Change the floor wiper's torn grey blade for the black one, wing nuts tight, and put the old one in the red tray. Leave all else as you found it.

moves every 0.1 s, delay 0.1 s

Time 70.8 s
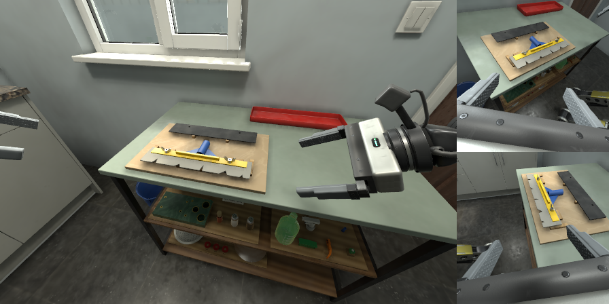C540 R535558309425557535529479594110e630530242 L402547317569556546554501416110e374556233 E496539

hold
R500498500 L500498500
R500494500e500494500 L500494500e500494500
R500491500e500490500 L500491500e500491500
R500494500e500492500 L500494500
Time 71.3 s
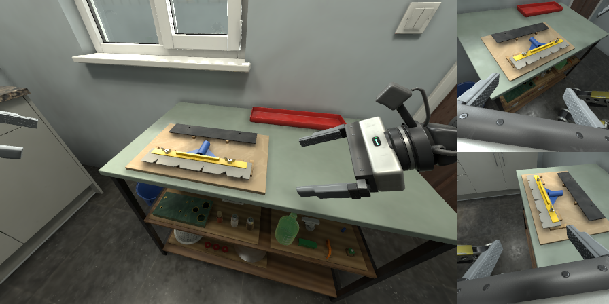C540 R535556309425556535529479594110e630530242 L402546317569556546554501416110e374556233 E496539

hold
hold
hold
hold
B506500498
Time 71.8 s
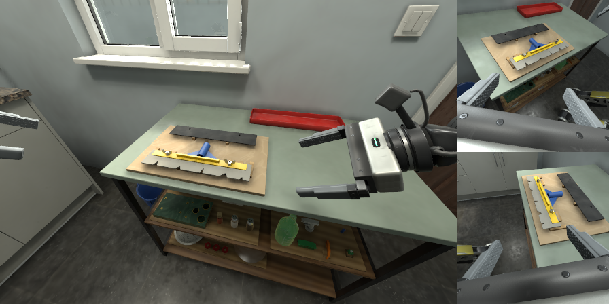C539 R535553310426557536529479593110e629525241 L402543319569556545554501416110e373552235 E496539

B520500494
B536500489
B547499485
B549499485
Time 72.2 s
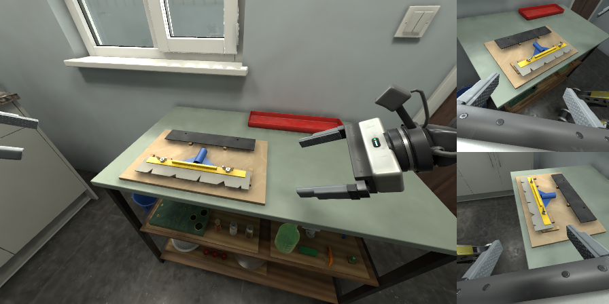C538 R536555313425557535529479594110e631528244 L403545321569556546555501416110e375554234 E496539

B542499487
B529500491
B512500494
B501500488
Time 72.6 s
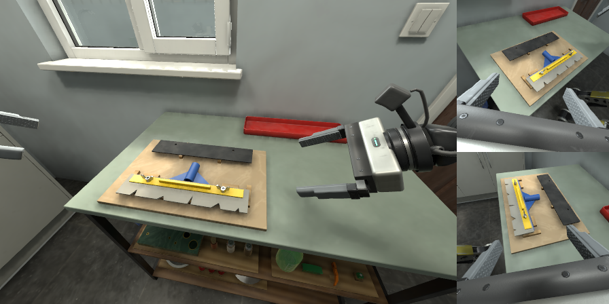C539 R536558315426557536530480593110e630530245 L403548324570557544553501415110e374557239 E496539

B498500472
R501500500 L501500501 B499500457
B500500452
B500500460
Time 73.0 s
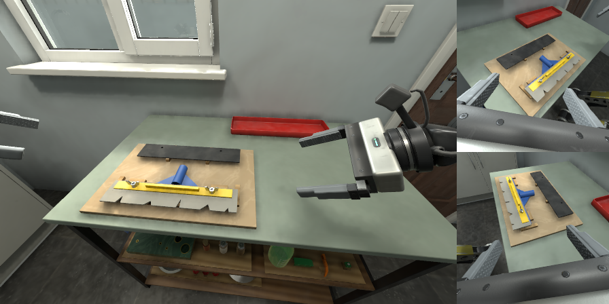C539 R540558306427557538532479592110e631530237 L407548319571556543551501414110e375557234 E496539

B500500477
hold
L499500499
hold
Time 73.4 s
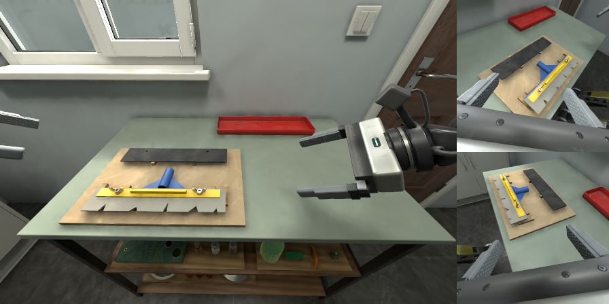C539 R537555309426556536529479593110e631527241 L403544318569557545554501416110e375554234 E496539

hold
hold
E503500
E521503
E550506
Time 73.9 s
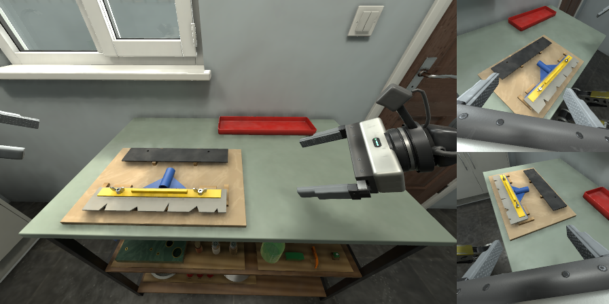C539 R537555309426557536529479593110e631527240 L403544318569556545554501416110e375554234 E496539

E576509
E586510
E573509
hold
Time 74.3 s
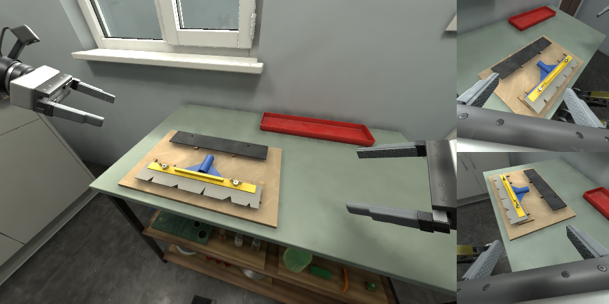C541 R556558302438557554553479582110e628530211 L430547346579556525529501404110e380556273 E514541

hold
hold
hold
hold
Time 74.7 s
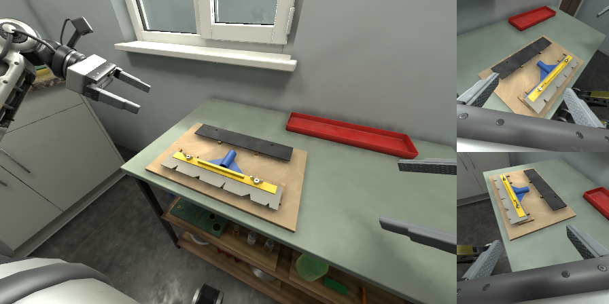C542 R566554290447557563565479573110e623526189 L448543354582556512514501401110e387552289 E520542

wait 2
R496502503496504502460 L506506498501504506460
R492503506490509504460 L513514495503508513460
R488505509485514507460 L519521492505512519460e503487512
R485506511481518509467 L523527491506516524474e514495524
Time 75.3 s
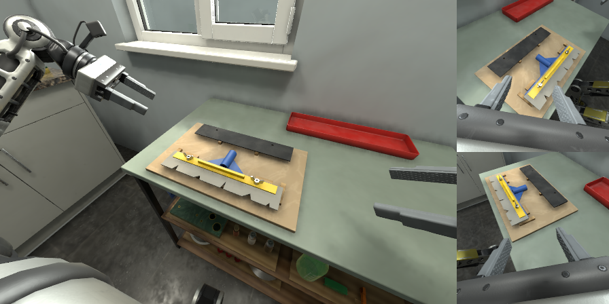C542 R563555292451561562573489568070e624529193 L452547352574566508505506400070e387549291 E520542

R482507514478522511500 L527530490506518527500e524504532
R478508516474526512500 L530534489507520532500e534508538
R475509517472530513500 L531536489508522534500e539506539
R474510517473532512500 L528536491508523533500e536496534
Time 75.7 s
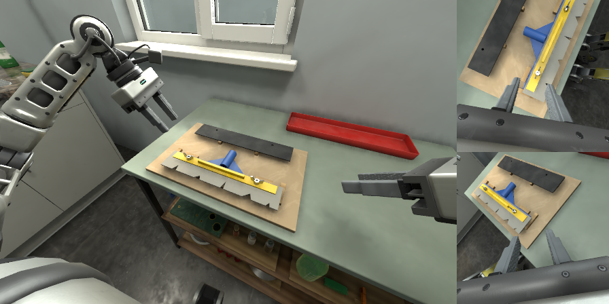C542 R555558298459574554590522537044e627542218 L464561348540592499473511404044e397550304 E520542

R474510517473534511500 L521535492506520530500e530489527
R474509517474536510500 L510530495503514521500e518489516
R473509517475538508500 L502523498500508512500e507492507
R473508517477539507500 L499513499499504505500
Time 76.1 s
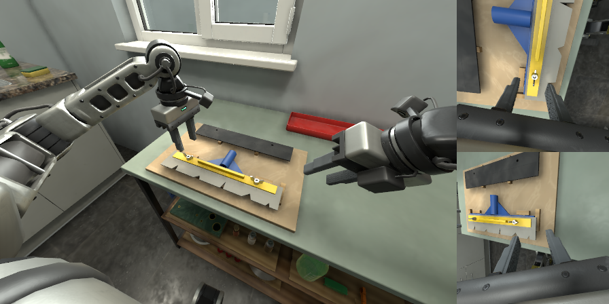C542 R544562306471587540588540476044e618545248 L471575345502600501446502416044e409547315 E520542

R473508517478540505500
R473509517480541503500
R473509517481542501500e463480536
R474508516483543500500e465470530
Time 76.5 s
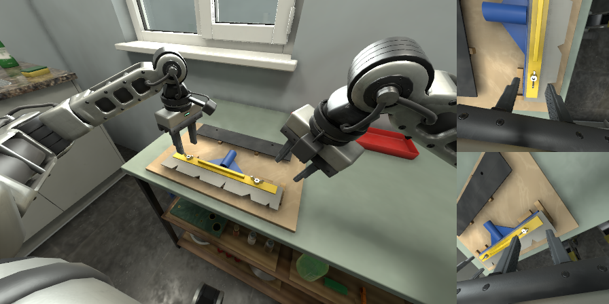C542 R533565313484595526559530426044e602542270 L471577345499600500444500417044e410546316 E520542

R475509516484542498500e463475526
R477513514486539497500e464484521
R482517511488534497500e470490515
R491519505493524498500e484499507
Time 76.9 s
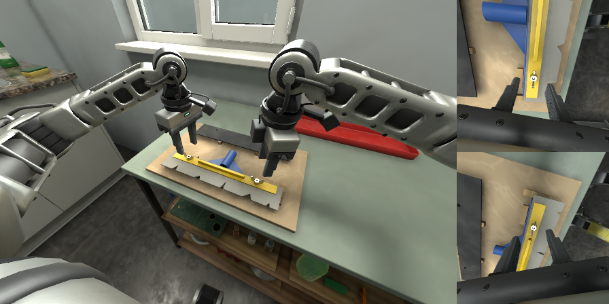C542 R522571320498600505497505400044e586532282 L471577345500600500444500417044e410546315 E520542

R498517501497513499500e495506502
R500511500499505500500e498505501 L500500500
hold
hold
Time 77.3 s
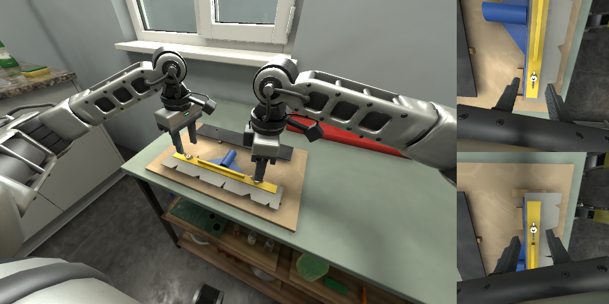C542 R520577321500600500480500402044e581532284 L471577345500600500444500417044e410546316 E520542

hold
R501504500 L500505500e497497498
R500510499500499500500 L500511500500499500500e495496497
R500518499500498500500 L499518499e493497496
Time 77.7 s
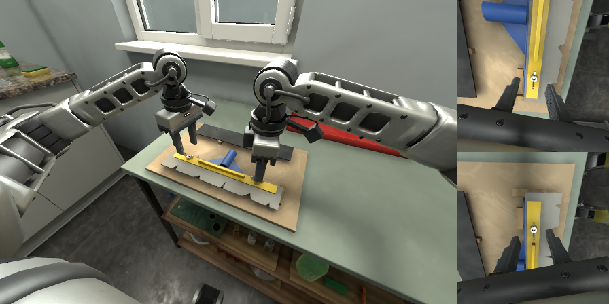C542 R520577321500600500480500402044e581533284 L471577345500600500444500417044e410546315 E520542

R500523499500497500500 L498522499500499500500
R500519500 L499519499500499500500
R500512500500498500500 L499513499
R500506500 L500506500
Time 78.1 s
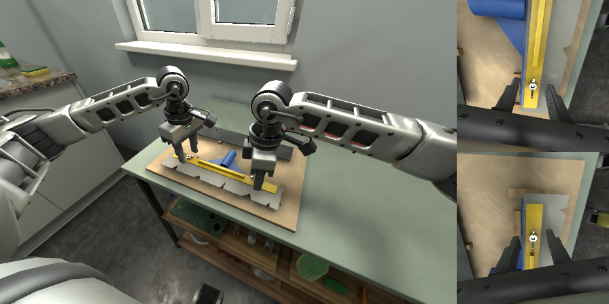C542 R520586321500600500483500401044e582537283 L470586344500600500446500416044e407546314 E520542

R500502500 L500502500
hold
hold
R500500500500500500460 L500500500500499500460
R500500500500500500460 L500500500500499500460
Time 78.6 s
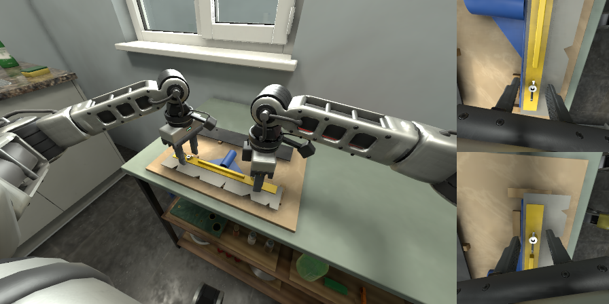C542 R520587321500600500484500401044e582538283 L470587344500600500446500416044e407547313 E520542

R500500500500500500460 L500500500500500500460
R500500500500500500486 L500500500500500500486
R500500500500496500500 L500500500500496500500
R500500500500476500500 L500500500500475500500
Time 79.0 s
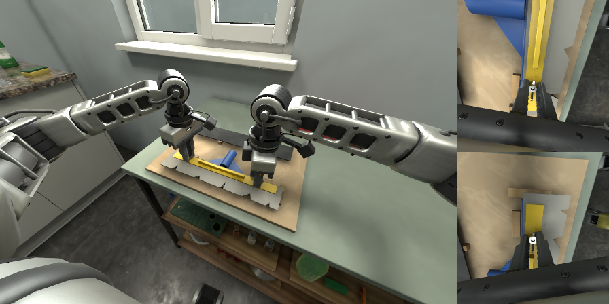C542 R520587321500600500484500401013e582538283 L470587344500600500446500416013e407547313 E520542

R500500500500453500500 L500500500500453500500
R500500500500442500500 L500500500500443500500
R500500500500440500500 L500500500500440500500
R500500500500440500500 L500500500500440500500
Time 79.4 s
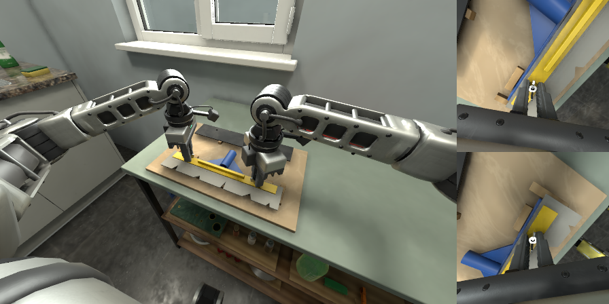C542 R520587321500600500541500409013e582537283 L470587344500600500501500400013e407548313 E520542

R500500500500440500500 L500500500500440500500
R500500500500440500500 L500500500500440500500
R500500500500440500500 L500499499500440500500e499497500
R500500500500440500500 L500500499500440500500
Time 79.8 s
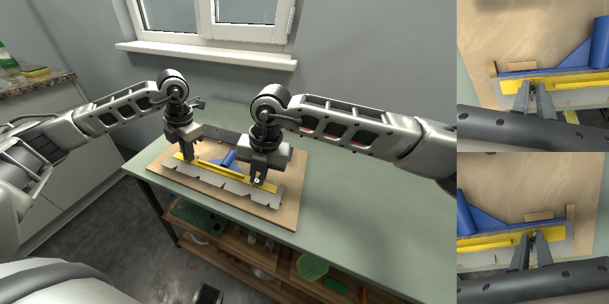C542 R520587321500600500597500475013e582535283 L470587345500600500579500439013e408549313 E520542

R500500500500440500500 L501500500500440500500e500497501
R500500500500440500500 L501500500499440500500
R500500500500440501500 L501500500499440500500
R500500500500440501500 L501500500500440500500
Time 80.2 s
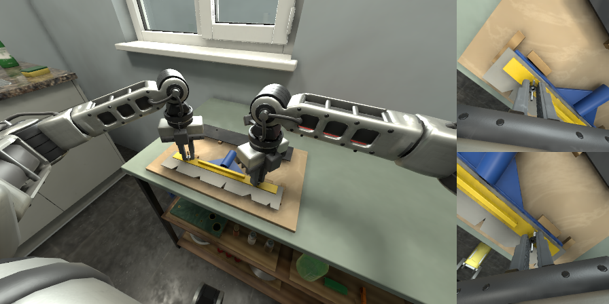C542 R520587321500600500580500560013e582534284 L470587344500600500597500524013e407548313 E520542

R500500500500444500500 L501500500500444500500
R500500500500465500500 L501500500500465500500e499498500
R500500500500487500500 L501500500500487500500
hold
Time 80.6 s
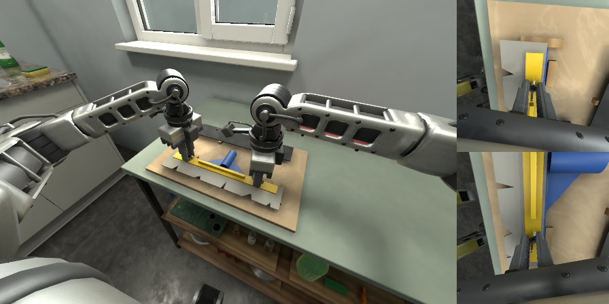C542 R520587321500600500521500598013e582534284 L470587344500600500558500582013e408549313 E520542

hold
R500500500500500500532 L501500500500501499532
hold
hold
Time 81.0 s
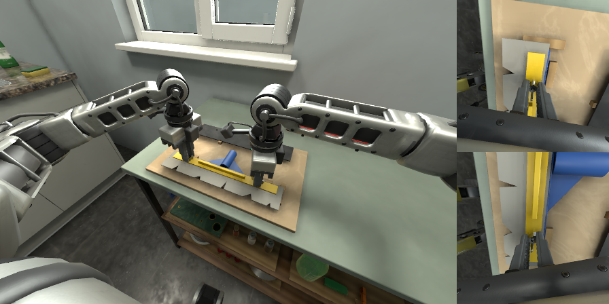C542 R520587321500600500516500599021e582534283 L470587344500600500554500584015e407549313 E520542

hold
R500500500500505500500 L500500500500504500500
R500500500500525500500 L500500500500525500500
R500500500500547500500 L500500500500547500500
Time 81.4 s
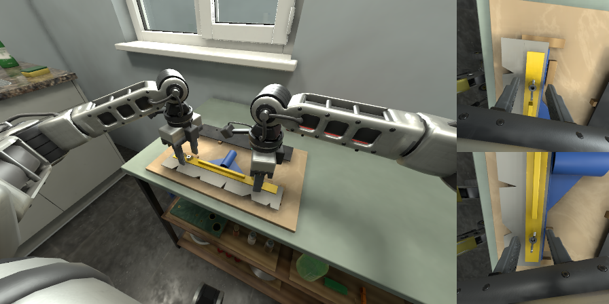C542 R520587321500600500518500598045e582534284 L470587344500600500556500583045e407549313 E520542

R500500500500558500500 L500500500500557500500
R500500500500560500500 L500499500500560500500
R500500500500560500500 L500500500500560500500
R500500500500560500500 L500500500500560500500
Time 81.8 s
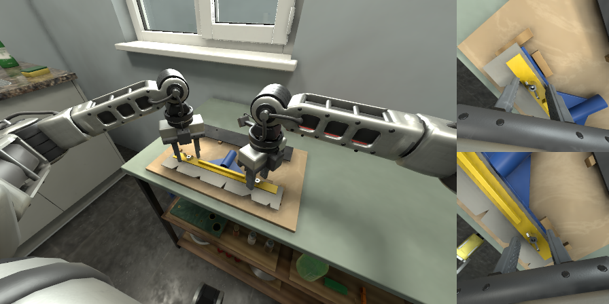C542 R520587321500600500583500556045e582534283 L470587344500600500598500519045e407548313 E520542

R500500500500560500500 L500500500500560500500
R500500500500560500500 L500500500500560499500
R500500500500560500500 L500500500500560499500
R500500500500560500500 L499500500501560500500
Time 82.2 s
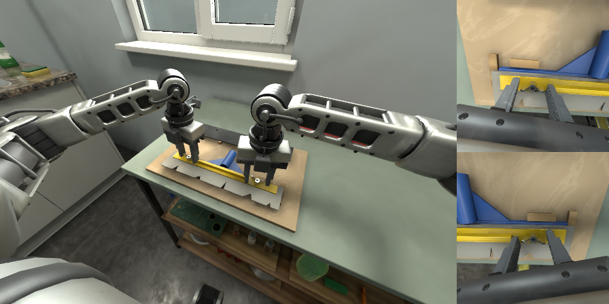C542 R520587321500600500596500471045e582535283 L471587344500600500576500435045e407547314 E520542

R500500500500560500500 L500500500501560500500
R500500500500560500500 L500500500500560500500
R500500500500559500500 L500500501500560500500
R500500500500555500460 L500500501500555500460
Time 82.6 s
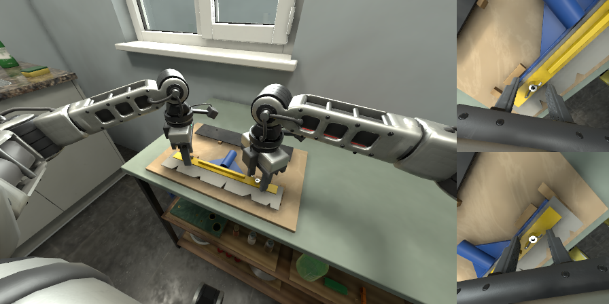C542 R520587321500600500547500411045e582536283 L470587344500600500508500400045e407546314 E520542

R499500500500535500460 L500500500500535500460
R499500500499513500473 L500500500500513500466
hold
R500500500500496500500 L500500500499495500500
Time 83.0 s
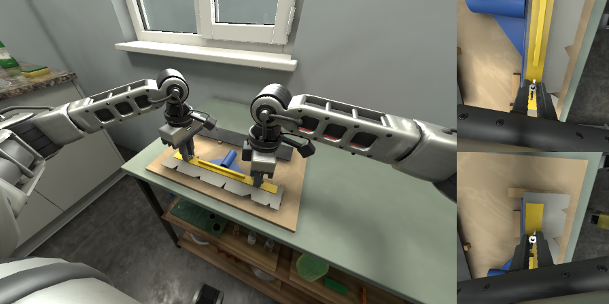C542 R520587321500600500484500401013e582537283 L470587345500600500446500416013e407545314 E520542

R500500500500475500500 L500500499499475500500
R500500500500452500500 L500500499500453500500e500499500
R500500500501442500500 L501500500500442500500
R500500500501440500500 L501500500500440500500
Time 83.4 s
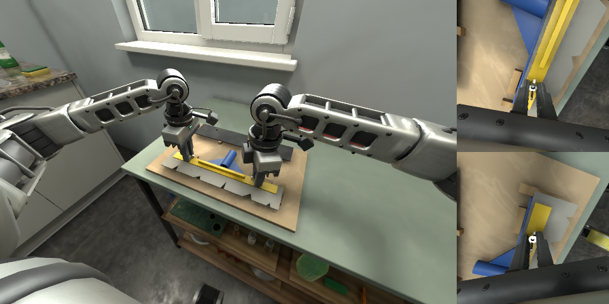C542 R520587321500600500509500400013e582536283 L470587344500600500469500405013e407545314 E520542

R500500500500440500500 L501500500500440500500
R499500500500440500500 L500500500500440500500
R499500500500440500500 L500500500500440500500
R499500500500440500500 L500500500500440500500
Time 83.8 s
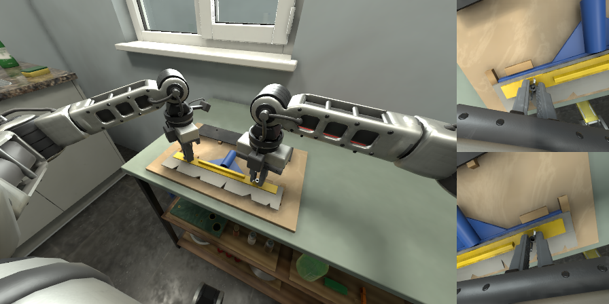C542 R520587321500600500589500454013e582535283 L470587344500600500564500423013e407546313 E520542

R499500500500440501500 L501500500500440500500
R499500501500440501500 L500500500500440500500
R499500501500440501500 L500500500500440500500
R499500500500440501500 L500500500500440500500
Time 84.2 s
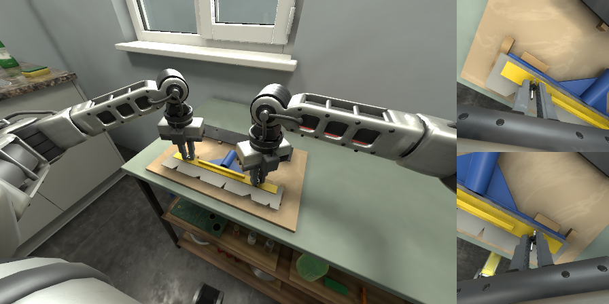C542 R520587321500600500591499541013e582534284 L470587344500600500600500502013e407548313 E520542

R499500500500440500500 L501500500500440500500
R499500500500444500500 L501500500499444500500e501500501
R499500500499465500500 L501500500499465500500
R499500500499487501500 L500500500500487500500
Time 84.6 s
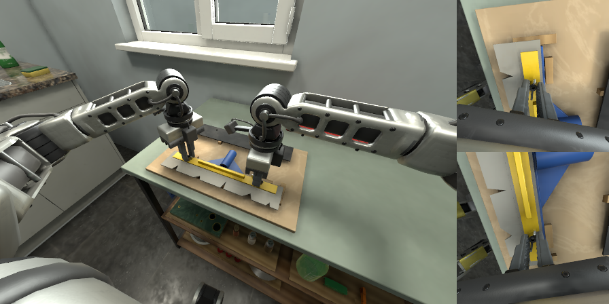C542 R520587321501600500527499596013e582533284 L470587344500600500563500578013e407549313 E520542

L500500500500498500500
hold
R499501500500500500533 L501500500500500500532
hold
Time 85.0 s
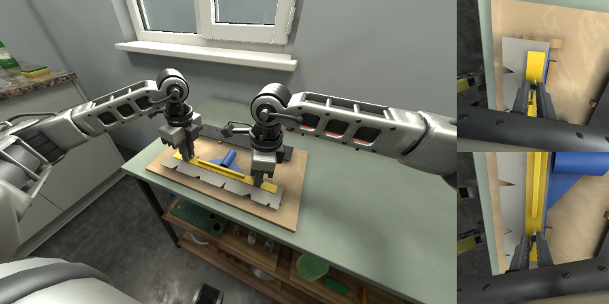C542 R520587321500600500516500599013e582533284 L470587344500600500554500584013e407548313 E520542

L500500500
hold
hold
hold
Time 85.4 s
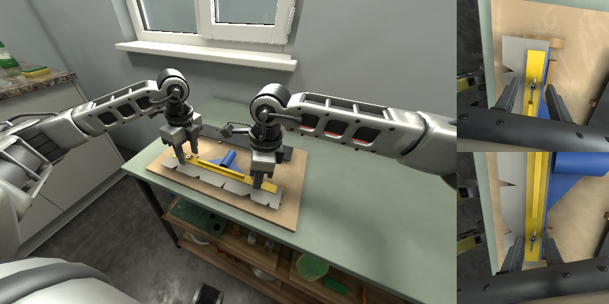C542 R520587321500600500516500599045e582533284 L470587344500600500553500584045e408548313 E520542

R500499500500504500500 L500500500500504500500
R500499500500525500500 L500500500500525500500
R500500500500548500500 L500500500500548500500
R501500500500558500500 L500500500500558500500
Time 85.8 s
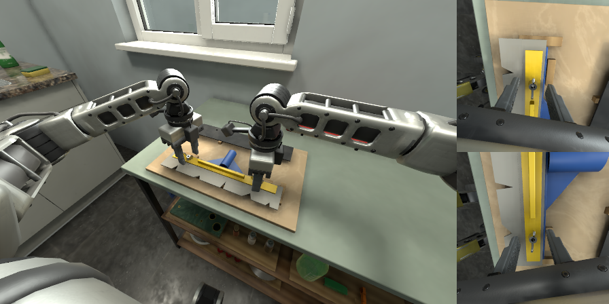C542 R520587321500600500523500597046e582533284 L470587344500600500559500580045e408548313 E520542

R501500500500560500500 L500500500500559500500
R500500500500560500500 L500500500500560500500
R500500500500560500500 L499500500500560500500
R500500500500560500500 L499500500500560500500
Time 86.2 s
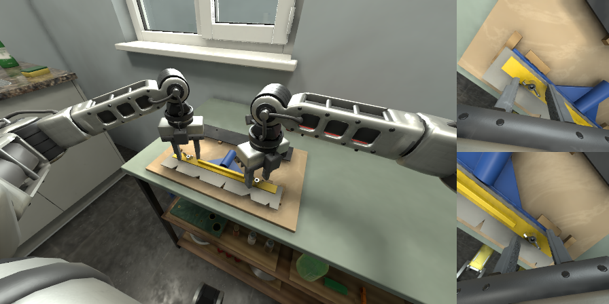C542 R520587321500600500588500547046e582534284 L471587344500600500600500508045e407547314 E520542

R500500500500560500500e499507500 L499501498499560500500
R499500499500560500500 L500500500500560500500
R500501500500560500500 L500500501500560500500
R500500500500559500500 L500500500500560500500
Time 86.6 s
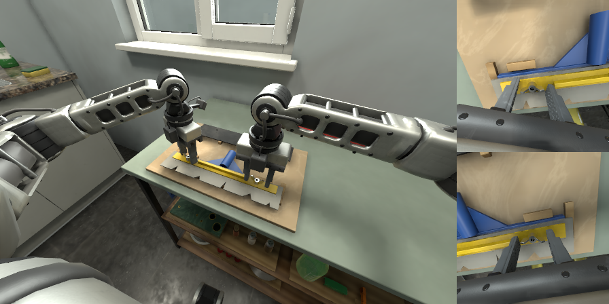C542 R520587321500600500586500450046e582536283 L470587345500600500560500420045e407546314 E520542

R500500500500559500500 L500500500500560499500
R500500500500560500500 L500500500500560499500
R500500500500556500460 L500500500500556500460
R500500500500535500460 L500500500500535500460
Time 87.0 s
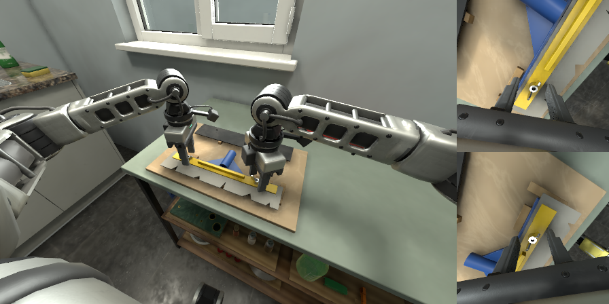C542 R520587321500600500515500401046e582537283 L470587345500600500475500403045e407545314 E520542

R500500500500513500460 L500500500500513500469
R500500500499502500487
R500500500500495500500 L500500500500496500500
R500500500500475500500 L500500500500475500500
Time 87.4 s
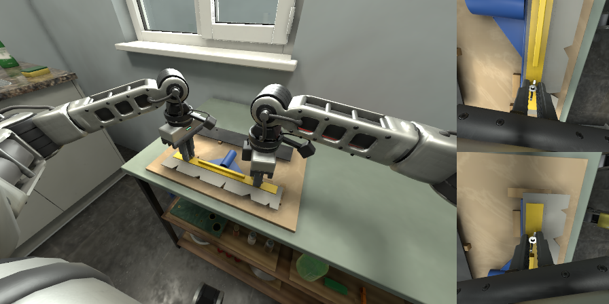C542 R520587321500600500483500401013e582538283 L470587345500600500446500416013e407545314 E520542

R500500500500453500500 L500500500500452500500
R500500500500442500500 L500500500500442500500
R500500500500440500500 L500500499500440500500e500499500
R500500500500440500500 L500500499500440500500
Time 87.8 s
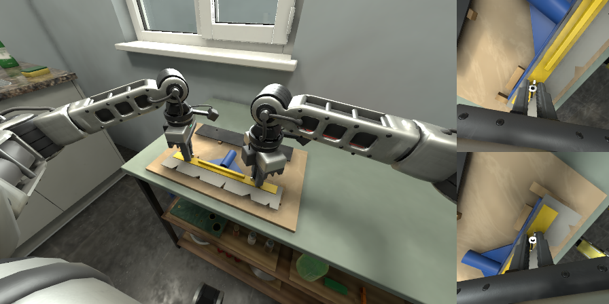C542 R520587321500600500530500405013e582537283 L470587345500600500491500400013e407546313 E520542

R500500500500440500500 L500500500500440500500
R500500500500440500500 L500500500499440500500
R500500500500440500500 L501500500499440500500
R500500500500440500500 L501500500500440500500
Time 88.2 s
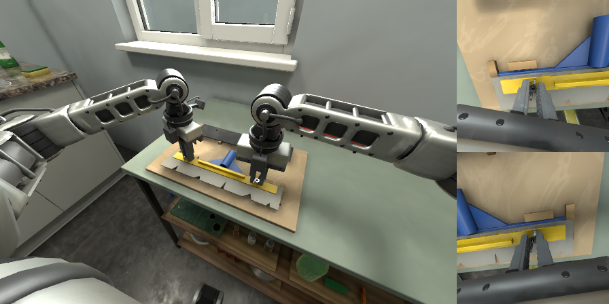C542 R520587321500600500597500475013e582536283 L470587344500600500579500439013e407546313 E520542

R500500500500440500500 L501500500500440500500
R500500500500440500500 L501500500500440500500
R499500500500440500500 L501500500500440500500
R499500500500440500500 L501500500500440500500
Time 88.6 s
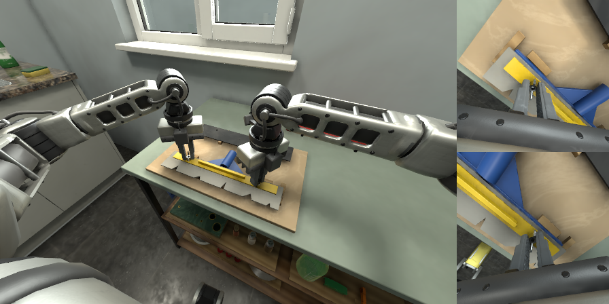C542 R520587321500600500580500560013e582535283 L470587345500600500597500524013e407548313 E520542

R499500500500444500500 L501500500500444500500
R499500500500465500500 L501500500500465500500
R499500500500487500500
hold
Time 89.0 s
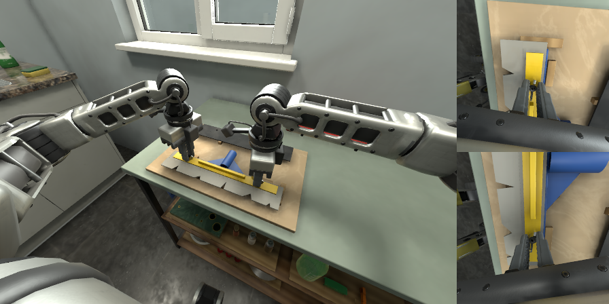C542 R520587321500600500518500598013e582534284 L470587345500600500555500583013e408549313 E520542

L501500500500500499500
hold
R499500500500500501532 L501500500500500500532
hold
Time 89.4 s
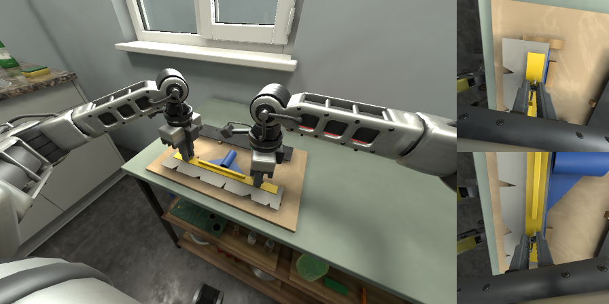C542 R520587321501600500516500599013e582534284 L470587345500600500553500584013e408549313 E520542

R500500500
hold
R501500500500505500500 L500500500500505500500
R501500500500525500500 L500500500500525500500
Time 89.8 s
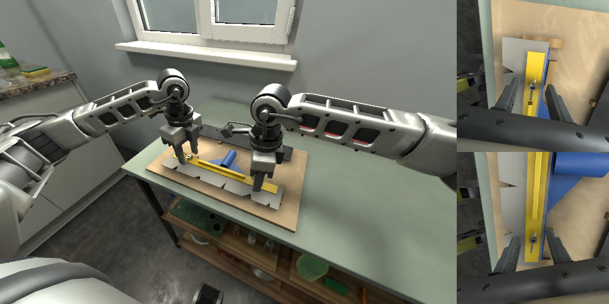C542 R520587321500600500516500599045e582534284 L470587344500600500553500585045e408549313 E520542

R500500500500547499500 L500500500500547500500
R500500500500558499500 L500500500500558500500
R500500500500560500500 L500500500500560500500
R500500500500560500500 L500500500500560500500
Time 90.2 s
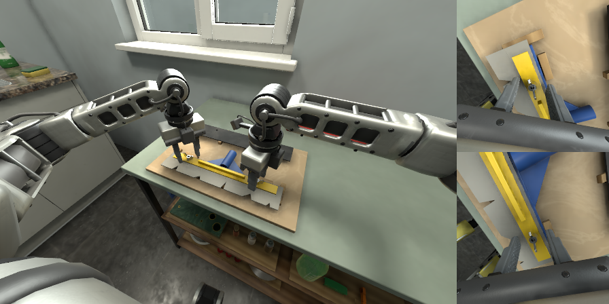C542 R520587321500600500559500581045e582534284 L470587344500600500586500551045e408548313 E520542

R500500500500560500500 L500500500500560500500
R499500500500560500500 L500500500499560500500
R500500500500560500500 L500500500500560500500
R500500500500560500500 L500500500500560499500
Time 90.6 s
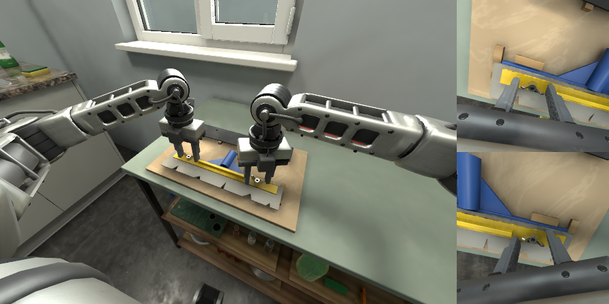C542 R520587321500600500600500492045e582535283 L470587344500600500589500454045e407547314 E520542

R500500500500560500500 L499500500500559499500
R500500500500560500500 L500500500500559500500
R500500500500560500500 L500500500500560500500e499494501
R500500500500559500500 L500500500500560500500
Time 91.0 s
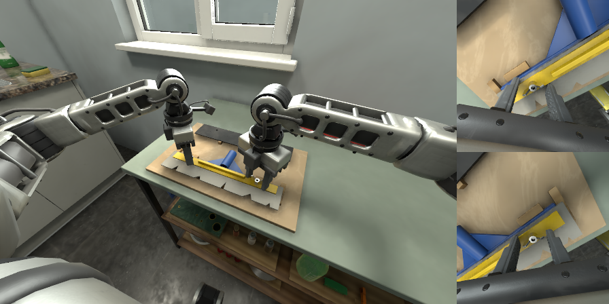C542 R520587321500600500556500417045e582536283 L470587344500600500520500402045e407546313 E520542

R500500500500555500460 L500500500500556500460
R500500500500535500460 L500500500500535500460
R500500500499513500476 L500500500500513500475
L500500500
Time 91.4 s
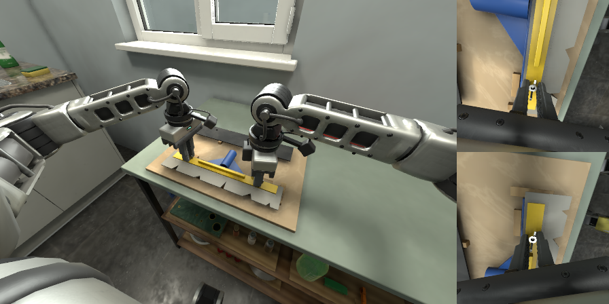C542 R520587321500600500489500401014e582537283 L470587344500600500450500413014e407544314 E520542

R500500500500496500500 L500500500500496500500
R500500500501475500500 L500500500500475500500
R500500500500452500500 L500500500500452500500
R500500500500442500500 L500500500500442500500
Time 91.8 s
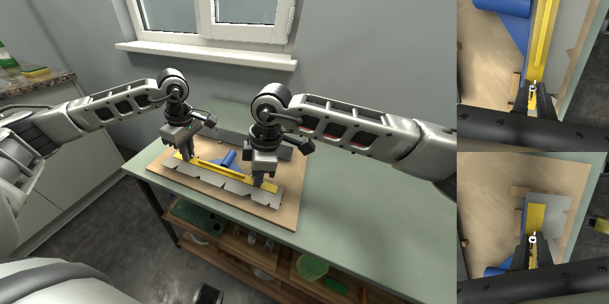C542 R520587321500600500499500400013e582537283 L470587344500600500459500409013e407544314 E520542

R500500500501440500500 L500500500500440500500
R500500500501440500500 L500500500500440500500
R500500500500440500500 L500500500500440500500
R500500500500440500500 L500500500500440500500
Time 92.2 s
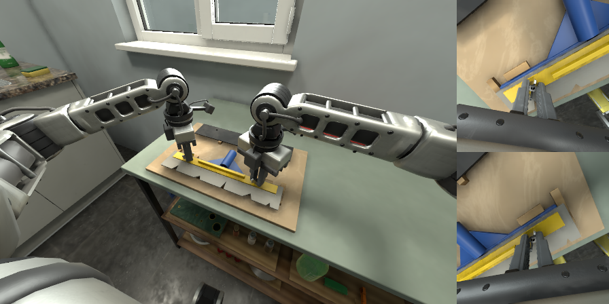C542 R520587321500600500569500428013e582535283 L470587344500600500535500406013e407546313 E520542

R500500500500440500500 L500500500500440500500
R500500500500440500500 L500500500500440500500
R499500500500440500500 L500500500500440500500
R499500500500440500500 L501500500499440500500e501499501
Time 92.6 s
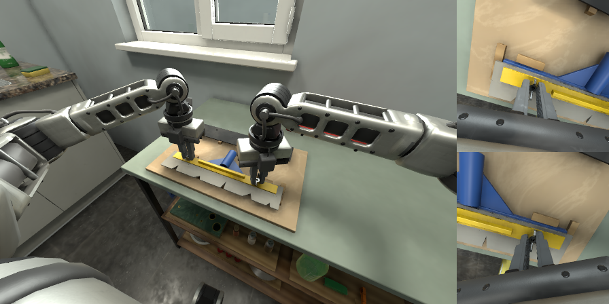C542 R520587321500600500600500509013e582534284 L470587345500600500595500469013e407547313 E520542

R499500500500440501500 L501500500499440500500
R499500500500440501500 L501500500500440500500
R499500500500444500500 L501500500500444500500
R499500500500465500500 L501500500500465500500
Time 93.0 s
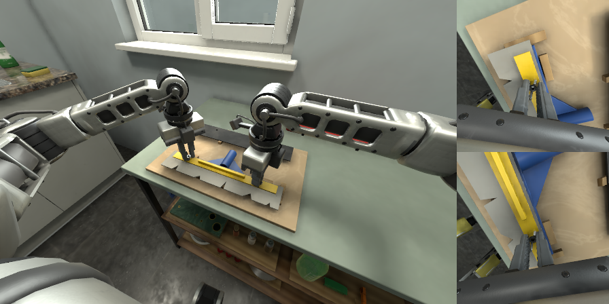C542 R520587321500600500556500583013e582533284 L470587345500600500584500555013e407548313 E520542

R499500500500487500500
L501500500500498500500
hold
hold
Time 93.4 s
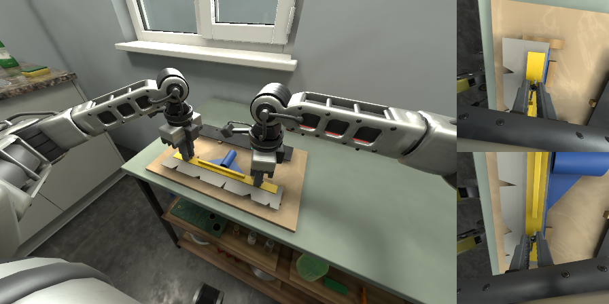C542 R520586321501600500516500599013e582533284 L470587345500600500554500584013e408548313 E520542

R499500500500500501532 L501500500500501499532
hold
hold
hold
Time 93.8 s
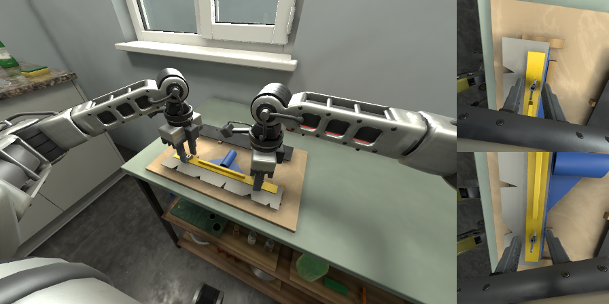C542 R520587321500600500516500599045e582533283 L470587345500600500554500584045e407548313 E520542

R500500500500505500500 L500500500500504500500
R500500500500525500500 L500500500500525500500
R500500500499547500500 L500500500500547500500
R500500500499558500500 L500500500500557500500
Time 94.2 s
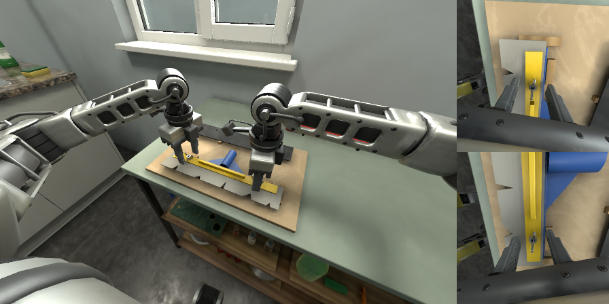C542 R520587321500600500523500597045e582533283 L470587344500600500560500580045e407548313 E520542

R500500500500560500500 L500500500500560500500
R500500500500560499500 L499500500500560500500
R501500500500560500500 L499500500500560500500
R500500500500560500500 L500500500500560500500
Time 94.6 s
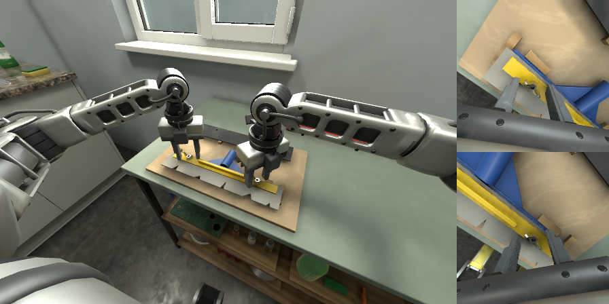C542 R520586321500600500593500537045e582534284 L470587344500600500600500497045e407547314 E520542

R500500500500560500500 L500500500500560500500
R500500500500560500500 L500500500500560499500
R500501500500560500500 L500500500500560499500
R500501500500560500500 L500500500500560500500
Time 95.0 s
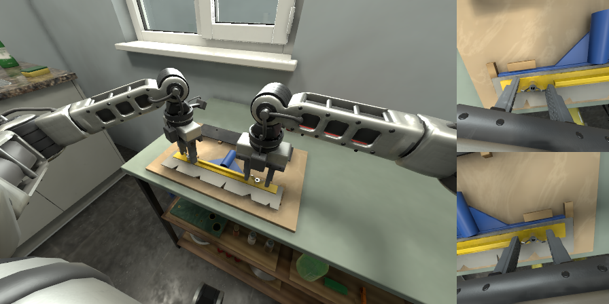C542 R520586321500600500587500450045e582535283 L470587344500600500560500420045e407546314 E520542

R500500500500559500500e499506500 L500500500500560500500
R500499500500559500500 L501500500500560500500
R500500500500556500460 L500500500500555499460
R500500500500535500460 L500500500500535499460
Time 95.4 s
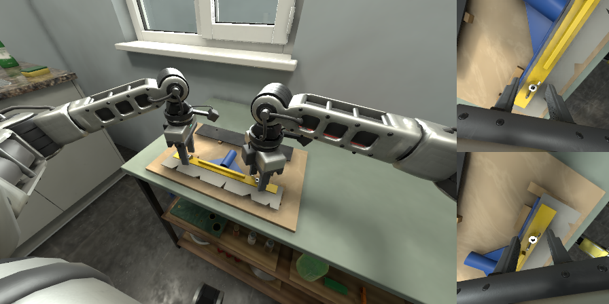C542 R520586321500600500515500401045e582537283 L470587344500600500475500403045e407545314 E520542

R500500500500513500473 L500500500500513500460
L500500500500502500486
R500500500500496500500 L500500500500496500500
R500500500500474500500 L500500500500475500500
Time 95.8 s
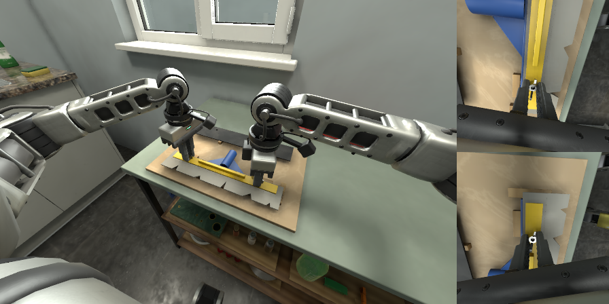C542 R520587321500600500483500401013e582537283 L470587344500600500446500416013e407545314 E520542

R500500500500452500500 L500500500500452500500
R500500500500442500500 L500500500500442500500
R500500500500441500500 L500500500500440501500e499498500
R500500500500440500500 L500500500500440501500
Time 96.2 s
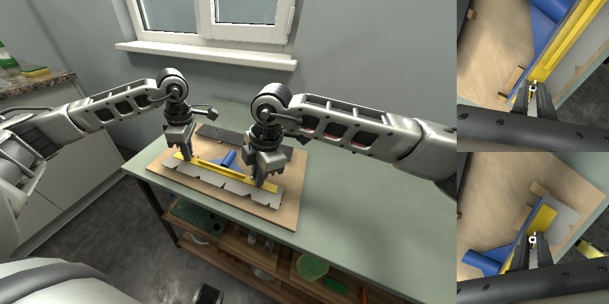C542 R520587321500600500531500405013e582536283 L470587345500600500491500400013e407546313 E520542

R500500500500440500500 L500500500500440500500
R500500500500440500500 L500500500500440500500
R500500500500440500500 L500500500500440500500
R499500500500440500500 L500500500500440500500
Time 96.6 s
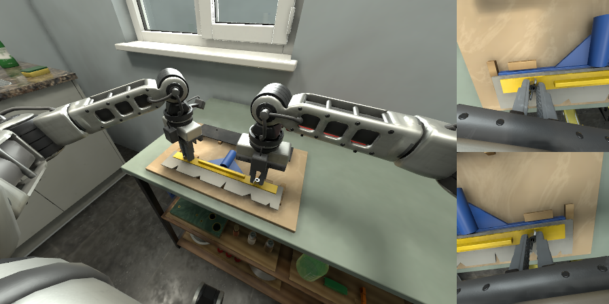C542 R520587321500600500597500475013e582535283 L470587345500600500579500439013e407546314 E520542

R499500500500440500500 L500500500500440500500
R499500500500440500500 L500500500500440500500
R499500500500440501500 L500500500500440500500
R499500500500440501500 L500500500500440500500
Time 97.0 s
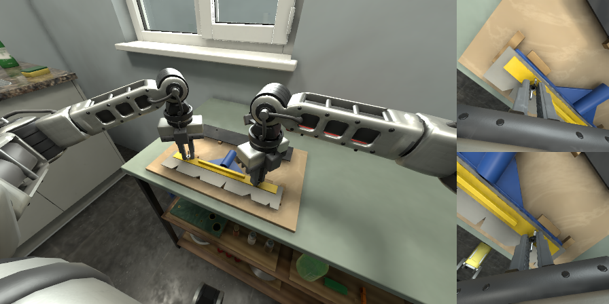C542 R520587321501600500580500560013e582534284 L470587345500600500597500524013e407547313 E520542

R499500500500444500500 L501500500499444500500
R499500500500465500500 L501500500499465500500
R499500500500487501500 L501500500500487500500
hold
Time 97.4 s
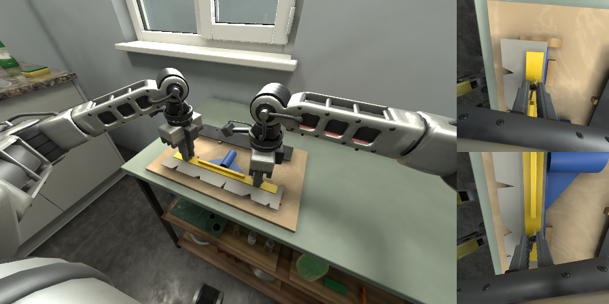C542 R520587321501600500518500598013e582533284 L470587345500600500555500583013e408549313 E520542

hold
R500500500500500500532 L501500499500501500532
hold
R500500500 L500500500
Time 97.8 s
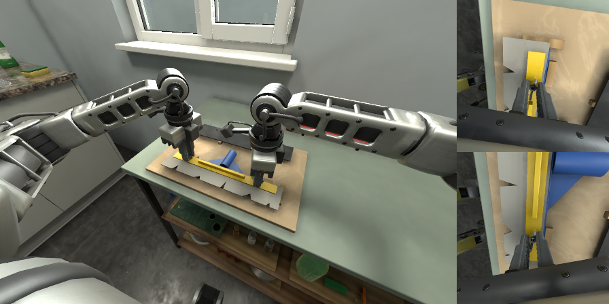C542 R520587321500600500516500599013e582533284 L470587345500600500553500585014e408549313 E520542

hold
R500500500500505500500 L500500500500504500500
R500500500500525500500 L500500500500525500500
R500500500500547500500 L500500500500547500500
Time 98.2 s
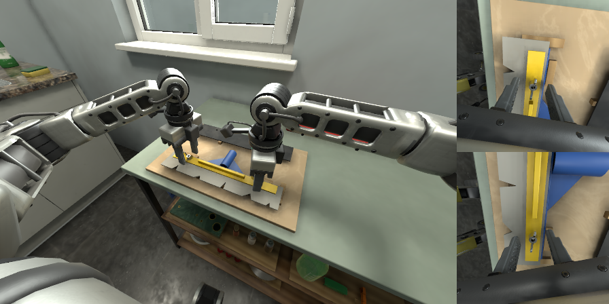C542 R520587321500600500518500598045e582533284 L470587344500600500556500583045e408549313 E520542

R500500500500558500500 L499500500500557499500
R500500500500560500500 L500500500500560499500
R500500500500560500500 L500500500500560500500
R500500500500560500500 L500500500500560500500
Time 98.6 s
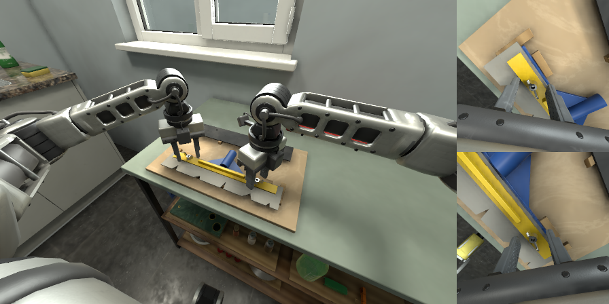C542 R520587321500600500576500565045e582534284 L470587344500600500595500530045e407547313 E520542

R500500500500560500500 L500500500500560500500
R500500500500560500500 L500500501500560500500
R500500500500560500500 L500500500500560500500
R500500500500560500500 L500500500500560500500
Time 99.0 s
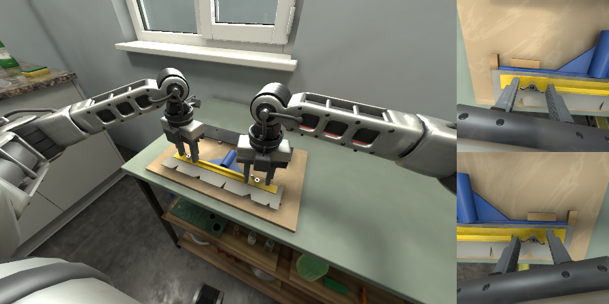C542 R520586321500600500596500471045e582535283 L470587345500600500576500435045e407546314 E520542

R500500500500560500500 L499500500500560499500
R500500500500560500500 L500500500500560499500
R500500500500560500500 L500500500500560500500
R500500500500555500460 L500500500500556500460
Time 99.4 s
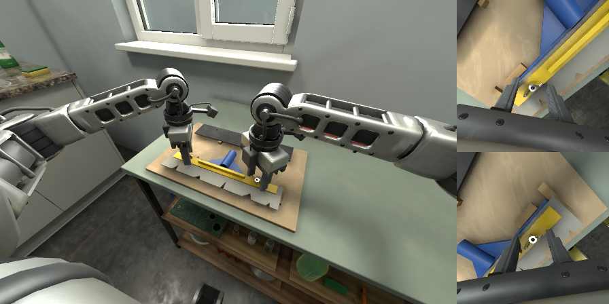C542 R520587321500600500536500407045e582536283 L470587344500600500497500400045e407545314 E520542

R500500500500535500460 L500500500500535500460
R500500500500513500467 L500500500500512500475
hold
R500500500500495500500 L500500500500496500500e499497500
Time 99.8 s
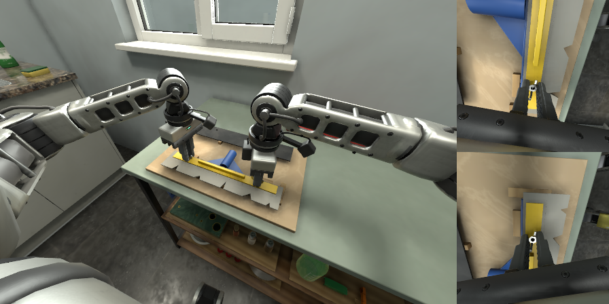C542 R520586321500600500483500401013e582536283 L470587344500600500446500416013e407545314 E520542

R500500500500475500500 L500500500500475500500e499497500
R500500500500453500500 L500500500500453500500
R500500500500442500500 L500500500500442500500
R500500500500440500500 L500500500500440500500
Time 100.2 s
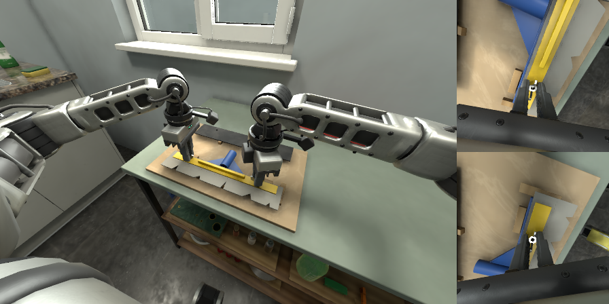C542 R520587321500600500520500402013e582536283 L470587344500600500479500402013e407544314 E520542

R500500500500440500500 L500500500500440500500
R500500500500440500500 L500500500500440500500
R500500500500440500500 L500500500500440500500
R500500500500440500500 L501500500500440500500
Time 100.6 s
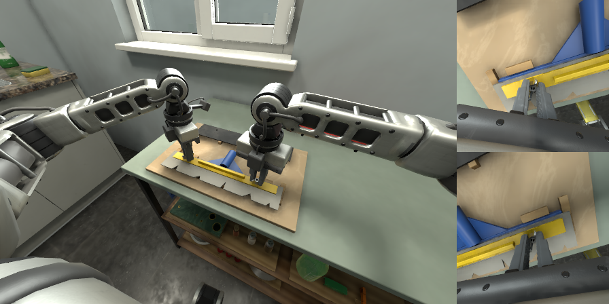C542 R520586321500600500583500444013e582535283 L470587345500600500554500416013e407546313 E520542

R500500500500440500500 L501500500500440501500
R500500500500440500500 L500500499500440500500
R500500500500440500500 L500500499500440500500
R500500500500440500500 L501500500500440500500
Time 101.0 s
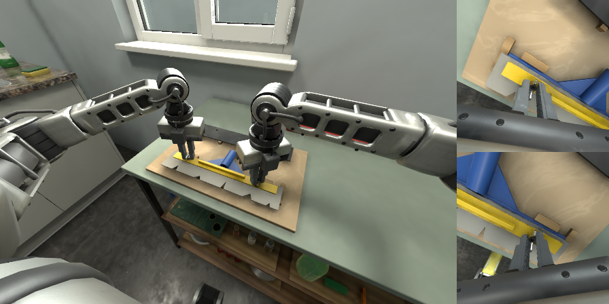C542 R520586321500600500595500530013e582534284 L470587345500600500600500490013e407547313 E520542

R500500500500440500500 L501500500499440500500
R500500500500444500500 L501500500500444500500
R499500500500465500500 L501500500500465500500
R499500500500487500500 L501500500500487500500
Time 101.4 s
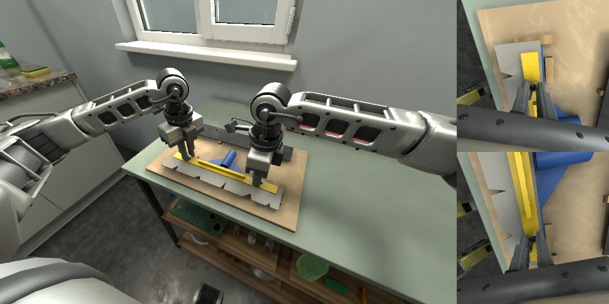C542 R520586321500600500527500596013e582533284 L470587344500600500563500578013e408549313 E520542

hold
hold
R500500500500500500532 L501500500500501499532
hold
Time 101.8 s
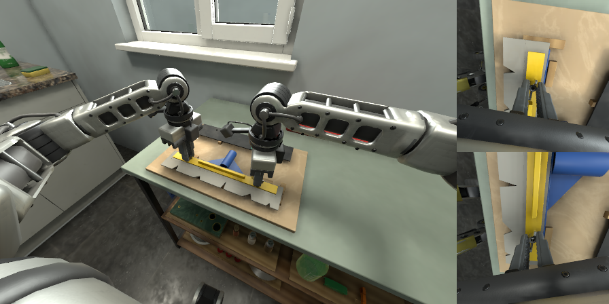C542 R520586321500600500516500599013e582533284 L470587344499600500553500585013e408549313 E520542

R500500500
hold
R500500500500505500500 L499500500500504500500
R500500500500525500500 L500500500500525500500
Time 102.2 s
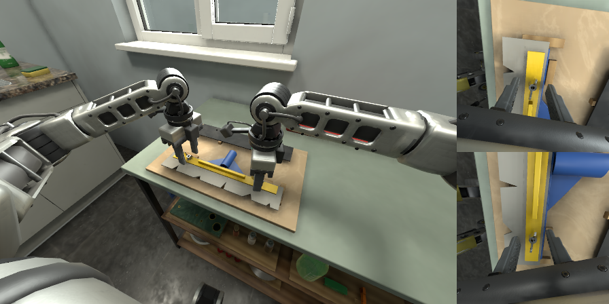C542 R520586321500600500516500599045e582533284 L470587344500600500554500584045e408549313 E520542

R500500500500547500500 L500500500500547500500
R500500500500558500500 L500500500500557500500e498493501
R500500500500560500500 L500500500500560500500
R500500500501560500500 L500499501500560500500
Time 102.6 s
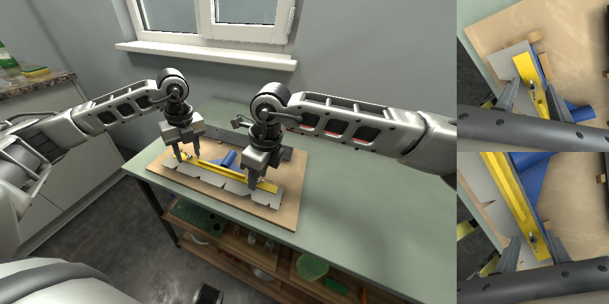C542 R520586321500600500568500573045e582533284 L470587344500600500591500541045e407548313 E520542

R500500500501560500500 L500500501500560500500
R500500500500560500500 L500500500500560500500
R500500500500560500500 L499500500500560499500
R500500500500560500500 L500500500500560499500
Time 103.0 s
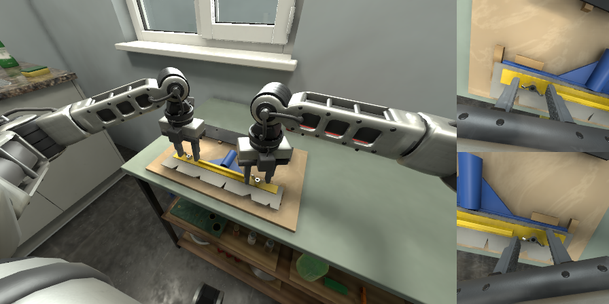C542 R520586321500600500600500504045e582534283 L471586345500600500593500464045e407546314 E520542

R500500500500560500500 L500500500500560500500
R500500500500560500500e499506500 L500500500500560500500
R500500500500560500500 L500500500500560500500
R500500500500559500500 L500500500500560499500
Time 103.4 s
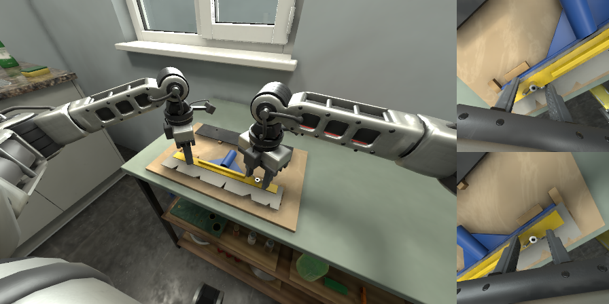C542 R520586321500600500556500417045e582535283 L470586345500600500519500402045e407545314 E520542

R500500500500555500460 L500500499500556499460
R500501500500535500460 L500500500500535500460
R500501500500513500473 L500500500500512500469
hold
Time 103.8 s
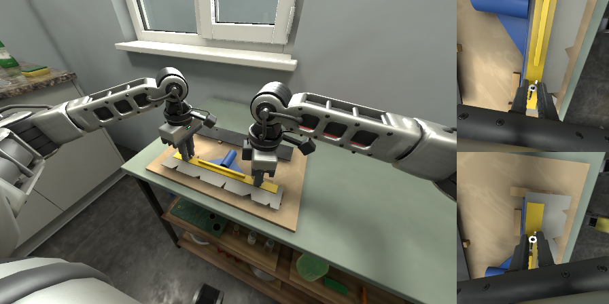C542 R520586321500600500486500401013e582537283 L470586344500600500447500415014e407544314 E520542

R500500500500496500500 L500500500500496500500
R500500500500475500500 L500500500500475500500
R500500500500452500500 L500500500500453500500
R500500500500442500500 L500500500500442500500
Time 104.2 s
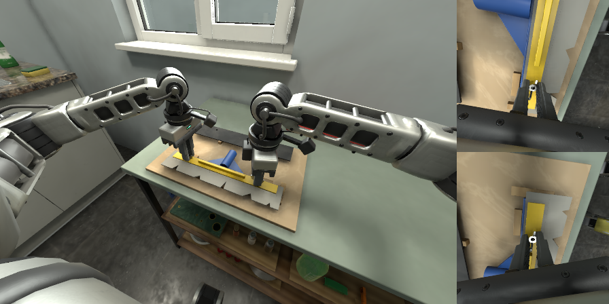C542 R520586321500600500499500400013e582536283 L470586344500600500460500408013e407545314 E520542

R500500500500441500500 L500500500500440501500
R500500500500440500500 L500500500500440501500e501499501
R500500500500440500500 L500500500500440500500
R500500500500440500500 L500500500500440500500
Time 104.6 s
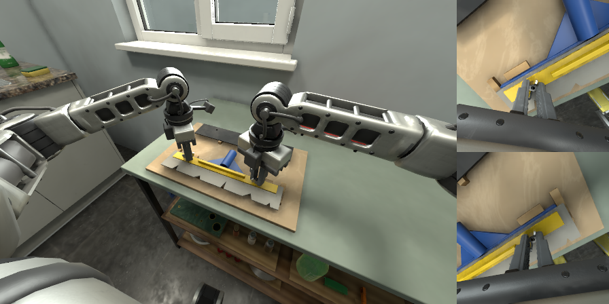C542 R520586321500600500576500436013e582535283 L470586344500600500545500411013e407545314 E520542

R500500500500440500500 L500500500500440500500
R500500500500440500500 L500500500500440500500
R499500500500440500500 L500500500500440500500
R499500500500440500500 L500500500500440500500
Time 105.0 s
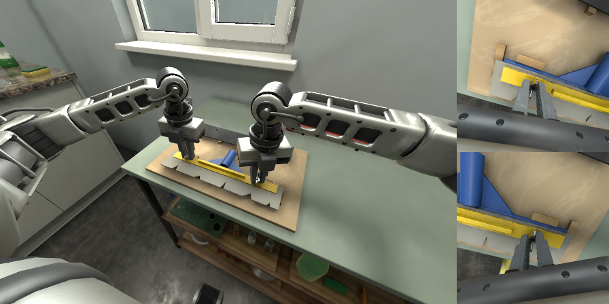C542 R520586321500600500598500519013e582534283 L470586344500600500598500479013e407546314 E520542

R499500500500440500500 L500500500500440500500
R499500500500440500500 L501500500500440500500
R499500500500444500500 L501500500500444500500
R499500500500464500500 L501500500499465500500
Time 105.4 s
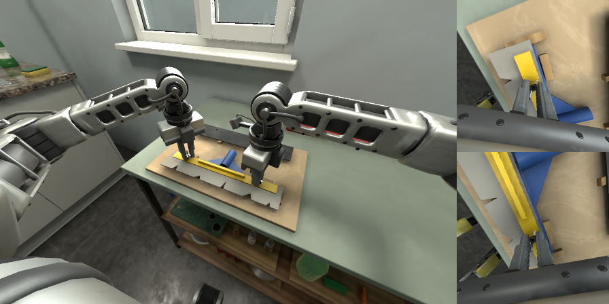C542 R520586321500600500556500583013e582533284 L470586344500600500584500554013e407548313 E520542

L501500500499487500500
hold
hold
R499500500500500500533 L500500500501501499532
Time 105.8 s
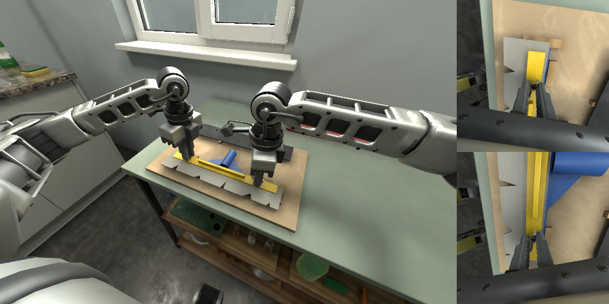C542 R520586321500600500516500599013e582533284 L470586344499600500553501585013e408548314 E520542

hold
L500500500500500500500
hold
R501500500500504500500 L500500500500504500500
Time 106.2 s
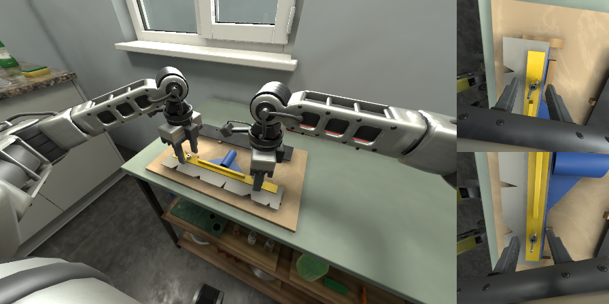C542 R520586321500600500516500599046e582533284 L470586344500600500554500584045e408548313 E520542

R501500500500525500500 L500500500500525500500
R500500500500548500500 L500500500500547500500
R500500500500558500500 L500500500500558500500
R500500500500559500500 L499500500500560500500
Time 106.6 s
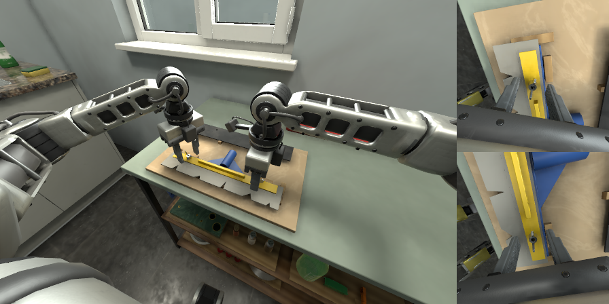C542 R520586321500600500550500586046e582533284 L471586344500600500580500560045e408548314 E520542

R500500500500560500500 L500500500500560500500
R500500501500560500500 L500500500500560500500
R500500500500560500500 L500500501500560499500
R500500500500560500500 L500500501500560499500
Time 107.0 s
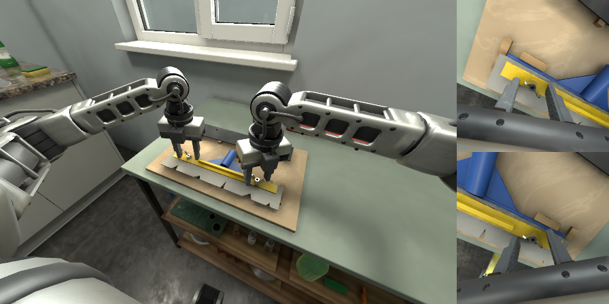C542 R520586321500600500599500515046e582534284 L470586344500600500597500474045e407547314 E520542

R500501500500560500500 L500500500500559500500e498494500
R500501500500560500500 L500500499500559500500
R500500500500560500500 L500500500500560500500
R500500500500560500500 L500501500500560500500
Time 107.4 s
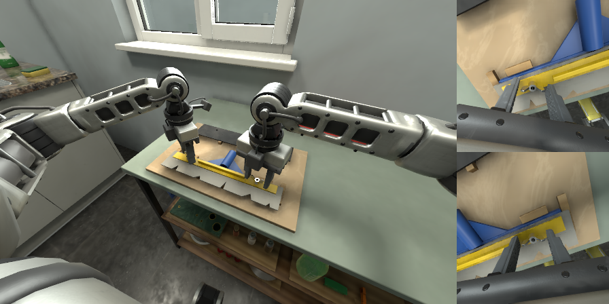C542 R520586321500600500573500432046e582535283 L470586344500600500541500409045e407545314 E520542

R500500500500560500500 L500500500500560499500
R500500500500556500460 L500500500500556499460
R500500500500535500460 L500500500500535500460
R500500500500512500469 L500500500500513500476
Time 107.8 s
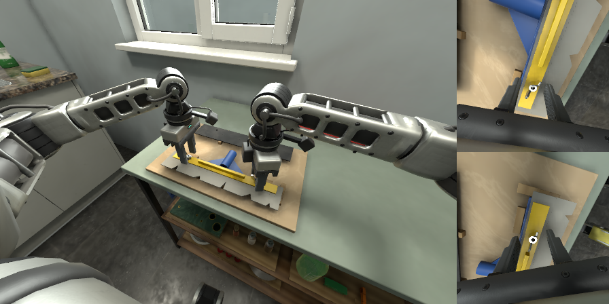C542 R520586321500600500495500400031e582536283 L470586344500600500456500410024e406544314 E520542

hold
R500500500500496500500 L500500500500496500500
R500500500500476500500 L500500500500476500500
R500500500500454500500 L500500500500455500500
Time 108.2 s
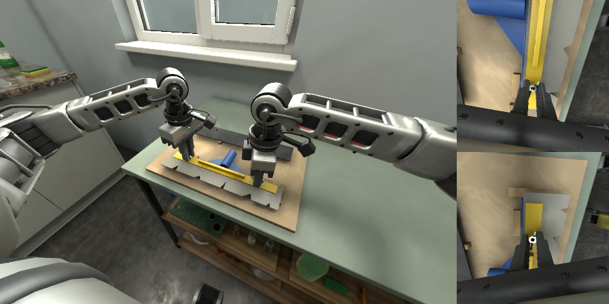C542 R520586321500600500486500401013e582536283 L470586344500600500448500415013e407544314 E520542

R500500500500443500500 L500500500500445501500
R500500500500441500500 L500500500500443501500
R500500500500441500500 L500500500500442500500
R500500500500441500500 L500500500500443500500
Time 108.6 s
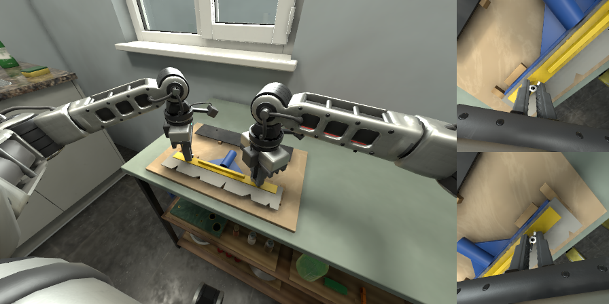C542 R520586321500600500559500419013e582535283 L470586345500600500520500402013e407545314 E520542

R500500500500441500500 L500500500500443500500
R500500500500441500500 L500500500500443500500
R500500500500441500500 L500500500500443500500e500500500
R500500500500441500500 L500500499500443500500
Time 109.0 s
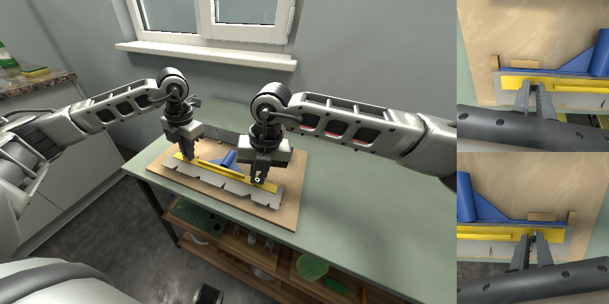C542 R520586321500600500600500494013e582534284 L470586345500600500587500451013e407547314 E520542

R500500500500441500500 L500500499500443500500
R500500500500441500500 L501500500500443500500
R499500500500441500500 L501500500500442500500
R499500500500441500500 L501500500500442500500
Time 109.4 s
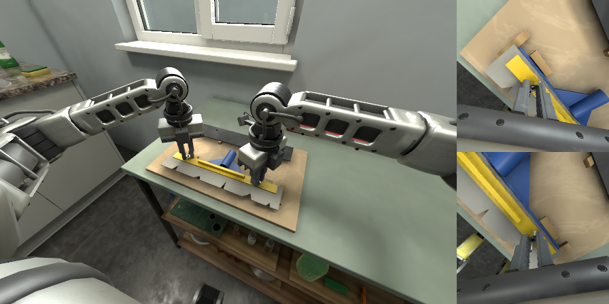C542 R520586321500600500568500573013e582533284 L470586344500600500594500533013e407547313 E520542

R499500500500441501500 L501500500500443500500
R499500500500445501500 L501500500500443500500
R499500500500466500500 L501500500500443499500
R500500500500488500500 L501500500500447499500
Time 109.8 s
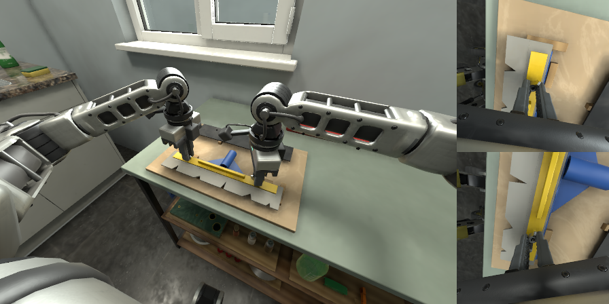C542 R520586321500600500499500600013e582533284 L470586344499600500546500589013e408549313 E520542

L501500500500467500500
L501500500500488500500
hold
hold
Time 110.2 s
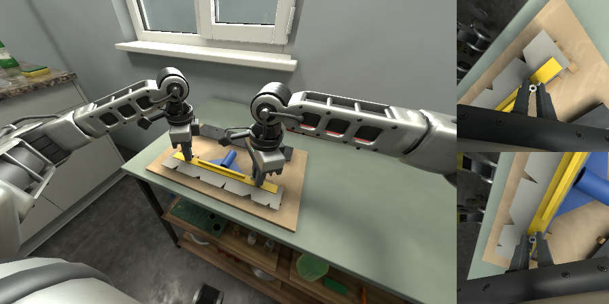C542 R520586321500600500478500598013e582533284 L470586344500600500486500599013e408550313 E520542

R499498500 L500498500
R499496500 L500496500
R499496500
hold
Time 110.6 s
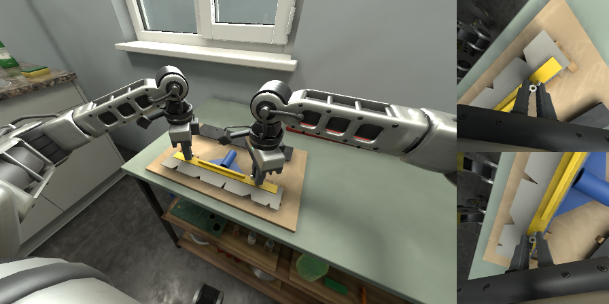C542 R520585321500600500479500598013e582532284 L470585344500600500486500599013e408550313 E520542

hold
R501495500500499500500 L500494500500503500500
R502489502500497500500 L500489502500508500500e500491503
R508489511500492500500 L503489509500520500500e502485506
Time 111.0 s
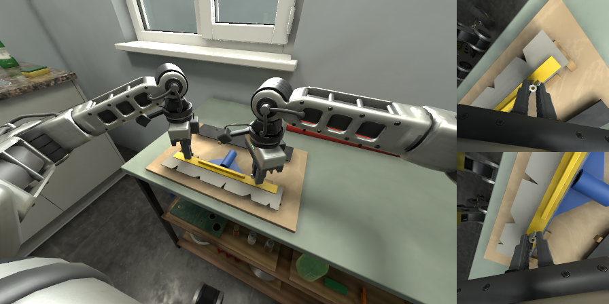C542 R520584321500600500478500598013e582532284 L470584344500600500488500599013e408549313 E520542

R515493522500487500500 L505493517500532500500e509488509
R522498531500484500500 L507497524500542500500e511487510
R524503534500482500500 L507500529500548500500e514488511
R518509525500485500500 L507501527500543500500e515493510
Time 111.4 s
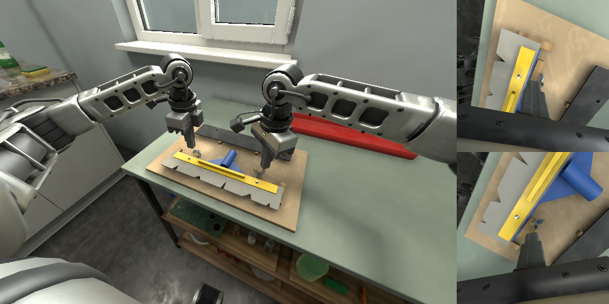C542 R528581331500600500459500591000e582530284 L473581353500600500540500592000e411544317 E520542

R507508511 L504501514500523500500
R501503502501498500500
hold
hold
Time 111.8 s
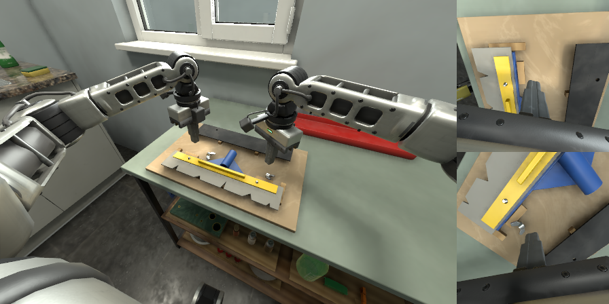C542 R531583336500600500449500586000e581531284 L474581358500600499565501576000e416542320 E520542

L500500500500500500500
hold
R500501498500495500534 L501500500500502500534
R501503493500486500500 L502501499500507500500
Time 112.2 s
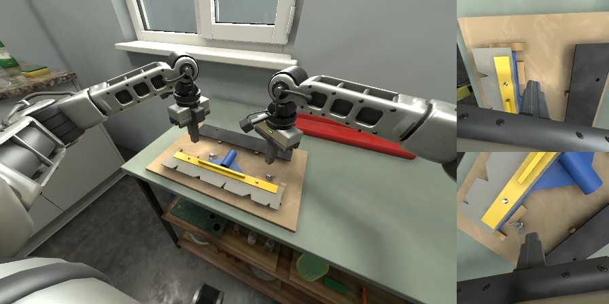C542 R531583335500600500449500586003e581531284 L474581358500600500565500576000e415542320 E520542

R502505489500480500500 L505502498500515500500
R502505487500477500500 L508503497500526500500
R502505489500481500500 L511504496500536500500
R501503495499491500500 L514504494500544500500
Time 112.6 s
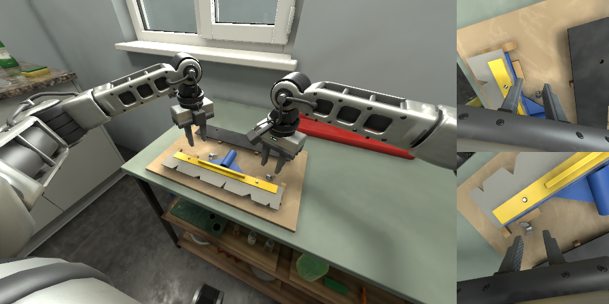C542 R531585331500600500426499567034e585532282 L477582357500600500585501553034e417542320 E520542

L516505493500549500500
R500500500500500500500 L515505494500550499500
L514505495500548499500
L513504495500542499500
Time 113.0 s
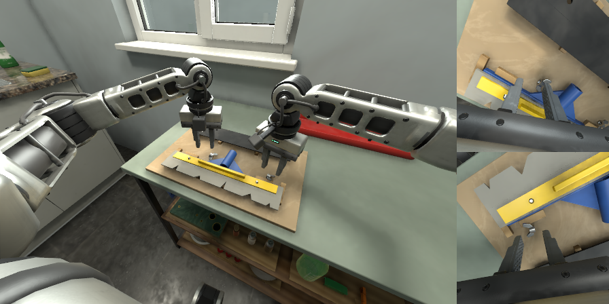C542 R532586330500600500423500563034e585532282 L483584354500600500599500484034e420542322 E520542

L510503496500533500500
L507502497500522500500
L504501498500512500500
L501501499500505500500
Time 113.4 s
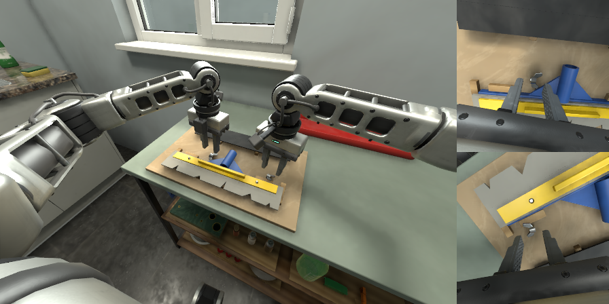C542 R532586330500600500423500564034e586532282 L487585353500600500583500444034e423543323 E520542

hold
hold
R499502500500500500484 L500503501500499500484
R499506500 L500506501
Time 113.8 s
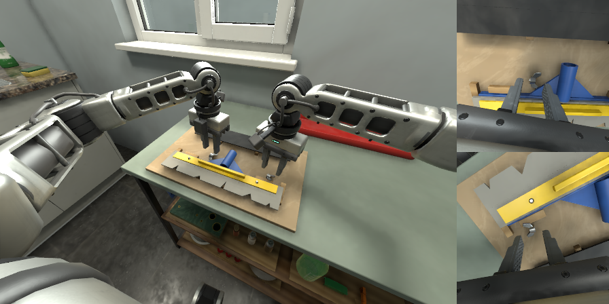C542 R532586330500600500423500564034e586532282 L487586352500600500581500442029e423543323 E520542

R500511500 L500510501500499500500
R500513500 L500513501
R500511500500500499500 L501512501500499499500
R500507500 L501508501
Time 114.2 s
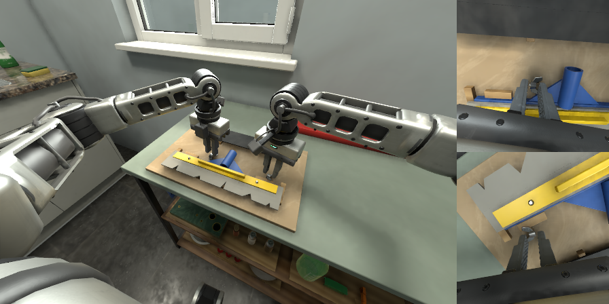C542 R532590330500600500423500564018e585534282 L487590353500600500582500443018e423544323 E520542

L500503501501499500500
R500501500500500500482 L500501500501500500482
L500500500500500500500
hold
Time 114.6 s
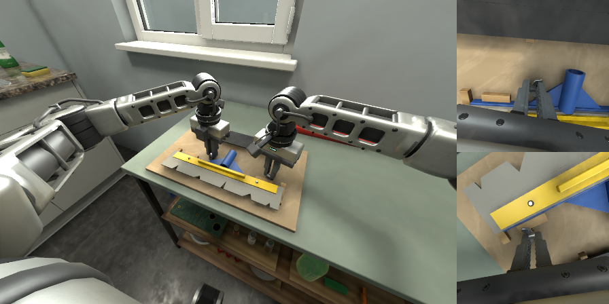C542 R532592330501600500423500564010e585535282 L488592353500600500582500443013e423545322 E520542

L500500500
hold
hold
R500496500499506499500 L500496500
R501492500499515497500 L499492501500499500500
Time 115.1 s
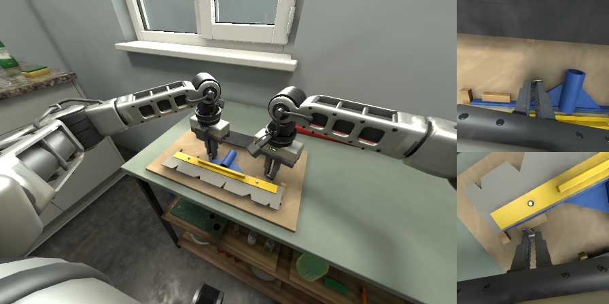C542 R532591330501600500423501564010e585535282 L488591353500600500582500443009e423545322 E520542

R503490504500528493500 L494490506500497500500
R505492508501539489500 L488491512499496501500
R506495511502545487500 L481495519498494501500
R507498513503547487500 L476499524498492501500
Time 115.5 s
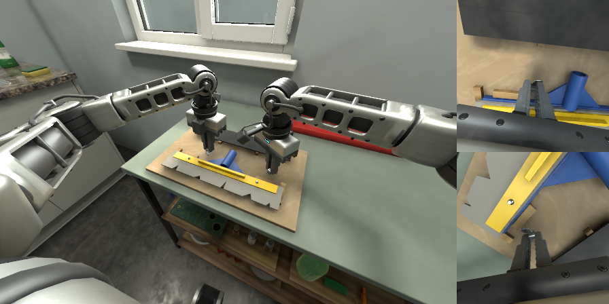C542 R533588332512599497461508592010e580532284 L484588357499600499585500447009e422544322 E520542

R506500513503546487500 L478502523499492501500
R505502510503542488500 L483504519500494501500
R504505506503532490500 L490507511500496500500
R503509502503521493500 L496508504
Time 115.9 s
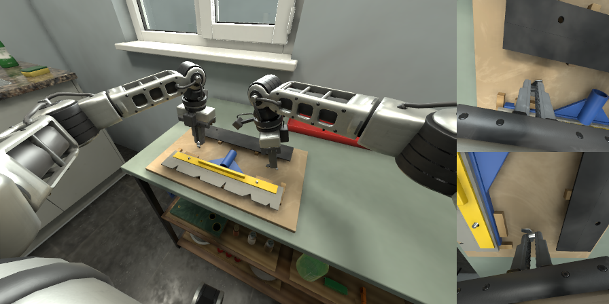C542 R536588337526596488526505596010e568531288 L476589366499600497590500456009e421543322 E520542

R501508501503513495500 L499507500
R500505500502507497510 L500505499500500501510
R500503500500503499500
hold
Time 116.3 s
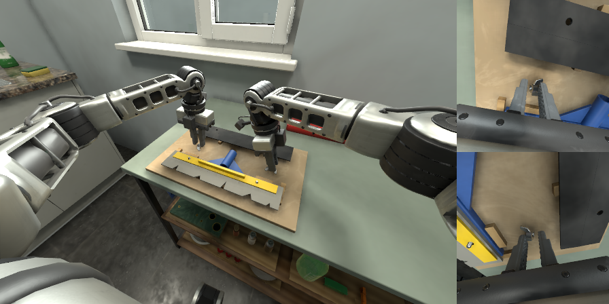C542 R536591337530594486543500590020e564532289 L475591366498600497590500457019e421544322 E520542

hold
R500499500500499500500 L500500500500501499500
R499497501499494502500 L500498500500506499500
R498494501498487504528 L500496500500513500529
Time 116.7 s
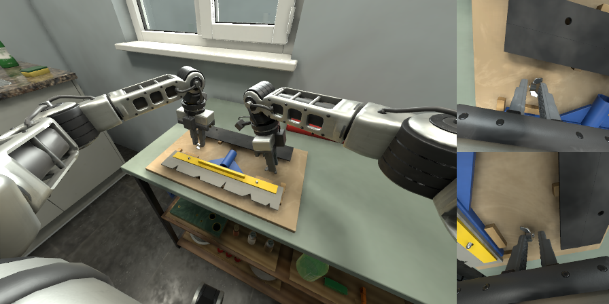C542 R536591338529594485543501590020e564532289 L475591366499600497590500457019e421544322 E520542

R497491501497476507500 L501492501500524499500
R496489502496466510500 L501490500500535499500
R497490501496458511500 L500489500501544499500
R499493499496453511500 L501491499501549499500
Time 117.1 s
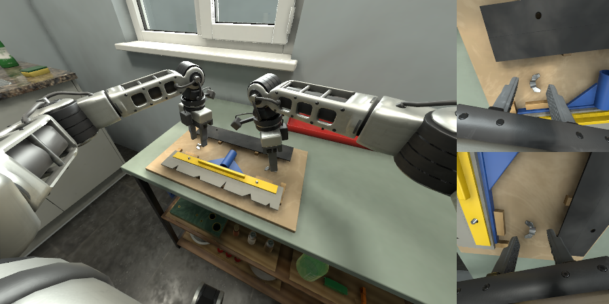C542 R535587338523597492502508600048e568530288 L475588366499600498564499423048e421542322 E520542

R500495498497451511500 L502493498500550499500
R499496497498451511500 L502494497500550499500
R500497497498454511500 L502496497501547499500
R500497497498459509500 L502497498501541499500
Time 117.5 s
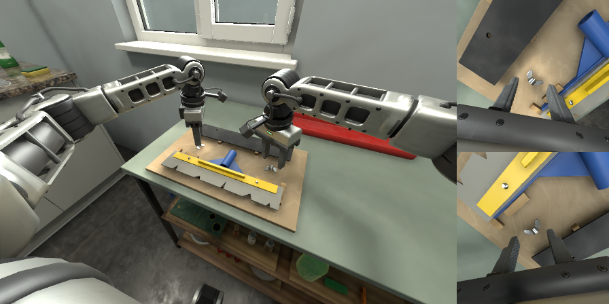C542 R534585337509600500434506575048e578529285 L476585365499600499495499400048e420540322 E520542

R500498497498470506500 L502498499500529499500
R499499498499482504500 L501499499500518499500
R500500499500492502500 L500500499500508500500
R500500500
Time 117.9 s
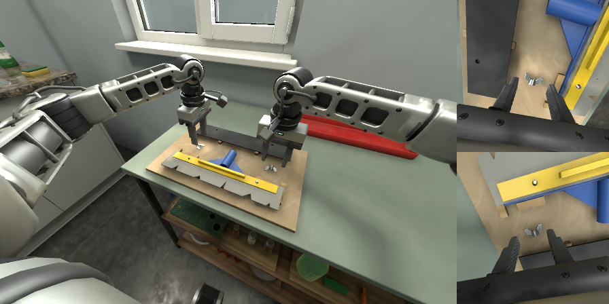C542 R534584336501600500411500545048e583530283 L477584365500600500459500409048e419539322 E520542

L500500500500500500500
hold
hold
R500502500500499500500 L500502500500501500500
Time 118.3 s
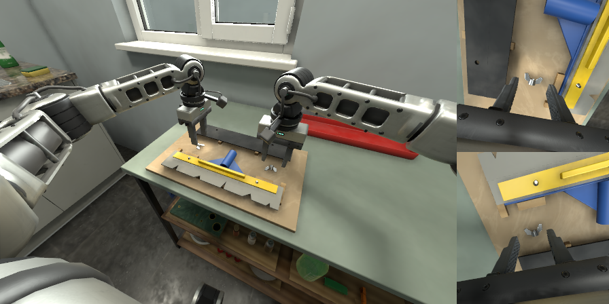C542 R534584336500600500410500544048e583530283 L477584365500600500457500410048e419539322 E520542

R500505500499498500500 L500505500
R499511500499497500500 L500510500500502500500
R499515500500496500500 L500515500500504500500
R499516500500496500500 L499517499500504500500
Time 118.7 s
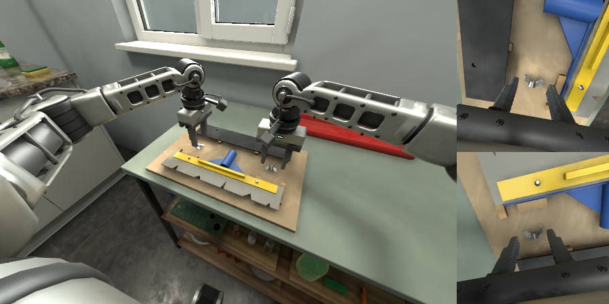C542 R534587336500600500408500540048e583532283 L477587365500600500454500411048e419540322 E520542

R499515500500496500500 L499515499500504500500
R499512500500497500500 L500511500500503500500
R500508500500498500500 L500507500500502500500
L500503500
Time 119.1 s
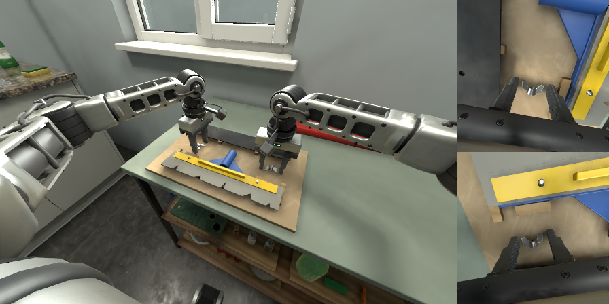C542 R534593336500600499407500536048e582535283 L476593364500600500450500414048e419543321 E520542

R500500500500500500460 L500501500500500500460
R500500500500500500460 L500500500500500500460
R500500500500500500463 L500500500500500500463
hold
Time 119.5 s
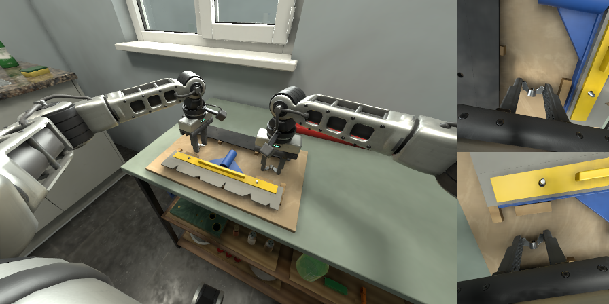C542 R534594336500600499406500535036e582535283 L476594364500600500449500414036e419543321 E520542

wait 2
R500496500501503502500 L501493500498500497500
R499492500502507505500 L502486499496499492500
R498486501502514510500 L500478500492499484500
R497482501502520514500 L497475501488498477500
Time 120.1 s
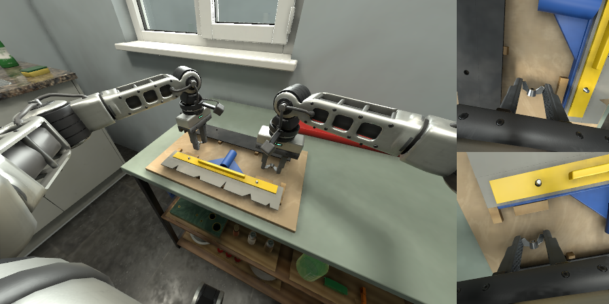C542 R534592336497600501408497540036e584535282 L477591364506600497450500414036e418542321 E520542

R499481499501524519500 L492480504485498471500
R502484498499527522500 L488488507484498467500
R506489498496529525500 L485493509483497466500
R507492497494528526500 L484496508483497467500
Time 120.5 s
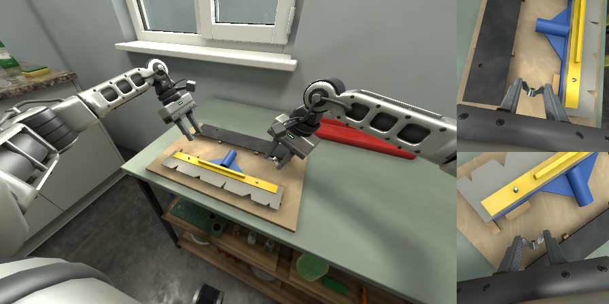C542 R534584336468594509437472572036e595537276 L473582366551583475453502412036e412544317 E520542

R508495496494526525500 L489505505484498470500
R508496497494525524500 L494514504486499473500
R508498498493525525500 L498519502489499480500
R509499498492525526500 L499520500493499488500
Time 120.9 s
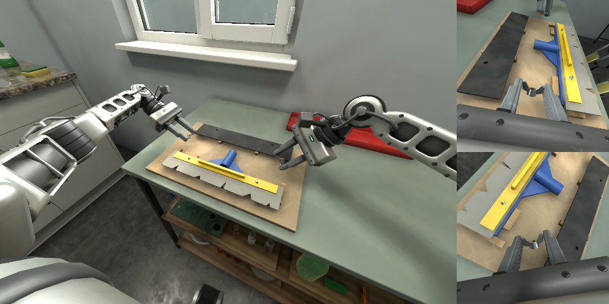C542 R537581335441578520483463592036e607546264 L468585369580546462456501410036e417552318 E520542

R508502498490524527500 L500514500497500494500
R506506499489522529500 L500508500499500498500
R503513500488519528500 L500504500
R500518501488516526500 L500502500
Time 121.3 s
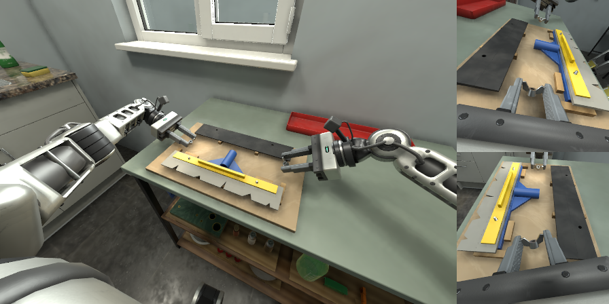C542 R540583334422553534529481594036e613557251 L468590368584537460457500410036e424555320 E520542

R499517501491510519500
R499513500496505510500
R499508500
R499505501
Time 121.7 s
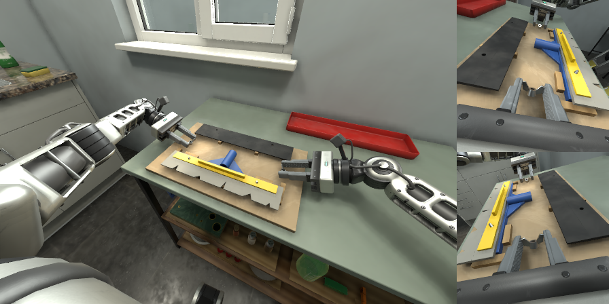C542 R540590334417537540543500590036e611567244 L468591368584538460457500410036e424555320 E520542

R500502500499500500500
hold
hold
R500500500
R500500500500500500516 L500500500500500500516
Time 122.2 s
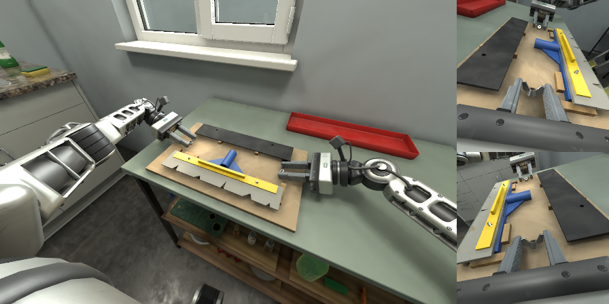C542 R540591334417538540544500590036e611567244 L468591369584538460457500410036e425555320 E520542

hold
hold
hold
hold
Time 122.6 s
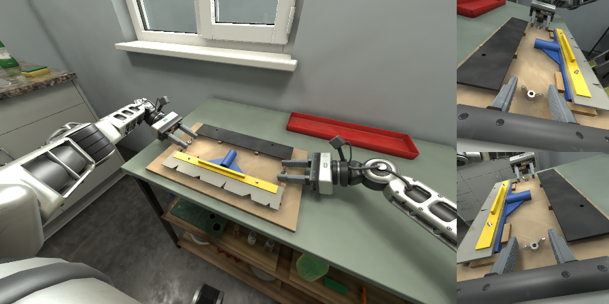C542 R540591334417537540544500590052e611567244 L468591369584538460457500410052e425555320 E520542

R502495499 L498495501
R504489498 L495489502
R507478497 L492478504
R509468496 L491467504
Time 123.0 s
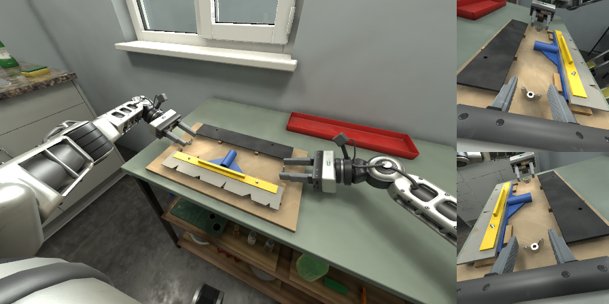C542 R541587334417538540544500590052e611566244 L467587369584538460457500410052e424554320 E520542

R508468496 L492468503
R504477497 L495477502
R502487499 L498488502
R501495500 L500495500
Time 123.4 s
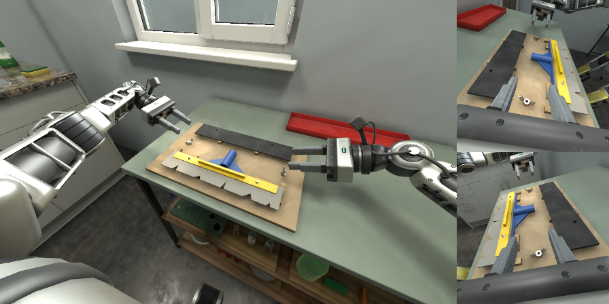C542 R544576332417538540544500590052e615561243 L464576371584538460457500410052e421549321 E520542

L500499500
hold
hold
R493499500500500498467 L493500496501500503525
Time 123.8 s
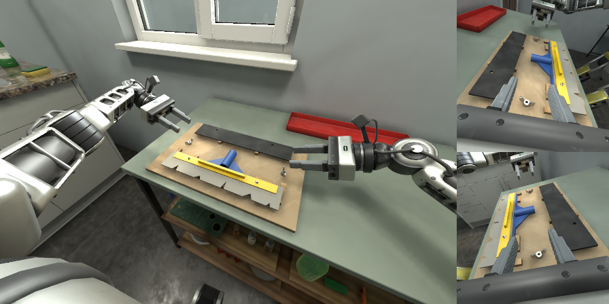C542 R544575332417538540544500590052e615560243 L464575371584538460457500410052e421548321 E520542

R484498500499500496500 L485499491503500507500
R469496499497500493500 L470498484506500513500
R457494498495500490500 L459498478509500519500
R448493497494500487500 L453497475510500521500
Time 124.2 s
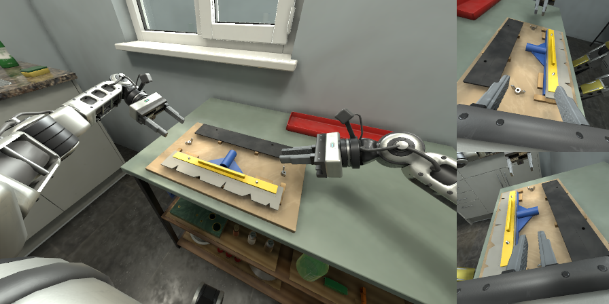C542 R534574332420545539544500590019e614558247 L455574366577552463457500410077e411548316 E520542

R443492497493500486500 L455496475510500521500
R442492497493500486500 L466497481507500516500
R443494498494500487500 L479498489504501509500
R450502502494500488500 L490500495502501504500
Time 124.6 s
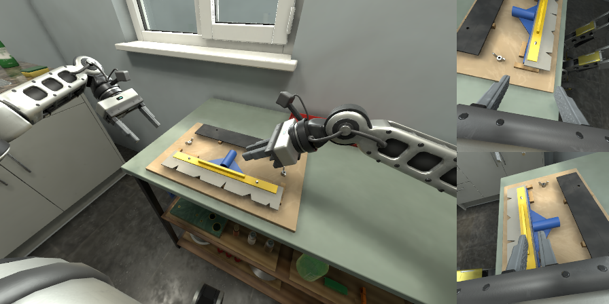C542 R510570331431564533543500590019e605546266 L438573357560575472457500410077e393540303 E520542

R460510504495501491500
R474513505497501494500 L500500500
R485512504499500497500
R494507503
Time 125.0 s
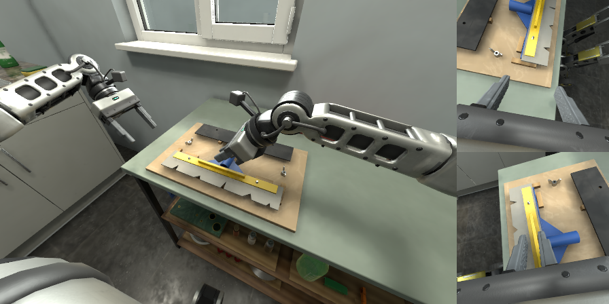C542 R495574333440574529543500590019e590540279 L436573356558577473457500410077e392539301 E520542

hold
hold
hold
R500504500
R500510499
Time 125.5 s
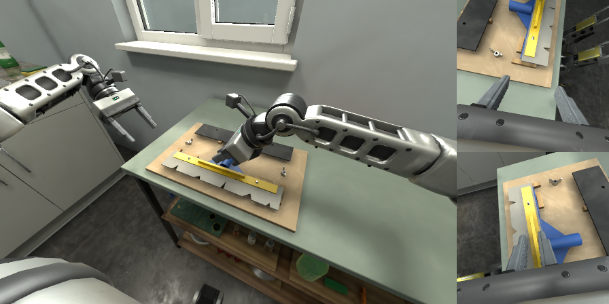C542 R494576334440574529543500590019e588541280 L436573356558577472457500410077e392539301 E520542

R501517499
R501521500
R501519500
R501512500
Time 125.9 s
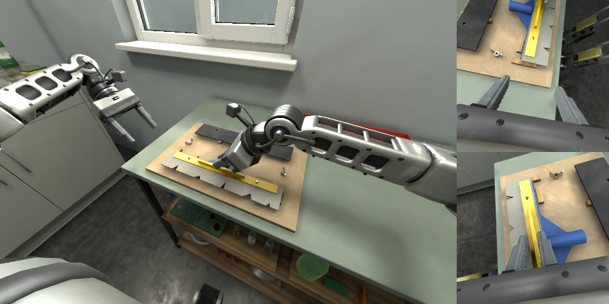C542 R494581333440574529543500590019e588545279 L436573356558576472457500410077e392539301 E520542

R501505500
R500502500
hold
hold
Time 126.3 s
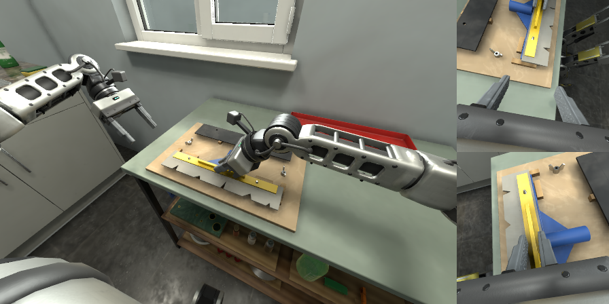C542 R494586333440574529543500590019e588546279 L436573356558576472457500410077e392539301 E520542

R500500500500500500481
hold
hold
hold
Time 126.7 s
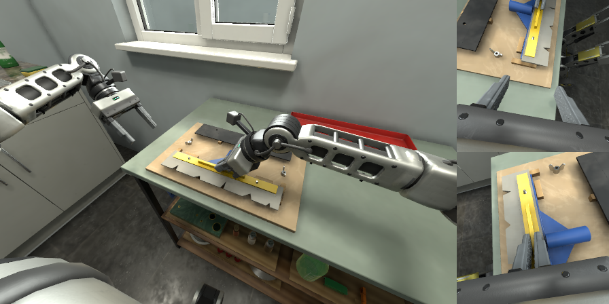C542 R494586333440574529543500590007e588546279 L436573356558576472457500410077e392539301 E520542

hold
R500497500
R500493500
R500482500e500487503
R503472499 L501500499
R517471492 L507500496
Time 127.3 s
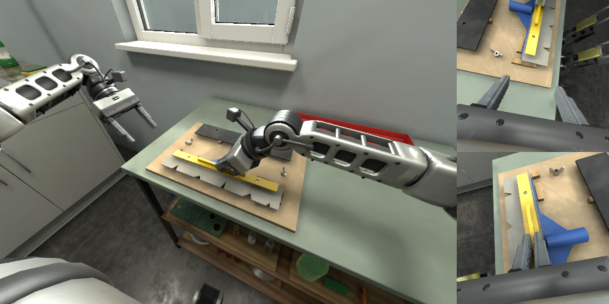C542 R494582333440574529543500590007e588544279 L436573356558576472457500410077e392539301 E520542

R533477484 L517500492
R549487478 L532500485e496497496
R558495473499499500500 L545501479e496496496
R562498470 L554501475
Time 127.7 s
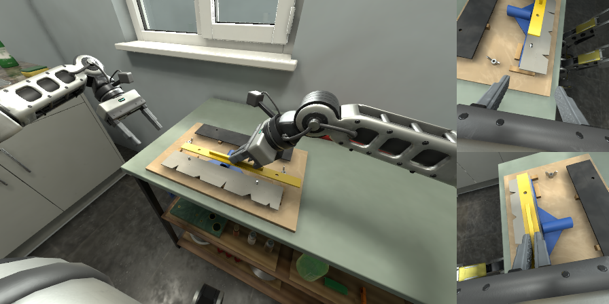C542 R507572327440574530544499590007e600539272 L444573352558577472457500410077e390539299 E520542

R562499470 L559501472
R562499470 L560501471499500500500
R562499470 L559502472
R563499471e526494436 L555503474
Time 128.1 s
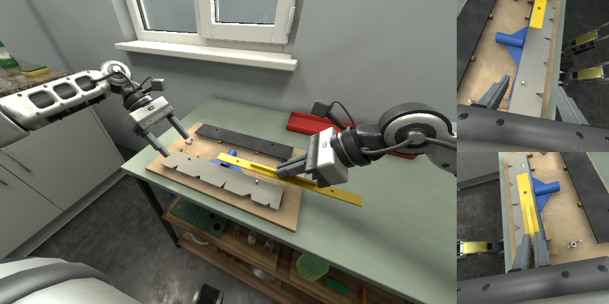C542 R530571316439574529543500590007e619540249 L465573342558577472457500410077e391540301 E520542

R563499471e519490437 L547504478
R562499471 L529507486
R558499472 L512510494
R546499478 L502507499
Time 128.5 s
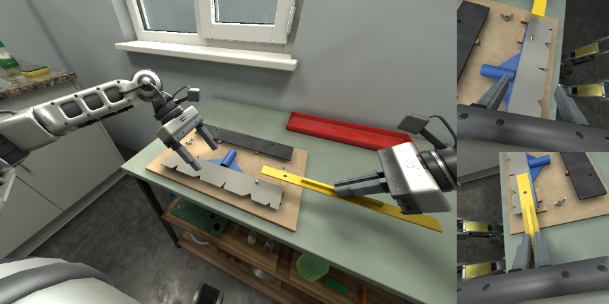C542 R561570301439574529543500590007e627536222 L488576331558577472457500410077e397544306 E520542

R531500486
R515501493
R505500498
hold
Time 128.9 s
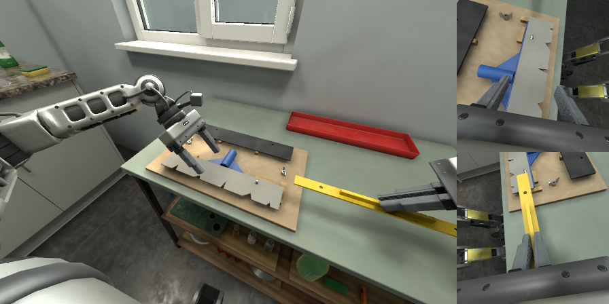C542 R575570294439574528543500590007e627534209 L489577331558576472457500410077e397544306 E520542

hold
L500505500
L500510500
L500518501
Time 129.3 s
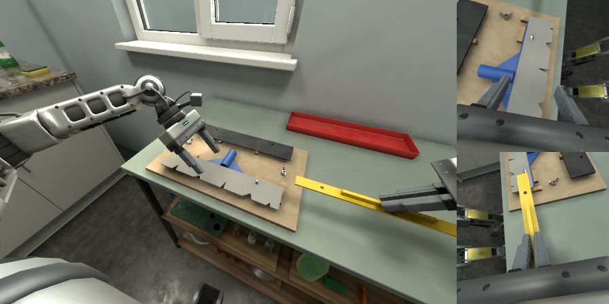C542 R575570294439574528543500590007e627534209 L489578331558576472457500410077e397544306 E520542

L501523501
L500520500
L500513500
L500506500
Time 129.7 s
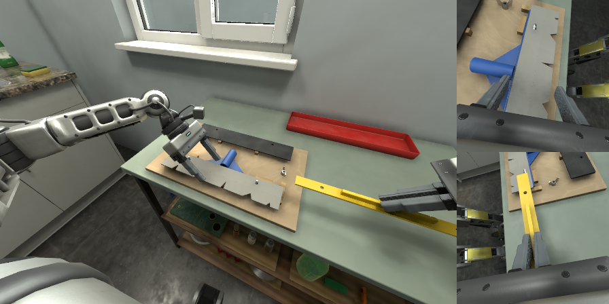C542 R575570294439574528543500590007e627534209 L489586331558576472457500410077e398547305 E520542

hold
L500500500
hold
L500500500501500500460
L500500500501500500460
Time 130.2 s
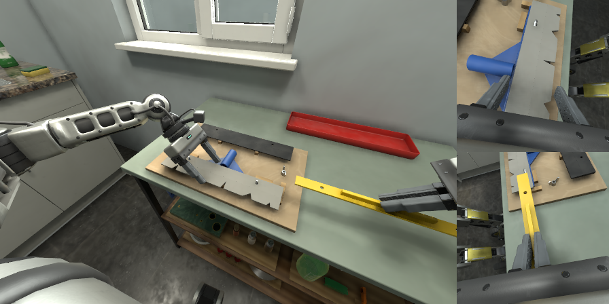C542 R575570294439574528543500590007e627534209 L489588331558577472457500410077e398547305 E520542

L500500500500500500460
L500500500500500500490
L500500500500500500490
L500498500500500500490
L500495500
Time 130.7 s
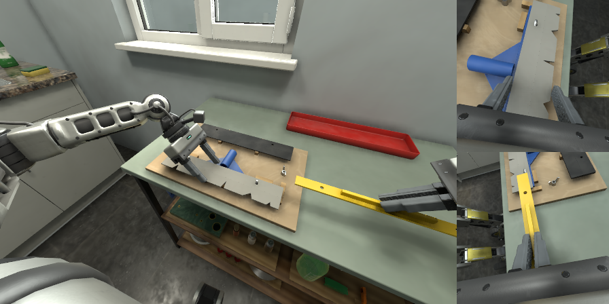C542 R575570294439574528543500590007e627534209 L489588331558577472457500410066e398547305 E520542

L500490500
L500485500
L500474500
L500466500
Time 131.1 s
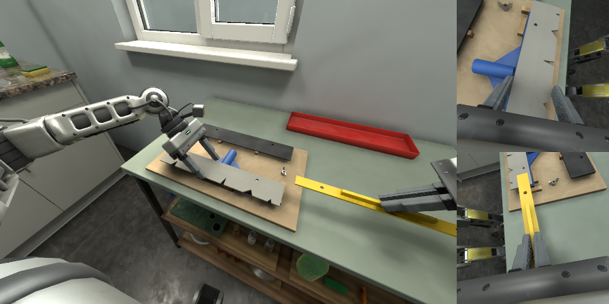C542 R575570294439574528543500590007e627534209 L489583331558577472457500410066e398546306 E520542

L500470500
L500480500
L500491500
L500497500
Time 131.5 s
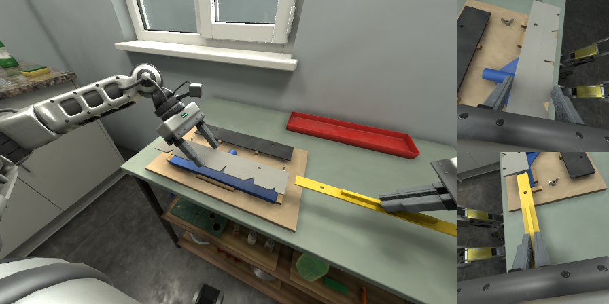C542 R575570294439574528543500590007e627534209 L489572331558577473457500410066e398543307 E520542

hold
hold
B500500498
B500500493
B500500484
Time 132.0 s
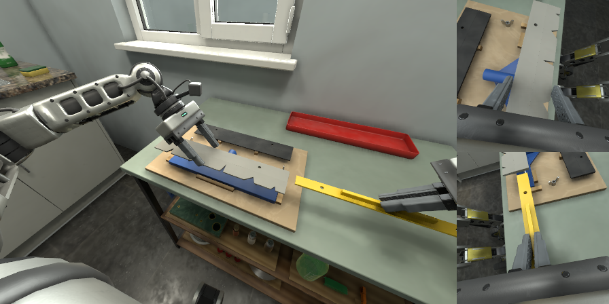C542 R575570294440574528543500590007e627534209 L489572331558577472456500410066e398543307 E520542

B500500475
R501500500 B500500467
L501499500 B500500460
B500500453
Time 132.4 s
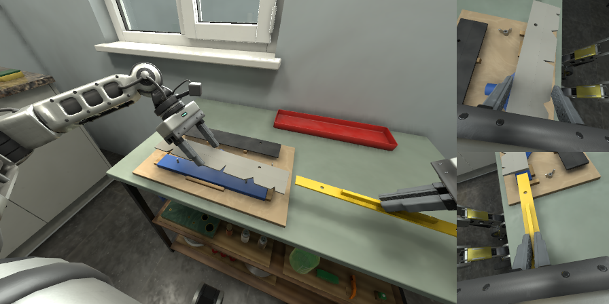C542 R576570293440574529544500590007e627534209 L490572331557577472455500411066e398543307 E520542

R500500499 B500500446
L500500500 B500500440
B500500434
B500500430
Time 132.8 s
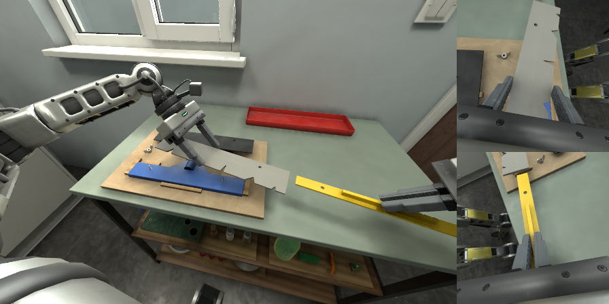C542 R575575289440574529543500590007e627540207 L489577327558577472456500410066e396549301 E520542

B500500426
R501500499 B500500422
L501499500 B500500420
B500500419
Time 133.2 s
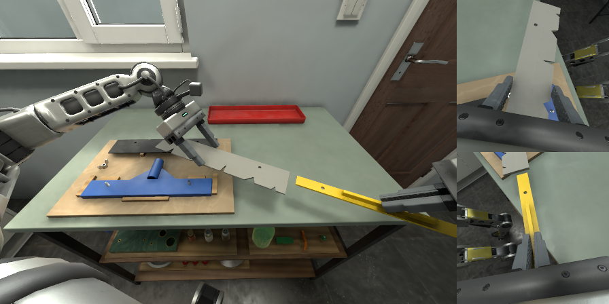C542 R576570290440574530545500589007e627534208 L491572329557577471455500411066e397543304 E520542

B500500418
B500500418
B500500419
B500500421
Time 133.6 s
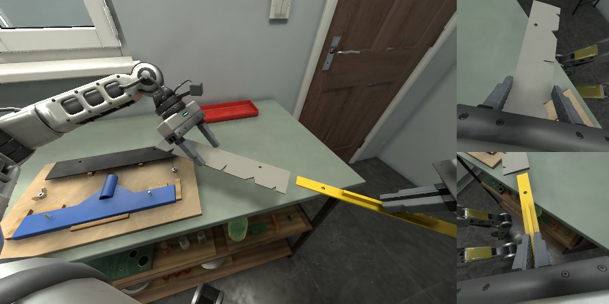C542 R575575288440574530545500589007e625539205 L490577327557577471454500411066e396548303 E520542

B500500424
B500500428
B500500432
L499500500 B500500437
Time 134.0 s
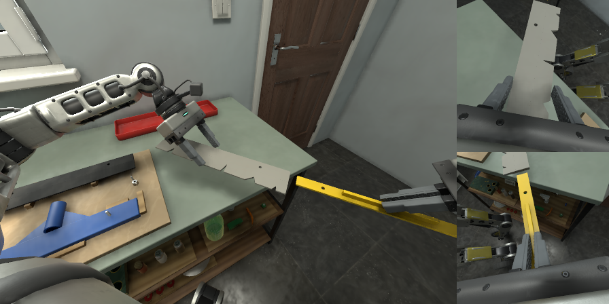C542 R576570290440574529544500590007e627534207 L491572329557577471455500411066e397543304 E520542

B500500443
R499500501 B500500449
B500500456
B500500464
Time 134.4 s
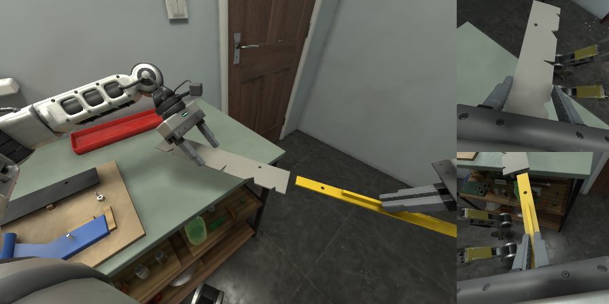C543 R577573289440574529544500590007e628537205 L491575327558577472456500410066e399546302 E520542

B500500472
L499499500 B500500480
B500500488
R499500501
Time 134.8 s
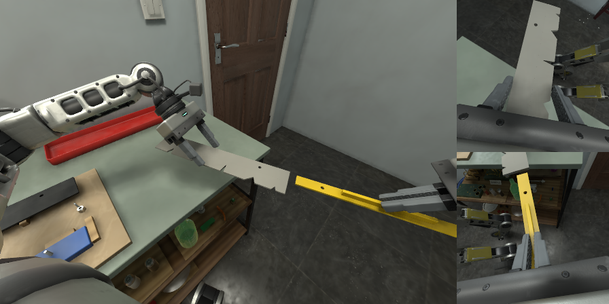C542 R574572290439574527541500591007e628537206 L488574326558577473458500409066e397546300 E520542

L499500500
hold
hold
hold
L493500504500497500500
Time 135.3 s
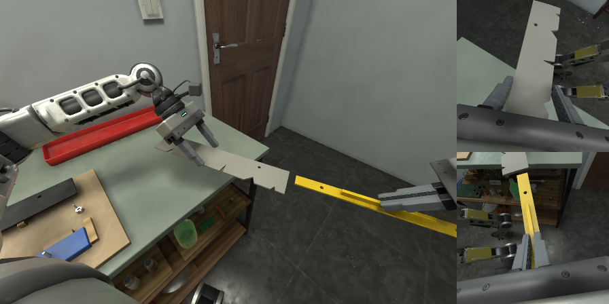C542 R574572290439574527541500591007e628537206 L487574326558577473458500409066e397546300 E520542

L483500509500494500500
L468499517501489500500
L455500525501484501500
L446500530502480501500
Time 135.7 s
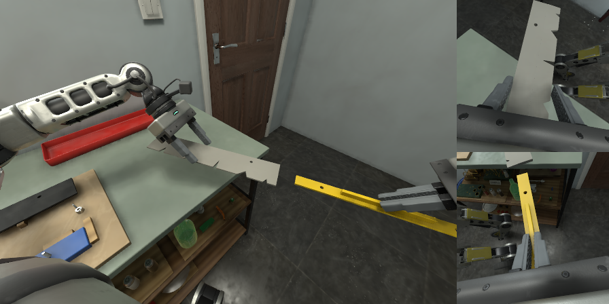C542 R574572290439574527541500591007e628537206 L480574330560577479467501406066e392543295 E520542

L442500531502479501500
L440500532502479501500
L440500533501479501500
L440500533501478502500
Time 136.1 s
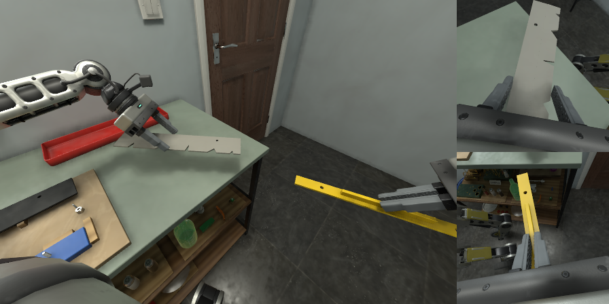C542 R574572290439574527541500591007e628537206 L455574343562578501497503400066e383535282 E520542

L439500532502478502500
L439500532502479501500
L439500532502479501500
L439501532502479502500
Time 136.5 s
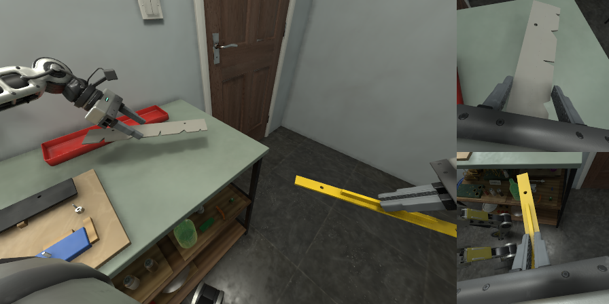C542 R574572290439574527541500591007e628537206 L428574357557579522529505404066e379530275 E520542

L439502531502479501500
L441507531502481500500
L442513530502484500500
L447518528502487499500
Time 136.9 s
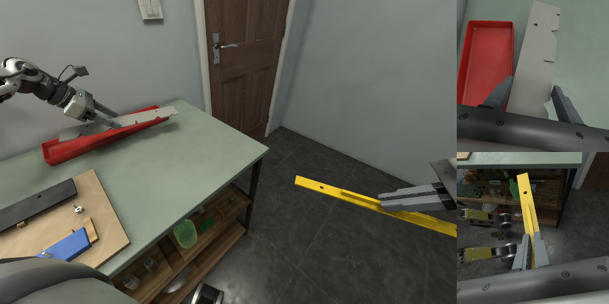C542 R574572290439574527541500591007e628537206 L401576371547579540556508418066e380532277 E520542

L453519525502489498500
L467516518502493499500
L481511511501496500500
L492504506
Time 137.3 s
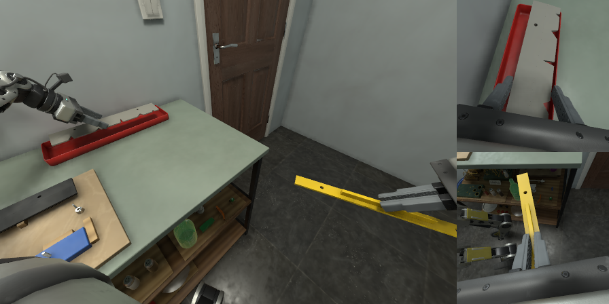C542 R574572290439574527541500591007e628537206 L382582380542577549569508428066e385539286 E520542

L498501502
hold
hold
L501506499
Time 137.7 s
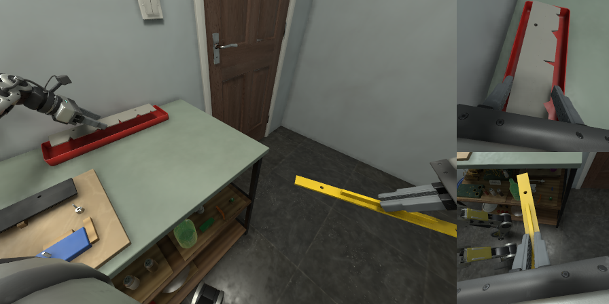C542 R574572290439574527541500591007e628537206 L379584382540577550570509429066e387541289 E520542

L501513499501500499500
L500520499
L500523499e501504503
L501518499
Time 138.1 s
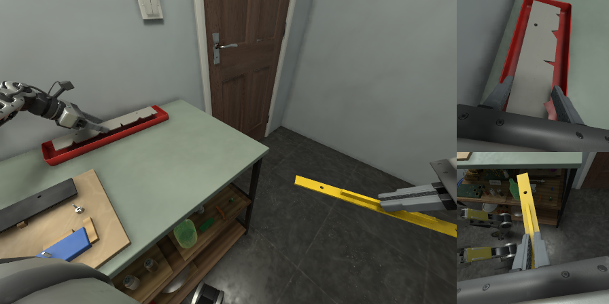C542 R574572290439574527541500591007e628537206 L379590381541576551570509429066e387542289 E520542

L500508500
L500503500
hold
hold
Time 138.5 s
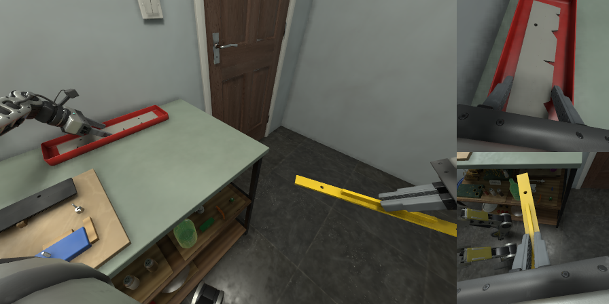C542 R574572290439574527541500591007e628537206 L379595381541576550570509429066e388543289 E520542

hold
L500499500500500500510
L500499500500500500508
hold
hold
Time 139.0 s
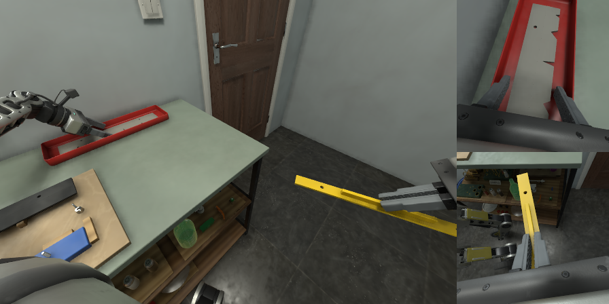C542 R574572290439574527541500591007e628537206 L379595381541576550570509429074e388543290 E520542

L500495500
L500485500
L505472499500501500500
L513462498499503500500
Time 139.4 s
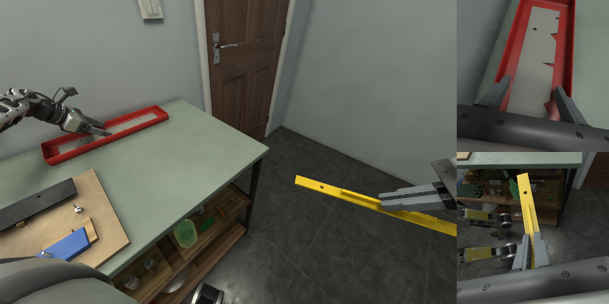C542 R574572290439574527541500591007e628537206 L379593381541576550570509429074e387542289 E520542

L528466496499507500500
L549481493499512500500
L563494491498515500506
L567498491498517500500
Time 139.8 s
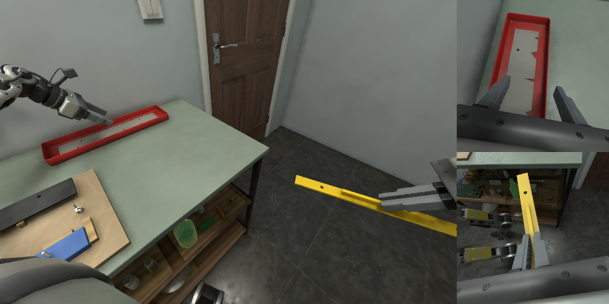C542 R574572290439574527541500591007e628537206 L392579380546577545563508422074e384537285 E520542

L568498491498517500500
L568498490499517500500
L567498490499517500500
L567498490498517500500
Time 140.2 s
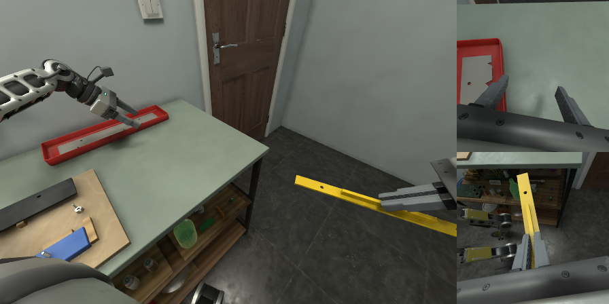C542 R574572290439574527541500591007e628537206 L421578376555578531541507409080e386538287 E520542

L567497491498517500500
L567497491498516500500
L567498490498516500500
L566498490498517500500e530504528
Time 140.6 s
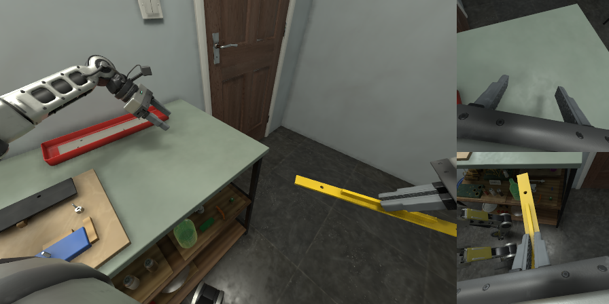C542 R574572290439574527541500591007e628537206 L447577373559579516520504402080e394543297 E520542

L566497490499517500500e534503528
L565497490499516500500
L565499490498516500500
L565499491498516500500
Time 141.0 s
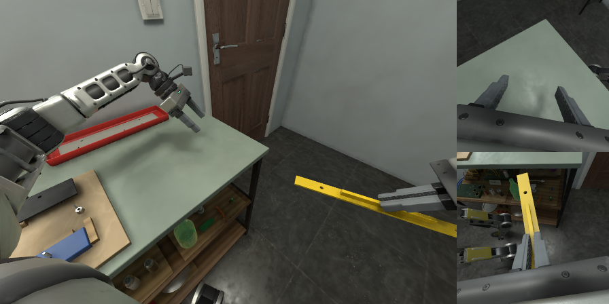C542 R574572290439574527541500591007e628537206 L476577368561579499495502400080e408546309 E520542

L565501490499517498500
L563504490499516497500
L554506492499514496500
L539505495499510497500
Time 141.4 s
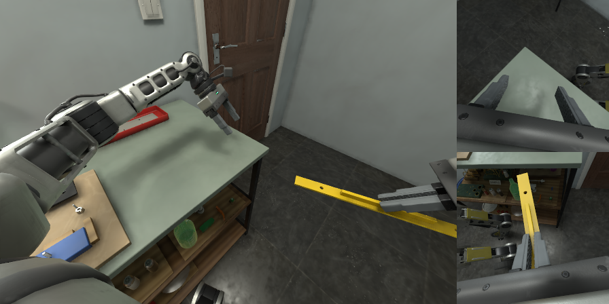C542 R574573290439574527541500591007e628537206 L504577364560578481470500405080e431547319 E520542

L521503497500505498500
L508501498500502499500
hold
hold
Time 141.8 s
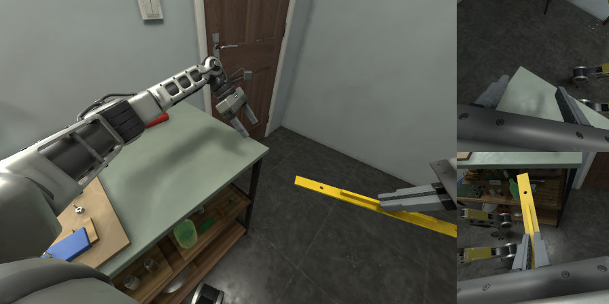C542 R574573290439574527541500591007e628537206 L519579362559576473458500409080e442547321 E520542

hold
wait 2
B500500504
B500500512
B500500521
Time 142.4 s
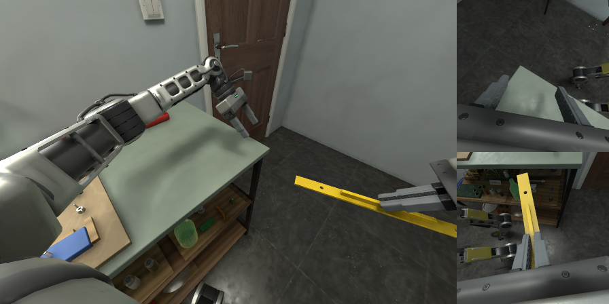C542 R574573291439574527541500591007e628537206 L518579362560576473459500409080e442547321 E520542

L499500501 B500500529
B500500536
R499500501 B500500544
L499500500 B500500551
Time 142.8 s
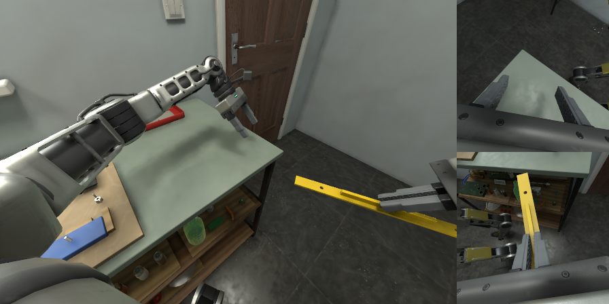C543 R575573290439574528542500591007e628537206 L520579363559576472457500410080e443548322 E520542

B500500557
B500500563
B500500568
B500500572
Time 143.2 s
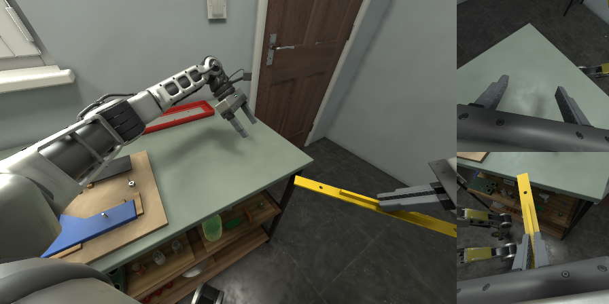C542 R574570293439574528542500591007e627534209 L518576365559576472458500409080e442545324 E520542

L499500500 B500500576
B500500579
B500500581
B500500582
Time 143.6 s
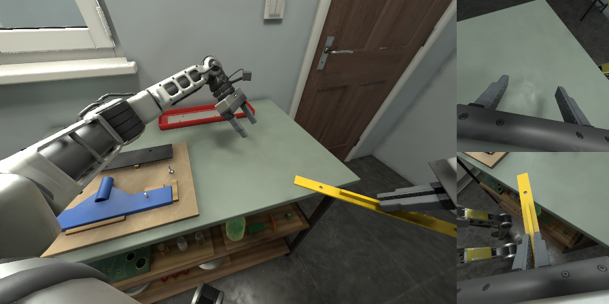C542 R570575293438574526539501592007e625540206 L512581364560576474460500408080e440550323 E520542

B500500582
B500500582
B500500580
B500500578
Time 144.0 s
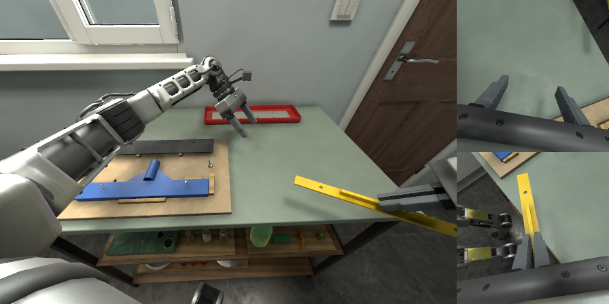C542 R573572294438574526539501592007e628536207 L515578364560576474460500408080e443546322 E520542

B500500574
B500500570
B500500565
B500500560
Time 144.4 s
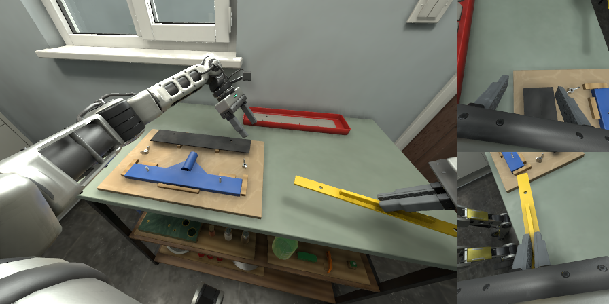C542 R573571295439574526540501592007e628535209 L515577366560575474460500408080e442545324 E520542

L501500500 B500500554
B500500547
B500500540
B500500533
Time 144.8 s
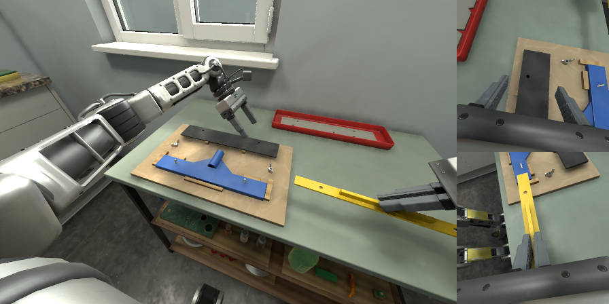C542 R573571292439574527540500592007e627535207 L516577363560575473459500409080e442545322 E520542

B500500525
L501500499 B500500516
R501500499 L502500499 B500500507
hold
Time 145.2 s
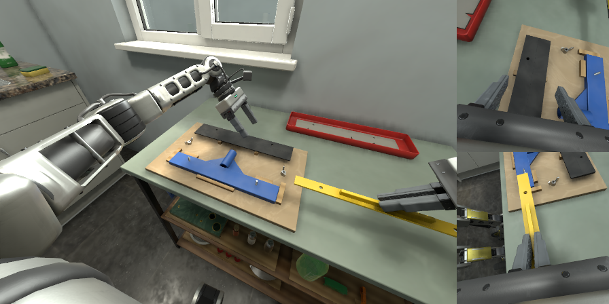C542 R575570294439574528543500590007e627535210 L520576367559575472457500410080e443545327 E520542

hold
hold
L500503500
L500507500
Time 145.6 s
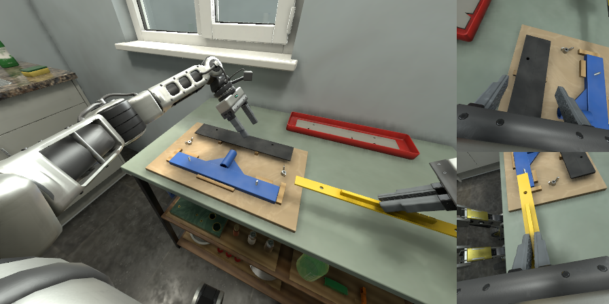C542 R575570294439574528543500590007e627535209 L521576367559576472457500410080e443545327 E520542

L500514500
L500519500
L500521501
L500520501
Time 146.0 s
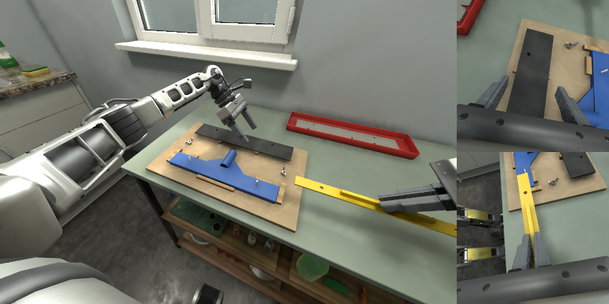C542 R575570294439574528543500590007e627535209 L521583367559576471457500410080e443547326 E520542

L500515500
L500510500
L500504500
hold
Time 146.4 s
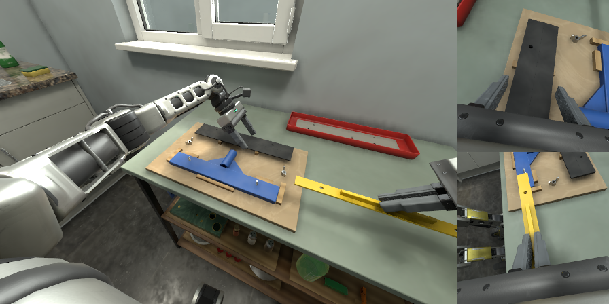C542 R575570294439574528543500590007e627535209 L521589367559576471457500410080e444550326 E520542

hold
L499500500500500500460
L500500500500500500460
L500500500500500500490
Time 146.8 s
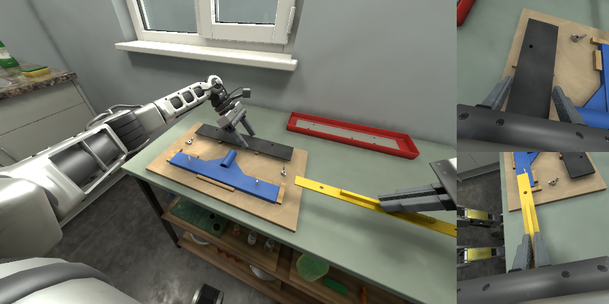C542 R575570294439574528543500590007e627535209 L520589367559576471457500410067e444550326 E520542

L500500500500500500490
L500499500500500500490
L500493500500500500490
L500486499
L496481491
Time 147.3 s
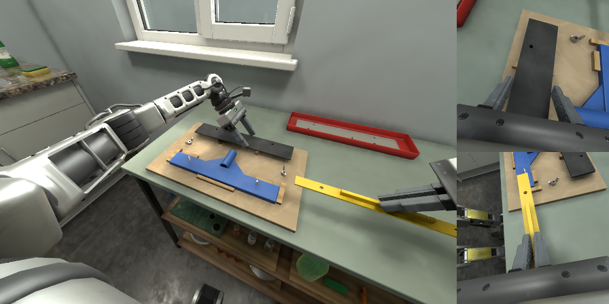C542 R575570294439574528543500590007e627534209 L520587367559576471457500410066e444550326 E520542

L491481482
L486487471
L484493462
L483498459
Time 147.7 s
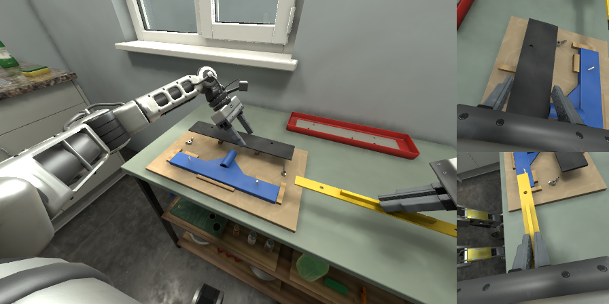C542 R575570294439574528543500590007e627535209 L517581360559576472457500410066e434549325 E520542

L483500462
L487500472
L492500482
L497501491
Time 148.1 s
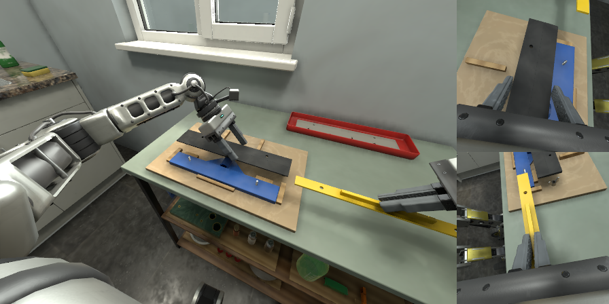C542 R575570294439574528543500590007e627535209 L510580343559576472457500410066e419551319 E520542

hold
hold
hold
L498500496
L495500491
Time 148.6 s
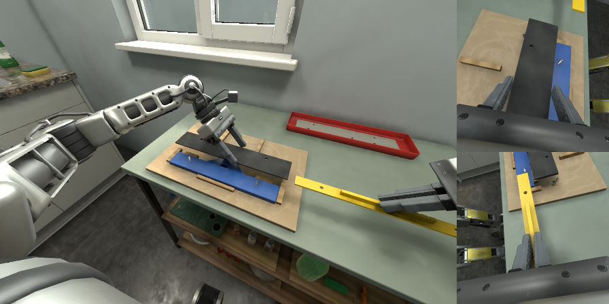C542 R575570294439574528543500590007e627534209 L509581342559575471457500410066e418551318 E520542

L490501483
L487502476
L486502472
L487502473
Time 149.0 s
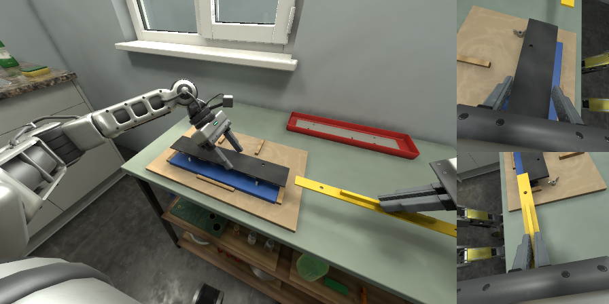C542 R575570294439574528543500590007e627535209 L505581335559576472457500410066e411551315 E520542

L490501480
L493501487
L497503494
L499504499
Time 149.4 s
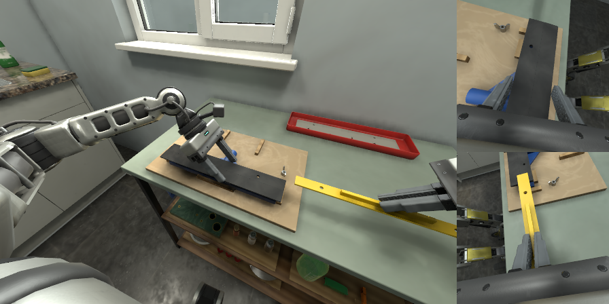C542 R575570294439574528543500590007e627535209 L501582326559576472457500410066e404550310 E520542

L500503500
hold
hold
hold
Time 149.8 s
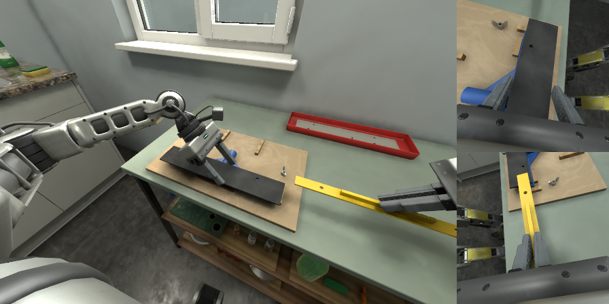C542 R575570294439574528543500590007e627535209 L501583325559576472457500410066e404551310 E520542

hold
L500500500
L500501500
L500502500
L500503500
L500504500
hold
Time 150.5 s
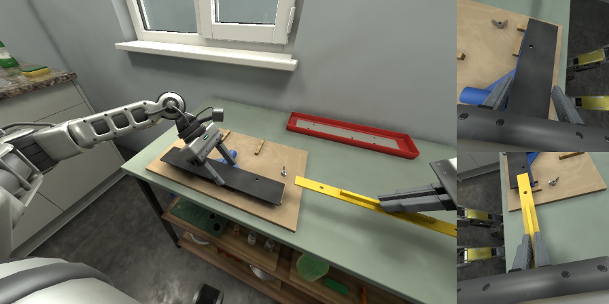C542 R575570294439574528543500590007e627534209 L501584326559576472457500410066e404551310 E520542

hold
hold
L500503500
L500506500
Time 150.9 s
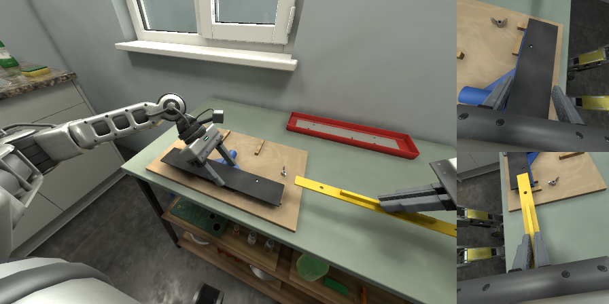C542 R575570294439574528543500590007e627534209 L501585326559576472457500410066e404551310 E520542

L500507500
L500506500
L500504500
L500502500500499500511
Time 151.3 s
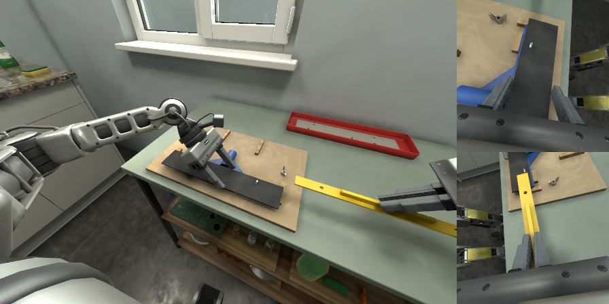C542 R575570294439574528543500590007e627534209 L501588325559575471457500410066e404552309 E520542

hold
hold
hold
R499500500 L500499500
R493501503 L500493500
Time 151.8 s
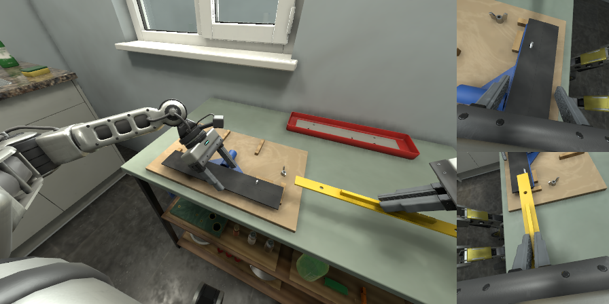C542 R575570294439574528543500590007e627535209 L501588325559575472457500410077e404552309 E520542

R483502507 L499485501499499501500
R468503513 L496476505499495504500
R454504518 L491471512498489508500
R444505521 L479481529497478514500
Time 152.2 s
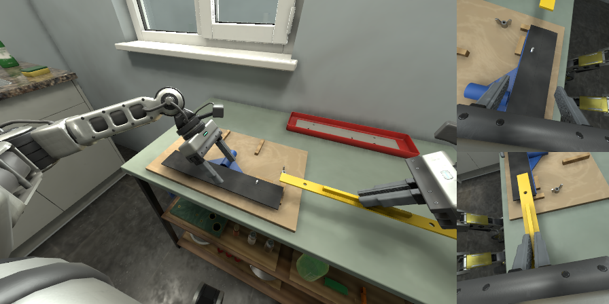C542 R567571297439574528543501590007e627536215 L500582326558577473460498408077e404550310 E520542

R440506523 L467496545496467520467
R439506524e483506559 L460503552495462524500
R439506524e478503559 L458504553495460525500
R439506525 L458504552496460525500
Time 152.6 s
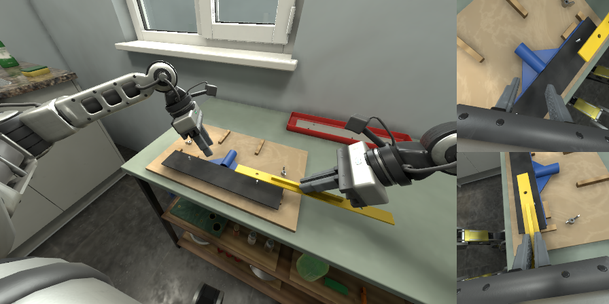C542 R542574307440575528542501591007e623540238 L488578343543590491505488401045e404543312 E520542

R438506525 L458504550496461525500
R439507524501501500500 L462505544496465522500
R440507524 L469507535497471518500
R443507523 L482511521499483512500
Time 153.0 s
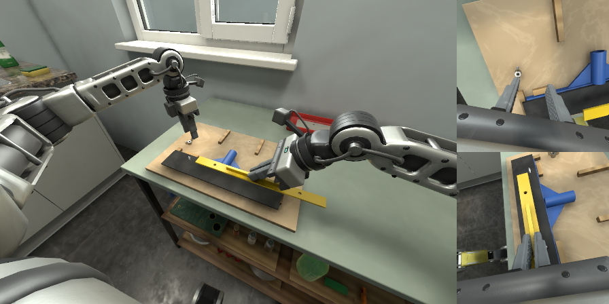C542 R512577319440574528543500590007e608542263 L468580366507600500566495425044e411539318 E520542

R449506521 L494513508500494505500
R463505515 L499510501
R478503510
R491501505
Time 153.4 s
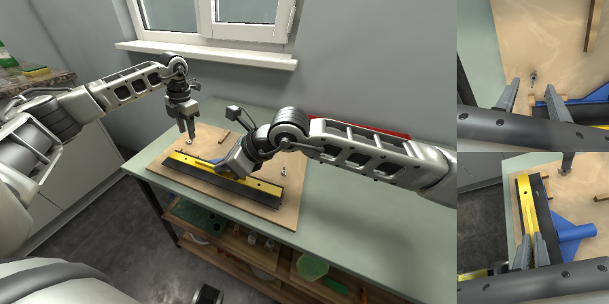C542 R492579327440574529543500590007e591544278 L465584370500600500574500432044e415540320 E520542

L501500500500500500500
hold
hold
hold
R503501506
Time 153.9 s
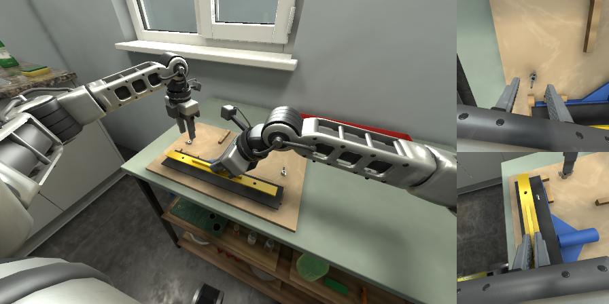C542 R491579328440574529543500590007e588544279 L465584370500600500574500432044e415540320 E520542

R506503511
R506503512
R506502511e500499500
R503503507e500499500
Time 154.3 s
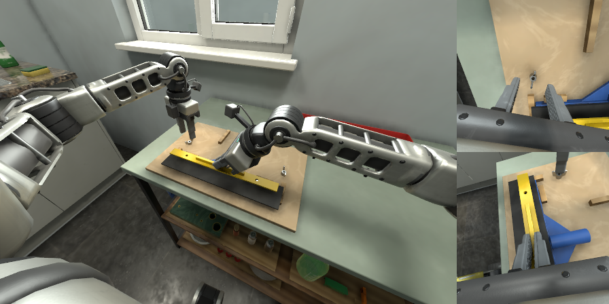C542 R493580331440574529543500590007e588545279 L465584370500600500574500432044e415540320 E520542

R501505503
hold
hold
hold
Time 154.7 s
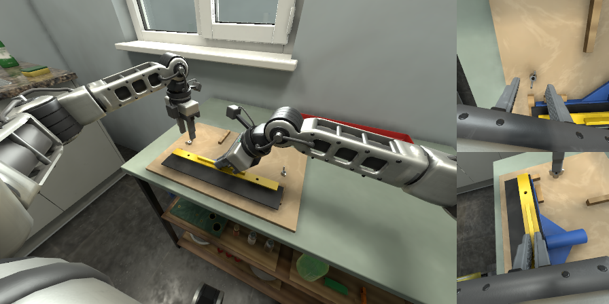C542 R494582333440574529543500590007e588545279 L465584370500600500574500432044e415540320 E520542

hold
R501501499
R501502499
R500503500
R500503500
R500504500
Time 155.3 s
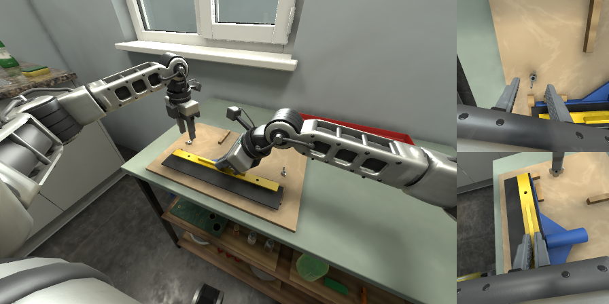C542 R494583333440574529543500590007e588545279 L465584370500600500574500432044e415540320 E520542

hold
hold
hold
R500501500
R500503500
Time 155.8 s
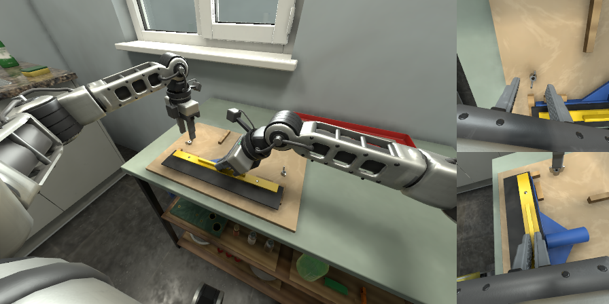C542 R494584333440574529543500590007e588546279 L465584370500600500574500432044e415540320 E520542

R500504500
R500504500
hold
R500501500500500500512
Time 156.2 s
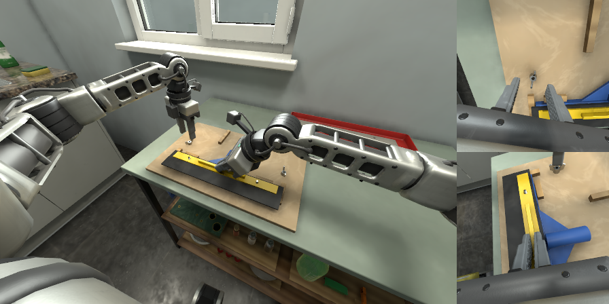C542 R494586333440574529543500590007e588547279 L465584370500600500574500432044e415540320 E520542

R500500500
hold
hold
R500499500
R500494500501499499500
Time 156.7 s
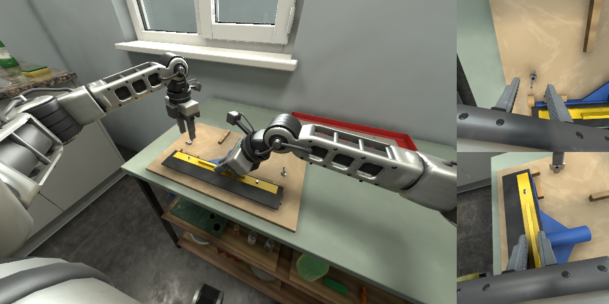C542 R494586333440574529543500590019e588547279 L465584370500600500574500432044e415540320 E520542

R501488500502496498500
R505481500503490495500
R512479499505484491525
R523486498507473486500
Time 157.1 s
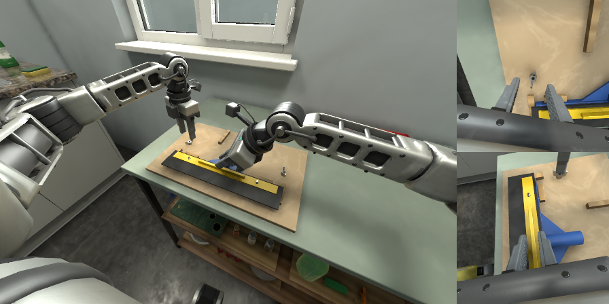C542 R496579333441577526533494594019e588543279 L465584370500600500574500432044e415540320 E520542

R535496498508463483500
R543502499508457481500
R546503499509454481500
R546503499509453480500
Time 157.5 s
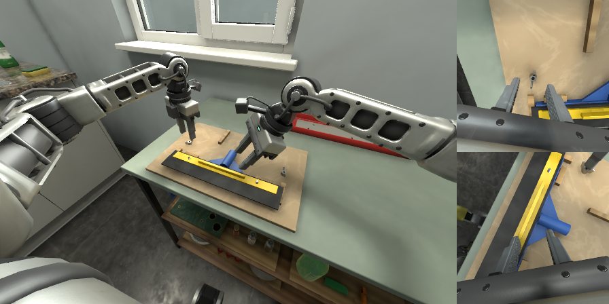C542 R509578332452587508485482597044e589537280 L465584370500600500574500432044e415540320 E520542

R547504500510454480500
R548503501510454480500
R548503502509455480500
R540505502507461483500
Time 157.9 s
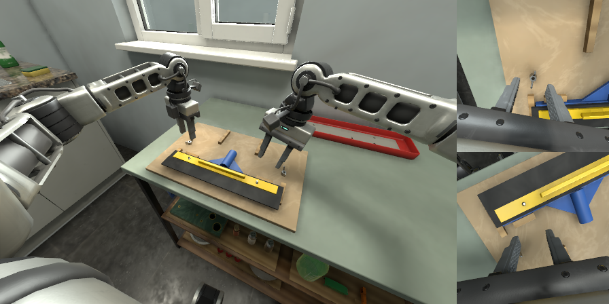C542 R532579332482598496417487554044e589531280 L466584370500600500574500432044e415540320 E520542

R530507502506470487500
R518510502504482492500
R507512501
R500509500500499499500
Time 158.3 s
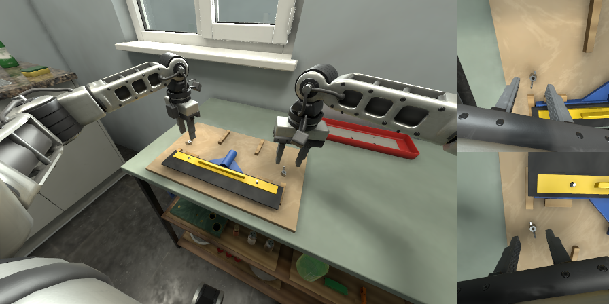C542 R543582333499600500402499519044e591528279 L465584370500600500574500432044e415540320 E520542

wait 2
R500500500
hold
R500503500 L500503500
R500508500500499500500 L500508500500499500500
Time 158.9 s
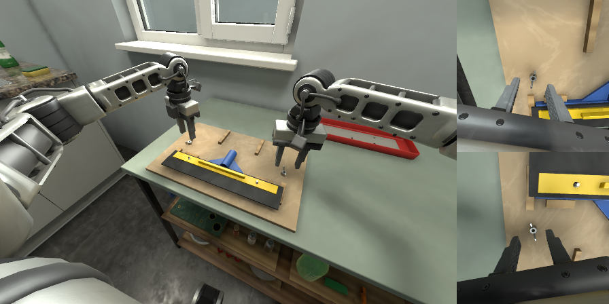C542 R543584333500600500402500518044e591529279 L465584370500600500574500432044e415540320 E520542

R500515500500498500500 L500515500500498500500
R500520500500498500500 L501519501500498500500
R499517500 L501517501500498500500
R499511500500499500500 L501512500
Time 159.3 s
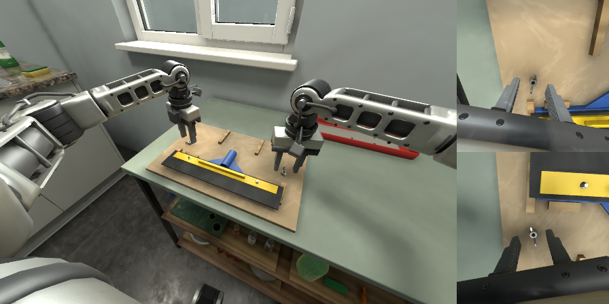C542 R543590333500600500401500516044e591532279 L466590370500600500575500434044e415542319 E520542

R500506500 L500507499
L500502500
hold
hold
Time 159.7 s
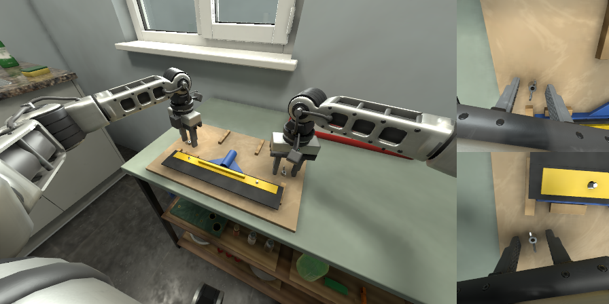C542 R543593333500600500401500515044e591534279 L466593370500600500576500435044e415543319 E520542

R500499500500500500460 L500500500500500500460
R500500500500500500460 L500500500500500500460
R500500500500500500465 L500500500500500500464
hold
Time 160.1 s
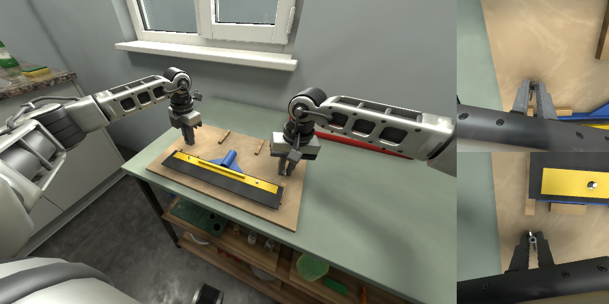C542 R543593333500600500401500515014e591534279 L466593370500600500576500435014e415543319 E520542

R500500500 L500499500500499500500
R500494500500499500500 L500493500500494500500
R499487500 L500486500500487500500
R496476498500498500500 L501477497500474500500
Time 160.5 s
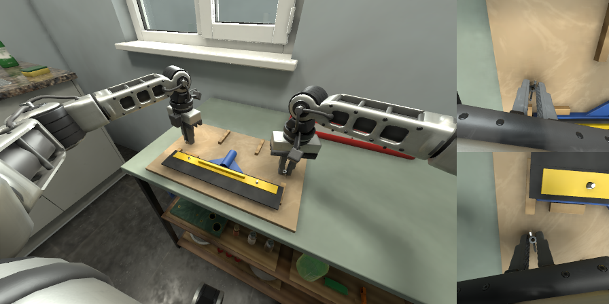C542 R543591333500600500401500515014e591533279 L466591370500600500580500440013e415543319 E520542

R491469495500496500500 L502472492500463500500e496487500
R479471488500494500500 L503475485500455500500e494491498
R466480481500494500500 L503483479499451501500e494497497
R461490479500494500500 L504491476499450500500e491499495
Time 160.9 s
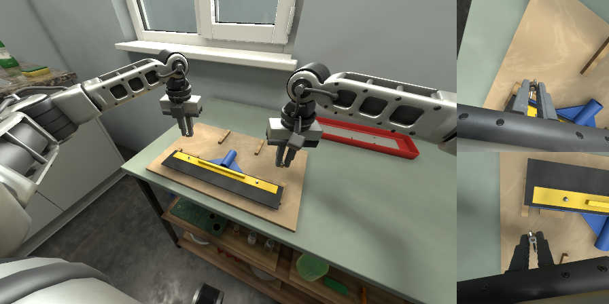C542 R536579329500600500400500508014e590528280 L467580366500600501600500493013e414539319 E520542

R462497479499493500500 L505493475500449500500
R471499484500495500500 L505495474499448500500
R481500490500497500500 L505497474499449500500
R491501495 L505500474499450500500
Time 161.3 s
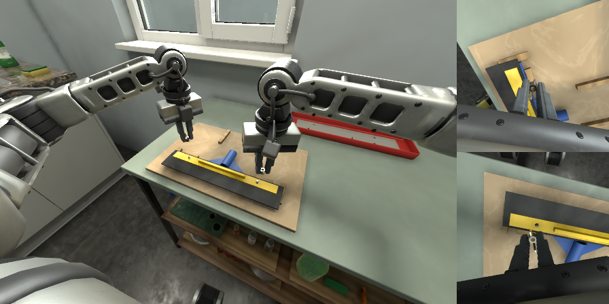C542 R522578321501600500400501500014e583526283 L469578355500600500577500564013e410539317 E520542

R497501498 L505501475499453500500
L504502481500463500500
L503501488500476500500
L501501494499488500500
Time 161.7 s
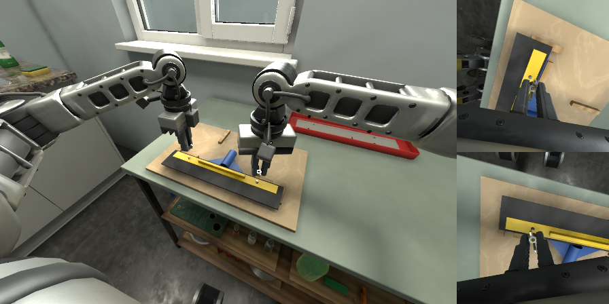C542 R520578321500600500400500499014e582526284 L470578346500600500530500595013e407540315 E520542

hold
hold
hold
R500506500500499500500 L500506500500497500500
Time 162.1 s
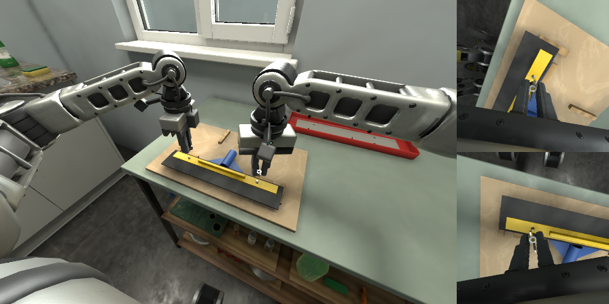C542 R520578321500600500400500499014e582526283 L471578344500600500520500598013e407540315 E520542

R500513501 L500513501500495500500
R500517501 L499516501500495500500
R500516500 L499516500500496500500
R500512500 L499512500501497500500
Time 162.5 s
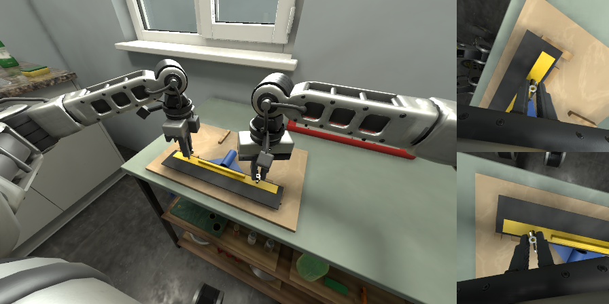C542 R520583321500600500400500498014e582529284 L470583344500600499514501599013e407542314 E520542

R500507500 L499507500
hold
hold
R501502499500522500500
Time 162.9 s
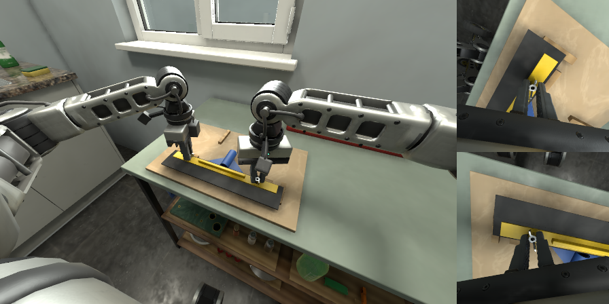C542 R520586321500600500400500498013e582530284 L470586345500600501512499599013e406543314 E520542

R501502499500544500500
R500502499500553500500
R500502500499555500500 L500502500499505500500
R500502500499555500500 L500502500499525500500
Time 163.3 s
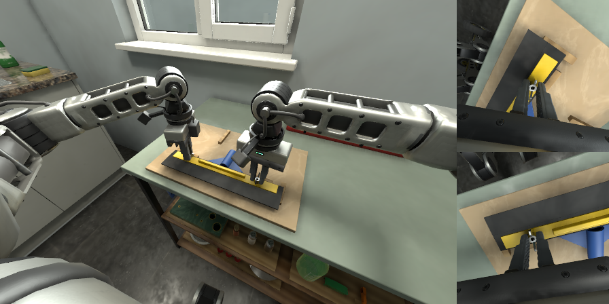C542 R520586321500600501412500548013e582530284 L470586345500600501512499599013e406543314 E520542

R500502500500555500500 L500502500500547500500
R500502500500554500500 L500502500500558500500
R500502500500554500500 L500502500500561500500
R500502500500555500500e500498500 L500502500500561500500
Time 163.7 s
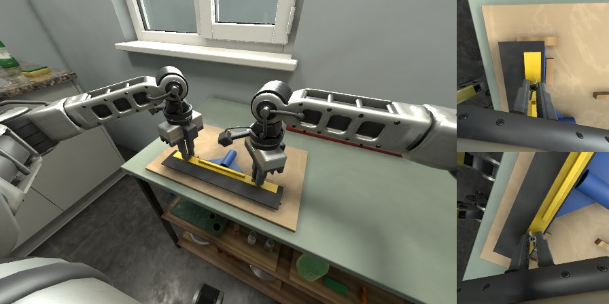C542 R520586321500600500474500596013e582530284 L470586345500600500564500577013e406542314 E520542

R500502500500555500500 L500502500500561500500
R500502500500555500500 L500502500500561500500
R500502501500555500500 L500502500500561500500e499496500
R500502501500555500500 L500502500500561500500
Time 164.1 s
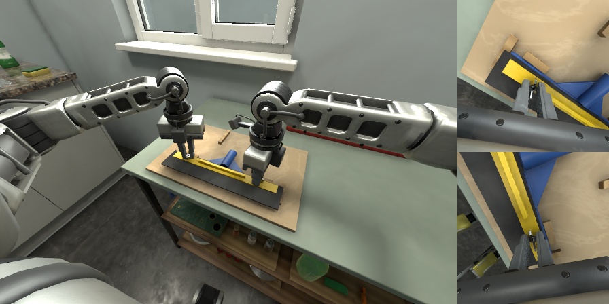C542 R520586321500600500560500580013e582530284 L470586345500600500599500486013e406542314 E520542

R500502501500555500500 L500502500500561500500
R500502501500554500500 L500502500499560500500
R500502501500554500500 L500502500500560500500
R500502501500555500500 L499502500500561500500
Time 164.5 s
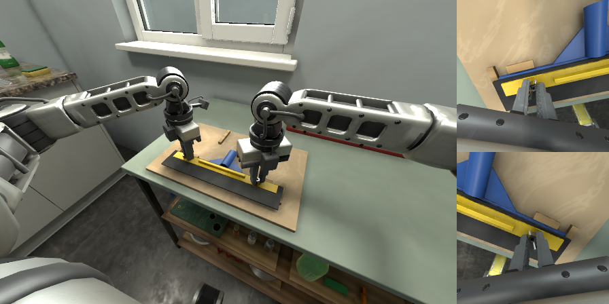C542 R520586321500600500599500512013e582530284 L470586345500600500551500414013e406541314 E520542

R500502501500552500500 L499502500500557500500
R501502501500532500500 L499502500500536500500
R501502501500512500500
hold
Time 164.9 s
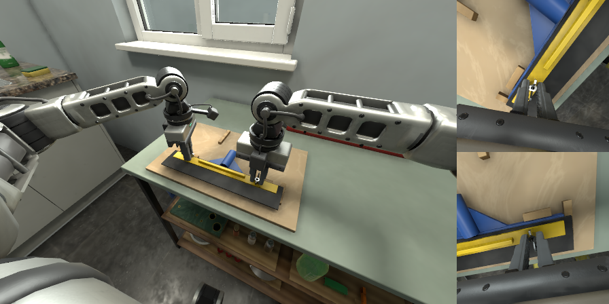C542 R520586321499600500590500456013e582530284 L470586345501600500488500401013e406541314 E520542

hold
R501502501500501499532 L499502500499500501532
hold
R500501500500500500500
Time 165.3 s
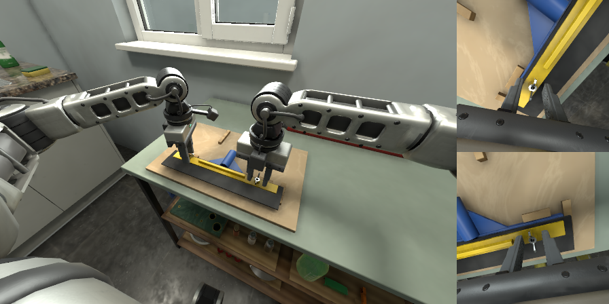C542 R520586321500600500589500454044e582530284 L470587345500600499488499401045e406541314 E520542

hold
R500500500500496500500 L501499500501496500500
R500500501500475500500 L501499500501476500500
R500500500500453500500 L500500500500453500500e499497500
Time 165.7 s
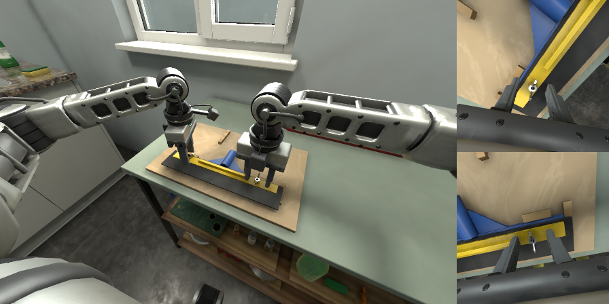C542 R520586321500600500592500461045e582530284 L470586344500600500495500400045e406541314 E520542

R500500500500442500500 L500500500499442500500
R500499500500440500500 L500499501500440500500
R500499500500440501500 L500500500500440500500
R500500500500440501500 L500501500500440500500
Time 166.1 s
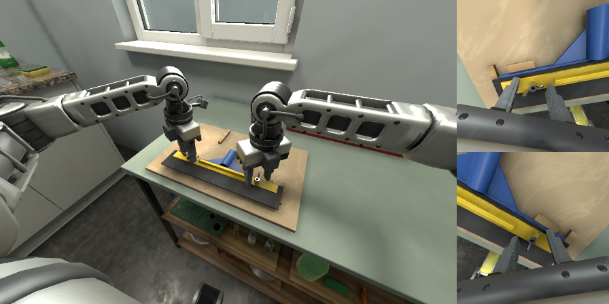C542 R520586321500600500590500543045e582530284 L470586345500600500572500430045e406540314 E520542

R500500500500440500500 L500500500500440500500
R500500500500440500500 L500499500500440500500
R500500500500440500500 L500500500500441501500
R500500500500440500500 L500500500499441501500
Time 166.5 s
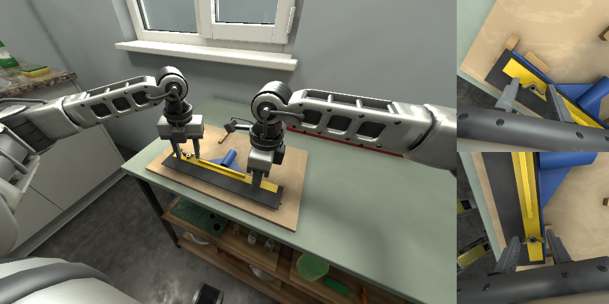C542 R520586321500600500522500598045e582530284 L470586345500600500599500513045e406541314 E520542

R500500500500440500500 L500500500500440500500
R500500500500440500500 L500500500500440500500
R500500500500441500500 L500500500500440500500e500499500
R500500500500445500460 L500500500500444500460
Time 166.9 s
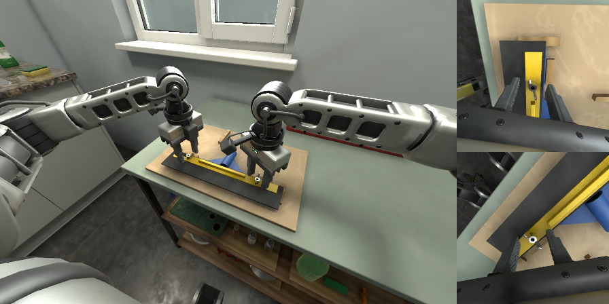C542 R520586321500600500437500578045e582530284 L470586345500600500552500585045e406543314 E520542

R500500500500465500460 L500500500500465500460
R500500500500487500466 L499500500500487500466
L500500500
R500500500500504500500 L500500500500504500500
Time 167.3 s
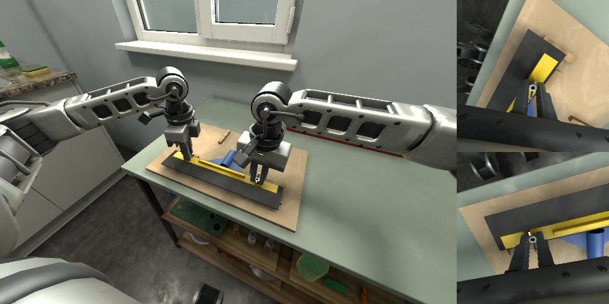C542 R520586321500600500411500545014e582530284 L470586345500600500512500599013e406543314 E520542

R500500500500525500500 L500500500500525500500
R500500500500548500500 L500500500500548500500
R500500500500558500500 L500500500500558500500
R500500500500559500500 L500500500500560500500
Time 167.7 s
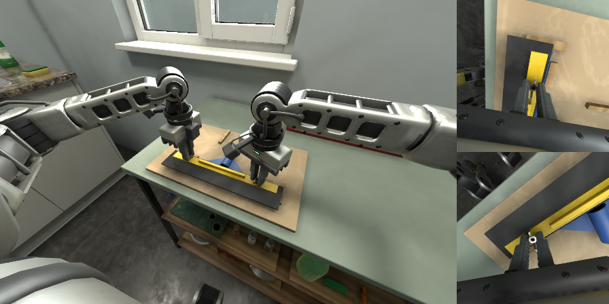C542 R520586321500600500442500581014e582530284 L470586345500600500556500583013e406543314 E520542

R500500500500560500500 L500500500500560500500
R500500500500560500500 L500500500500560500500
R500500500500560500500 L500500500500560500500e498494500
R500500500500560500500 L500500500500560500500
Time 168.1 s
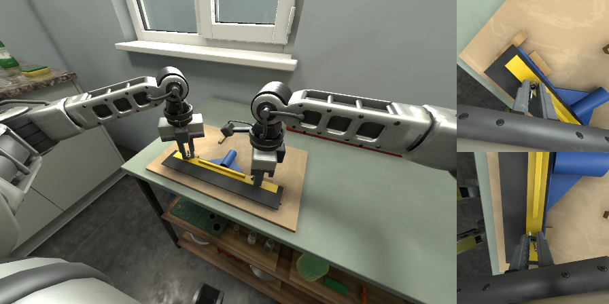C542 R520586321500600500526500596014e582530284 L470586345500600500600500508013e406542314 E520542

R500500500500560500500 L500500500500560500500
R500500500500560500500e500496500 L500500500500560500500
R500500501500560500500 L500500500500560500500
R500500501500560500500 L500500500500560499500
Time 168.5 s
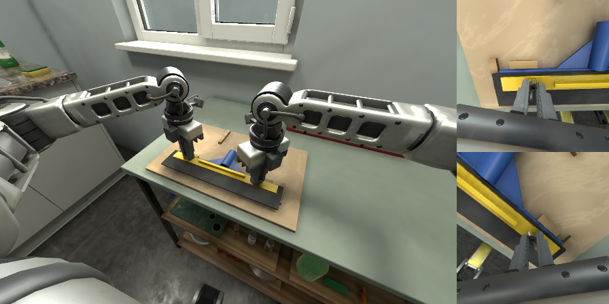C542 R520586321500600500592500540014e582530283 L470586345500600500568500427013e406541314 E520542

R500500500500560500500 L500500500500560499500
R500500500500556499500 L500500500500556500500
R500500500500535499500 L500500500500535500500
R500500500500513500500 L500500500500513500500
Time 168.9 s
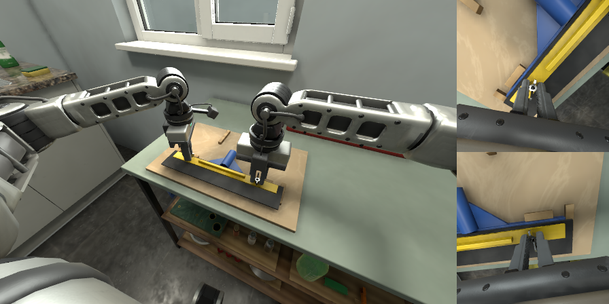C542 R520586321500600500591500459014e582530284 L470586345500600500492500400013e406540314 E520542

hold
hold
R500500500500500500532 L500500500500500500532
hold
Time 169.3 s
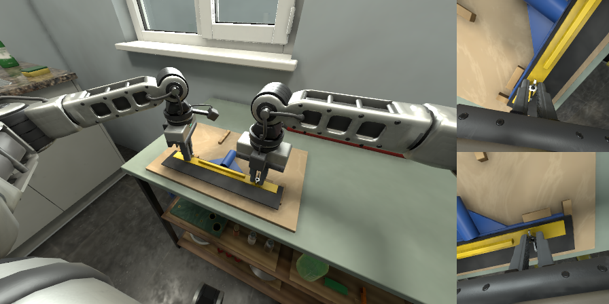C542 R520586321500600500589500455014e582530284 L470586345500600500488500401016e406540314 E520542

hold
hold
R500500500500496500500 L500500500500496500500
R500500500500475500500 L500500500500475500500
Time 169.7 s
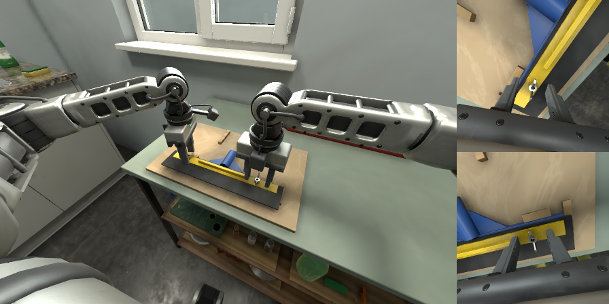C542 R520586321500600500589500455046e582530284 L470586345500600500488500401045e406540314 E520542

R500500500500453500500 L500500500500452500500
R500500500500442500500 L500500500500442500500
R500500500500440500500 L500500500500441500500
R500500500500440500500 L500500500500440500500
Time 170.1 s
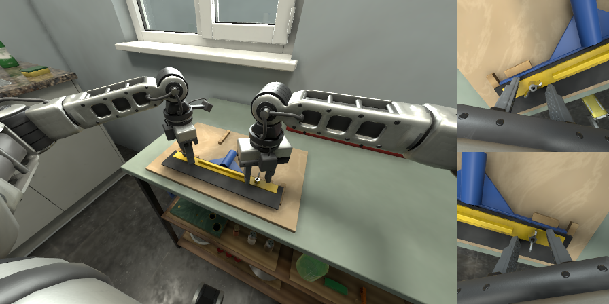C542 R520586321500600500599500511046e582530284 L470586345500600500545500411045e406541314 E520542

R500500500500440500500 L500500500499440500500e501498501
R500500500500440500500 L500500500499440500500
R500500500500440500500 L500500500500440501500
R500500500500440500500 L500500500500440501500
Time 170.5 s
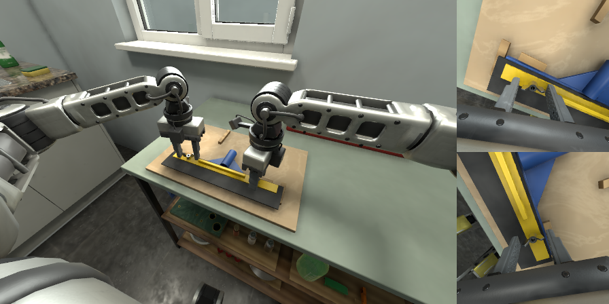C542 R520586321500600500553500585046e582530284 L470586345500600500598499479045e406541314 E520542

R500500500500440500500 L500500500500440500500
R500500500500440500500 L499500500500440500500
R500500500500440500500 L499500500500440500500
R500500500500441500500 L500500500500440500500
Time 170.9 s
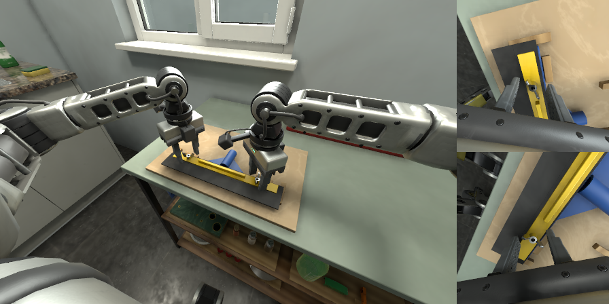C542 R520586321500600500456500590046e582530284 L470586345500600500570500572045e406542314 E520542

R500500500500445500460 L500500500499444500460
R500500500500465500460 L501500500499465500460
R500500500499487500475 L500500500500488500472
hold
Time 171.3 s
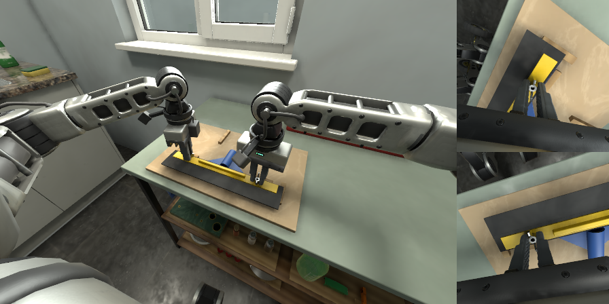C542 R520586321500600501412500547014e582530283 L470586345500600500514500599014e406543314 E520542

R500500500500504500500 L500500500500504500500
R500500500500525500500 L500500500500525500500
R500500500500548500500 L500500500500548500500
R500501500500558500500 L500500500500558500500e500495501
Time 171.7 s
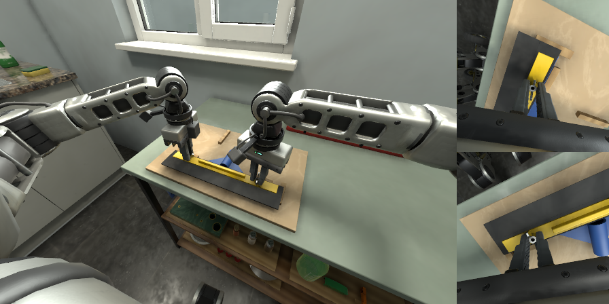C542 R520586321500600500425500566013e582530284 L470586345500600500537500593013e406543314 E520542

R500501500500559500500 L500500500500559500500
R500501500500560500500 L500500499500560500500
R500501500500560500500 L500500499500560500500
R500501500500560500500 L500500500500560500500
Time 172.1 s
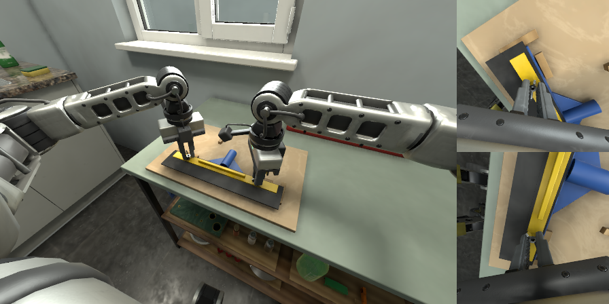C542 R520586321500600500505500600013e582530284 L470586345500600500595500530013e406542314 E520542

R500501500500560500500 L500500500500560499500
R500501500500560500500 L500500500500560499500
R500501500500560500500 L500501500500560500500
R500501500500560500500 L500501500500560500500e499496500
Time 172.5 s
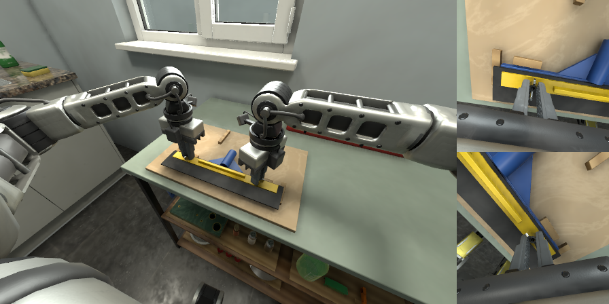C542 R520586321500600500581500559013e582530284 L470586345500600500583500444013e406541314 E520542

R500501500500560500500 L500501500500560500500
R500501500500560500500 L499501500500560500500
R500501500500556500500 L499501501500556500500
R500501500499535500500 L499501501500535500500
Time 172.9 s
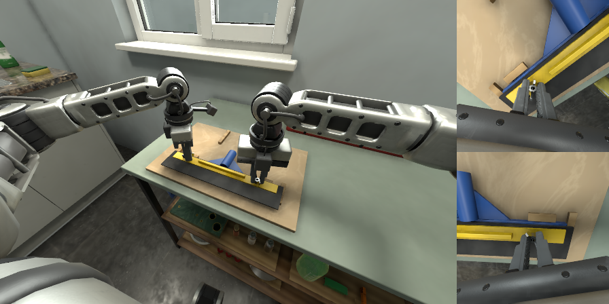C542 R520586321500600500597500474013e582530284 L470586344500600500509500400013e406541314 E520542

R500501500499513500500 L499500501500513500500
hold
hold
R500501500500500500533 L499500501500499500532
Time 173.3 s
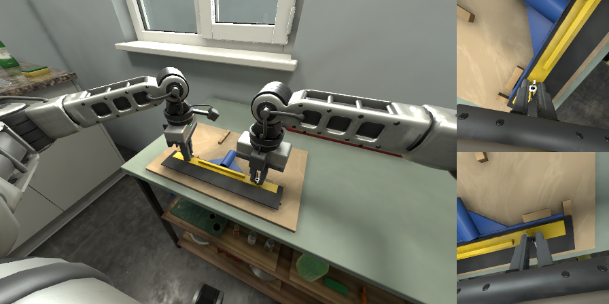C542 R520586321500600500589500454013e582530284 L470586344500600500487500401013e406540314 E520542

hold
hold
L501500500
R500499500500495500500 L501500500500496500500
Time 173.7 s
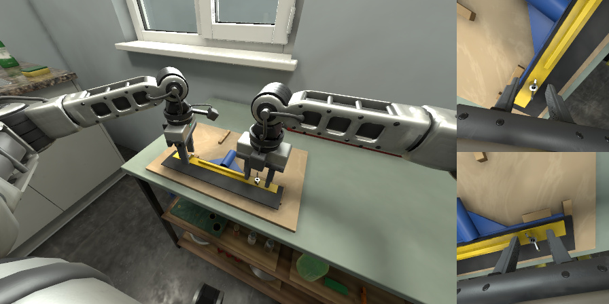C542 R520586321500600500589500454046e582531283 L470586345500600500488500401045e406540314 E520542

R500500500500475500500 L500500500500475500500
R500500500500453500500 L500500500500453500500
R500500500500442500500 L500500500500442500500
R500500500500440500500 L500500500500440500500
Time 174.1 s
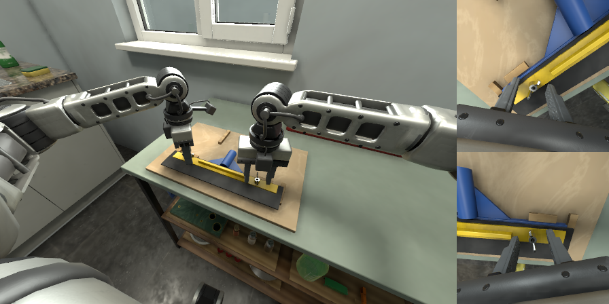C542 R520586321500600500600500500046e582531284 L470586345500600500534499406045e406541314 E520542

R500500500500440500500 L500500500500440501500e499498500
R500500500500440500500 L500500500500440501500
R500500500500440500500 L500500500500440500500
R500500500500440500500 L500500500500440500500
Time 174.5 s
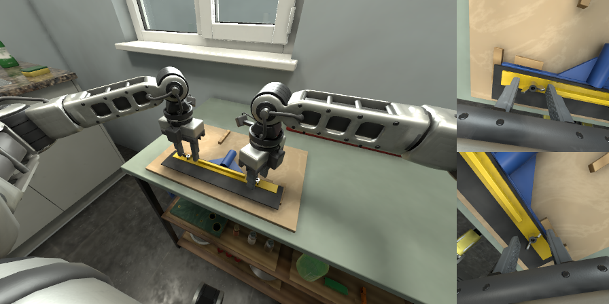C542 R520586321500600500562500578046e582531284 L470586345500600500595500468045e406541314 E520542

R500500500500440500500 L500500500500440500500
R500500500500440500500 L500501500500440500500
R500500500500440500500 L500500500500440501500
R500500500500440500500 L500500500499440501500
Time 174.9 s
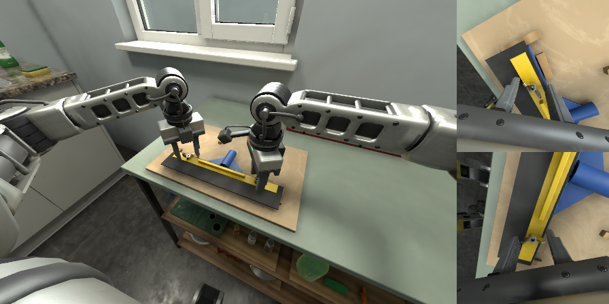C542 R520586321500600500478500597046e582530284 L470586345500600500584500555045e406542314 E520542

R501500500500440501500 L500500500499441500500
R500500500500445500460 L500500500500445500460
R500500500500465500460 L500500500500465500460
R500500500500487500460 L500500500500487500460
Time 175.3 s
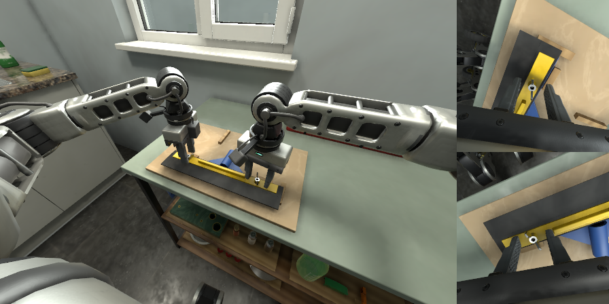C542 R520586321500600500417500555044e582531283 L470586345500600500524500597040e406543314 E520542

R501500500500498500487 L500500500
R500500500500505500500 L500500500500504500500
R500500500500525500500 L500500500500525500500e499497500
R500500500500547500500 L500500500500547500500
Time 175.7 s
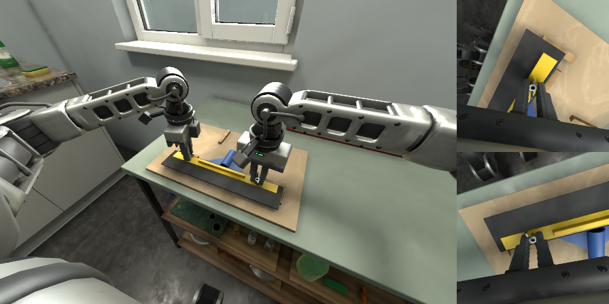C542 R520586321500600500412500547013e582531283 L470586345500600500514500599013e406543314 E520542

R500500500500558500500 L500500500500558500500
R500500500500560500500 L500500500500560500500
R500500500500560500500 L500500500500560500500
R500500500500560500500 L500500500500560499500
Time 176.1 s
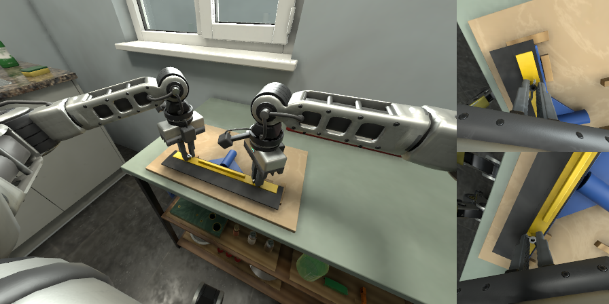C542 R520586321500600500482500598013e582531284 L470586345500600500586500550013e406542314 E520542

R500500500500560500500 L500500500500560499500e497495499
R500500500500560500500e501497500 L500500500501560500500
R500500500500560500500 L500500500501560500500
R500500500500560500500 L500500500500560500500
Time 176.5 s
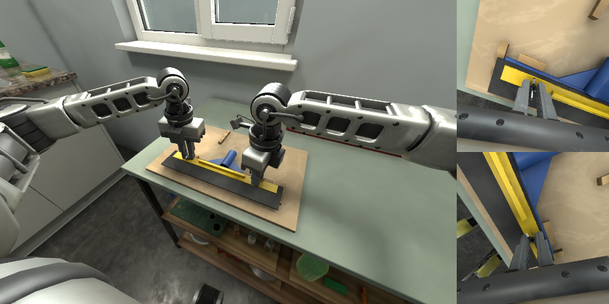C542 R520587321500600500557500582013e582530284 L470586345500600500597500475013e406541314 E520542

R500500500500560500500 L500500500500560500500
R500500500500560500500 L500500500500560500500
R500500500500560500500 L500500500500560500500
R500500500500556500500 L500500500500556500500
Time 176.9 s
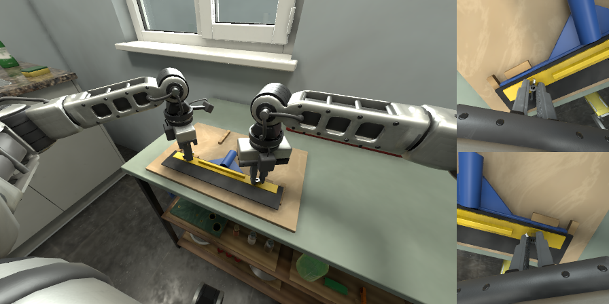C542 R520587321500600500600500507013e582530284 L470587345500600500541500409013e406541314 E520542

R500500500500535500500 L500500500500535500500
R500500500500513500500 L500500500500513500500
hold
hold
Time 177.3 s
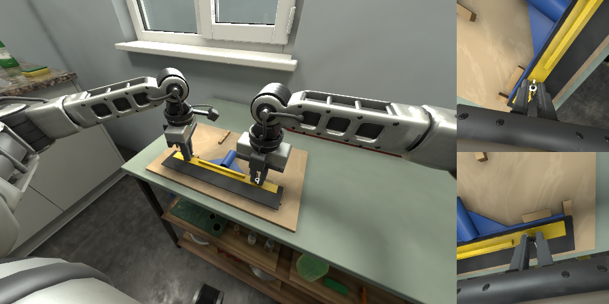C542 R520587321500600500589500454013e582530284 L470587345500600500488500401013e406541314 E520542

R500500500500500500532 L500500500500500500532
hold
hold
hold
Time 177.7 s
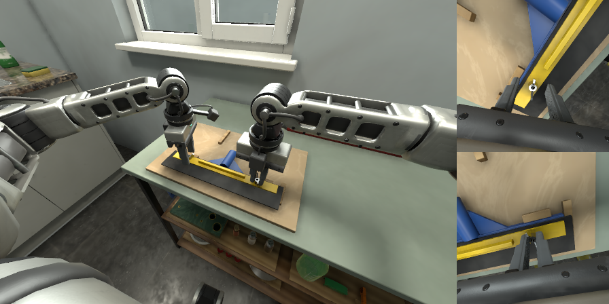C542 R520587321500600500589500454013e582530284 L470587345500600500488500401045e406541314 E520542

hold
hold
hold
hold
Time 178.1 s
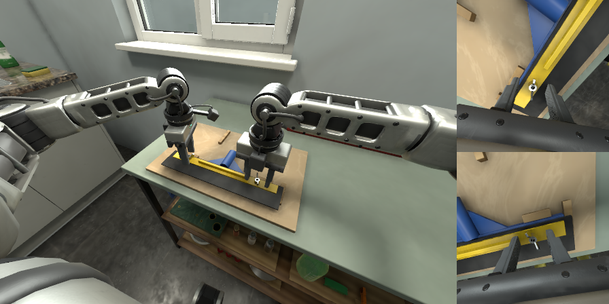C542 R520587321500600500589500454045e582530284 L470587345500600500488500401045e406541314 E520542

R500500500500496500500 L500500500500496500500
R500500500500475500500 L500500500500475500500
R500500500500453500500 L500500500500453500500
R500500500500442500500 L500500500500442500500
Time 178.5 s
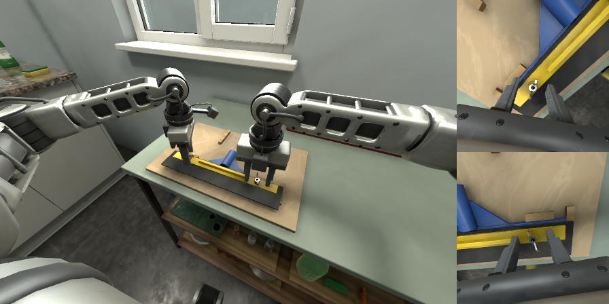C542 R520587321500600500598500478045e582530284 L470587345500600500513500401045e406541314 E520542

R500500500500440500500 L500500500500440500500e499498500
R500500500500440500500 L500501500500440500500
R500500500500440500500 L500500500500440500500
R500500500500440500500 L500500500500440500500
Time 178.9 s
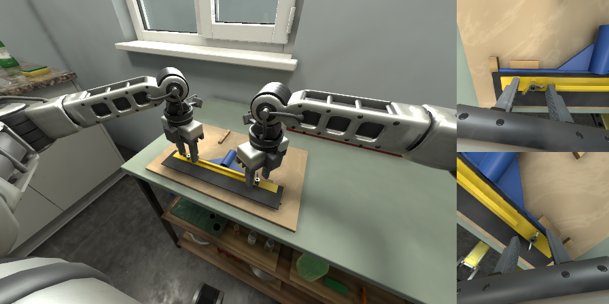C542 R520586321500600500578500562045e582530284 L470586345500600500585500448045e406541314 E520542

R500500500500440500500 L500500500500440500500
R500500500500440500500 L500500500500440500500
R500500500500440500500 L500500500500440500500
R500500500500440500500 L500500500500440500500
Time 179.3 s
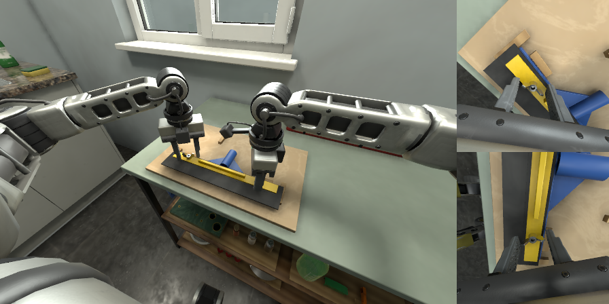C542 R520586321500600500500500600045e582530284 L470586345500600500594500535045e406542314 E520542

R500500500500440500500 L500500500500441500500
R500500500500441500500 L500500500499441500500
R500500500499445500460 L500500500499444500460e500499500
R500500500499465500460 L500500500500465500460
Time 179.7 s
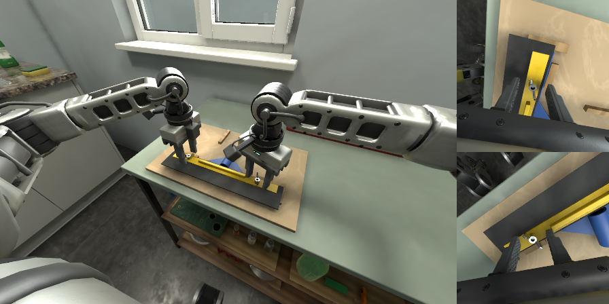C542 R520586321500600501429500571045e582530283 L470586345500600500543500590045e406543314 E520542

R500500500500487500467 L500500500500487500469
hold
R500500500500504500500 L500500500500504500500
R500500500500525500500 L500500500500525500500
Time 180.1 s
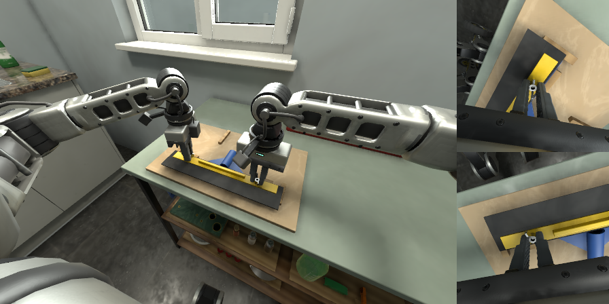C542 R520586321500600500411500545013e582531284 L470587345500600500512500599013e406543314 E520542

R500501500500548500500 L500500500500548500500
R500501500500558500500 L500501500500558500500
R500500500500559500500 L500501500500560500500
R500500500500560500500 L500501499500560500500
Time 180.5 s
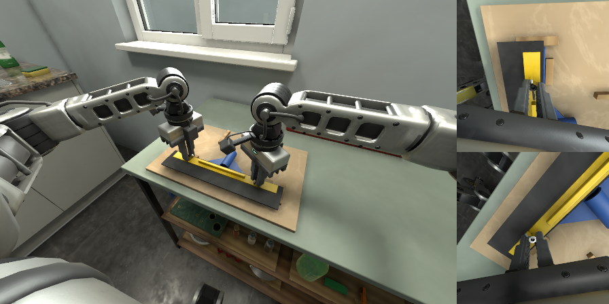C542 R520587321500600500461500592013e582531284 L470586345500600500573500568012e406543314 E520542

R500501500500560500500 L500501499500560500500
R500501500500560500500 L500501499500560499500
R500501500500560500500 L500501500500560499500
R500501500500560500500 L500501500500560500500e498494500
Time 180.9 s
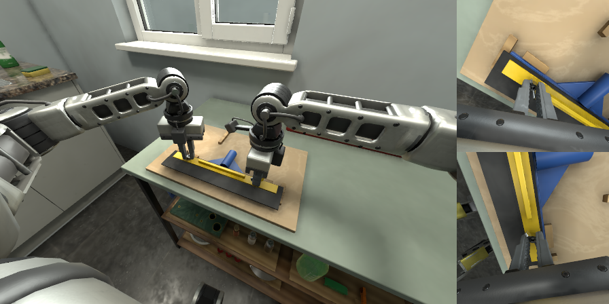C542 R520587321500600500547500588013e582531284 L470586345500600500599500486012e406542314 E520542

R500501500500560500500 L500501500500560500500
R500501500500560500500 L500501500500560500500
R500501500500560500500e501497500 L500501500500560500500
R500501500500560500500 L500501500500560500500
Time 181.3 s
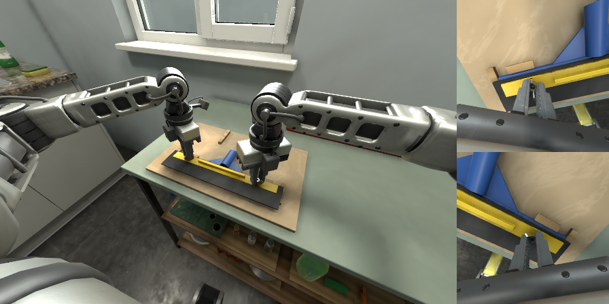C542 R520586321500600500598500518013e582531284 L470586345500600500550500414012e406540314 E520542

R500501500500556500500 L500501500500556500500
R500500500500535500500 L500501500500535500500
R501500500500513500500 L500501500500513500500
hold
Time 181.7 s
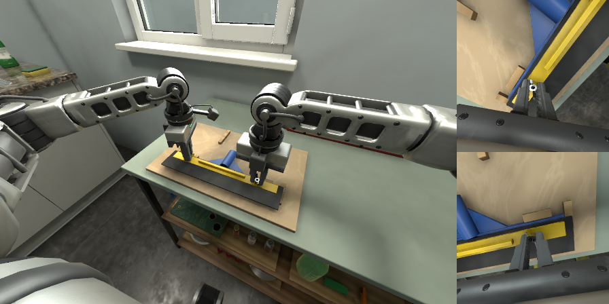C542 R520587321500600500590500456013e582530284 L470587345500600500490500401012e406540314 E520542

hold
R501500500500500500533 L500501500500500500533
hold
R500500500
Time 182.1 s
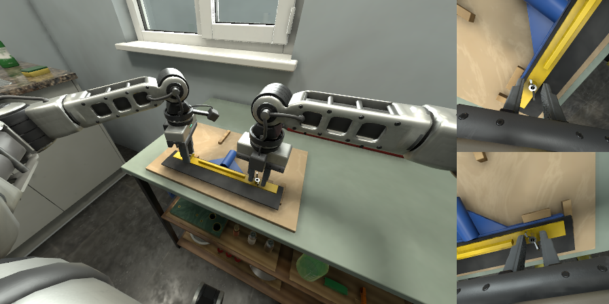C542 R521587321500600500589500454040e582530283 L470587345500600500487500401044e406540314 E520542

L499500500500499500500
R499500500500495500500 L499500500500495500500
R500500500500475500500 L500500500500475500500
R500500500500453500500 L501499500500453500500
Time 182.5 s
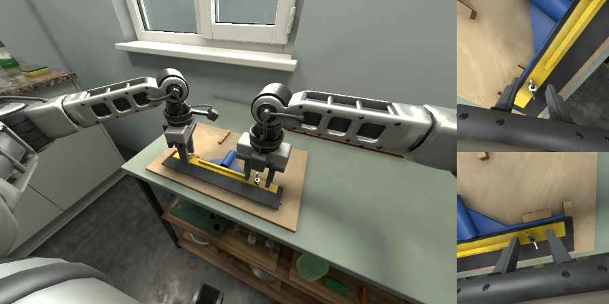C542 R520587321500600500590500457046e582530283 L470587345500600500490500401045e406540314 E520542

R500500500500442500500 L501500500500442500500
R500500500500440500500 L500500500500440500500
R500500500500440500500 L500500500500440500500
R500500500500440500500 L500500500500440500500
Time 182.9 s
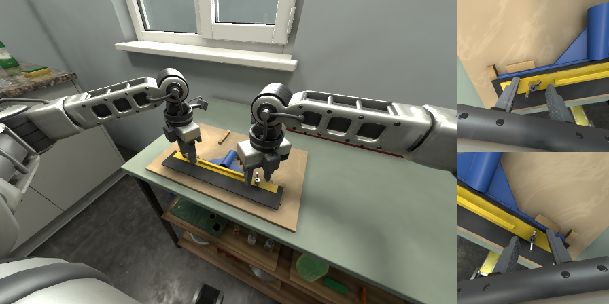C542 R520587321500600500594500533046e582530283 L470587345500600500563500423045e406541314 E520542

R500500500500440500500 L500500500500440500500
R500500500500440500500 L500500500500440500500e501498501
R500500500500440500500 L500500500499440501500
R500500500500441500500 L500500500499440500500
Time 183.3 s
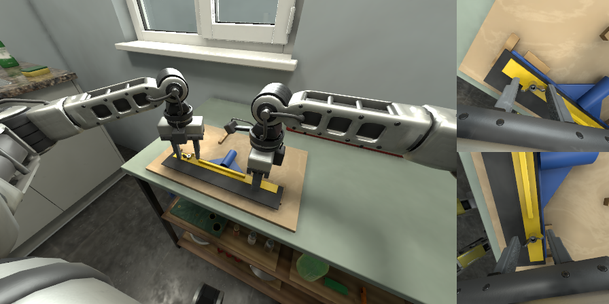C542 R520587321500600500522500598046e582530283 L470587345500600500599500513045e406542314 E520542

R500500500500441500500 L500500500500440500500
R500500500500440500500 L499500500500440501500
R500500500500440500500 L500500500500441501500
R500500500500444500460 L500500500500445500460
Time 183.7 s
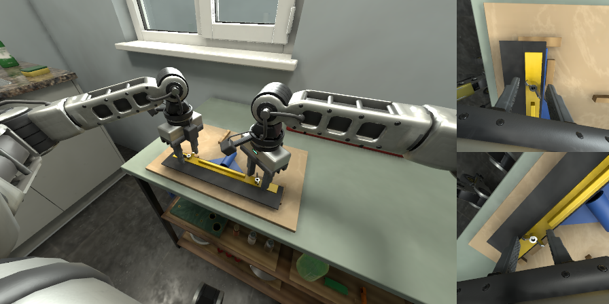C542 R520586321500600500438500578046e582530283 L470586345500600500552500585045e406542314 E520542

R500500500500465500460 L500500500500465500460
R500500500500487500469 L500500500500487500460
L500500500500498500487
R500501500500504500500 L500500500500504500500
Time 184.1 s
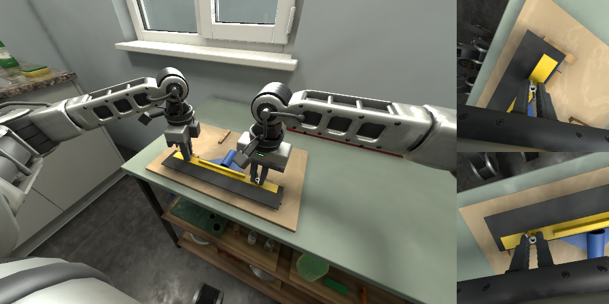C542 R520586321500600500411500545013e582530283 L470586345500600500512500599013e406543314 E520542

R500501500500525500500 L500500500500525500500
R500501500500548500500 L500500500500548500500
R500501500500558500500 L500500500500558500500
R500501500500560500500 L500500500500559499500e499495500
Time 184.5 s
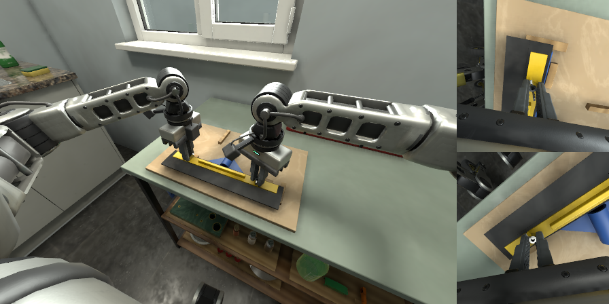C542 R520586321500600500441500581013e582530283 L470586345500600500556500583013e406543314 E520542

R500501500500560500500 L500500500500560499500
R500501500500560500500 L500500499500560500500
R500501500500560500500 L500500499500560500500
R500501500500560500500 L500500500500560500500
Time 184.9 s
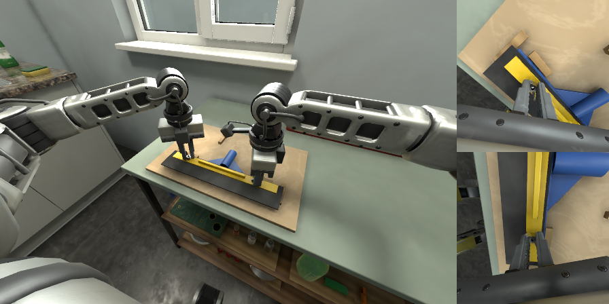C542 R520586321500600500527500596013e582531284 L470587345500600500600500508013e406542314 E520542

R500501500500560500500 L500500500500560500500
R500501500500560500500 L500500500500560500500
R500501500500560500500 L500500500500560500500
R500501500500560500500e500498501 L499500500500560500500
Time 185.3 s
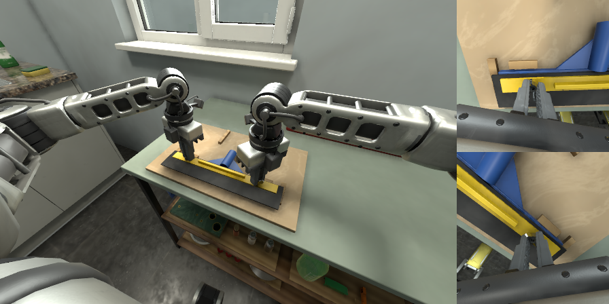C542 R520586321500600500592500539013e582531284 L470587344500600500568500427013e406541314 E520542

R500501500500560500500 L499500501500560500500
R500501500500556500500 L499500501500556499500e499494500
R501501500500535500500 L499500501500535499500
R501501500500513500500 L499500501500513500500
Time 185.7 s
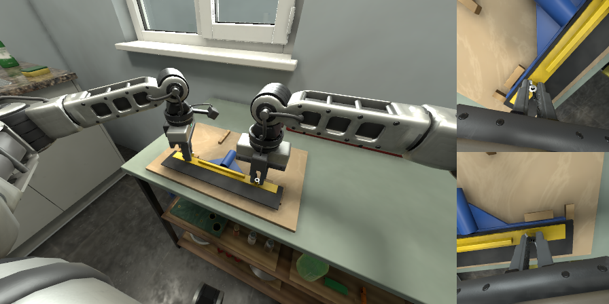C542 R520587321500600500591500459013e582530284 L470587344500600500492500400013e406540314 E520542

hold
hold
R501501500500500500532 L499500501501499501532
hold
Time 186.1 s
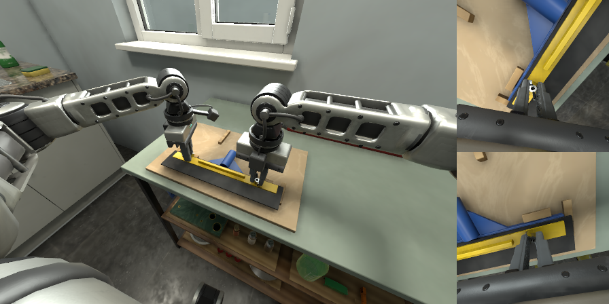C542 R520587321500600500589500454014e582530284 L471587344500600500487500401013e406540314 E520542

R500500500
L500500500500500500500
R500499500500495500500 L500500499500496500500
R500499501500474500500 L500500500500475500500
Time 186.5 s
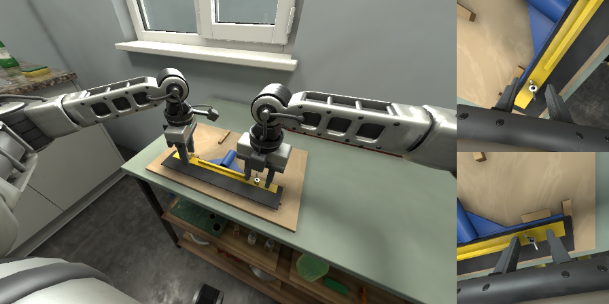C542 R520587321500600500589500455045e582530283 L470587345500600500488500401045e406540314 E520542

R500500501500453500500 L500500500500452500500
R499500500500443500500 L500501500500442500500
R500500500500440500500 L500500500500441500500
R500500500500440500500 L500500500500440500500
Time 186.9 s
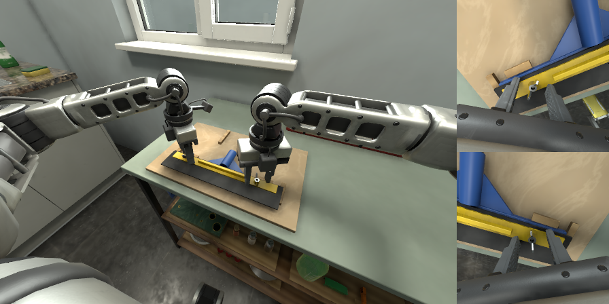C542 R520587321500600500598500522045e582530284 L470587345500600500554500416045e406541314 E520542

R500500500500440500500 L500500500500440500500
R500500500500440500500 L500500500500440500500
R500500500500440500500 L501500500500440500500
R500500500500440500500 L501500500500440500500
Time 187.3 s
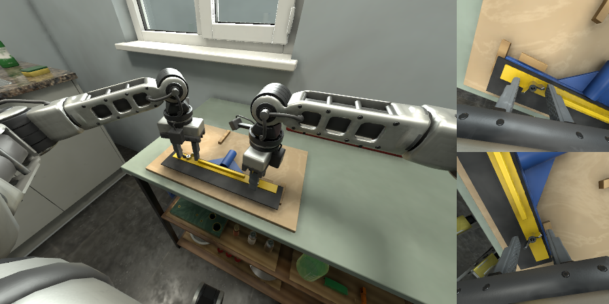C542 R520587321500600500543500590045e582530284 L470587345500600500600500490045e406542314 E520542

R500500500500440500500 L500500500500440500500e500499500
R500500500500440500500 L499500500499440500500
R500500500500440500500 L499500500499440500500
R500501500500440500500 L500500500500440500500
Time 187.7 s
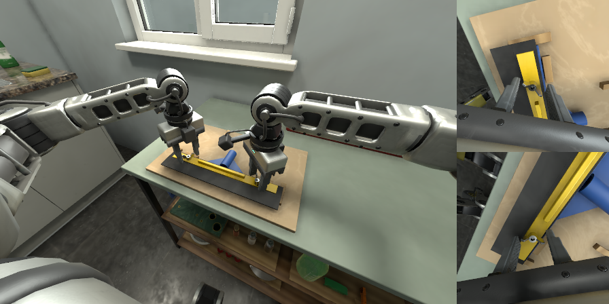C542 R520587321500600500456500590045e582530284 L470587345500600500570500572045e406542314 E520542

R500500500500444500460 L500500500500445501460
R500500500500465500460 L500500500500465501460
R500500500500488500461 L500500500500487500470
hold
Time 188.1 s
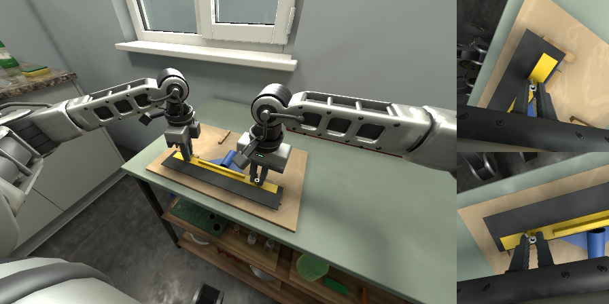C542 R520587321500600501411499546013e582531283 L470587345500600500512500599013e406543314 E520542

R501500500500504500500 L500500500500504500500
R501500500499525500500 L500500500500525500500
R500500500499548500500 L500500500500548500500
R500500500500558500500 L500500500500558500500
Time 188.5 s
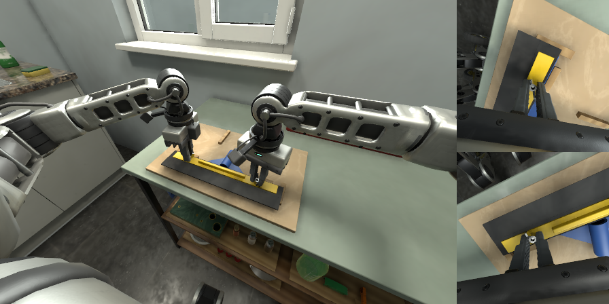C542 R520587321500600500425500566013e582531283 L470587344500600500537500593013e406543314 E520542

R500500500500559500500 L500500500500560500500
R500500500500560500500 L500500500500560500500e498495500
R500500500500560500500 L500500500500560499500
R500500500500560500500 L500500500500560499500
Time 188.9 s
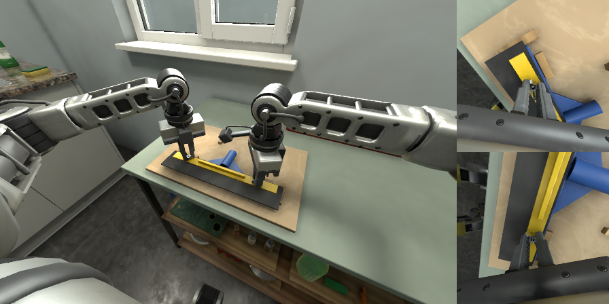C542 R520587321500600500493500600013e582531284 L470587345500600500592500540013e406542314 E520542

R500500500500560500500 L500500500500560500500
R500500500500560500500 L500500500500560500500
R500500500500560500500 L500500500500560500500
R500500501500560499500 L500500500500560499500
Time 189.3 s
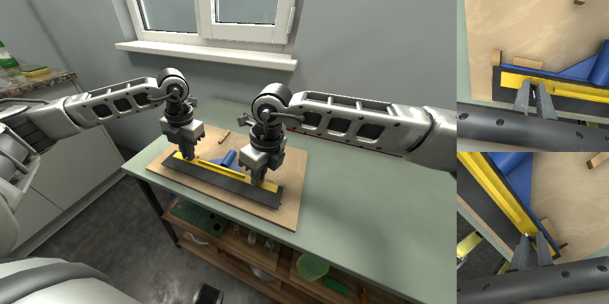C542 R520587321500600500581501559013e582531283 L470587345500600500583500444013e406541314 E520542

R500500501500560499500 L500500500500560499500
R500500500500560500500 L500500500500560500500
R500500500500556500500 L500500500500556500500e499496500
R501500500500536499500 L500500500500535500500
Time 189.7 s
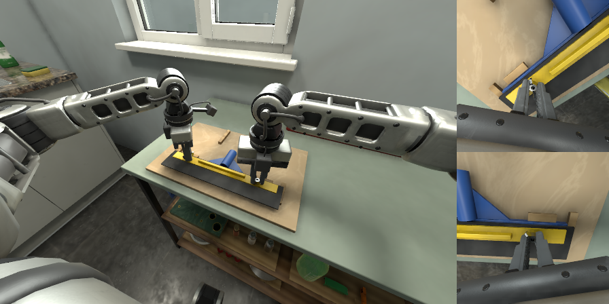C542 R520587321499600500597501474013e582531283 L470587345500600500509500400013e406541314 E520542

L500500500500513500500
hold
hold
R501500500500500500532 L500500500500500500532
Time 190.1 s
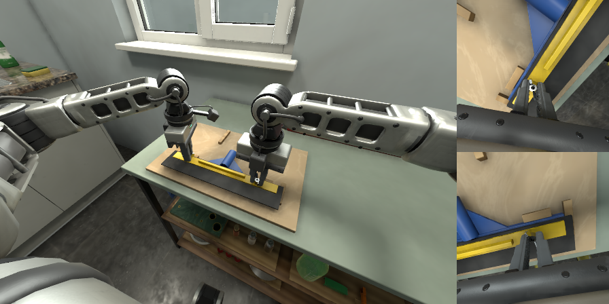C542 R520587321500600500589500455013e582531283 L470587345500600500488500401013e406540314 E520542

hold
hold
R499500500
R499500500500496499500 L500500500500496500500
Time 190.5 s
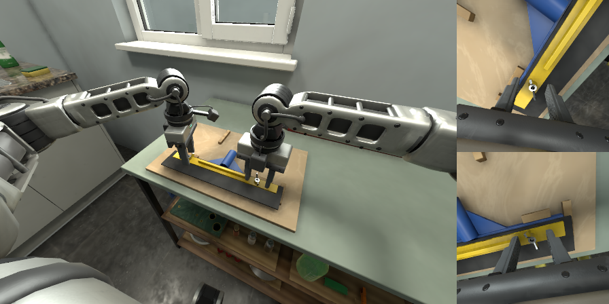C542 R521587321499600500589500454045e583531283 L470587345500600500487500401045e406540314 E520542

R500500500500475499500 L500500500500475500500
R500500500500453500500 L500500500500452500500
R500500500500442500500 L500500500500442500500
R500500500500440500500 L500500500500441500500
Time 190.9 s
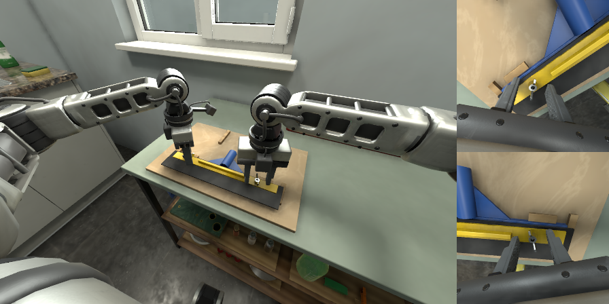C542 R520587321500600500600500500045e582531284 L470587345500600500535500406045e406541314 E520542

R500500500500440500500 L500500500500440500500
R500500500500440500500 L500500500500440500500
R500500500500440500500 L500500500500440500500e500500500
R500500500500440500500 L500500500500440500500
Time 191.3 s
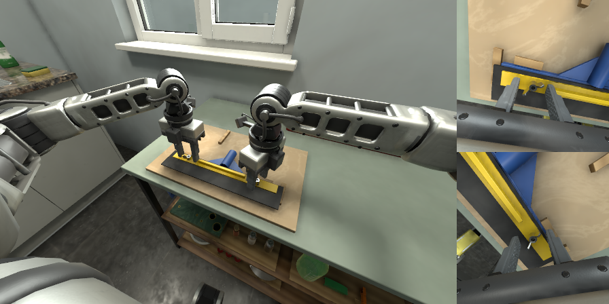C542 R520587321500600500571500571045e582531284 L470587345500600500591500458045e406542314 E520542

R500500500500440500500 L500500500500440500500
R500500500500440500500 L500500500499440500500
R500500500500441500500 L500500500499440500500
R500500500499441500500 L500501500500440501500e501499501
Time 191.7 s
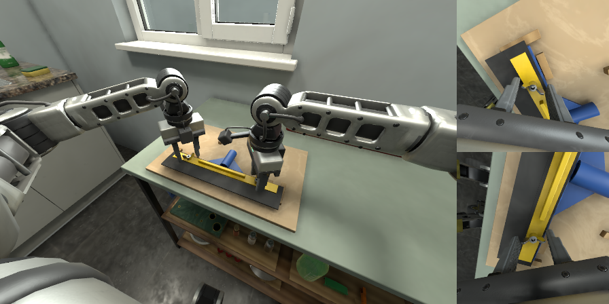C542 R520587321500600500478500597045e582531284 L470587345501600500584500554045e406543314 E520542

R500500500499440500500 L500500500500440501500
R500500500500444500460 L500500500500445500460
R500500500500465500460 L500500500500465500460
R500500500500487500470 L500500500500487500473
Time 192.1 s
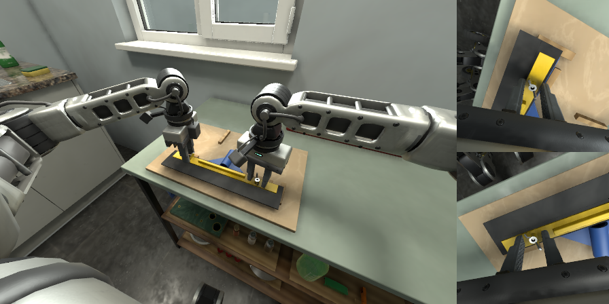C542 R520587321500600500413500550016e582531284 L470587345500600500517500599014e406543314 E520542

hold
R500500500500504500500 L500500500500504500500
R500500500500525500500 L500500500500525500500
R500500500500547500500 L500500500500548500500
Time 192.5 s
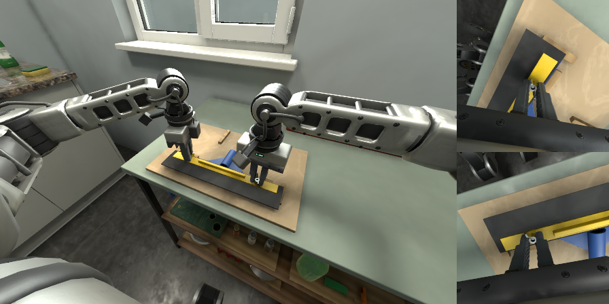C542 R520587321500600500412500547013e582531284 L470587345500600500514500599013e406543314 E520542

R500500500500557500500 L500500500500558500500
R500500500500559500500 L500500500500560500500
R501500500500559500500 L500500500500560500500
R501500500500559500500 L500500500500560500500
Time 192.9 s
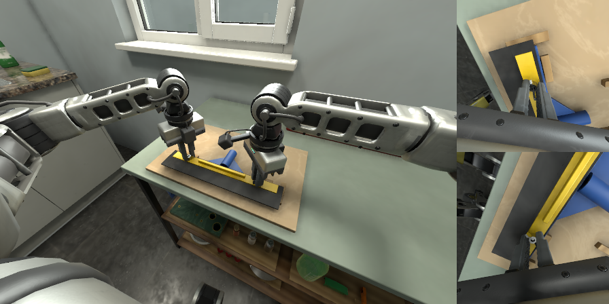C542 R520587321500600500481500598013e582531284 L470587345500600500586500550013e406543314 E520542

R501500500500560500500 L500500500500560500500
R500500500500560500500 L499500500500560500500e499496500
R500500500500559500500e500497500 L499500500500560499500
R500500500500559500500 L499500500500560499500
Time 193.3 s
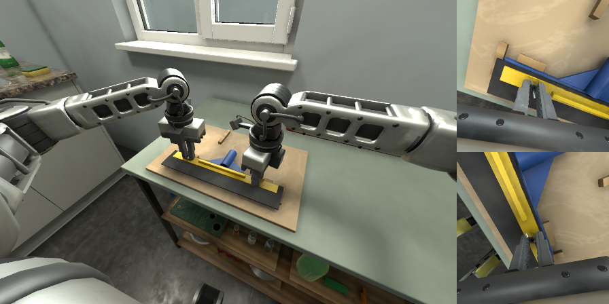C542 R520587321500600500564500577013e582531283 L470587345500600500593500464013e406542314 E520542

R501500500500559500500 L499500500500560500500
R501500500500559500500 L500500500500560500500
R501500499500560500500 L500500500500560500500
R500500499500558500500 L500500500500560500500
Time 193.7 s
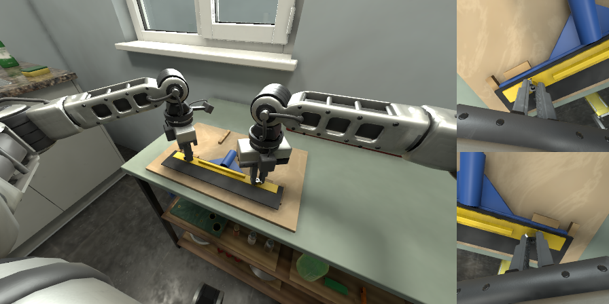C542 R520587321500600500600500499013e582530284 L470587344500600500530500405013e406541314 E520542

R500500500500549500500 L499500500500560500500
R500500500500540500500 L499500500500559500500
R500500500500537500500 L499500500500550500500e499496500
R500500500500536500500 L500500500500540500500
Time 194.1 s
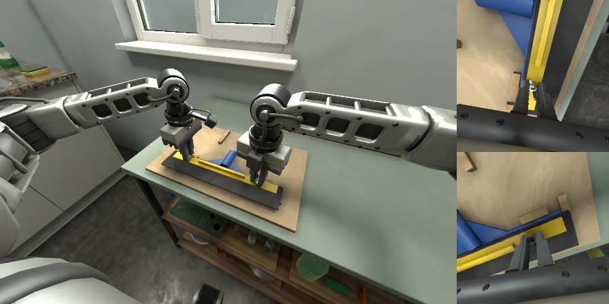C542 R520587321500600500577500436013e582531284 L470587345500600500446500416013e406541314 E520542

R501500501500536500500 L500500500500536499500
R501500501500537500500 L500500500500536500500
R501500501500537500500 L499500499500536500500
R501500501501535500500 L499500499500536500500
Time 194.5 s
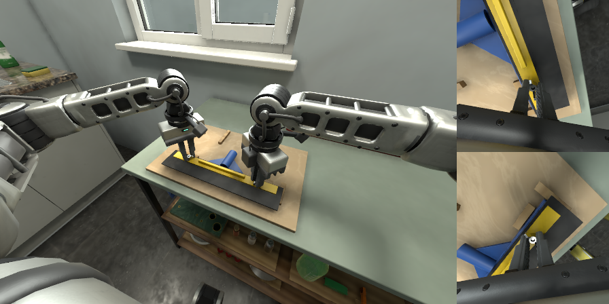C542 R520587320500600499535499406013e582531284 L470587345500600500411500455013e406540314 E520542

R501500502501523500500 L499500499500537500500
R502500502501511500500 L500500499500535500500
L500500499500523500500
hold
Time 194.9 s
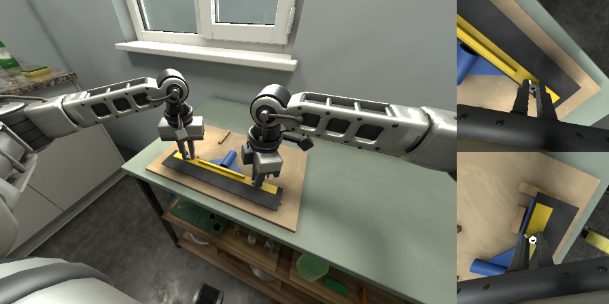C542 R520587320500600500512500401014e582531284 L470587345500600500400500500013e406540314 E520542

hold
R502500502500503500537 L500500499500503500537
hold
R500500501
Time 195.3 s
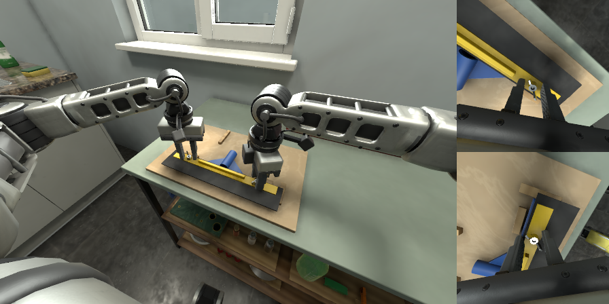C542 R520587321500600500511500401031e582531283 L470587345500600500400500503028e406540314 E520542

hold
R499499500 L500499500
R500494500 L500494500
R500486500 L500486500
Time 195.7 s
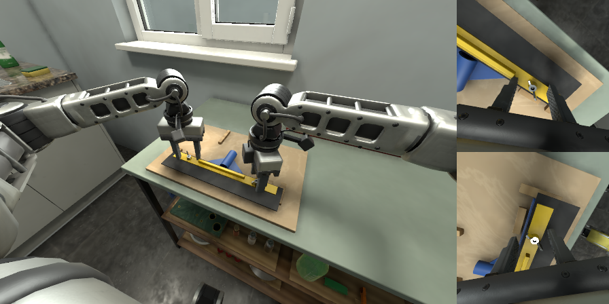C542 R520587321500600500509500400051e582531283 L470587345500600500400500505050e405540314 E520542

R502474499 L498474500
R505465496 L495464501
R513460489 L483460504
R522461483 L473461507
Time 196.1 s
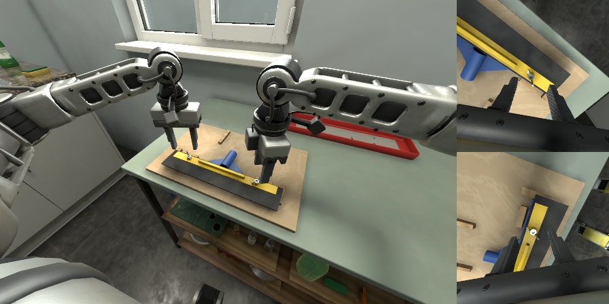C542 R522574320500600500509500400051e583526283 L468574345501600501400501505050e405537314 E520542

R526466481 L468466507
R525472481 L469472507
R519480485 L477480506
R512488491 L486488504
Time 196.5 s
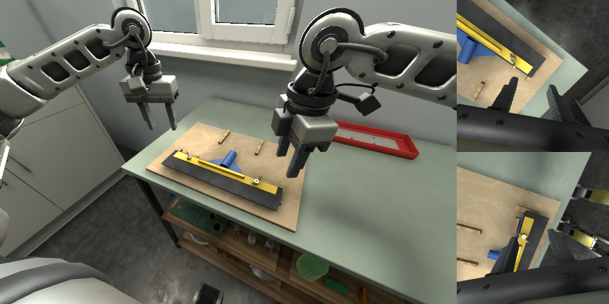C542 R532560311500600500509500400051e593518277 L455560348501600500400501505050e400532310 E520542

R505495496 L494495502
L498499500
hold
hold
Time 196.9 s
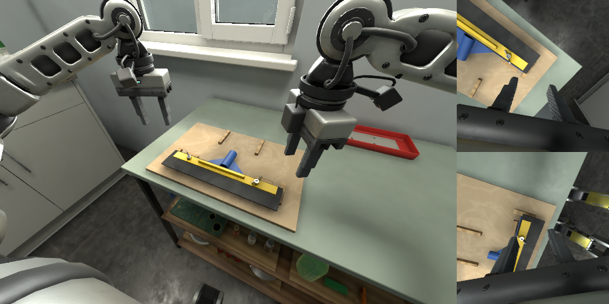C542 R534558310500600500509500400051e596517274 L453558349500600500400500505050e399531309 E520542

hold
hold
hold
hold
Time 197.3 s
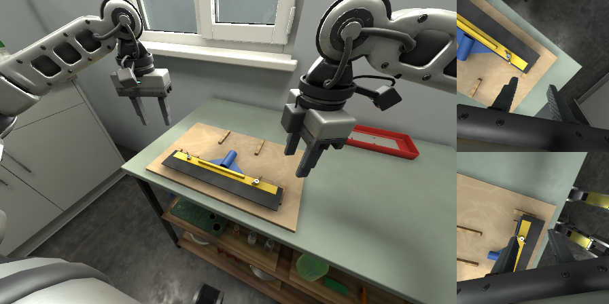C542 R534558310500600500509500400051e596517274 L453558349500600500400500505050e399531309 E520542

hold
hold
hold
hold
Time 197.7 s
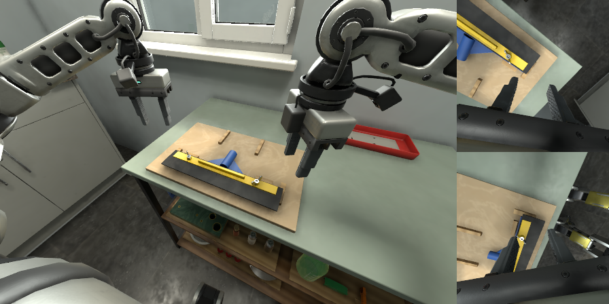C542 R534558310500600500509500400051e596517274 L453558349500600500400500505050e399531309 E520542

done
